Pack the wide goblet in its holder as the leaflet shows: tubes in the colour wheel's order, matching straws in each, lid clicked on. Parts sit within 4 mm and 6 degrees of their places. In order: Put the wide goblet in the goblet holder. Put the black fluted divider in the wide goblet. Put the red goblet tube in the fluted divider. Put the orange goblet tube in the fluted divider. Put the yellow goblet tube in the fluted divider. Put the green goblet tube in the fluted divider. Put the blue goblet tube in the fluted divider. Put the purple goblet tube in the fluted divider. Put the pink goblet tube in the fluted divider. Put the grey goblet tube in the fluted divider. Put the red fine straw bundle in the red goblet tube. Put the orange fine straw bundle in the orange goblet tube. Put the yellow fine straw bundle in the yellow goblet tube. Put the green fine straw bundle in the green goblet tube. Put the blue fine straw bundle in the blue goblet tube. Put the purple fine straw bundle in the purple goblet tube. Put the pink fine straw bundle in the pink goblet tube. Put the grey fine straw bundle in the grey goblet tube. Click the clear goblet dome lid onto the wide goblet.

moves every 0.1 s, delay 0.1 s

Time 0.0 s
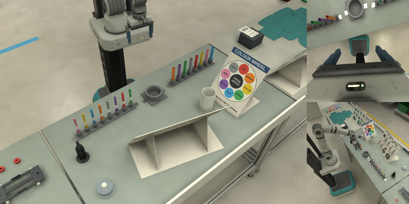C549 R484711544500600500410500456110e449606615

hold
B499500498
B498500491
B497500481
B495500468
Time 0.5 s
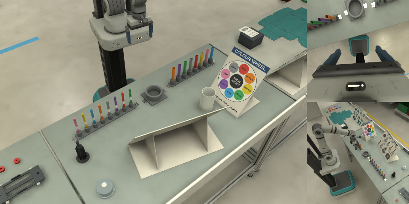C549 R483711544500600500410500457110e448606616

R499500500 B492500455
B490500444
B489500432
R499500499 B487500421
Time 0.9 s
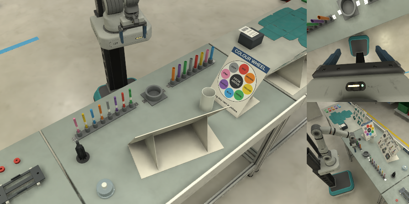C549 R471711543500600500406500466110e445606619

B486500412
B486499402
B485499393
B482501384
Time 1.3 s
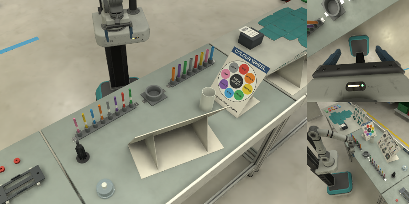C549 R448711544500600501401500486110e439606623

R500500502500501500500 B481501379
R500499502 B482498376
B482498371
B479501368
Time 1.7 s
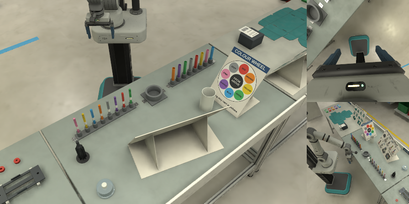C549 R426712549501600501400501507110e433606630

B481500368
B485495377
B485497379
B482502391
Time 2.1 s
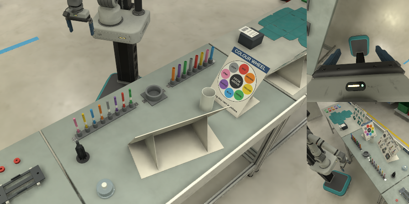C549 R399712562501600501406501533110e428606638

B485498401
B487494410
R493503497 B486497415
B488497422
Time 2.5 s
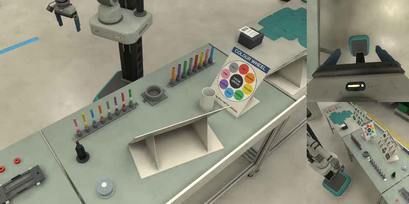C549 R385712575501600500414501550110e426606644

B491493437
B492494447
R499501499500499500500 B492495458
R507498500 B495494471
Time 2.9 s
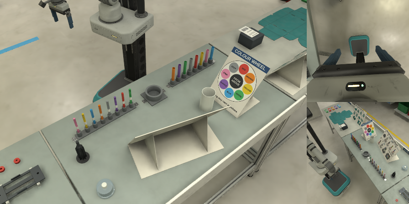C549 R379711584500600500419500559110e425606648

B498493485
R497501499 B503493497
B510494510
B516494526
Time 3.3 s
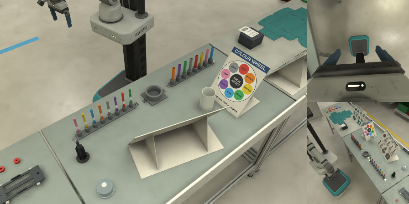C549 R375711582500600500420500560110e423606646

B522495544
R500501499 B528496563
R502500498 B533498580
B537500594
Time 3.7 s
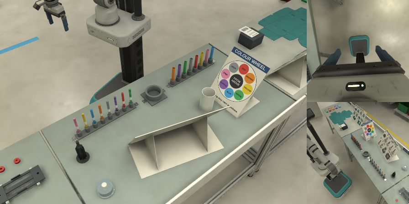C549 R374711569500600500416500555110e418606636

B542502603
R501500500 B546504609
B549506615
R501500499500499500500 B551508619
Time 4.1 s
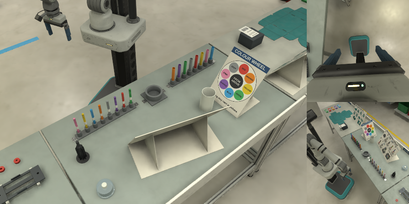C549 R383711543500600500408500539110e414606617

B554510620
B556513616
B556514610
B553513604
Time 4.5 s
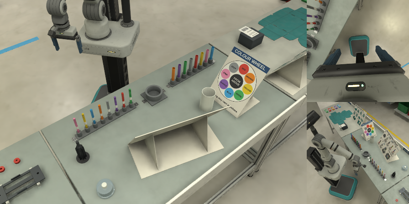C549 R404711513500600500401500512110e414606593

R498499504 B552516593
B552520574
B546517566
R496499503 B542517560
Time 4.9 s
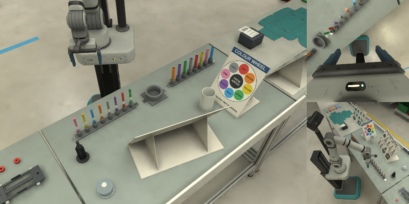C549 R431711490500600500401500484110e419606571

B540521544
B534522539
B527520536
B523522527
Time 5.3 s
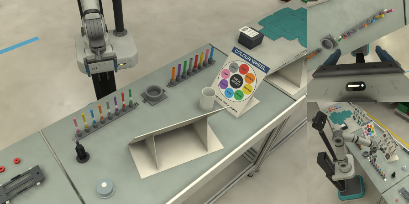C549 R446711478500600500404500471110e424606556

R500499501500501500500 B517524515
R503501498 B510524510
B504524501
hold
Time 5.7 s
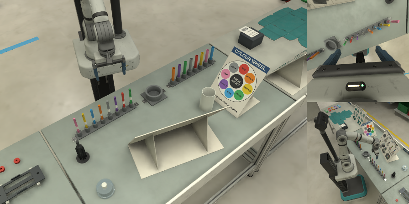C549 R452711475500600500405500468110e427606550

hold
hold
hold
hold
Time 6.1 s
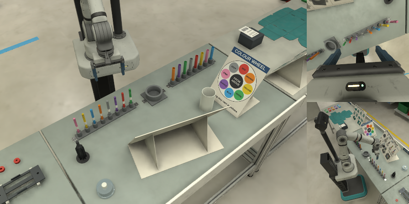C549 R452711474500600500405500469110e427606550

hold
hold
hold
hold
R507502501500499500484 B500500500
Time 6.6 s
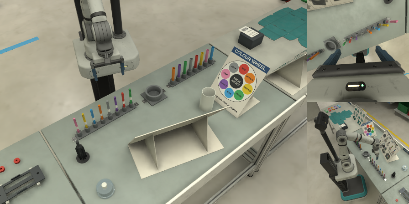C549 R452711474500600500405500469110e427606550

R516504502
R530509502500498500500
R542511507500496500500
R551513508500495500500
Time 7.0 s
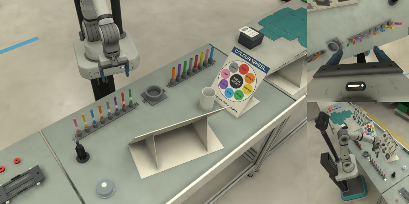C549 R466715476499600500406499465094e430607546

R556515505500495499500
R556516506500495499500
R555515508500495499500
R555515508500495499500
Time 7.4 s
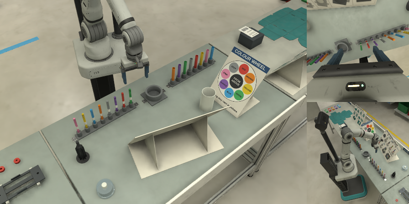C549 R486721478499600500409500459094e440609539

R556516506500496499500
R556516506500496499500
R555515507500495499500
R555515507500495499500
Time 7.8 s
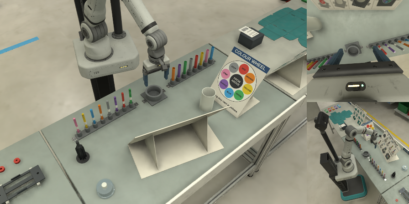C549 R512728482500600500412500452094e454615532

R555515506500495499500
R556516506500495499500
R556516506500495499500
R555515507500495500500
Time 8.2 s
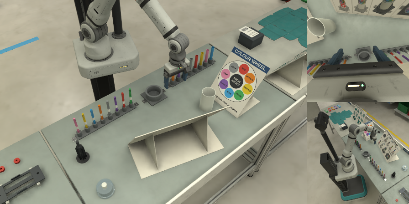C549 R533734484500600500415500447094e470623528

R555515507500496500500
R555515506500496499500
R554516506500495499500
R551516506500496499500
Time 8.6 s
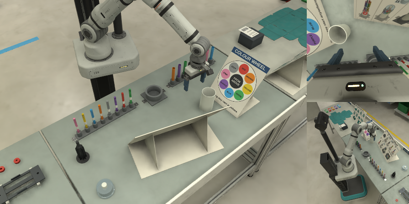C549 R559741488499600500419499441094e486636526

R546517505500498499500
R531517503500499499500
R517515502
R506510501
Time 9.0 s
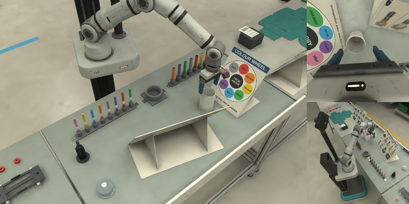C549 R570748489499600500420500440094e496647525

R501505500
hold
hold
R500500500
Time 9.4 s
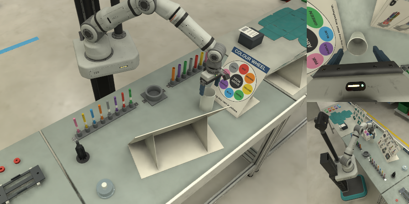C549 R570749489500600500420500440094e497647525

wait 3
R501504500
R502510499500500500494
R502516499
R501519500
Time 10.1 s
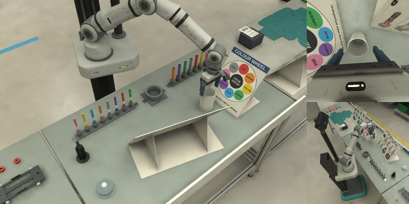C549 R571752489500600500420500440089e498650524

R500516500
R499511500
R499506500
R500503501
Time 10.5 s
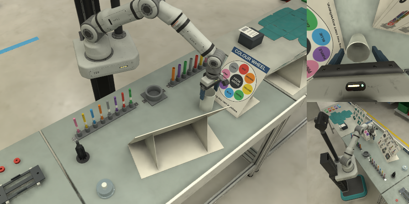C549 R571758489500600500420500440088e500652524

hold
R500500500
hold
hold
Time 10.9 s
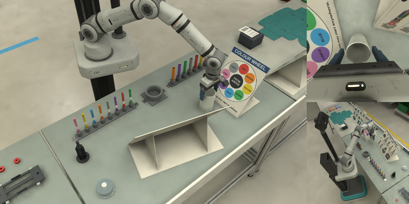C549 R571759489500600500420500440088e500652524

hold
R500500500500500500476
R500501500
hold
hold
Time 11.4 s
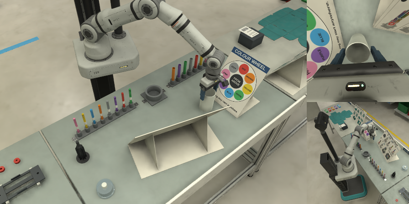C549 R571759489500600500420500440071e500653524

hold
R500499500
R500493500500500500492
R498484501
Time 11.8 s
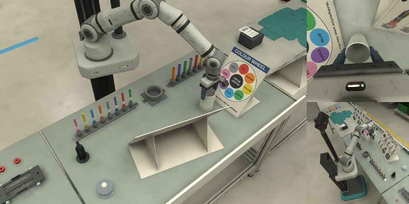C549 R571758489500600500420500440069e500652524

R490475503
R480471506
R466477510
R454485514
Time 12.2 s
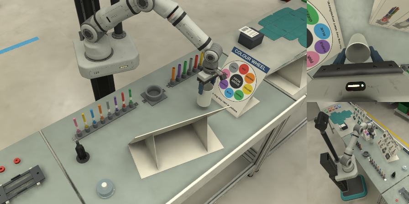C549 R563748491500600500420500440069e492641527

R447490517
R445491517
R445492517
R446492517
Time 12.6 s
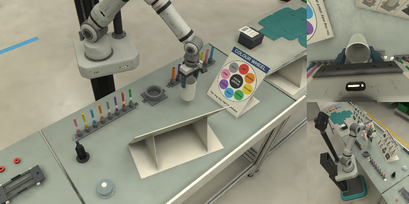C549 R537744499501600500420501440069e477626532

R446492517
R445492517
R445492516
R447493516
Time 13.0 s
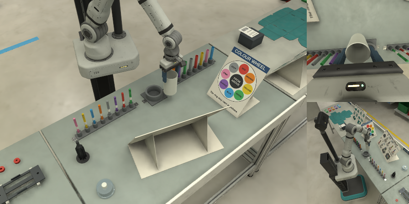C549 R517741505501600500420501440069e461616538

R456496514
R467501510
R481509505
R492513502
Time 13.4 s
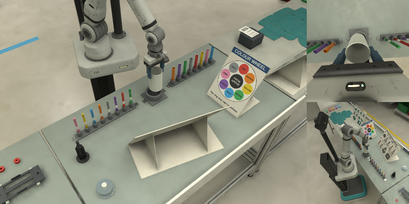C549 R502742510500600500420500440069e453612542

R498511500
R500506500
R500502500499500500500
hold
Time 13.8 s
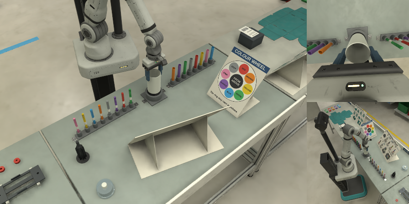C549 R501745510500600500420500440069e455613540

hold
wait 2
R500502501
R499504501
R499507501
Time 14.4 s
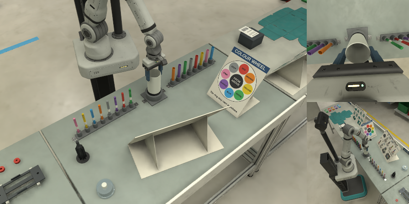C549 R501746510500600499420500440069e455613540

R500509501
R500512500
R500515500
R500516500
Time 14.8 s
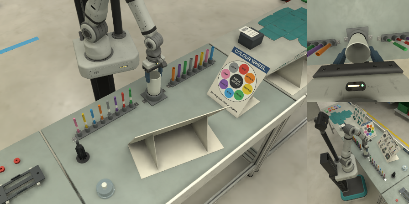C549 R501750510500600500420500440069e459615538

R500515500
R500512500
R499508500500500500515
R500504500
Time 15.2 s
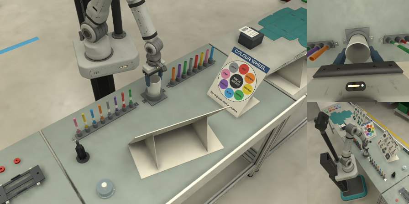C549 R501757510500600500420500440069e463617535

hold
hold
hold
hold
R499493500
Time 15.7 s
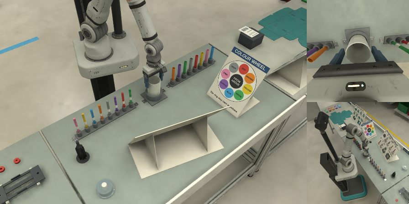C549 R501757510500600500420500440084e464618535

R499486500
R497480498
R494478493500500500460
R486484483500500500460
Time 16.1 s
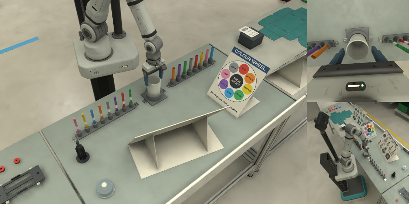C549 R500750509500600499420500440084e457614538

R477492473500500500460
R469496465500500500460
R465496460500500500467
R464496459
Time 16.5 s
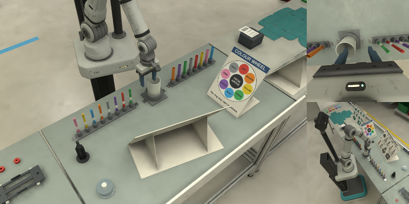C549 R488747495501600500420501440049e450613534

R464497458
R464497458
R463497458
R463496458
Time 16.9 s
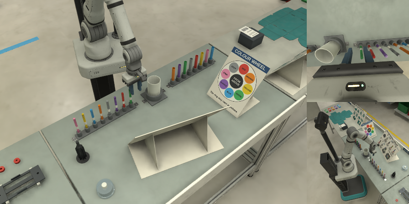C549 R475746479501600500420501440034e444614526

R463496459
R464497458
R464497458
R464497458
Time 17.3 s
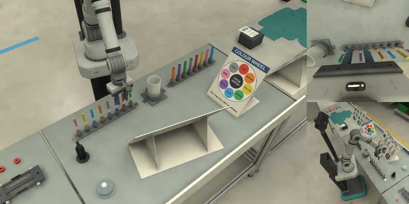C549 R460744462501600500420501440034e438616518

R463496458
R463496458
R464497458
R464497459500500501500
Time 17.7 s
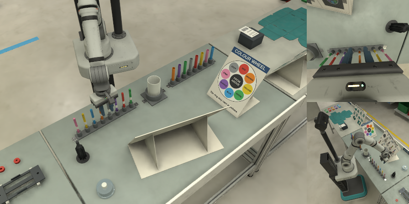C549 R442742442501600500420501440034e431621509

R464497459
R464496459
R464497459
R466498462
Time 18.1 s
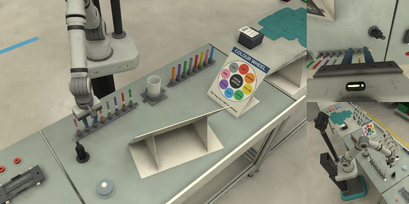C549 R429741426500600501420501439034e425627498

R470501466
R480506477
R489510487
R496508495
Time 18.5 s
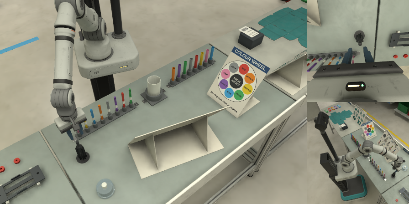C549 R418742414500600501420501440034e421634491

R499505499
hold
hold
hold
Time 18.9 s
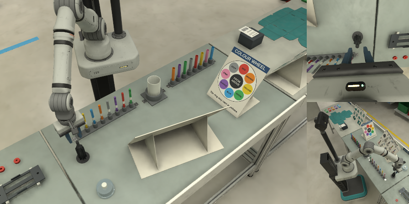C549 R417744413500600500420500440034e421635490

R502504500
R503509499500500500490
R502515499
R501518500
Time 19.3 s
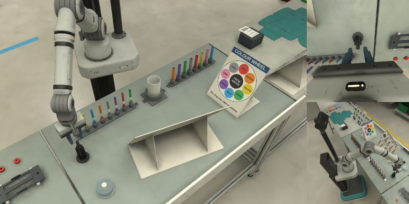C549 R418748413500600500420500440034e421636489

R500515501
R500509500
R500505500
R500503500
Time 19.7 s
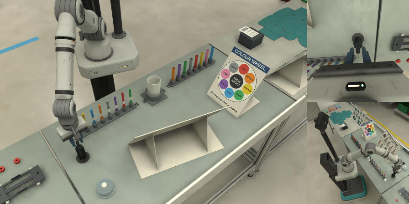C549 R418753413500600500420500440024e421639487

hold
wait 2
R500501500500500500484
R500502500
hold
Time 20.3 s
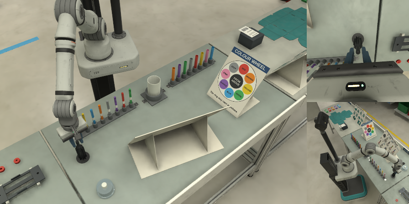C549 R418753413500600500420500440021e421639486

hold
hold
R500498501
R500492501500500500495
R502485501
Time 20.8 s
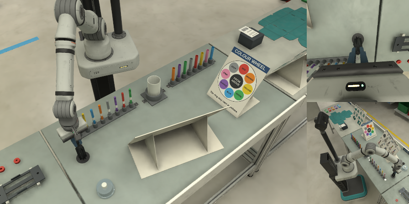C549 R418752413500600500420500440012e421638487

R507476506
R515470512
R527472522
R537480529
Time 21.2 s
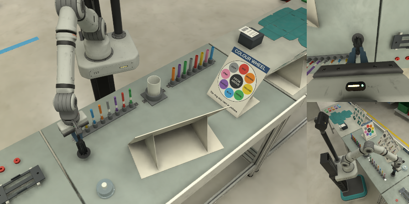C549 R423743416500600500420500440012e424631494

R542485533
R543487535
R542487536
R542486537
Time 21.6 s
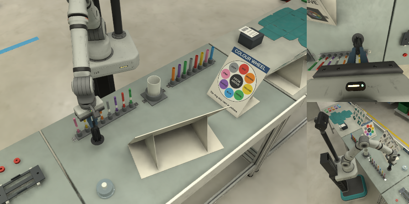C549 R440737431500600500420500440012e432622506

R541486537
R540486538
R539486539
R538486540
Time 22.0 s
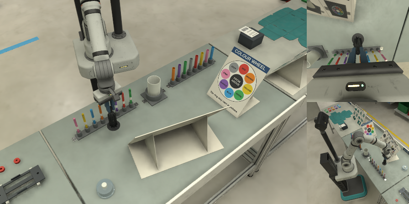C549 R460730449500600500420500440012e437615519

R537487542
R536487543
R535486543
R534486544
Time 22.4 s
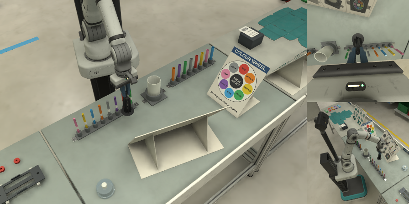C549 R473725465500600500420499440012e439611533

R532486545
R531486546
R530486547500501499500
R529487547
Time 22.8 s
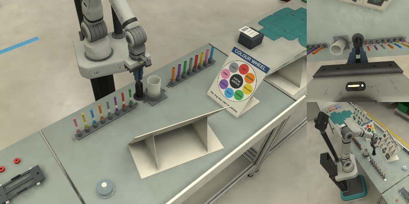C549 R488719487500600499420499440012e438608545

R527487548
R526488546501500500500
R522492538
R517499528
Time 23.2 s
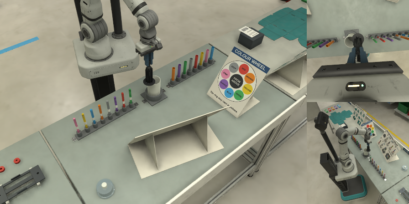C549 R497715504500600499420499440012e435606552

R510507516
R504512506
R502510501
R500506500
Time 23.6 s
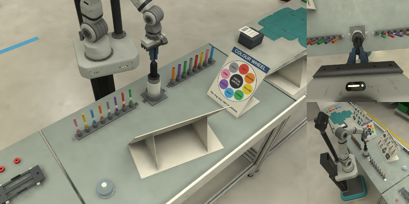C549 R501718510500600500420500440012e437607552

hold
R500500500
hold
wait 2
R500503500
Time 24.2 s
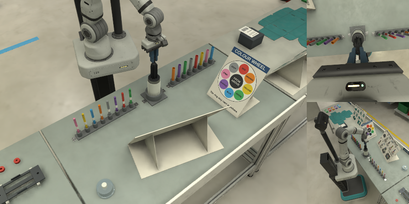C549 R501719510500600500420500440012e438607552

R500506500
R500507500
R500507500
R500508500
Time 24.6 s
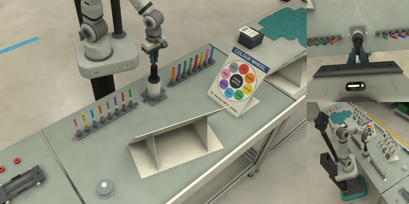C549 R501722510500600500420500440012e439607551

R500510500
R500516500
R500524500
R500532500
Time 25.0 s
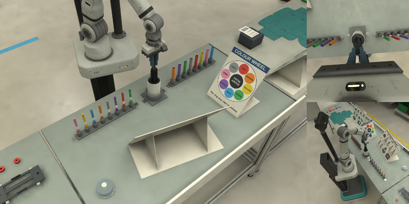C549 R501729510500600500420500440012e443608548

R500538500
R500539501
R500536501
R500527500
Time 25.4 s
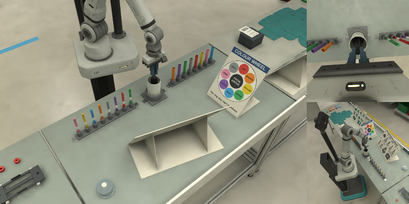C549 R501745510500600500420500440012e454612541

R499518500
R499510500
R500506500500500500512
hold
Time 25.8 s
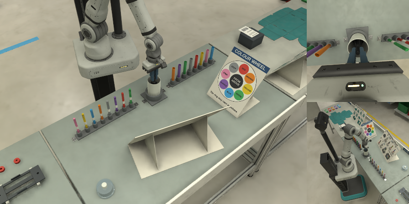C549 R501750510500600500420500440012e458615538

hold
hold
hold
hold
R500493500
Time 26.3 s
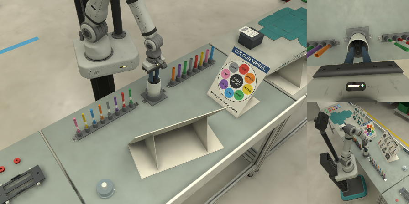C549 R501751510500600500420500440024e459615538

R501485501
R504481504
R511483509500500500504
R523490518
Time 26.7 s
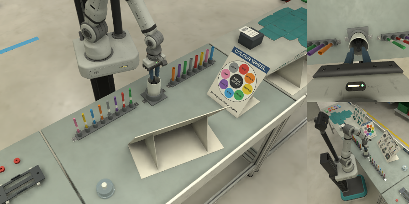C549 R503745511500600500420500440024e455612542

R533497527
R541500533
R544501535
R545501536
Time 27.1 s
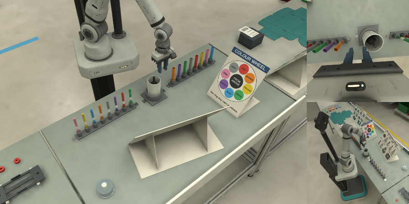C549 R517743523499600499420499440028e463615547

R545501537
R545501537501499499500
R545501536
R545501536
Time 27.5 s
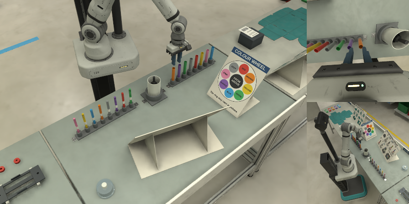C549 R536743538500600500420499440028e474619552

R545501536
R545501536
R542503533
R533510526
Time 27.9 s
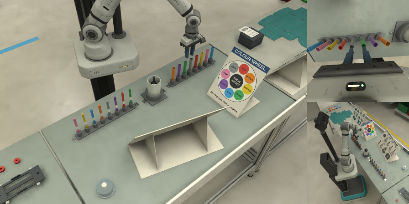C549 R555744554500600500420500440028e486627559

R523518519
R513520510
R505518503
R500512500
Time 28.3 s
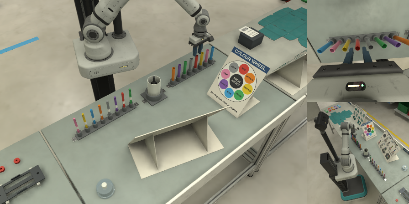C549 R564751561500600500420500440028e493633561

R499506500
hold
hold
hold
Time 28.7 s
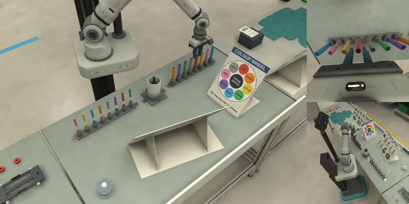C549 R564753561500600500420500440028e494634561

R499499500500500500494
R499499500500500500483
R499500499
hold
R500501500
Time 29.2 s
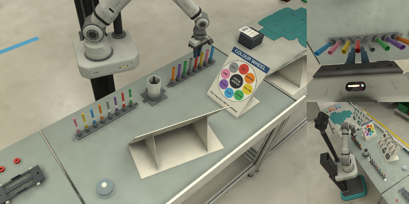C549 R563753560500600500420500440016e493634561

hold
R500501500500500500494
R500500500
R500494500
R500486500
R500471500
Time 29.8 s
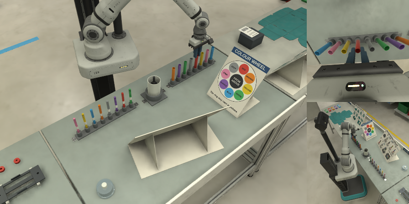C549 R563750560500600500420500440016e492632561

R500458500
R500449500
R499447499
R493450494
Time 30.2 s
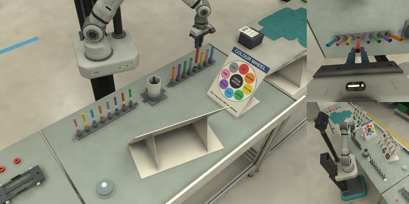C549 R563728560501600500420501440016e483625561

R486456487
R476467478
R468480470
R463491465
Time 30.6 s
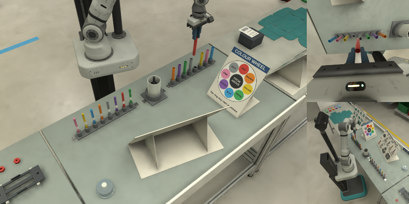C549 R554716552501600500420501440016e470617558

R461496463
R459499462499500501500
R459499462
R459499462
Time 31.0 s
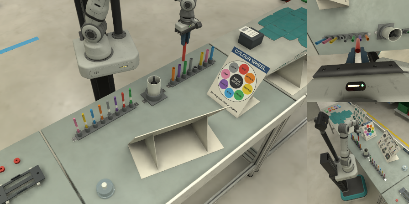C549 R535715534500600500420500440016e458612553

R460499463
R460499463
R460499462
R460499462
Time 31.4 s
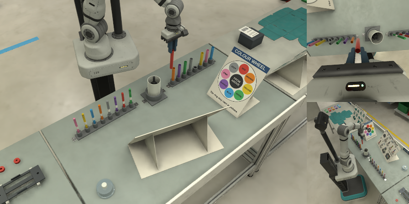C549 R520715520501600500420501440016e447609551

R462500464
R468502470
R476505477
R486509486
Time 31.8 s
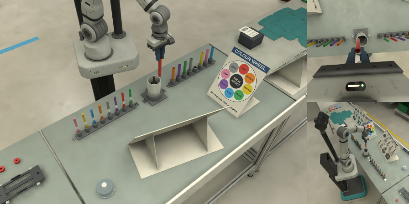C549 R505716506500600500420500440016e441607550

R494512494
R499510499
R500506500
hold
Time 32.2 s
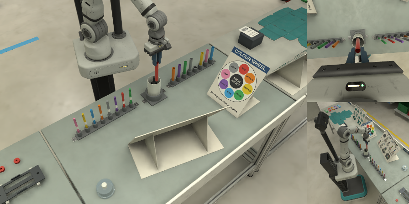C549 R505720505500600500420500440016e442608548

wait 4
R500500501
R501501501
R501503501
R500506500
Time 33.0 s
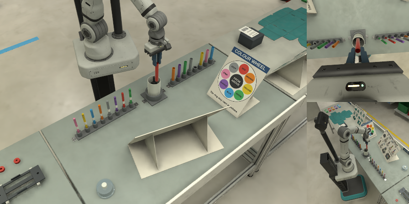C549 R505720505500600500420500440016e443608548

R499508500
R499509500
R500513500
R500520500
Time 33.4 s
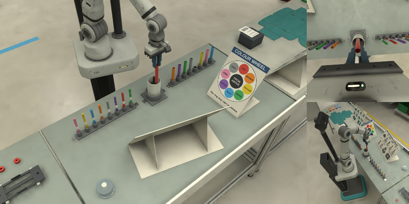C549 R505725505500600500420500440016e445609547

R500530500
R500537501
R500539501
R500536500
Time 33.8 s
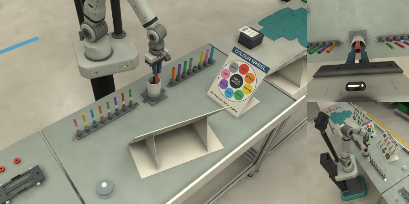C549 R505741506500600500420500440016e453612541

R500528500
R500519500500500500510
R500509500500500500507
hold
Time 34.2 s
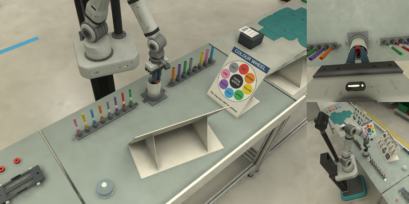C549 R505748505500600500420500440025e459615537

hold
hold
hold
hold
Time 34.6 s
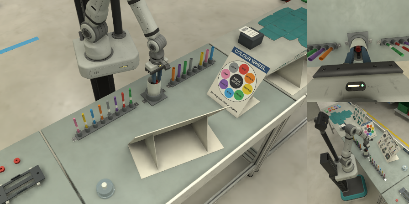C549 R505748505500600500420500440023e459615537

hold
R500494500
R500489501500501500500
R504487506500502500500
R510489513500503500505
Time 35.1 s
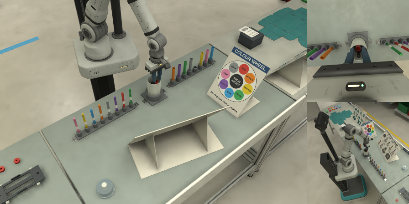C549 R505745506500600500420500440023e457614539

R520494523500504500500
R527499531500505500500
R531501536500506500500
R532501538500506500500
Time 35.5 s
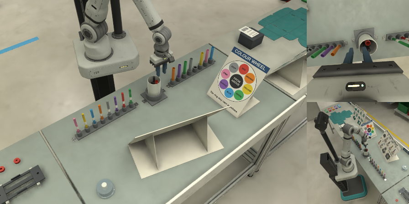C549 R514743516500600499416499446028e461614544

R531503537501506500500
R528506533501505499500
R520514524
R512520515
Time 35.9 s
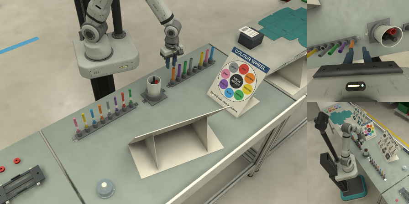C549 R526745531500600500412500452028e469617549

R506520507
R502515502
R500508500
R499504500
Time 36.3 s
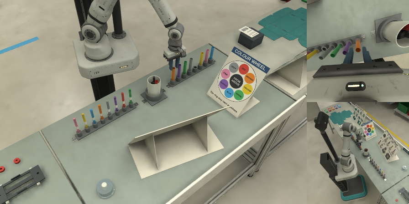C549 R528753534500600500412500452028e474620548

hold
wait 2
R500500500500500500483
R500501499
hold
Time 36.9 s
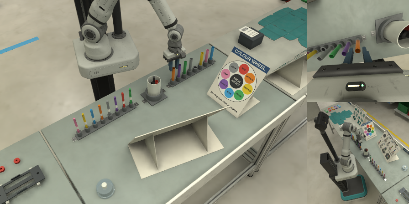C549 R528754534500600500412500452025e475621548

hold
hold
R500499501
R500494500500500500494
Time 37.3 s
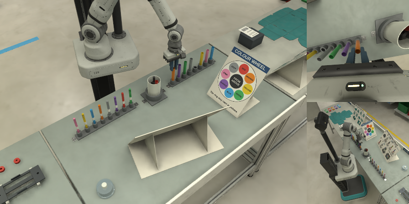C549 R528753534500600500412500452016e475621548

R500486500
R500473500
R500461500
R499452500
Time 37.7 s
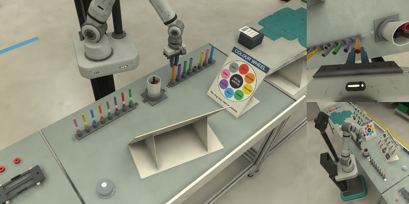C549 R528740534500600500412500452016e467616550

R499449499
R495450495
R490454490500501501500
R481464480500503501500
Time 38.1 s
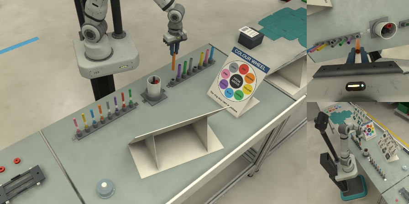C549 R526722532500600500412500453015e453610553

R474476472500505500500
R468488466500506500500
R464495463500506501500
R464498462499507501500
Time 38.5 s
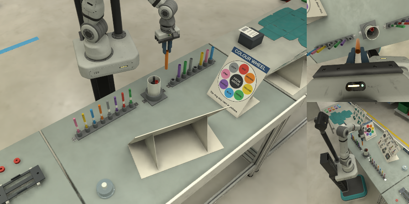C549 R513715518500600501408501460015e442608552

R466499463499507500500
R472503470499505500500
R479506478
R488510488499501501500
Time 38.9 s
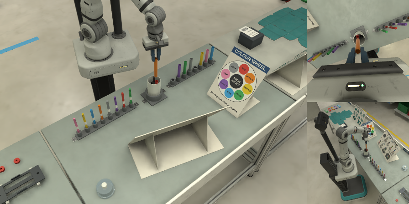C549 R501716505501600500406501467015e438607551

R496512495
R499510499
R500505500
hold
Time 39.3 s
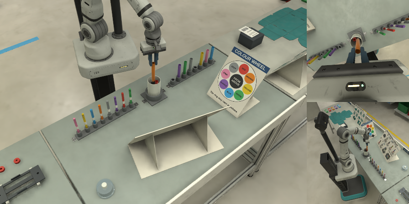C549 R500720504500600499406500467015e440607549

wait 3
R500500500
hold
hold
R499502500
R499504501
R499505501
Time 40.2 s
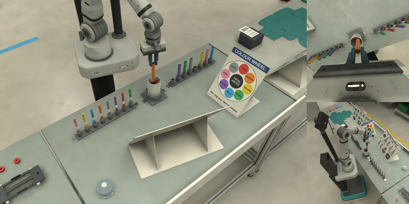C549 R500720504500600500406500467015e440607549

R500506500
R501507500
R501509500
R501514500
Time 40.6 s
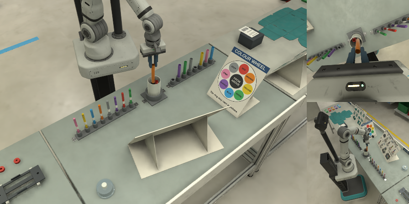C549 R500723504500600500406500467015e442608548

R500520500
R500530500
R500537500
R500539501
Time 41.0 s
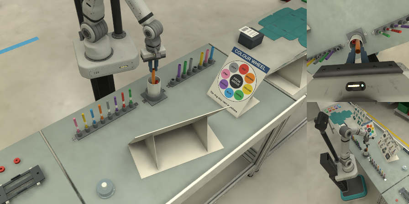C549 R500734504500600500406500467015e449610542

R500536500
R500526500
R500516500500500500510
R500507501500500500507
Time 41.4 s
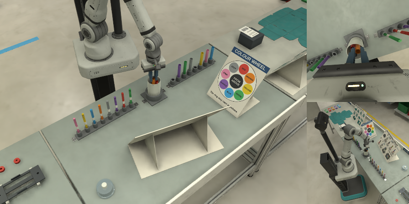C549 R501747504500600500406500467015e457614537

hold
R500500500
hold
hold
R500493500500501500500
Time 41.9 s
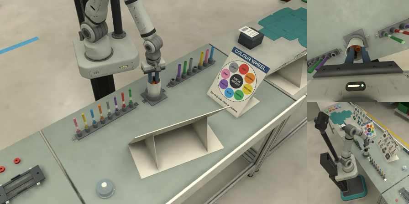C549 R500748504500600500405500467022e457614537

R501486501500502500500
R508486507500502500500
R517490515500503500506
R528495525500505500500
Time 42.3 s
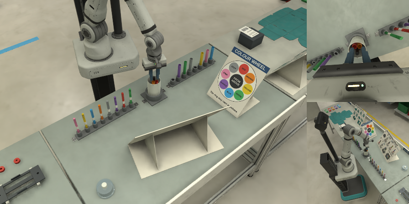C549 R505743509500600500404500471022e455613540

R537499532500506500500
R542500536501507500500
R544501537501507499500
R543501538501507499500
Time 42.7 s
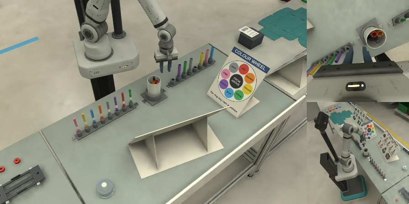C549 R523743524500600500402500481028e464615545

R543501538500507500500
R543501538500507500500
R544501538501507499500
R543500538501507499500
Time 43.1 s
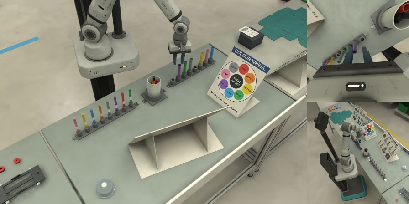C549 R539744538500600500400499490028e474620551

R543500538501506499500
R544501538500506500500
R544501537500507500500
R542501536501507499500
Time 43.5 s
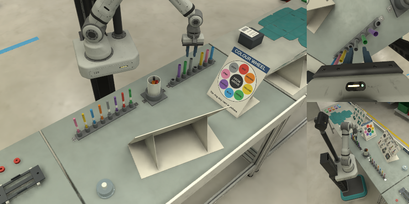C549 R560744556499600499400499501028e486627558

R540502535501506499500
R531510528
R522518519
R511521509
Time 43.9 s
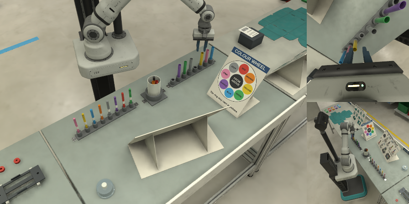C549 R571748566499600500400499505028e495636564

R504518503
R501511500
R500506500
hold
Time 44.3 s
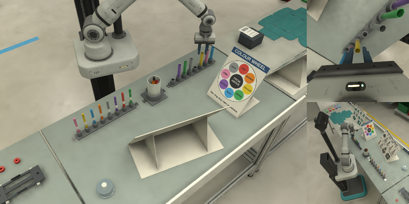C549 R572753567500600500400500505028e498639564

hold
hold
R500500499500501500482
R500501499
hold
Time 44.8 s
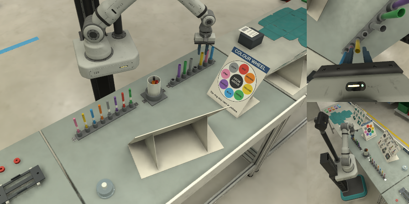C549 R572754567500600500400500506028e498639564

hold
hold
R500498500
R500493500
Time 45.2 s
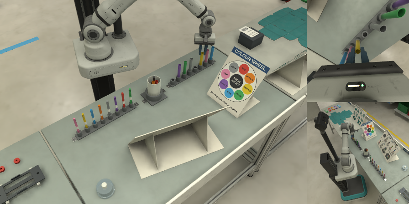C549 R572754567500600500400500506016e498639564

R500484500500500500494
R500469500
R499456500
R499448500
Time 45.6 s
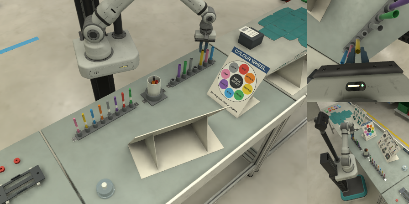C549 R572744567500600500400500506016e493634564

R498446499
R492449494
R484456487
R472469477500502500500
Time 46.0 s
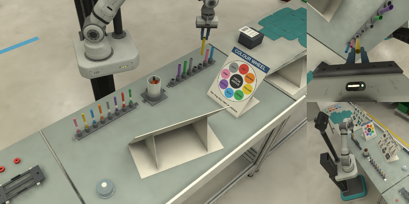C549 R570722565500600500400500506016e483625562

R463482470500504500500
R457492466500506501500
R456497465500507501500
R456499465499508500500
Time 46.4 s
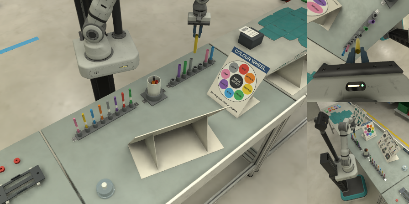C549 R554715552500600501401500513016e469616557

R456499465499508500500
R455499464500507501500
R456499464500507501500
R456499464499508501500
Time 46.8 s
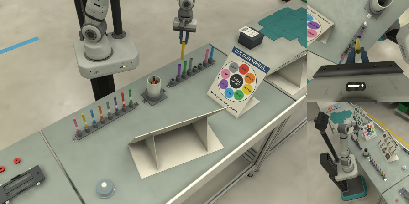C549 R535715537500600501403500524016e454611554

R455499465499508500500
R455499465500507500500
R456499464500507501500
R456500464499507501500
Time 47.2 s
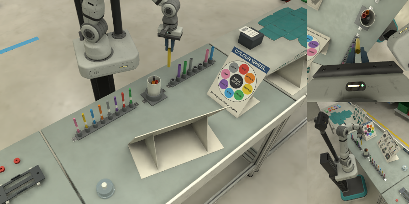C549 R514715520501600501407500536016e442607553

R457500466499507501500
R463501471499506501500
R472504477499504501500
R484509485
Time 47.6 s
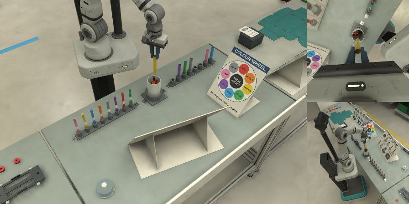C549 R499715509500600500410500543016e435606553

R493513493
R498511498500500500500
R500505499
R500501500
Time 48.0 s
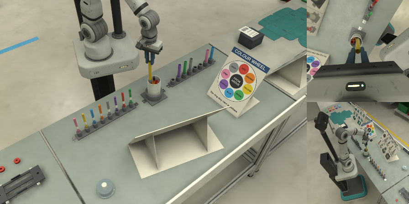C549 R496720506500600500410500544016e436607551

hold
hold
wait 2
R499502502
R499504503
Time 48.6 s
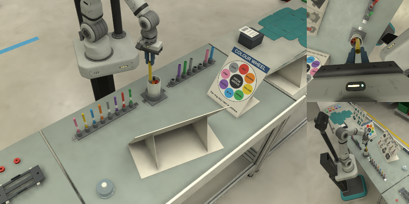C549 R496720506500600500410500544016e436607551

R500506502
R500507500
R500508499
R501509499
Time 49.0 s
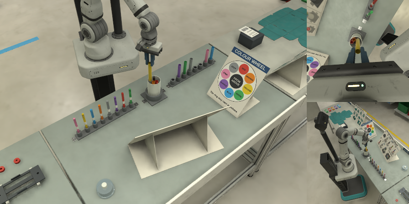C549 R496723507500600500410500544016e438607550

R501513500
R501520500
R500530500
R500537499
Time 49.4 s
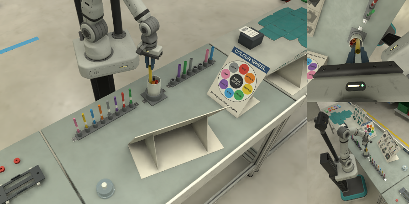C549 R496732507500600500410500544016e443608546

R501538499
R500536500
R500527501
R499516501500500500510
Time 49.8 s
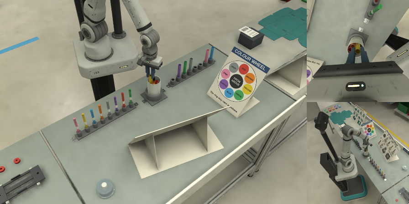C549 R497746506500600500410500544016e453613539

R499507500500500500507
hold
hold
hold
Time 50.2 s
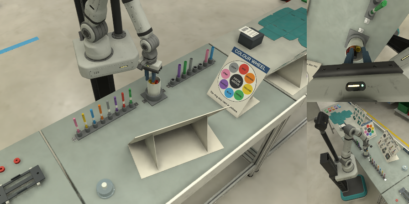C549 R497749506500600500410500544026e455613538

hold
hold
hold
hold
R500493500500498500500
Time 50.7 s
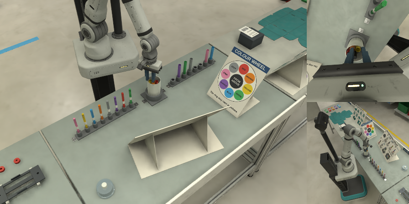C549 R496749506500600500410500544023e455613538

R502487501500496500500
R507486506500494500500
R514489512500491500505
R525494520500488500500
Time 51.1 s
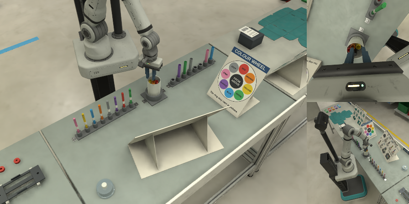C549 R498744508500600500407500537023e452612541

R534499528500486500500
R540501533500484500500
R542501534500483500500
R542501534501482500500
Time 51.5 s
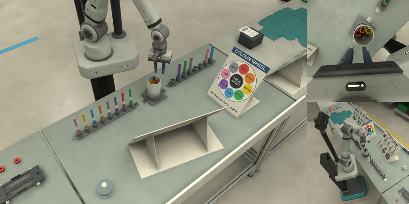C549 R513743520500600499401500517028e460614546

R542501534501482499500
R542501534501483499500
R542501534501483500500
R541501533500484500500
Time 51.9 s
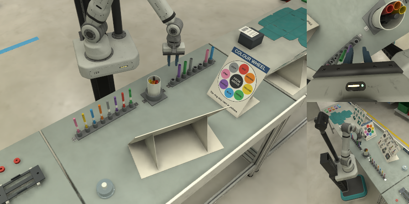C549 R533744536499600500401499488028e471618551

R537504530500486499500
R527512523501492499500
R518519515
R509520507
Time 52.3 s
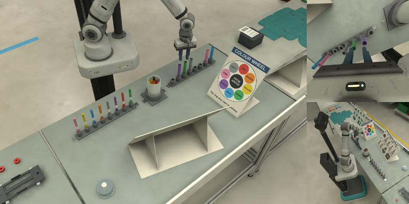C549 R544747546500600500403500475028e481624554

R503516502
R500510500
R499505499
hold
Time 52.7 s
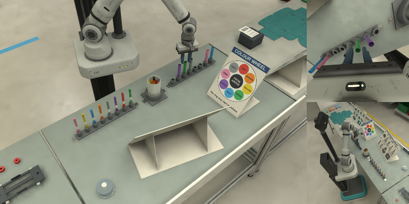C549 R546753547500600500403500475028e484626554

R500500500
hold
hold
R500500500500500500483
R500501500
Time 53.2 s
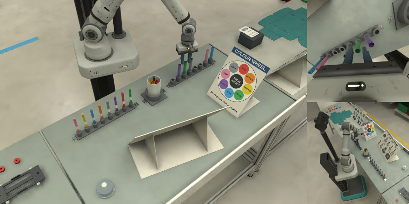C549 R546753547500600501403500475028e484626554

hold
hold
hold
R500499500
R500494500500500500494
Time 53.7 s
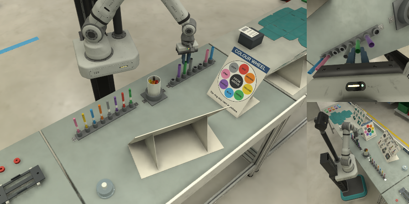C549 R546754547500600501403500475016e484626554

R500485500
R499471500
R499459500
R500450499
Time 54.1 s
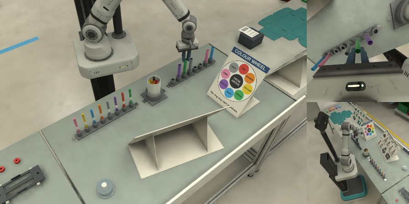C549 R546745547500600500403500475015e477621555

R499447499
R493450495
R486455490500499500500
R476467483500494500500
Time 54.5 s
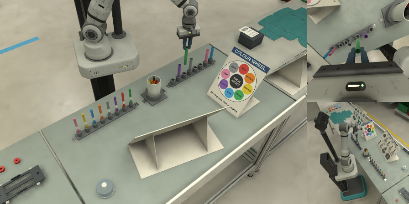C549 R544723546500600500403501475015e464614556

R467479477499488501500
R462490473499484501500
R461496472500482501500
R461499471500481500500
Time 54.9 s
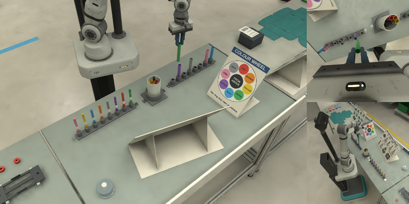C549 R528715534500600500411500454015e451609554

R461499471500481500500
R460499472499482501500
R460499472499482501500
R460500471499482501500
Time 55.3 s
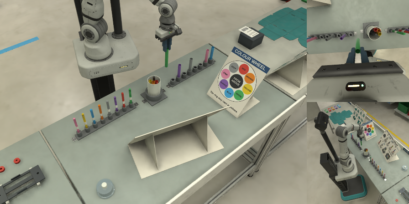C549 R513715524500600500424501434015e439607554

R461500472499482500500
R467502476500486500500
R475505481500491501500
R486510488499496501500
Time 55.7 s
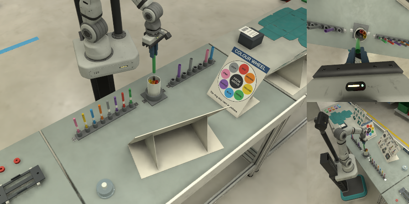C549 R498715513501600501441501419015e433606555

R494513495
R498510499
R500505500
hold
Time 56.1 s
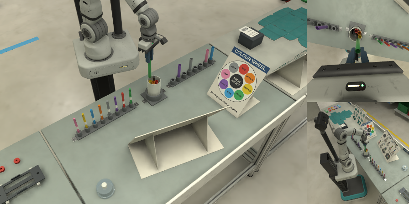C549 R496720511500600500443500418015e434606553

hold
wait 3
R500500501
R500500503
R499501503
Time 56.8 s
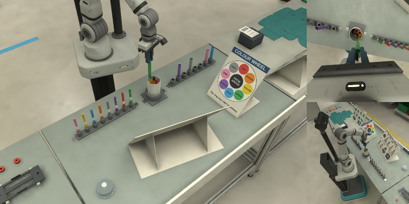C549 R496720511500600500443500418015e434606554

R499503501
R500505500
R501506500
R500507500
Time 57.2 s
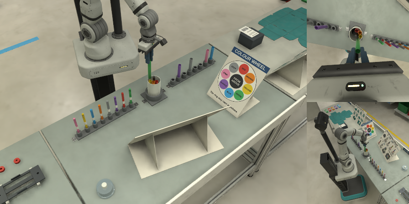C549 R495722511500600500443500418015e435606553

R500509499
R500514499
R500520499
R500529499
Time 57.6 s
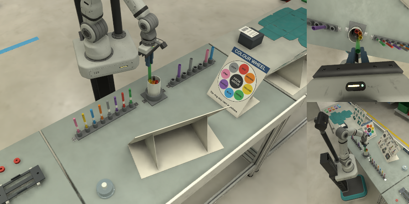C549 R495728511500600500443500418015e439607550

R500536499
R500539499
R500537500
R500527500
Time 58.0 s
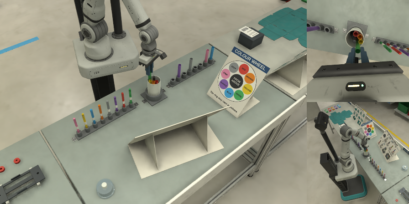C549 R496744511500600500443500418015e450611543

R500517501500500500510
R499507500500500500507
R499502500
hold
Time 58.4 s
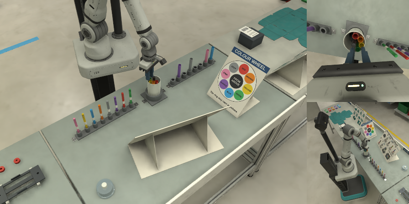C549 R495748511500600500443500418025e454612540

hold
hold
hold
hold
hold
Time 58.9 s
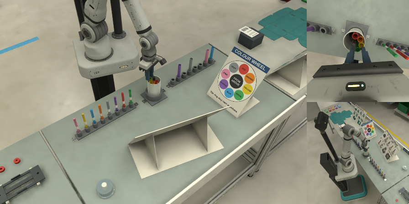C549 R495748511500600500443500418022e454612540

hold
R501493500
R502487501
R508486507500501500500
R517490513500502500506
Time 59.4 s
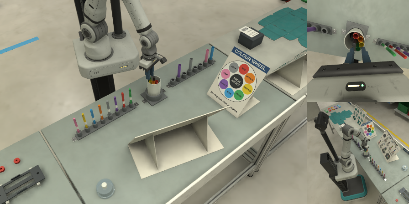C549 R497744512500600500442500418022e451611543

R530495521
R539498528500502500500
R543500533
R545501534500502499500
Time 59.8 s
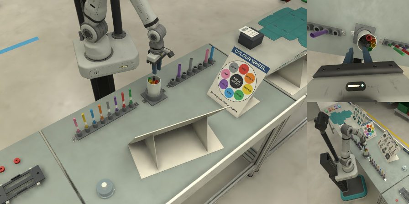C549 R512743523499600499440499420028e458613546

R546501533501502499500
R546501533501502500500
R546501534501502500500
R546501534500502499500
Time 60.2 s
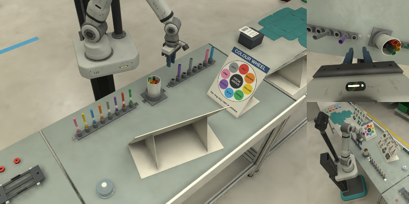C549 R529743535499600500438499421028e469617551

R545501533500502499500
R545501533501503499500
R546501533
R546500533500502500500
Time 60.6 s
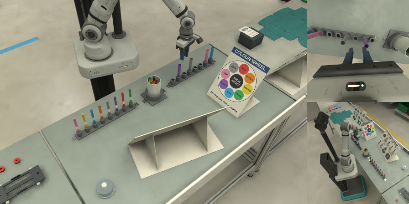C549 R548743550500600500435500424028e481624557

R545500534500502500500
R545501534500502500500
R545501533501502499500
R545501532501502499500
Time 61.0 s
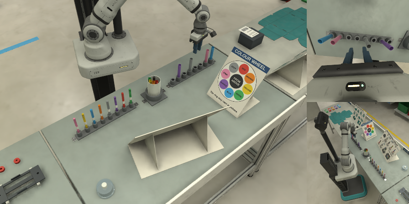C549 R567744564499600499433499426028e493634564

R544501532500502499500
R542503531500502500500
R533510524
R522518515
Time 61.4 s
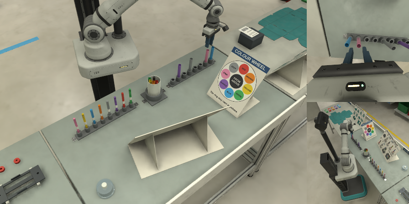C549 R586745577499600500431499428028e504647570

R510520507
R503517503
R500511501
R500506500
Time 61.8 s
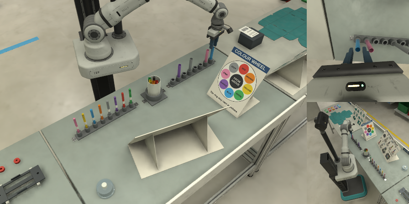C549 R590753581499600500431499428028e508652571

hold
hold
hold
R500500499500500499482
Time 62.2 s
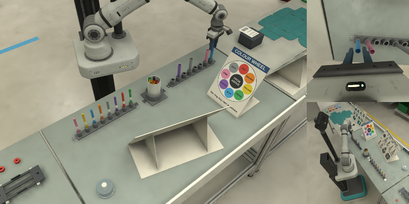C549 R590753580500600500431500428028e508652571

R500501499
R500500500500500500500
R500500500
hold
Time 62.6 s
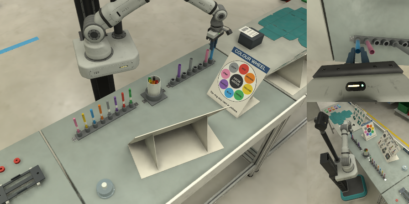C549 R590754580500600500431500428016e508652571

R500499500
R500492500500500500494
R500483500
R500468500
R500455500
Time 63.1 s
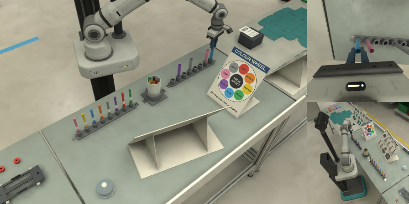C549 R590749580500600500431500428016e506649571

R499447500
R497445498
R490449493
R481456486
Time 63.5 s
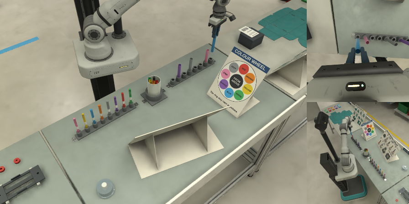C549 R588724579500600500431500428016e499640570

R468471477500501500500
R459484471500502500500
R454494468500502501500
R453498466500503501500
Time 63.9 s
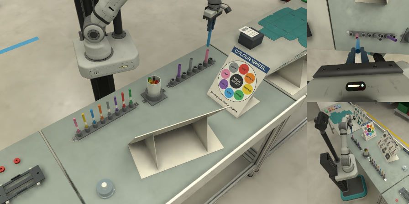C549 R575716569501600500430501429016e484626564

R453499466500503501500
R452499467500503501500
R452499467499502501500
R453499467499502500500
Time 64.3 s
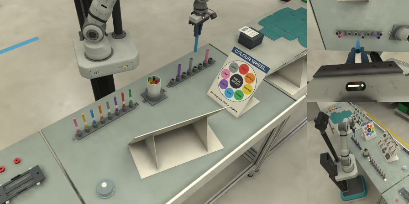C549 R552716553500600500427500432016e469616558

R453499466500503500500
R453499466500503501500
R453499466499502501500
R453499467499502500500
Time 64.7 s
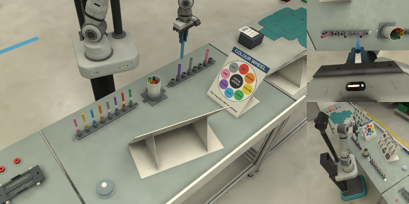C549 R534715541500600500424501435016e453610555

R453499467500503500500
R453499466500503501500
R453499466499503501500
R454499467499502501500
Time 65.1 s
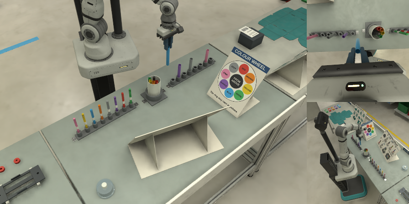C549 R514715526501600501422501438016e439607555

R460500471499502501500
R469503477
R482509486
R492513493
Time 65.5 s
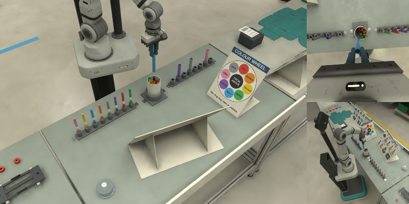C549 R499716515500600500420500440016e433606555

R498511497500500500500
R500506499
hold
hold
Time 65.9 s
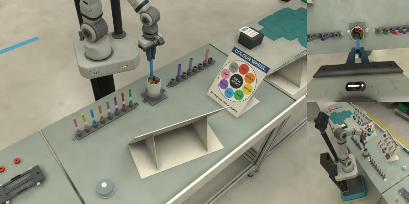C549 R497720514500600500420500440016e434606554

hold
hold
hold
R501501501
R501503502
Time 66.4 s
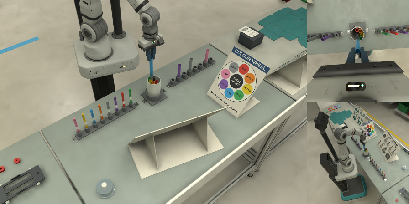C549 R498720514500600500420500440016e435606554

R501505502
R500507500
R500508499
R499509499
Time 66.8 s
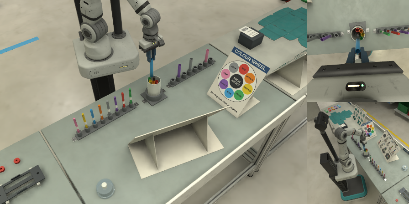C549 R498724515500600500420500439016e436606553

R499513499
R499520500
R500530500
R500537499
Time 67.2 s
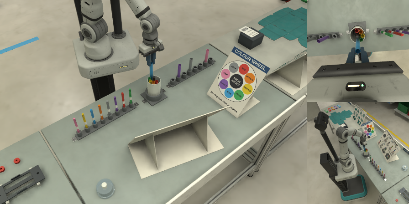C549 R498732515500600500420500440016e442608550

R500539499
R500536500
R499526500
R499516500500500500510
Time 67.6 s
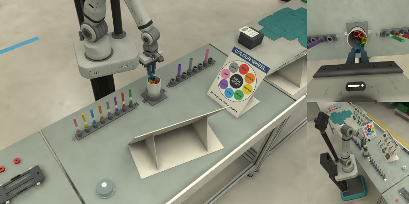C549 R498747514500600500420500439016e453612543

R500507500500500500507
hold
hold
hold
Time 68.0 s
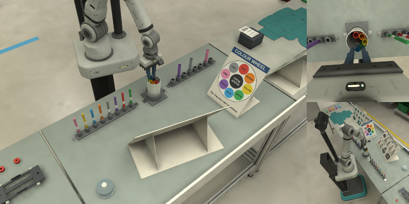C549 R498748514500600500420500439023e454612542

hold
R500493500500501500500
R502487502
R509486507500502500500
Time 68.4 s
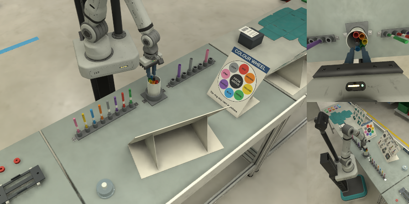C549 R498745515500600500420500440023e452611543

R519490513500503500505
R532496520500504500500
R542500527500505500500
R547501531500506500500
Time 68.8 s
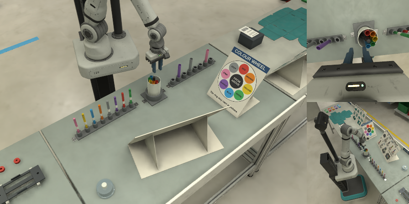C549 R510743523500600500417500445028e457612546

R548501532500506500500
R547501531501505500500
R545503529501505499500
R537511524
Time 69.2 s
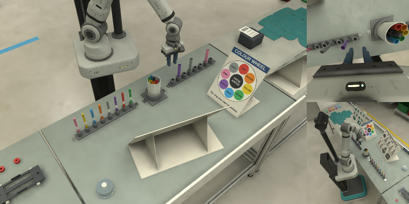C549 R532744537500600500412500453028e469617550

R525518517
R513521508
R505518502
R500512500
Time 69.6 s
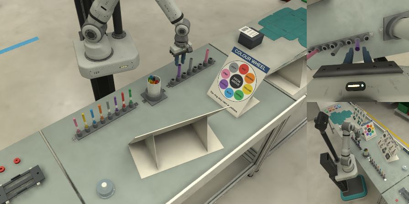C549 R537752540500600500412500453028e478622551

R499506500
R500502500
hold
R500500500
hold
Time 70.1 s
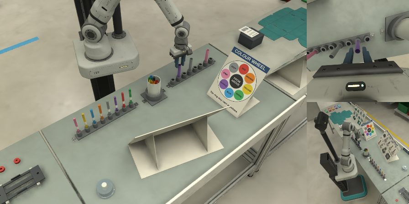C549 R537753540500600500412500453028e479623551

hold
hold
R500500500500500500483
R500501500
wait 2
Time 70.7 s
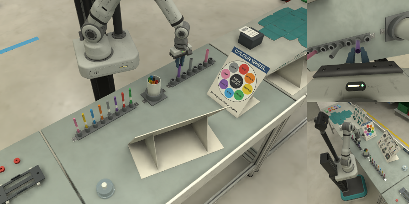C549 R537754540500600500412500453016e479623551

hold
R500499500500500500494
R500494500
R500486500
R500472500
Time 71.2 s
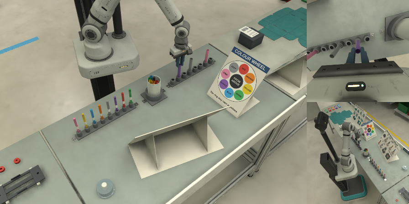C549 R537751540500600500412500453016e477622551

R500460500
R500451500
R499448500
R493449496
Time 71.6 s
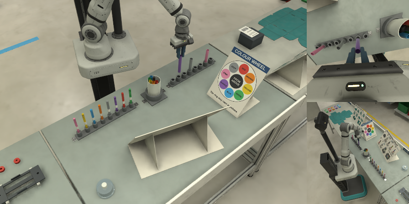C549 R537729540501600500412501453016e465615554

R486454490500501501500
R476466482500503501500
R466478476500505500500
R460489472500506500500
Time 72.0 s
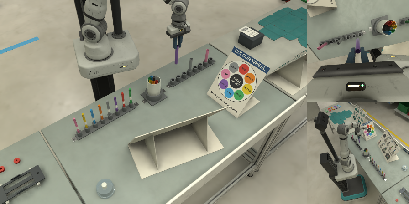C549 R527716533501600500410501456016e451609554

R456495470500506501500
R456499469499507501500
R458500470499507501500
R465502476
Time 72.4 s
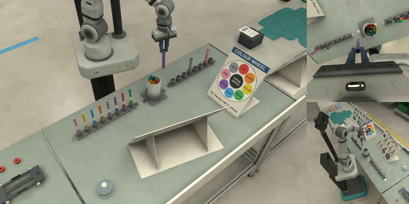C549 R507715519500600500406500466016e438607554

R474506482500503500500
R486510490
R494512496
R499510498
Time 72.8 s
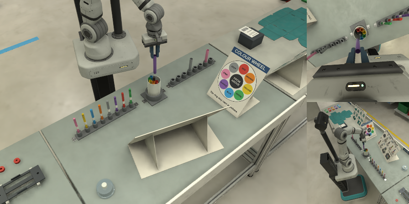C549 R502719516500600500405501468016e436606554

R500506499
hold
hold
hold
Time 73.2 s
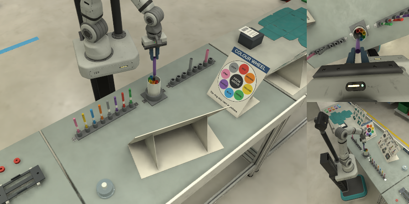C549 R502720515500600500405500468016e437607553

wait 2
R500501500
R501502500
R501504500
R500506500
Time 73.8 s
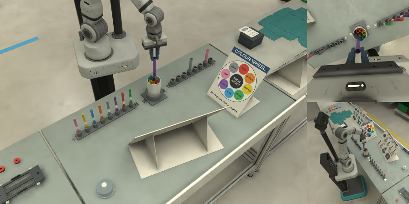C549 R502721515500600500405500468016e438607553

R499508500
R499509499
R499514499
R500520500
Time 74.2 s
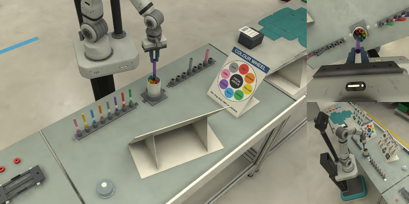C549 R502725515500600500405500468016e440607551

R500529500
R500537500
R500539500
R499536500
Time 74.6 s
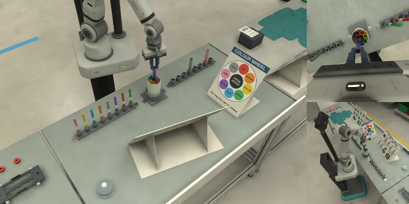C549 R502740515500600500405500468016e450610545

R499527500
R499517500500500500510
R500508500500500500507
hold
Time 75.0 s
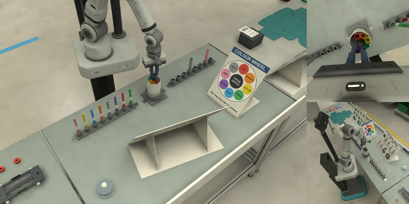C549 R502748515500600500405500468020e457613542

hold
hold
hold
R500493500
R502487501500501500500
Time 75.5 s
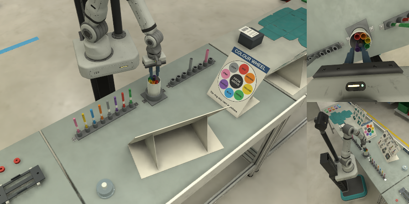C549 R502748515500600500405500468023e456613542

R507486506500503500500
R515490512500503500505
R526495519500504500500
R536498526500505500500
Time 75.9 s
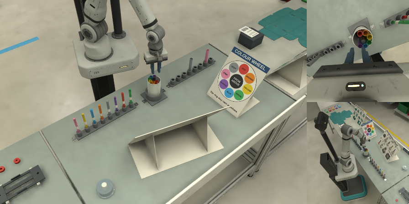C549 R506743519500600500404500471023e456612545

R541500530500506500500
R543501531500506500500
R543501532500506500500
R544501532501506500500
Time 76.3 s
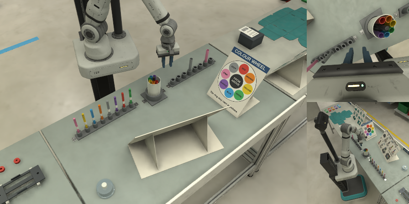C549 R523743531500600499402499479028e466616550

R544500532501507499500
R544500532500507499500
R543500532500506499500
R543501532501506500500
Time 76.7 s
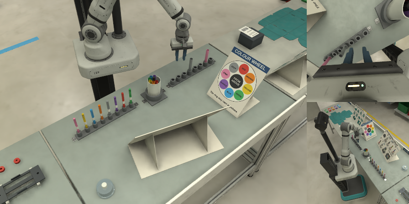C549 R542743545500600499401500489028e477621555

R544501531501506500500
R544501531500506499500
R543501532500506499500
R543500532500506499500
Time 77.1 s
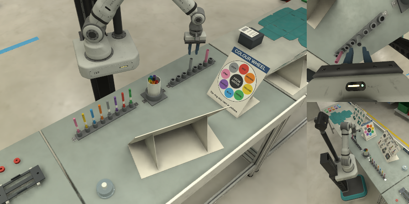C549 R561744559500600499400500498028e489630561

R542501530501505500500
R538504527501504500500
R528512521500503499500
R518519513
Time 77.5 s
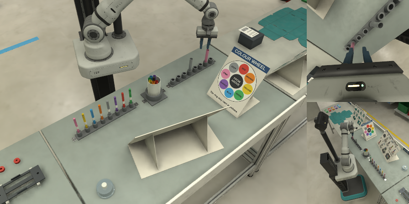C549 R578745571499600500400499505028e499640567

R509520506
R503516502
R500510500
R500504500
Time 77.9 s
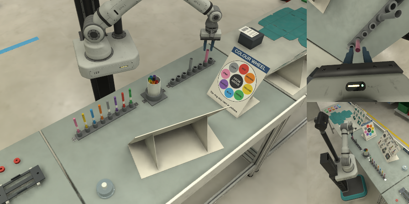C549 R581753574500600500400500506028e503645568

hold
hold
R499500500
hold
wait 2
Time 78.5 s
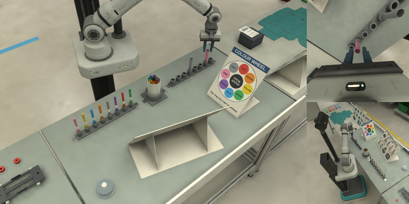C549 R581753574500600500400500506028e503645568

R500500499500500500483
R500501499
hold
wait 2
R500499500
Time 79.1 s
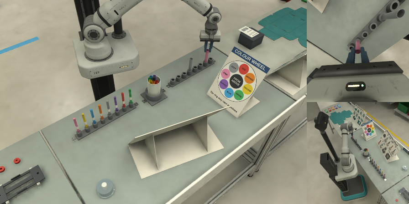C549 R581753573500600500400500506016e503645568

R500493500500500500494
R500484500
R499469500
R499457500
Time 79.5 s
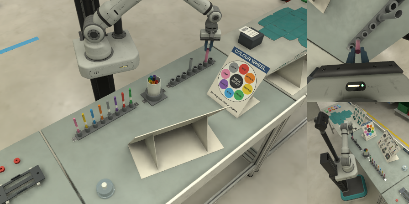C549 R581747573500600500400500506016e501642567

R499448500
R499446499
R492449494
R484456487
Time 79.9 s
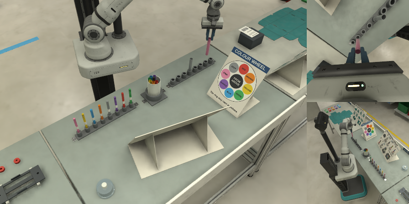C549 R580727573500600500400500506016e493633566

R472469477500502501500
R463482471500505501500
R458492467500506501500
R456497465500507500500
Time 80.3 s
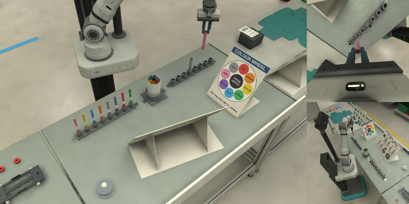C549 R565716561500600500401500512015e479622561

R456499465500508500500
R456499465500508501500
R456499465500507501500
R456499465500507500500
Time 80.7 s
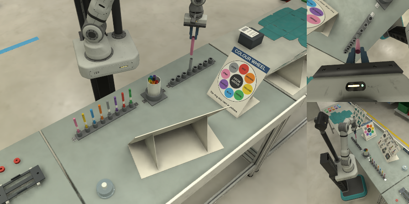C549 R546715546500600501403500523015e465614556

R455499465499507500500
R455499465499507501500
R456499465500507501500
R457499465500508501500
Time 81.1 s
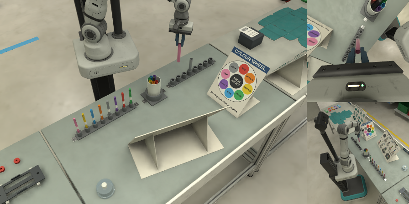C549 R530715533500600500405500531015e451609553

R456499465499508501500
R457499466499507500500
R464501471500505500500
R472504477500503501500
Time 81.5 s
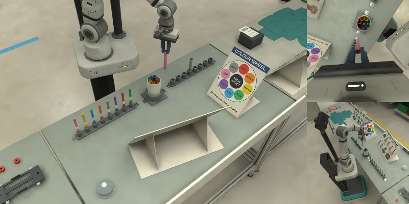C549 R512715518501600500409500542015e440607553

R484510486499502501500
R494513494
R499510498
R500505499
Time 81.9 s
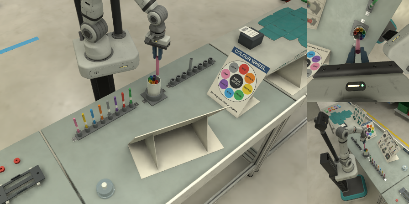C549 R506719513500600500410500544015e440607551

R500502500
hold
hold
hold
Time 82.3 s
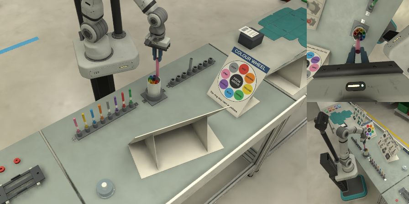C549 R506720513500600500410500544015e441607551

hold
R500501499
R500503499
R500505499
R500506500
R500507500
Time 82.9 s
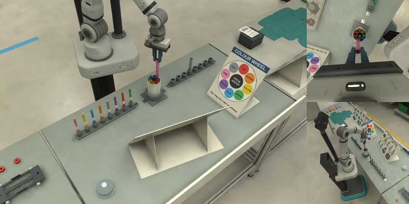C549 R506722513500600500410500544015e442608550

R499509500
R499514500
R500520500
R500529500
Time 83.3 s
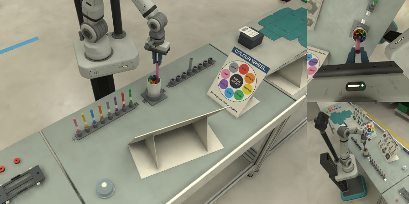C549 R505728513500600500410500544015e445609548

R500537500
R499539500
R500536500
R500527500
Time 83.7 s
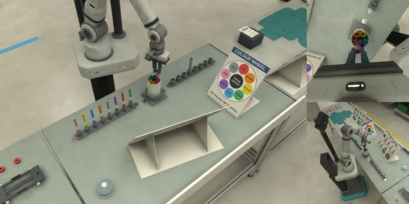C549 R505745513500600500410500544015e456613542

R500517500500500500510
R500507500500500500507
hold
hold
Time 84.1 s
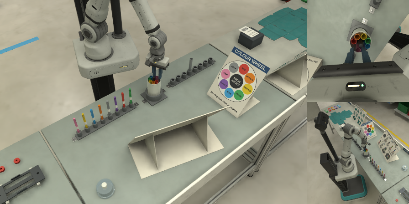C549 R505748513500600500410500544022e459614540

hold
hold
R500494501500498500500
R501488502500495500500
R507486506500493500500
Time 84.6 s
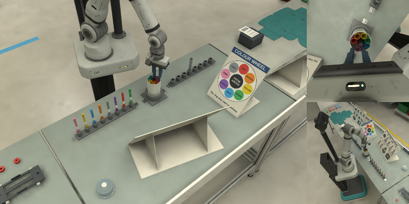C549 R506746513500600500409500541022e457613541

R515489511500492500506
R525495520500489500500
R534499528500486500500
R539500533500484500500
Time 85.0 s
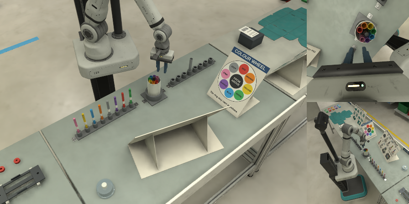C549 R518743523499600500403500523028e461614545

R541500534500483500500
R541501534501482500500
R542501534501482499500
R542501534501482499500
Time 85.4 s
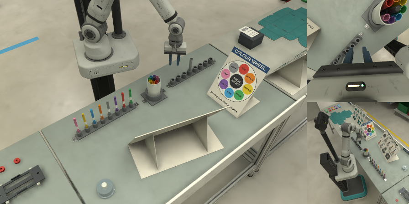C549 R535743538499600500400499497028e471618550

R542501534500483499500
R540502533500485500500
R537504531500487500500
R527512523501492500500
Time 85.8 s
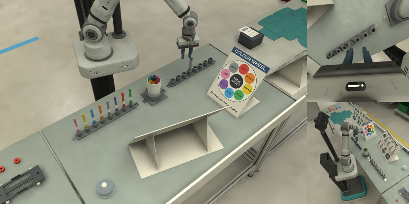C549 R551745551499600499403499476028e481624556

R517519514501497499500
R508520506
R503516502
R500510501
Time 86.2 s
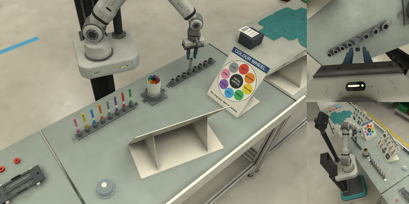C549 R555752554500600500403500475028e488629558

R500505500500500500500
hold
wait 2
R500500500500500500482
R500501500
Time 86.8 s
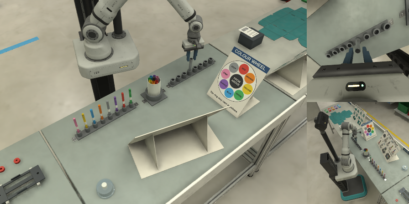C549 R555753554500600500403500475028e489630558

hold
hold
hold
R500499500
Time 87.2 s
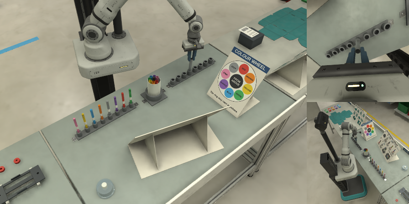C549 R555754554500600500403500475015e489630558

R500493500500500500494
R500485500
R500471500
R500458500
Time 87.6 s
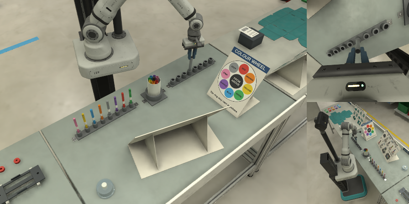C549 R555747554500600500403500475015e486627558

R500450499
R499447498
R494450494
R486455488500499500500
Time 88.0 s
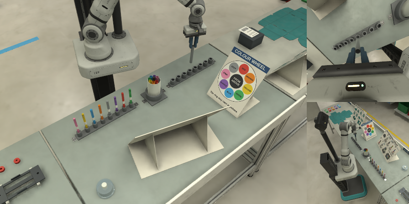C549 R553723552500600500403500474015e474619558

R477467479500494500500
R469479471500488500500
R465490467500484501500
R463496466500482501500
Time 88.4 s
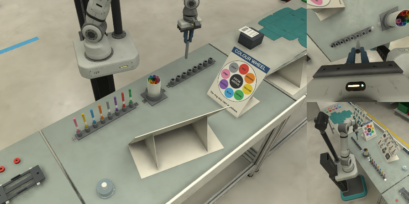C549 R542715541500600500408501460015e461613555

R462499465499482501500
R462500465499482500500
R462499465499481500500
R462499465499481500500
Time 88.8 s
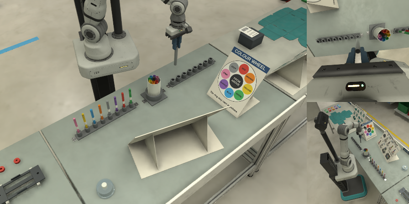C549 R526715527501600500422501437015e450609552

R462499465500482501500
R463500466500483501500
R469502471499487501500
R476505477499491500500
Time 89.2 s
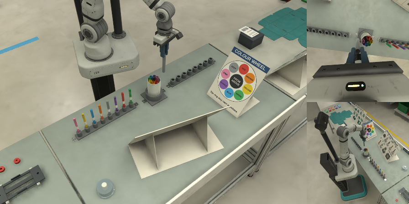C549 R509715512500600500441500419015e442608551

R486509487
R494512494
R499510498
R500506500
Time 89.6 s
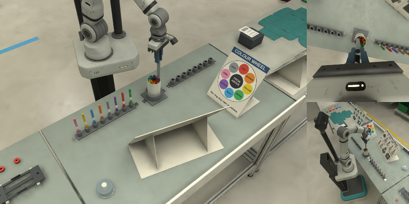C549 R507719509500600500443500418015e442608549

hold
hold
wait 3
R501501501
R502503501
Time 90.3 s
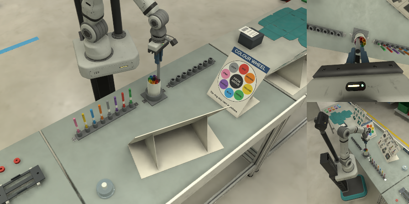C549 R507720509500600500443500418015e443608549

R501505501
R500507500
R498508500
R498509500
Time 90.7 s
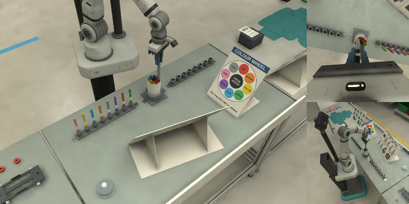C549 R507723509500600500443500418015e444608548

R499513500
R499520500
R500530500
R500537500
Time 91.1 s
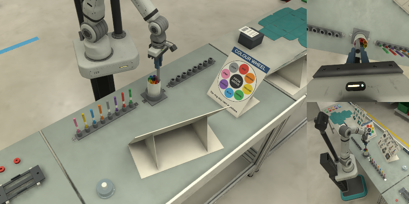C549 R507734509500600500443500418015e449610545

R500539500
R500536500
R499527500
R499517501500500500510
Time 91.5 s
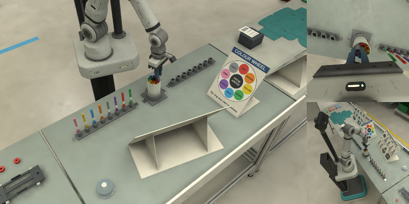C549 R507746509500600500443500418015e459614539

R500507501500500500507
hold
hold
hold
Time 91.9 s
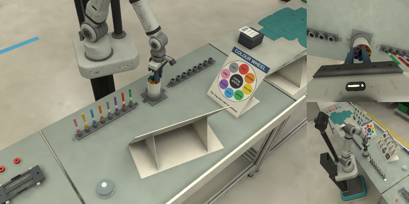C549 R507748510500600500443500418022e460615539

hold
hold
R499494500500501500500
R498488499500502500500
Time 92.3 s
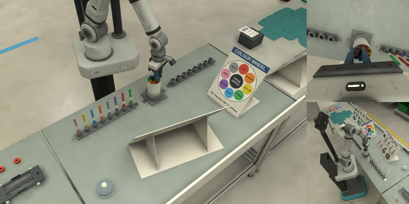C549 R507748510500600500442500418022e459615539

R492486495500503500500
R484488490500504500500
R472492483500506500500
R461495478500508500500
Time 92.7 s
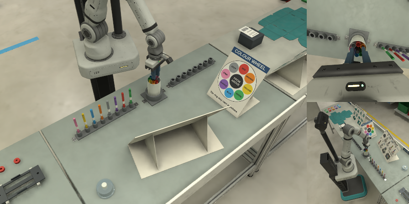C549 R500743505500600500437500422022e452612540

R456497474500509500500
R454497473500510501500
R453497473499510501500
R453497474499509501500
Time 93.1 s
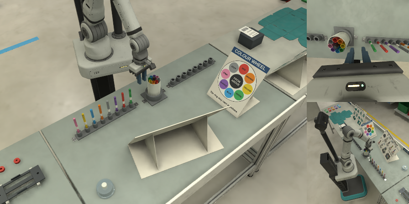C549 R481741494500600500427501432022e443610538

R455498474499508501500
R459501476500507501500
R470510482
R480518489
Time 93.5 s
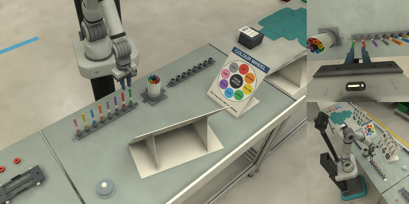C549 R464742485501600500421501439022e438610534

R490520494
R497516498
R500510500499501500500
R500505500
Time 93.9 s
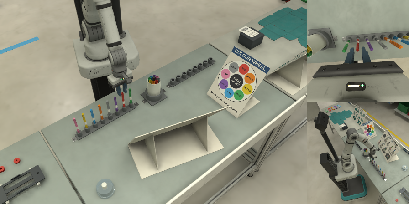C549 R462749483500600500420500440022e440612528

hold
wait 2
R500500500500500500485
R500501500
hold
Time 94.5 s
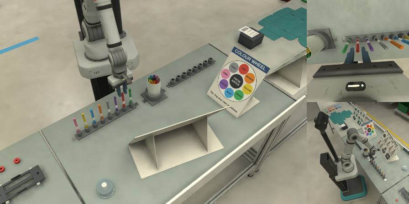C549 R462750483500600500420500440018e440613528

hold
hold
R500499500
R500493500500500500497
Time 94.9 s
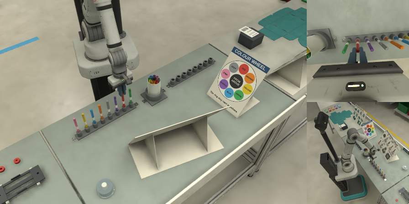C549 R462750483500600500420500440009e440613527

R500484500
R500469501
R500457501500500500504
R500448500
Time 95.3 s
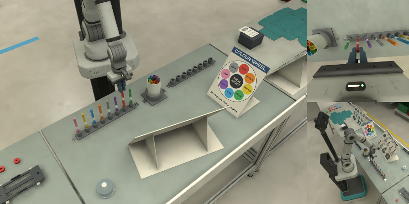C549 R462735483500600499420500440010e435609538

R502446501
R509449505
R519456510
R533469516
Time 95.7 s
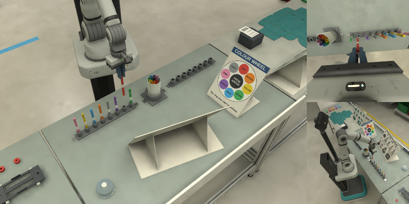C549 R466716485500600499420500440009e428606553

R543482522
R549492525
R551498526
R551500526
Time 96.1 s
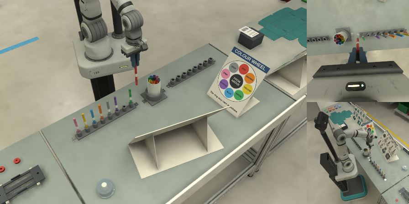C549 R488711497499600499420499440009e430606554

R549500525
R541502522
R532506517
R519511510
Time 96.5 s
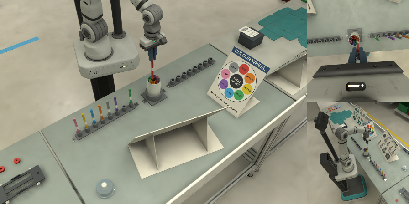C549 R502712505499600499420499440009e437607551

R509514504
R502511501
R500506500
R500503500
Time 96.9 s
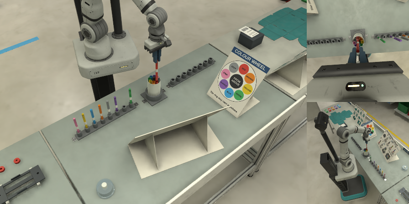C549 R505716506500600500420500440009e440607550

hold
hold
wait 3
R500502501
R500504501
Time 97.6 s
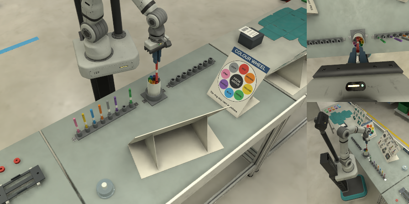C549 R505717506500600500420500440009e441607550

R500508501
R500514500
R500521500
R500530499
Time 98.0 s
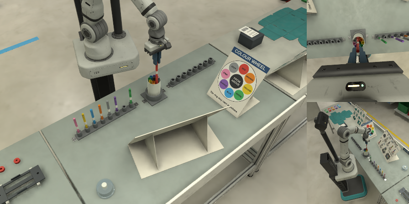C549 R505721506500600500420500440009e444608548

R500537499
R500540500
R500538500
R499529500
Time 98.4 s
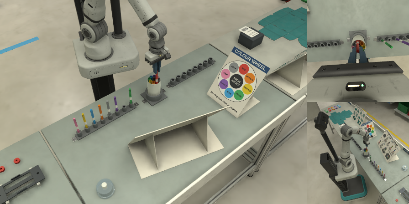C549 R505737506500600500420500440009e453612541

R499518500500500500510
R500508501500500500509
hold
R500500500
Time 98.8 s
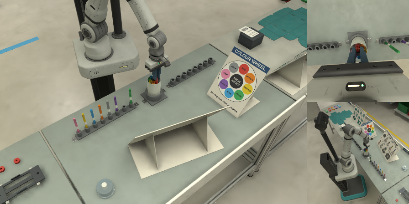C549 R505744506500600500420500440018e456614539

hold
hold
hold
hold
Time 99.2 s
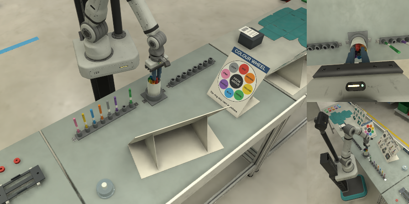C549 R505744506500600500420500440018e456614539

hold
R498495499
R494492496500500500505
R483493490
R473497483
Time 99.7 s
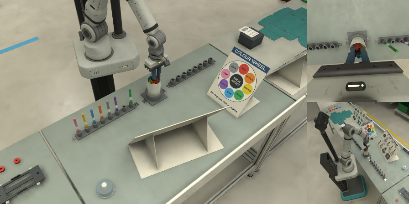C549 R503742505500600500420500439018e453612539

R463499477
R456499474
R454499472500500500500
R454499472
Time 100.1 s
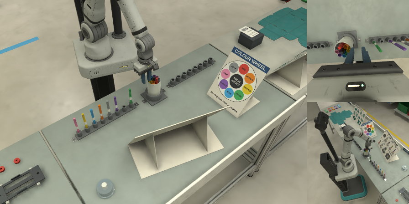C549 R487741495500600500420500440023e445611537

R454499472
R453499472
R453498471
R453498471
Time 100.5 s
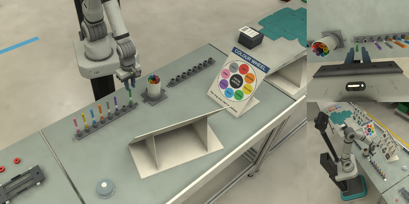C549 R467741483501600501420501440023e438610533

R453499472
R453500472
R455500472
R459502474
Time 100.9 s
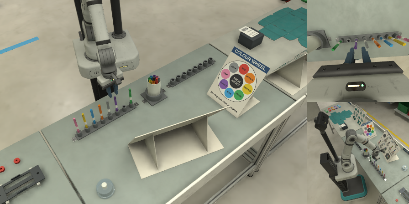C549 R448741471501600501420501440023e431611527

R469510480
R479519488
R490520494
R497516498
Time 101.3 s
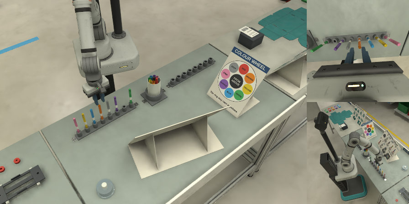C549 R436747463501600500420501440023e429615519

R500510500
R500505500
hold
R500500500
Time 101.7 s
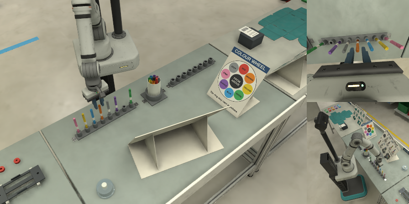C549 R436750463500600500420500440023e429616517

hold
hold
R501500500500500500484
R501501500
hold
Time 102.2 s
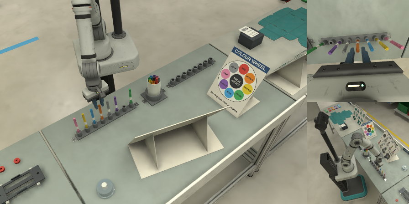C549 R436750463500600500420500440012e429616517

hold
hold
R500499501
R500493501500500500497
R500485500500500500497
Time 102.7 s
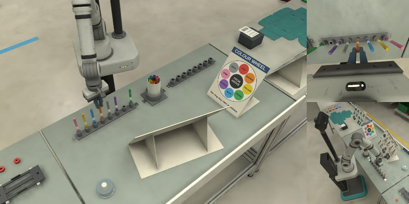C549 R436748463500600500420500440010e429615518

R500471500500500500497
R500459500500500500497
R500450500500500500497
R501447501500500500497
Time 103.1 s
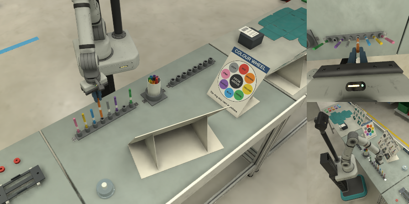C549 R436730463500600500420500440010e427610530

R506448504500500500497
R513453508500500500497
R525465516501500500497
R535478522501500500497
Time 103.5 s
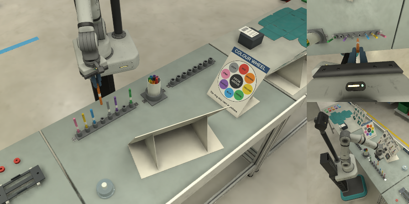C549 R444712468500600500420500439010e427607545

R543489526501500500497
R546496529
R547499530500500499497
R547500530500500499497
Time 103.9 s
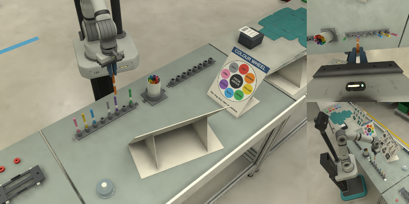C549 R460710479499600500420500440010e427606552

R547500530500500499497
R547501529501500499497
R547501529501500499497
R548500529501500499497
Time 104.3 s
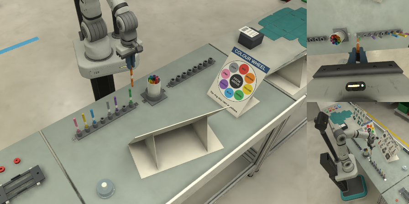C549 R480710491500600500420500440010e429606554

R547500529500500499497
R543501527500500500497
R534505522501500500497
R524510515501500499497
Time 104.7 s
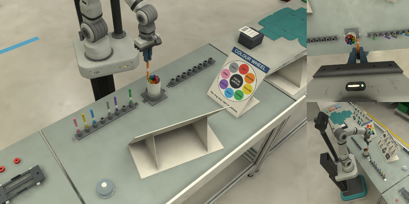C549 R498711503499600500420499440010e434606553

R512514507500500499497
R504515502500500499497
R501511500501500499497
R500506500
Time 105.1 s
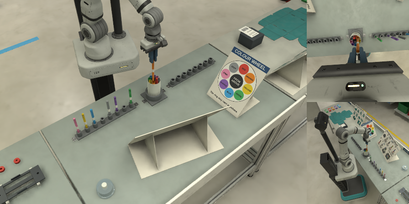C549 R500716504500600500420500439010e438607551

R500502500500500500500
R500500500499500500497
R500500500500500500497
R500500500500500500497
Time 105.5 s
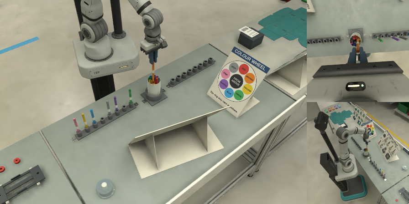C549 R500717504500600500420500439010e438607550

R500500500500500500497
R500499500500500500497
R500499500500500500497
R500500500500500500497
R500500500500500500497
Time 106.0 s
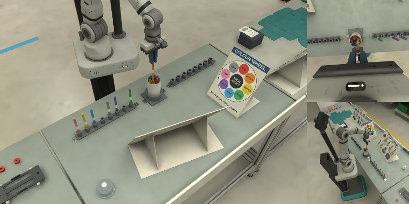C549 R500716504500600500420500439010e438607550

R500501500500500500497
R501501499500500500497
R501504499500500500497
R500507500500500500497
R499514500500500500497
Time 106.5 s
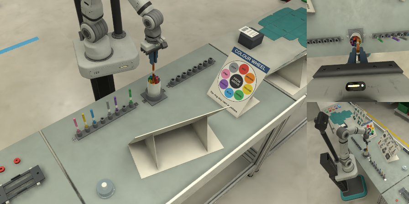C549 R501718504500600500420500439010e439607550

R500521500500500500497
R500530500500500500497
R500537500500500500497
R499541500500500500497
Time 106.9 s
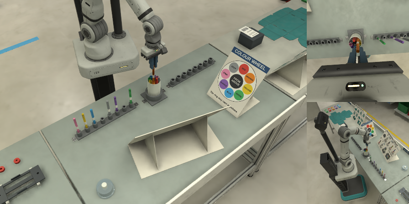C549 R500728504500600500420500439010e446609545

R500538500500500500497
R499529500500500500497
R500518500499500500508
R499508500
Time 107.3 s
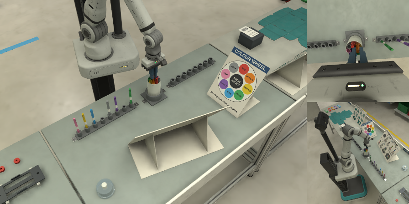C549 R500743504500600500420500439010e454613539

R500502501
hold
hold
hold
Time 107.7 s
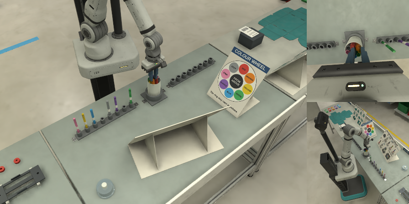C549 R500744504500600500420500439018e454613539

hold
R497496498
R492493495500500500505
R481494488
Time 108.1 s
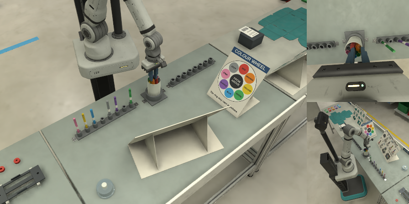C549 R499742503500600500421500439018e452612539

R471497481
R461499474
R455499471
R453498470500500500500
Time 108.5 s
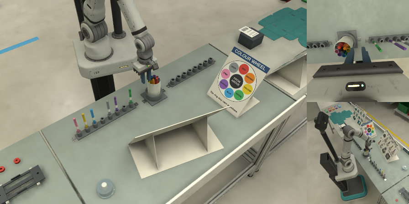C549 R486742495500600500420500439023e445611537

R453499469
R452499469
R452499469
R452499469
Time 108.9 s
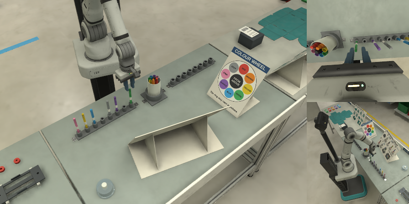C549 R466741482501600501420501439023e437611532

R453499469
R453499469
R452499469
R452499468
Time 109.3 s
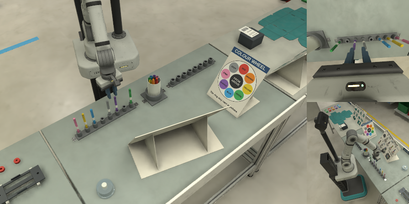C549 R444741467501600500420501439023e431612526

R453500469
R454500470
R456501472
R466509478
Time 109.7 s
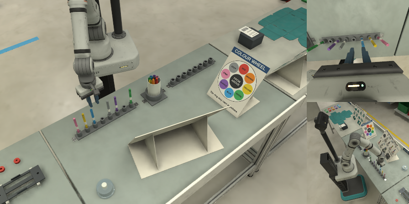C549 R425741454501600500420501439023e424615518

R477518484
R489520491
R496517497
R499511500
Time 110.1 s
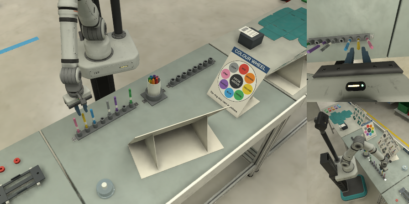C549 R418747450501600500421501439023e421619510

R500506500
hold
hold
hold
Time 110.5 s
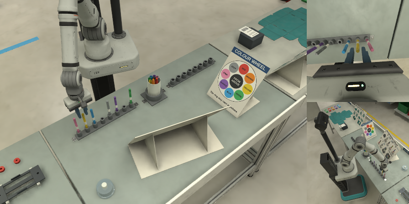C549 R418750450500600500421500439023e421620509

R500500500500500500485
hold
hold
R501500500
R501500500500500500496
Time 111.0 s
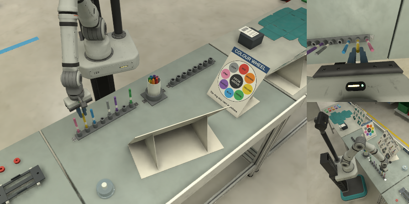C549 R418750450500600500421500439010e421620509

R500499500
R500493500500500500496
R500484500
R500468500
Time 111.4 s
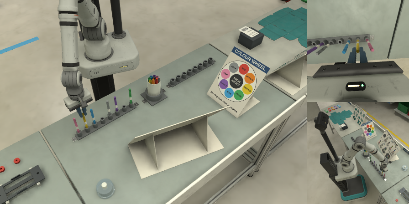C549 R419747450500600500421500439010e421619511

R500455500
R500447501
R501444502
R508447506
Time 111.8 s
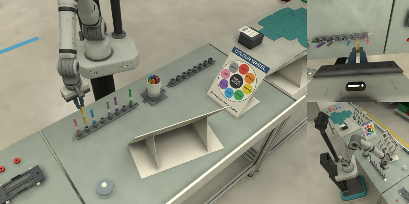C549 R419729450500600500421500439010e422612525

R517454512
R530469521
R539482528
R544492532
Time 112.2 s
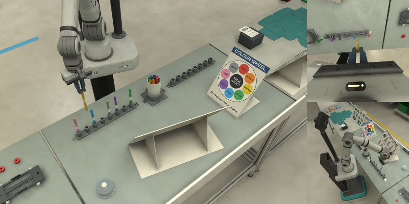C549 R430711458500600500420500439010e425608539

R546497533
R547500534
R548500534
R548500534
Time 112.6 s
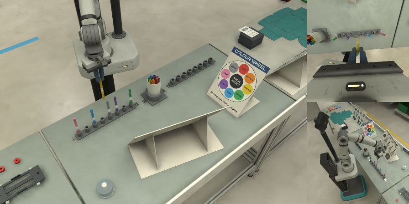C549 R447710471499600500420499439010e427606550

R547500534
R547501534
R548500534
R548500534
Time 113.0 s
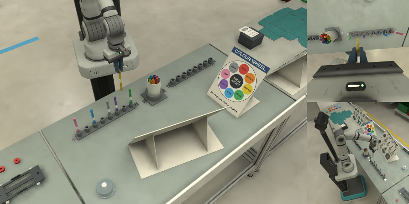C549 R467710485499600500421499439010e427606555

R548500534
R547500534
R545501533
R537504527
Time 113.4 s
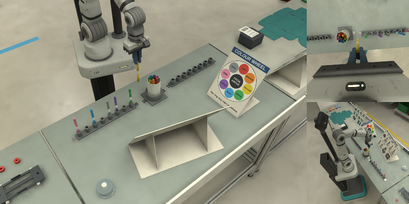C549 R489710501499600499421499439010e429606556

R527508519
R515513509
R506516503
R501512501
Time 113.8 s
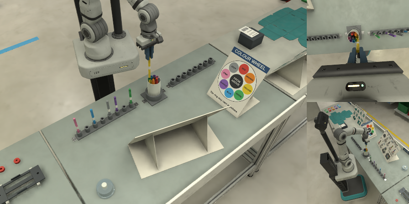C549 R496714507500600500421500439010e434606553

R500506500
R500502500
hold
hold
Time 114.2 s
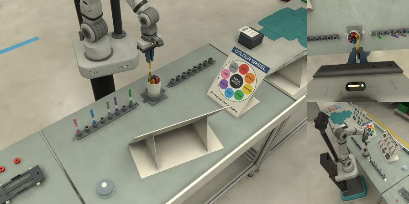C549 R496716507500600500421500439010e434606553

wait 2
R501501499
R501503498
R501505498
R500508499
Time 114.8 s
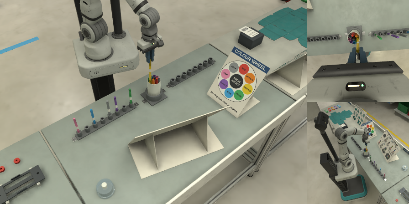C549 R497717506500600500421500439010e436606552

R499513500
R500520500
R500530500
R500538501
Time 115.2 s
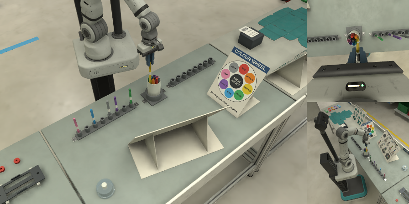C549 R497726506500600500421500439010e440608549

R500540500
R500538500
R500529500
R500519501500500500510
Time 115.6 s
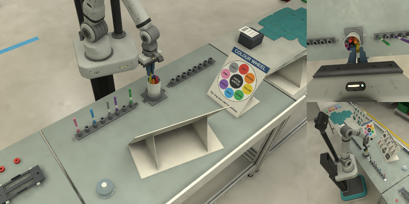C549 R497742506500600500421500439010e450611541

R500508501500500500508
R500502500
hold
hold
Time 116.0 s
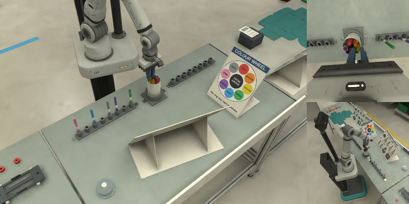C549 R497744506500600500421500439018e452612540

hold
R498496499
R495492497500500500505
R485493491
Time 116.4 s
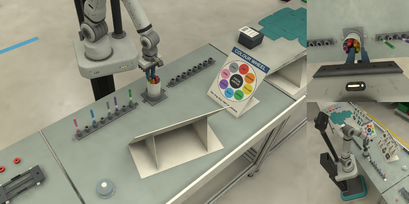C549 R496742506500600500420500439018e450611541

R476496485
R466497479
R460497475
R460499475
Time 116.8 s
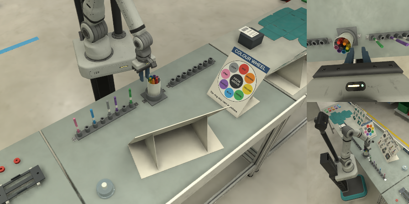C549 R485741499500600501421500439023e443610540

R464503478
R474511484
R484518490
R493519495
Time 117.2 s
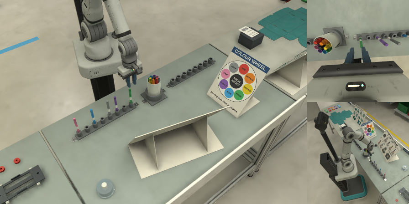C549 R472744491500600501420501439023e441611534

R498515498
R499508500
R500504501
hold
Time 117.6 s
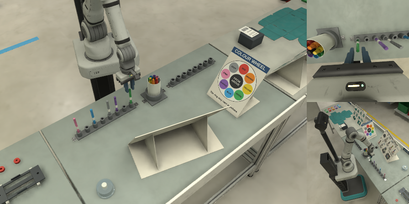C549 R471749490500600500421500439023e444612531

hold
hold
R500500500500501500484
R500501500
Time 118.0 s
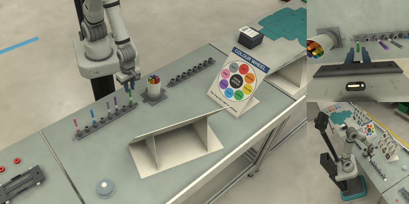C549 R471750490500600500420500440020e444612531

hold
hold
hold
R500499501
R500493501500500500497
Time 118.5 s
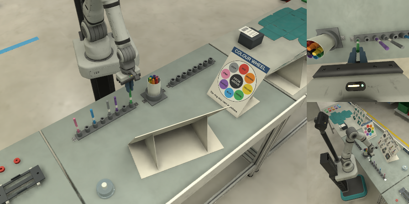C549 R471749490500600500420500440009e444612531

R500484500
R500470500
R500457500
R500448501
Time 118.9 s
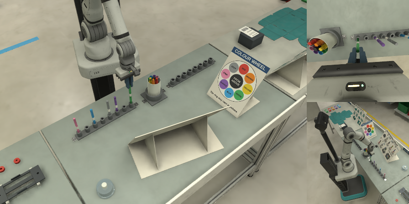C549 R471738490500600500420500440009e438609540

R501445501
R507448505
R515454512
R526466522500500500500
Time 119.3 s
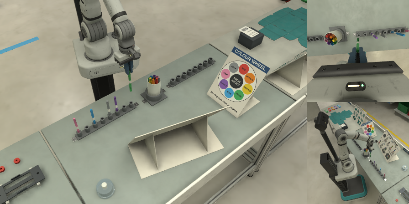C549 R475714494500600500420500440009e428606555

R535479529
R540490533
R540497533
R533504528
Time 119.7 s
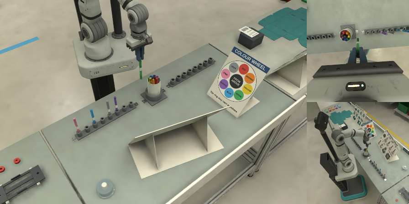C549 R489710506499600499420499440009e427605558

R523509520
R513513510
R505515504
R501512501
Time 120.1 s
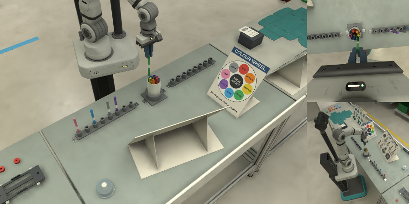C549 R495715511500600500420499440009e432606556

R500506500
R500502500
hold
hold
hold
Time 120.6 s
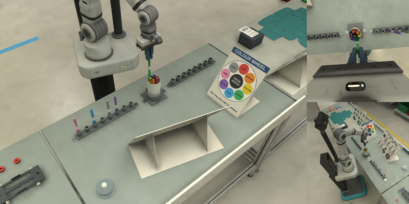C549 R495716511500600500420500440009e432606555

hold
R500501500
R500503499
R500505499
R500508500
R500514500
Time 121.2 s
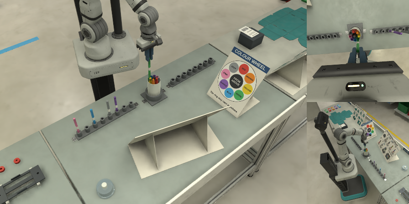C549 R495719511500600500420500440009e434606554

R500520500
R500530500
R500538500
R500541500
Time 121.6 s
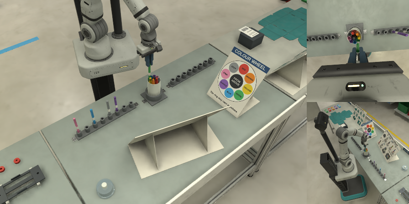C549 R495733511500600500420500440009e441608549

R500538500
R500528500
R500518500500500499509
R499508500
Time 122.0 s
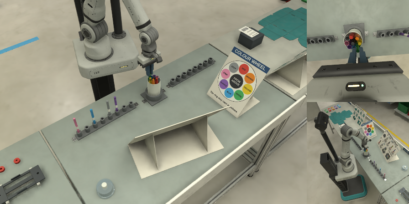C549 R495744511500600500420500440009e450611543

R499502500
R500500500
hold
hold
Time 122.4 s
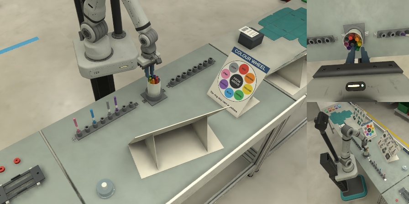C549 R495744511500600500420500440018e450611542

hold
hold
R498495498
R494492495500500500505
R483493487
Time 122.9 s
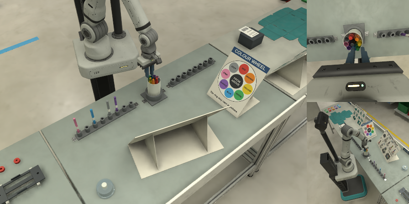C549 R495743510500600500420500440018e448610543

R472497479
R463499471
R458499466
R455499465
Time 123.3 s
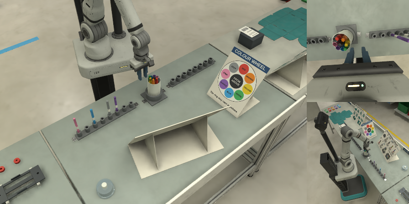C549 R482742500501600501420501440023e442609540

R454499465499499501500
R455499465
R455498464
R455499464
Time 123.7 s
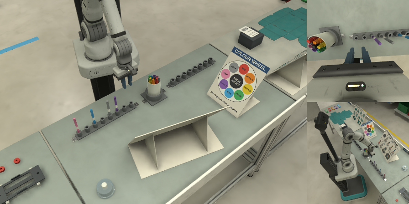C549 R464741485501600500420501439023e436610535

R454499464
R454499464
R455499464
R456499465
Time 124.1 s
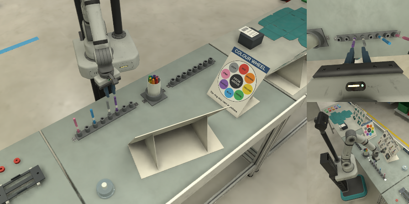C549 R442741468501600500420501439023e430611527

R458501467
R467509474
R478517482
R489520490
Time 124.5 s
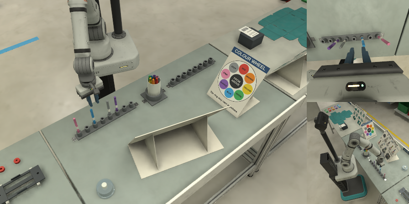C549 R429743458501600500420501439023e425615518

R496518497
R499511500
R500505500
R500502500
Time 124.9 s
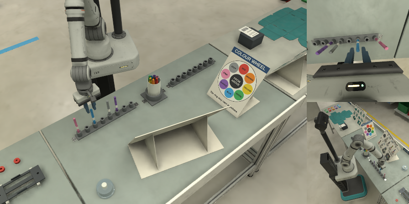C549 R427749456500600500421500439023e425618513

hold
hold
hold
R500500501500500500484
R500501501
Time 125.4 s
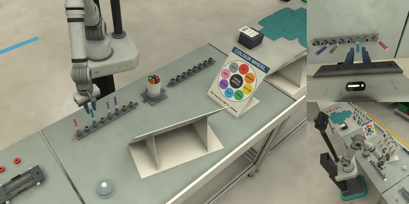C549 R427750456500600500421500439023e425618513

hold
hold
hold
R500499500500500500497
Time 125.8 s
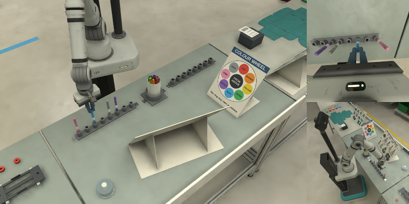C549 R427750457500600500421500439009e425618513

R500493500
R500484500
R500470500
R500458500
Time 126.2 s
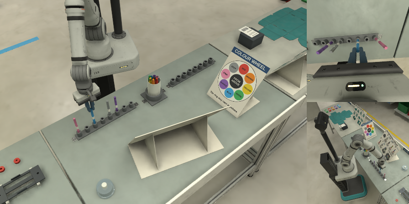C549 R427745457500600500421500439009e425615518

R500449500
R501446501
R507448505
R514454511
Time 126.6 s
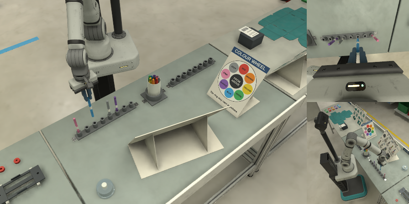C549 R428721457500600500421500439009e425609533

R525466520
R534479528
R540490533
R543497535
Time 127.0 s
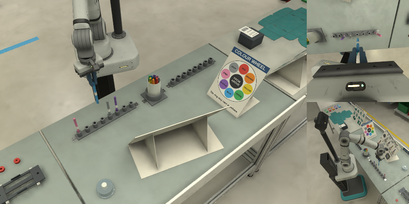C549 R439711466500600499421500439009e426606548

R544500535
R544500535
R544500536
R544500536
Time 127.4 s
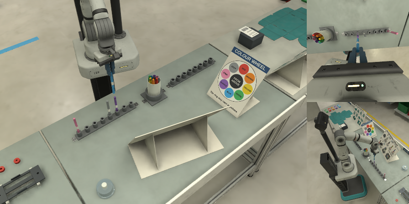C549 R457710481499600499421499439009e426605556

R544500535
R545500536
R545500536
R544500536
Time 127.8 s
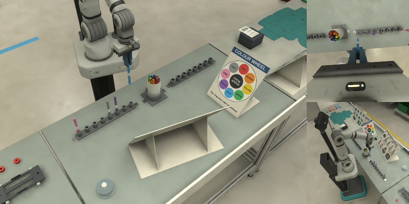C549 R478710499499600499421499439009e425605559

R543500535
R541501533
R533505526
R524510518
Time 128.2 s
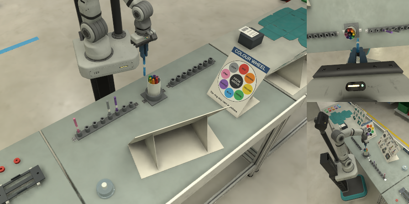C549 R494710512499600499421499439009e428606558

R513513509
R505515503
R501511501
R500506500
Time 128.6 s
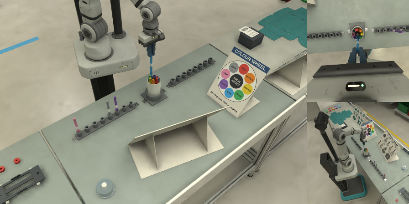C549 R498715515500600500421500439009e432606556

R500502500
hold
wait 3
R499501500
R498502500
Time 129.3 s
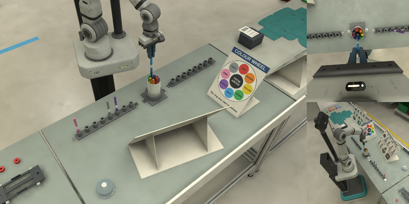C549 R498717515500600500421500439009e433606555

R499505500
R500508500
R500514500
R500520500
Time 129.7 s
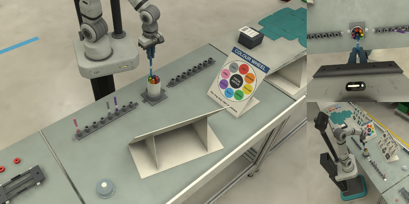C549 R497719514500600500420500439009e435606554

R500530500
R501538500
R501541500
R500538500
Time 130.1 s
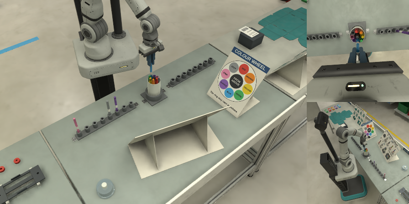C549 R498735514500600500421500439009e444608548

R499528500
R500518500500500500509
R500508500
hold
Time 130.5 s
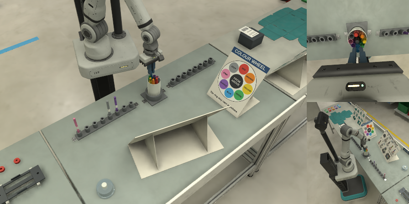C549 R498744514500600500421500439009e451611544

R499500500
hold
hold
hold
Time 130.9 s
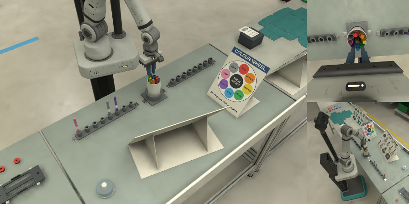C549 R497744514500600500421500439018e451611544

hold
R498495499
R495492496500500500505
R485493488
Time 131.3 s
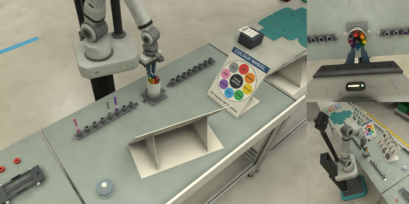C549 R497743514500600500421500439018e449610544

R476497479
R467498471
R461498467
R458498465
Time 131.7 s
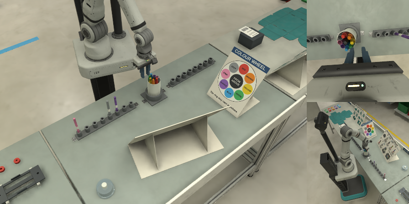C549 R484741502500600500421500439023e443609542

R458499465
R458499464
R458498464
R459499466
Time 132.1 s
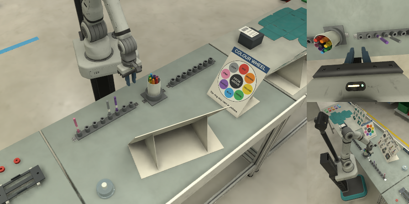C549 R468741489501600501420501439023e437609537

R463502469
R472510476
R482518484
R491520492
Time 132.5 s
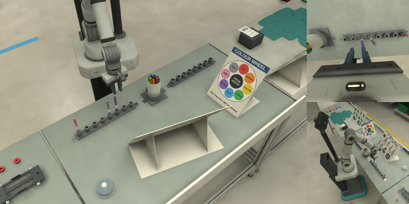C549 R455743478500600501420501439023e435611529

R497516497
R500510500
R500505500
hold
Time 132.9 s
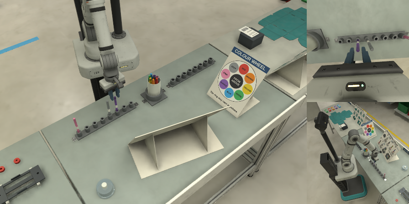C549 R453750476500600500421500439023e436613524

R500500500
hold
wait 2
R500500500500501500484
R500501501
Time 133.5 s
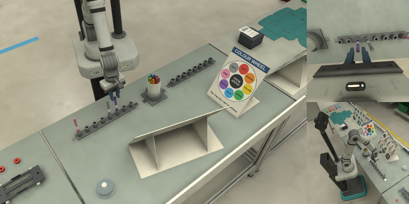C549 R453750476500600500420500440023e437613524

hold
hold
R500500500
R500499500
R500494500500500500496
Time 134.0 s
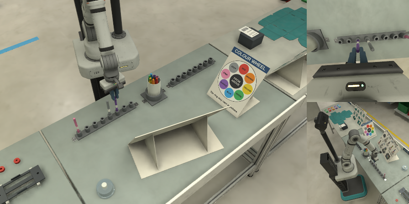C549 R453750477500600500420500440010e437613524

R500485500
R500472500
R500460500
R500451500
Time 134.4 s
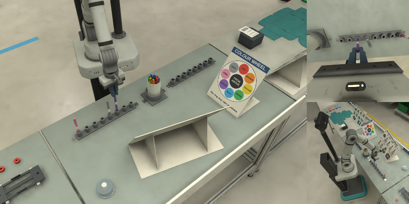C549 R453739476500600500420500440010e433610534

R501448501
R505449504
R511453509
R521464517
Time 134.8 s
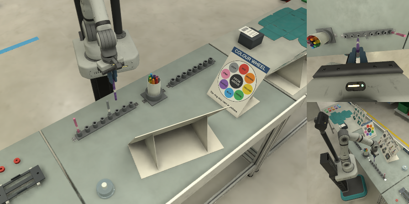C549 R457715479500600499420499440010e428606550

R531475524
R538487529
R541496532
R543500534
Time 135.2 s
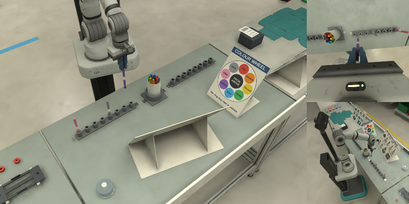C549 R470710490499600499420499440010e426605557

R543500534
R543500534
R543500534
R542501533
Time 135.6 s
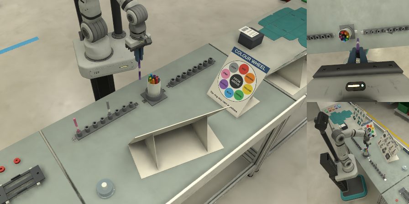C549 R488710505499600499420499440010e428605558

R539501531
R530505524
R520511516
R511514507
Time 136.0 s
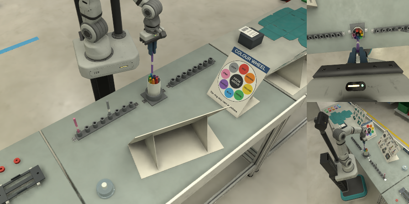C549 R501712515499600500420499440010e433606556

R504514502
R500510500
R499506500
hold
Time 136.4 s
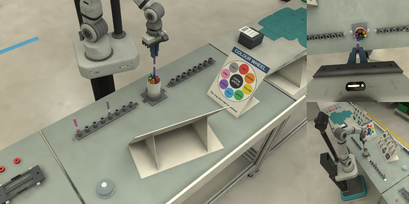C549 R502716515500600500420500440010e435606554

hold
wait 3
R500501501
R500502502
R500504501
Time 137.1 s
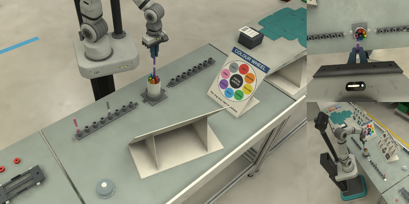C549 R502717516500600500420500440010e436606554

R500508500
R500514500
R500520500
R500530500
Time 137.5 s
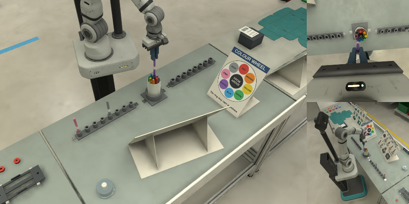C549 R502724516500600500420500440010e439607552

R500538500
R500541500
R500538500
R500528500
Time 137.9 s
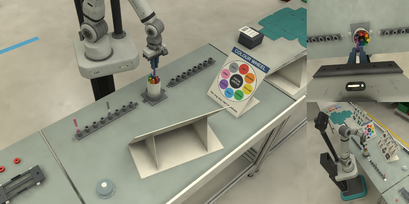C549 R502739516499600500420500440010e450610546

R500518500500500499510
R500508500500500499508
R499502500
hold
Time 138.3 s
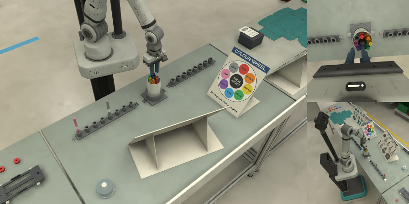C549 R502744516500600500420500440018e453611544

hold
hold
hold
R498496498
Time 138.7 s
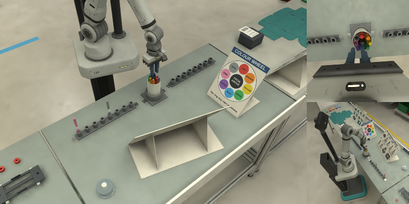C549 R502744516500600500420500440018e453611544

R494493495500500500505
R485494488
R474497480
R465499473
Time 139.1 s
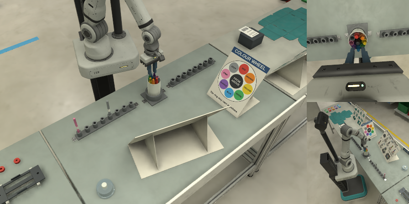C549 R494742509501600500420501440023e449610543

R459499468
R457499467
R456499466
R456499466
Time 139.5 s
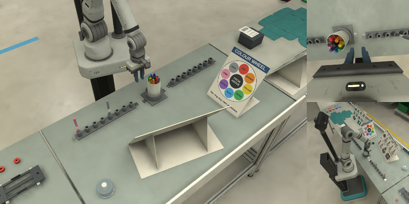C549 R476741495501600501420501440023e441609540

R456499466
R457499466
R457499466
R456499466
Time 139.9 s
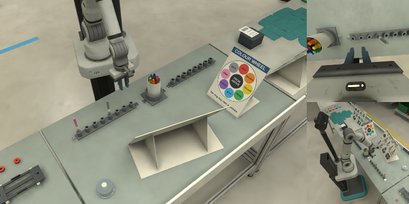C549 R460741483501600501420501440023e436610535

R456500466
R456500466
R456499466
R456499466
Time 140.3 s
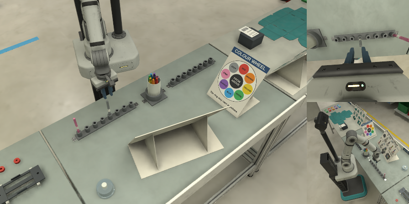C549 R439741467501600501420501440023e430612527

R457499465
R457500465
R457500466
R458500468
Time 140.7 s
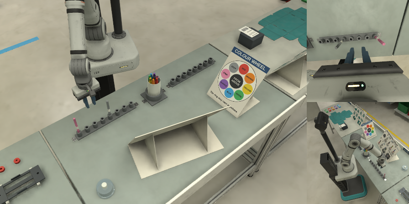C549 R424741454501600501420501440023e423615518

R461502470499499501500
R470511477
R481519484
R491520492
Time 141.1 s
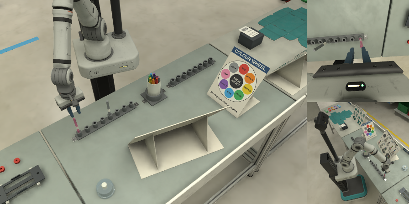C549 R411745444501600500420501439023e418620509

R497516497
R499509500
R500505501
hold
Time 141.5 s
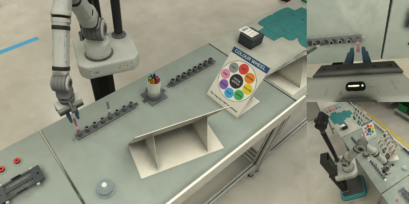C549 R410750443500600500420500439023e417623505

hold
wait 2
R500500500500500500484
R500501500
hold
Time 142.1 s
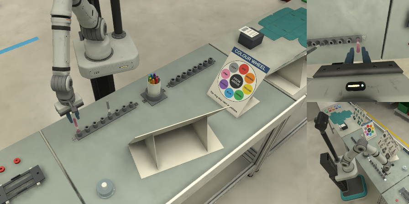C549 R410750443500600500420500439021e417623505

hold
hold
R500499500
R500493500500500500497
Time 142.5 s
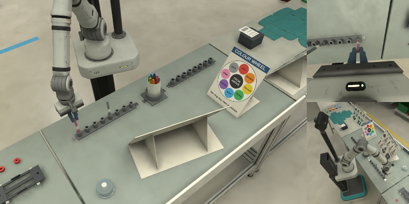C549 R410750443500600500420500439010e417623505

R500484500500500500497
R500469500500500500497
R500456500500500500497
R500447501500500500497
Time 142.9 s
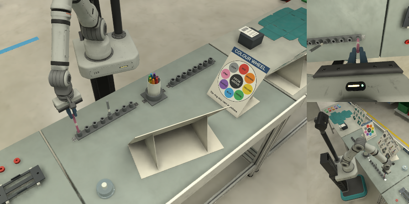C549 R410738443500600500420500439010e418618512

R502445502500500500497
R508448505501500500497
R516454511501500500497
R527468520500501500497
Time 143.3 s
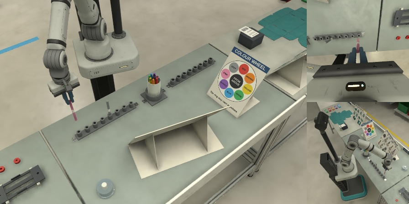C549 R415714446500600500420500439010e420612526

R538481528500500500497
R544491532
R546497533501500500497
R546500533501500499497
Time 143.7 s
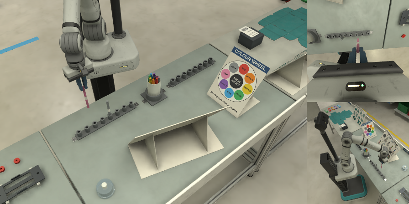C549 R431711458499600500420499440010e425608540

R546500533500500499500
R546500534500500499497
R547500534500500499497
R547500533501500499497
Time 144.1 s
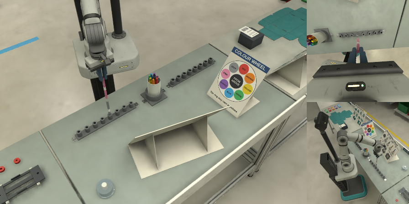C549 R450711473500600499420499440010e427606550

R547500533501500500497
R547500534501500500497
R547499534500500499497
R547500534500500499497
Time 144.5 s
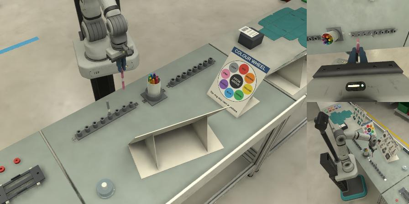C549 R470710487499600499420499440010e427606555

R547500533501500499497
R548500533501500499497
R548500533500500499497
R546500533500500499497
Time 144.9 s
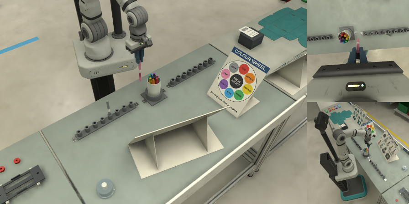C549 R489710501499600499420499440010e430606556

R544501532501500499497
R536504525501500499497
R526509518501500499497
R515513509501500499497
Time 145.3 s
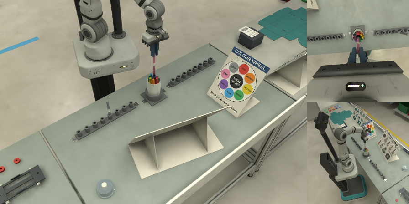C549 R504712512499600500420499440010e436606554

R506515504
R501512501500500499497
R500506500
R500502500500500500497
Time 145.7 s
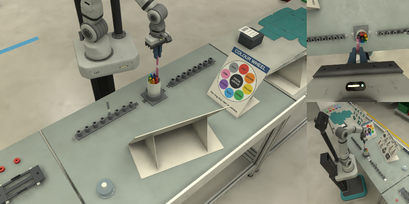C549 R505716513500600500420500440010e438607552

R500501500500500500497
R500500500500500500497
R500499500500500500497
R500500500500500500497
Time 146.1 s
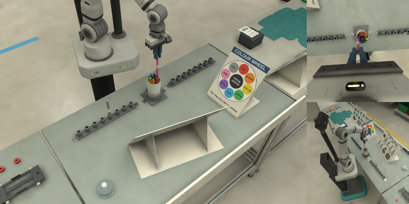C549 R505716513500600500420500440010e439607552

R500500500500500500497
R500500500500500500497
R500500500500500500497
R500500500500500500497
R500501500500500500497
R499503500500500500497
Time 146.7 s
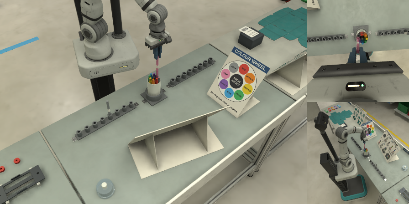C549 R506717513500600500420500440010e439607552

R499505500500500500497
R500508500500500500497
R500514500500500500497
R500520500500500500497
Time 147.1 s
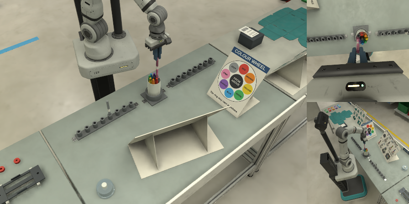C549 R505721513500600500420500440010e441607551

R500530500500500500497
R501538500500500500497
R501541500500500500497
R500538500500500500497
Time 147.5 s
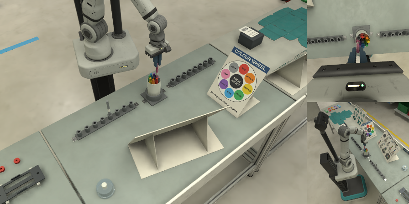C549 R506733513500600500420500440010e450610546

R499528500500500500497
R499517500500500500508
R500507500
hold
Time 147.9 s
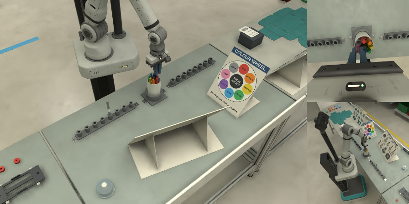C549 R506744513500600500420500440012e456613542

hold
hold
R500500500
hold
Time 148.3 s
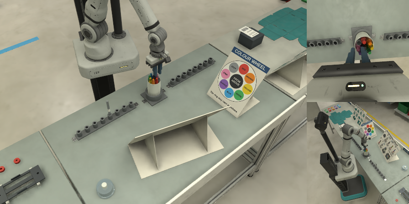C549 R506744513500600500420500440018e456613542

hold
hold
R497496499
R493492495500500500505
R483493488
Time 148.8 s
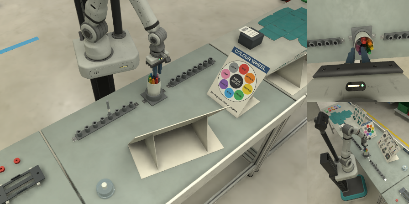C549 R505743513500600500420500440018e454612543

R472496480
R462499473
R456499469499500500500
R453498467
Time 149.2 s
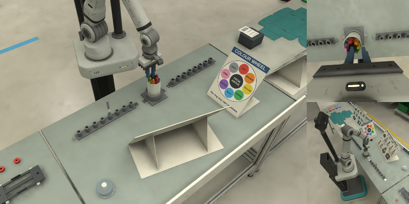C549 R492742504500600501420501440023e447610540

R453498467
R453499467
R453499467
R453499467
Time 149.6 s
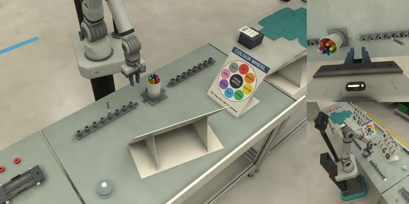C549 R473741490501600500420501440023e439610537

R453499467
R453499468
R456501469
R466509476
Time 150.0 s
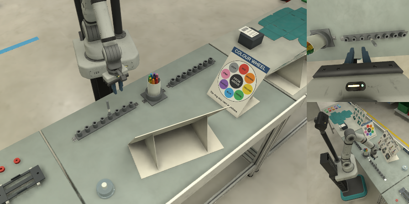C549 R453741476501600500420501440023e433611531

R477517484
R488520491
R496517497
R499511500
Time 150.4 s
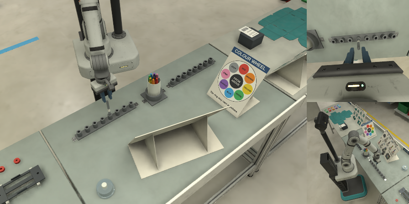C549 R445747470501600500420501440023e432614522

R500506500
hold
hold
hold
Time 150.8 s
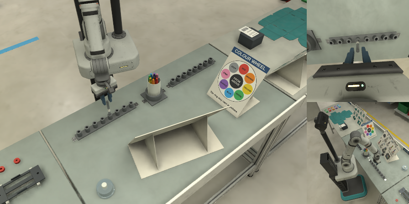C549 R445750470500600500420500440023e433614521

R500500500500500500484
R500501499
hold
R500500500
hold
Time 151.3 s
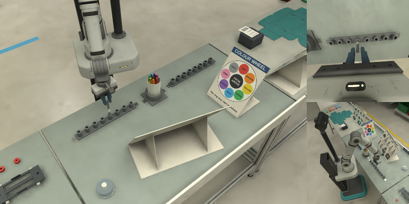C549 R445750470500600500420500440009e433615520

R500499500
R500493500
R500485500500500500497
R500472501
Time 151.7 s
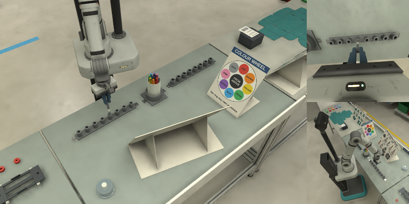C549 R445747470500600500420500440009e432613523

R500460500
R500452500
R501448501
R505449504
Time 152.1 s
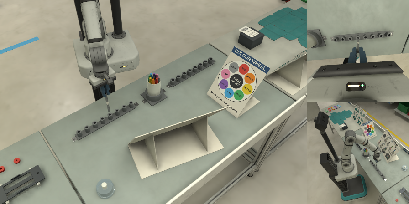C549 R445731470500600500420500440009e429608538

R512453507
R523464514
R533475520
R541487525
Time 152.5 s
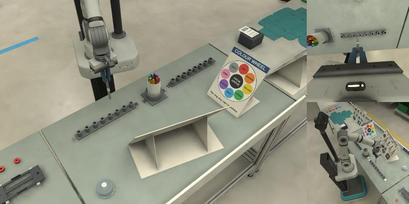C549 R452713474500600499420500440009e427606551

R545495527
R546500529
R546500529
R546500529
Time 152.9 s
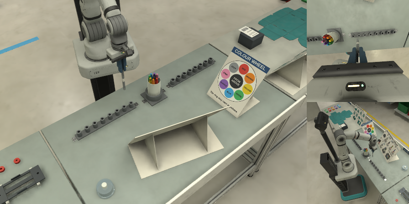C549 R470710486500600499420499440009e428606555

R547500529
R547501529
R547501529
R545500528
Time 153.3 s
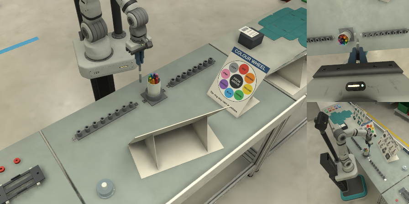C549 R489710498499600499420499440009e432606554

R542501526
R533506520
R522511514
R511514507
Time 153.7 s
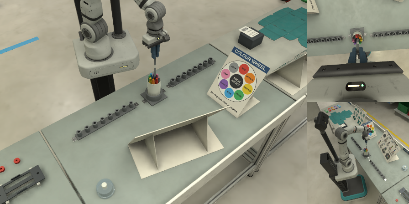C549 R506712508500600499420499440009e438607552

R504514502
R501510500
R500506500
hold
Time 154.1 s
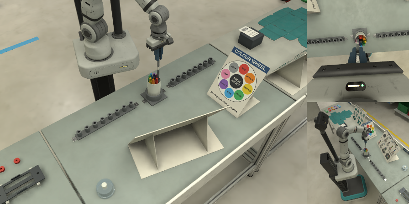C549 R507716509500600500420500440009e441607550

hold
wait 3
R500501500
R501503500
R501505500
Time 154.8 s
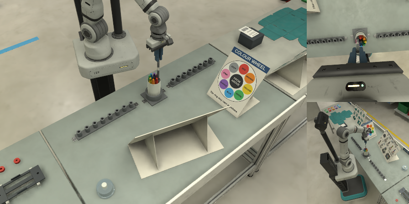C549 R507717509500600500420500440009e441608550

R500508500
R499513500
R499520500
R500530500
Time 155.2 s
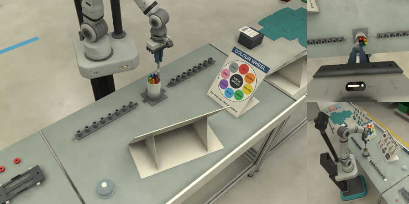C549 R507721509500600500420500440009e444608548

R501538499
R500541499
R500538500
R499528501
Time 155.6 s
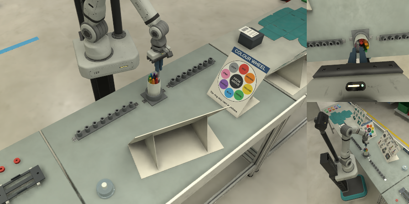C549 R507737509500600500420500440009e454612542

R500517501500500500509
R500508500
hold
hold
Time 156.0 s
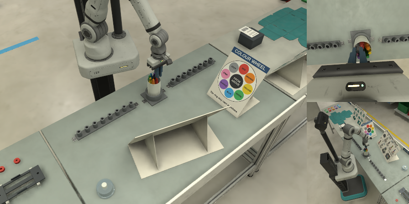C549 R507744509500600500420500440014e457614540

hold
hold
R498496498
R496493494500500500524
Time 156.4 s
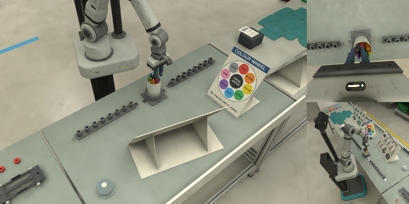C549 R507744509500600500420500440018e457613540

R490496483
R484502472
R478506461499500499500
R475506455
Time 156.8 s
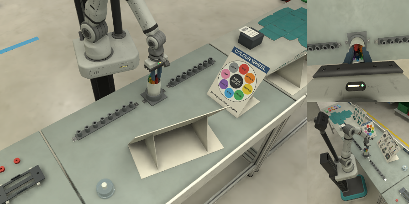C549 R502743500500600500420500440036e454614536

R473506453
R473506452499500500500
R472507452498500500500
R472507452
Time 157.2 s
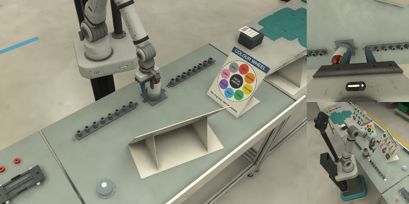C549 R491746480501600499420501440042e452616525

R472506452498500500500
R473506451
R473507451
R473507452499500499500
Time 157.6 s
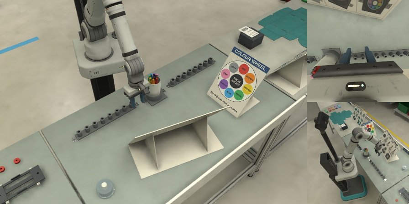C549 R479749460502600498420500440042e448621513

R473507452
R473506452498500500500
R475506451
R476507451498500500500
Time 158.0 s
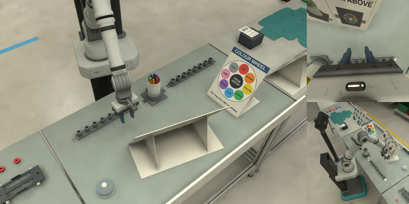C549 R468752439503600497420500440042e444628501

R477507450
R477507451
R479506450499500499500
R481507449
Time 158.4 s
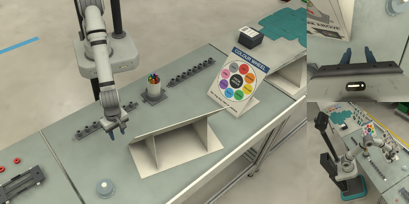C549 R458755418503600496420500440042e439639488

R483507448
R485507448498500500500
R489506447
R492506447
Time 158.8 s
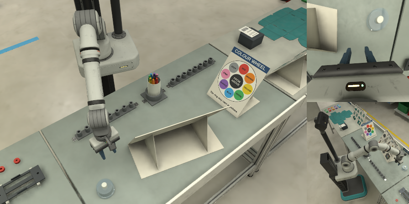C549 R451758392505600494420500440042e436654476

R495508450499500499500
R496510456
R497512470
R500512484
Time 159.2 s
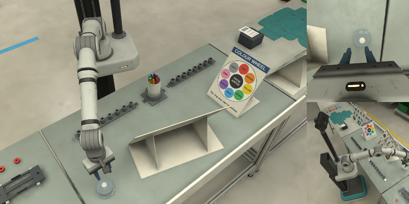C549 R449761375505600494420501440042e435676466

R501508494
R500504499
R500502500499500500500
hold
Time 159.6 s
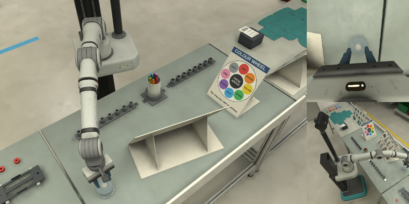C549 R449764373505600494420501440042e435680465

hold
hold
R500506500
R501512499500500500490
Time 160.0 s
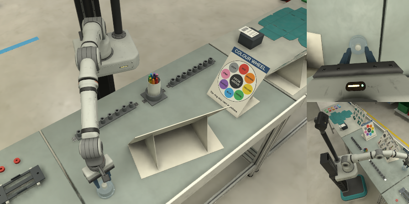C549 R449765373505600493420500440042e435680465

R501515499
R500513499
R499509500
R500504500
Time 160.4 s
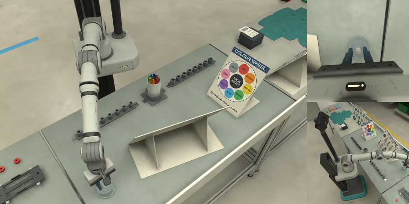C549 R449771372505600493420500440032e436684464

R500501500
hold
hold
R500501500500500500480
hold
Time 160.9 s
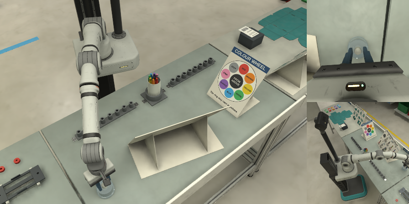C549 R450772372505600493420500440030e436684464

hold
hold
hold
R500499500
R500492501
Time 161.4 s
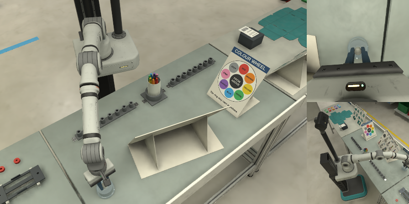C549 R450772372505600493420500440020e436685464

R500484503
R500474510
R501469520
R502472536
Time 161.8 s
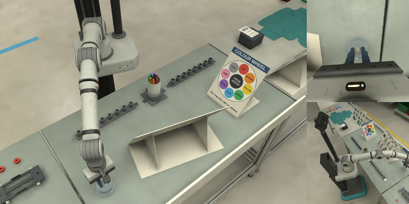C549 R450762376505600493420500440020e436672467

R504479549
R506484555
R509485556
R511486555
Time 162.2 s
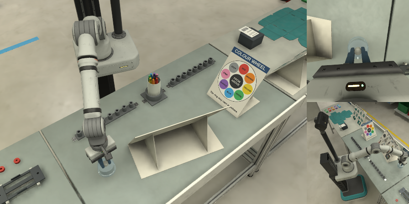C549 R452755398505600492420500440020e436648480

R514485555
R516485554
R518485553
R520485553
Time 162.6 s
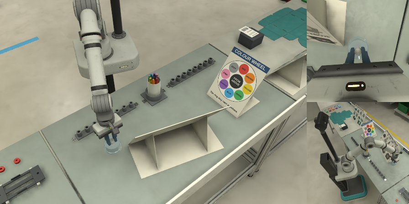C549 R458749419505600492420500440020e439631495

R521485552
R522486552
R523486551
R525485550
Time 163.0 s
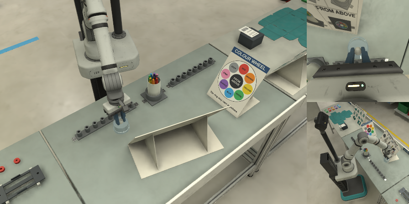C549 R468743444505600493420500440020e442621511

R526485550
R526485550
R526486550
R527485549
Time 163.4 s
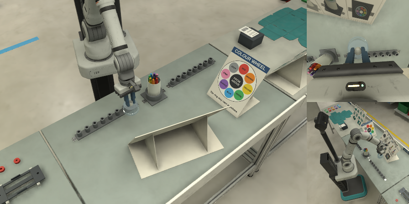C549 R477737463505600493420500440020e443613527

R527485549
R527485549
R527485550
R527485550
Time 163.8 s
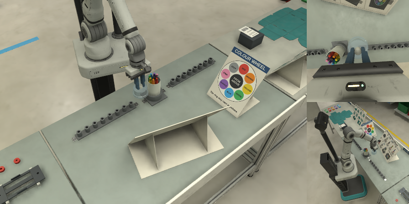C549 R488731484505600492420499440020e441609541

R527486549
R525490545
R521497539
R515512527
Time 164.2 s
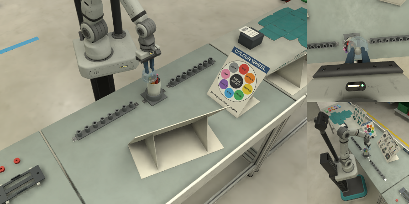C549 R499727506505600492420499440020e439607550

R510524515
R505526506
R502520501
R500512500
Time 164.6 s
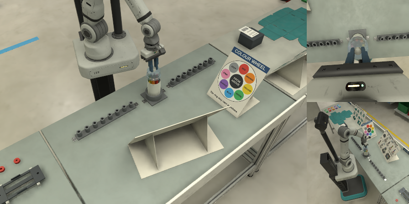C549 R501736510505600493420500440020e446609547

R500506500
hold
hold
hold
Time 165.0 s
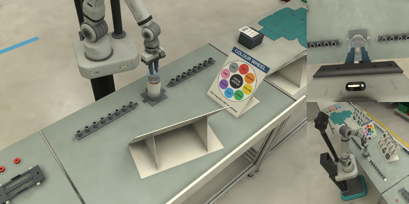C549 R501738510505600493420500440020e447609546

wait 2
R500501500
R501502500
R501504500
R500505500
R499505500
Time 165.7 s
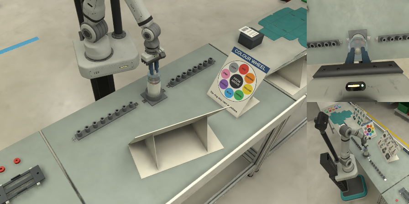C549 R501739510505600493420500440020e448610545

R500504500
hold
R500501500
hold
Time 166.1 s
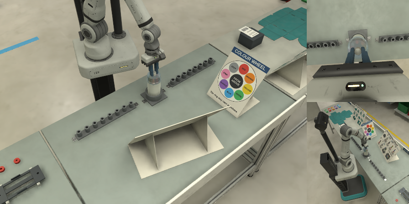C549 R501741510505600493420500440020e449610545

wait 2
R500502500
R500505500
R500507500
R500507500
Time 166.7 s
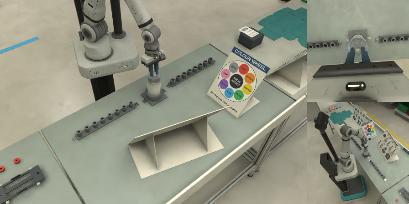C549 R501742510505600493420500440020e450611544

R500507500
R500507500
hold
hold
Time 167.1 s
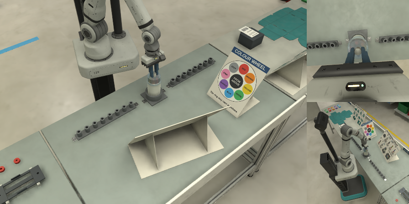C549 R501742509505600493420500440020e451611544

R500503501
R500500501
R499498500
R499497500
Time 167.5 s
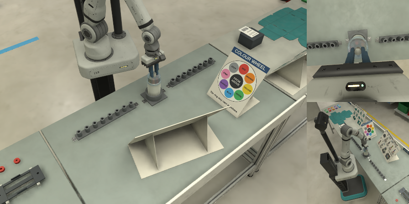C549 R501742510505600493420500440020e450611544

R500496500
hold
hold
hold
R500501500
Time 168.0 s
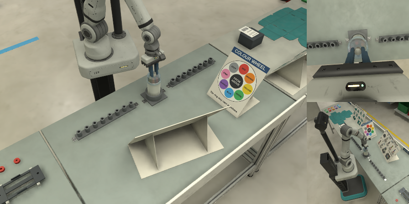C549 R501742510505600493420500440020e450610544

R500503500500500500516
hold
hold
hold
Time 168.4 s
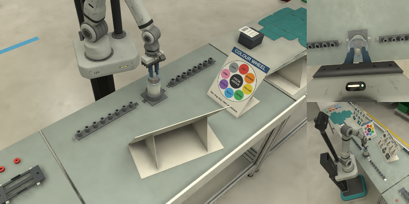C549 R501742510505600493420500440032e450611544

R499500500500500500514
R499495500
R500487500
R500474500
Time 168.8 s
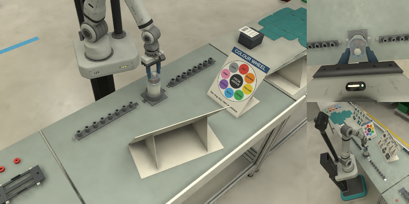C549 R501740509505600493420500440050e449610545

R500464500
R500459500
R500461500
R500471500
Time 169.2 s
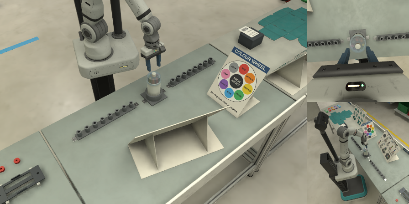C549 R501726509505600493420500440050e438607552

R500482500
R500492500
hold
hold
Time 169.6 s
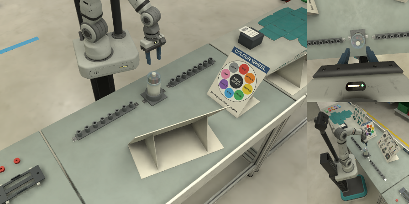C549 R501719510505600493420500440050e435606554

R500500500
hold
hold
hold
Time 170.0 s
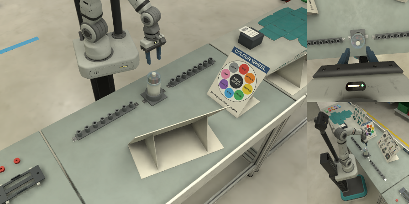C549 R501719510505600493420500440050e435606554

hold
hold
hold
hold
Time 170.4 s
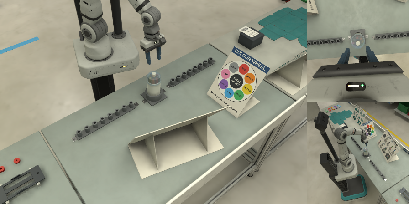C549 R501719510505600493420500440050e435606554

done
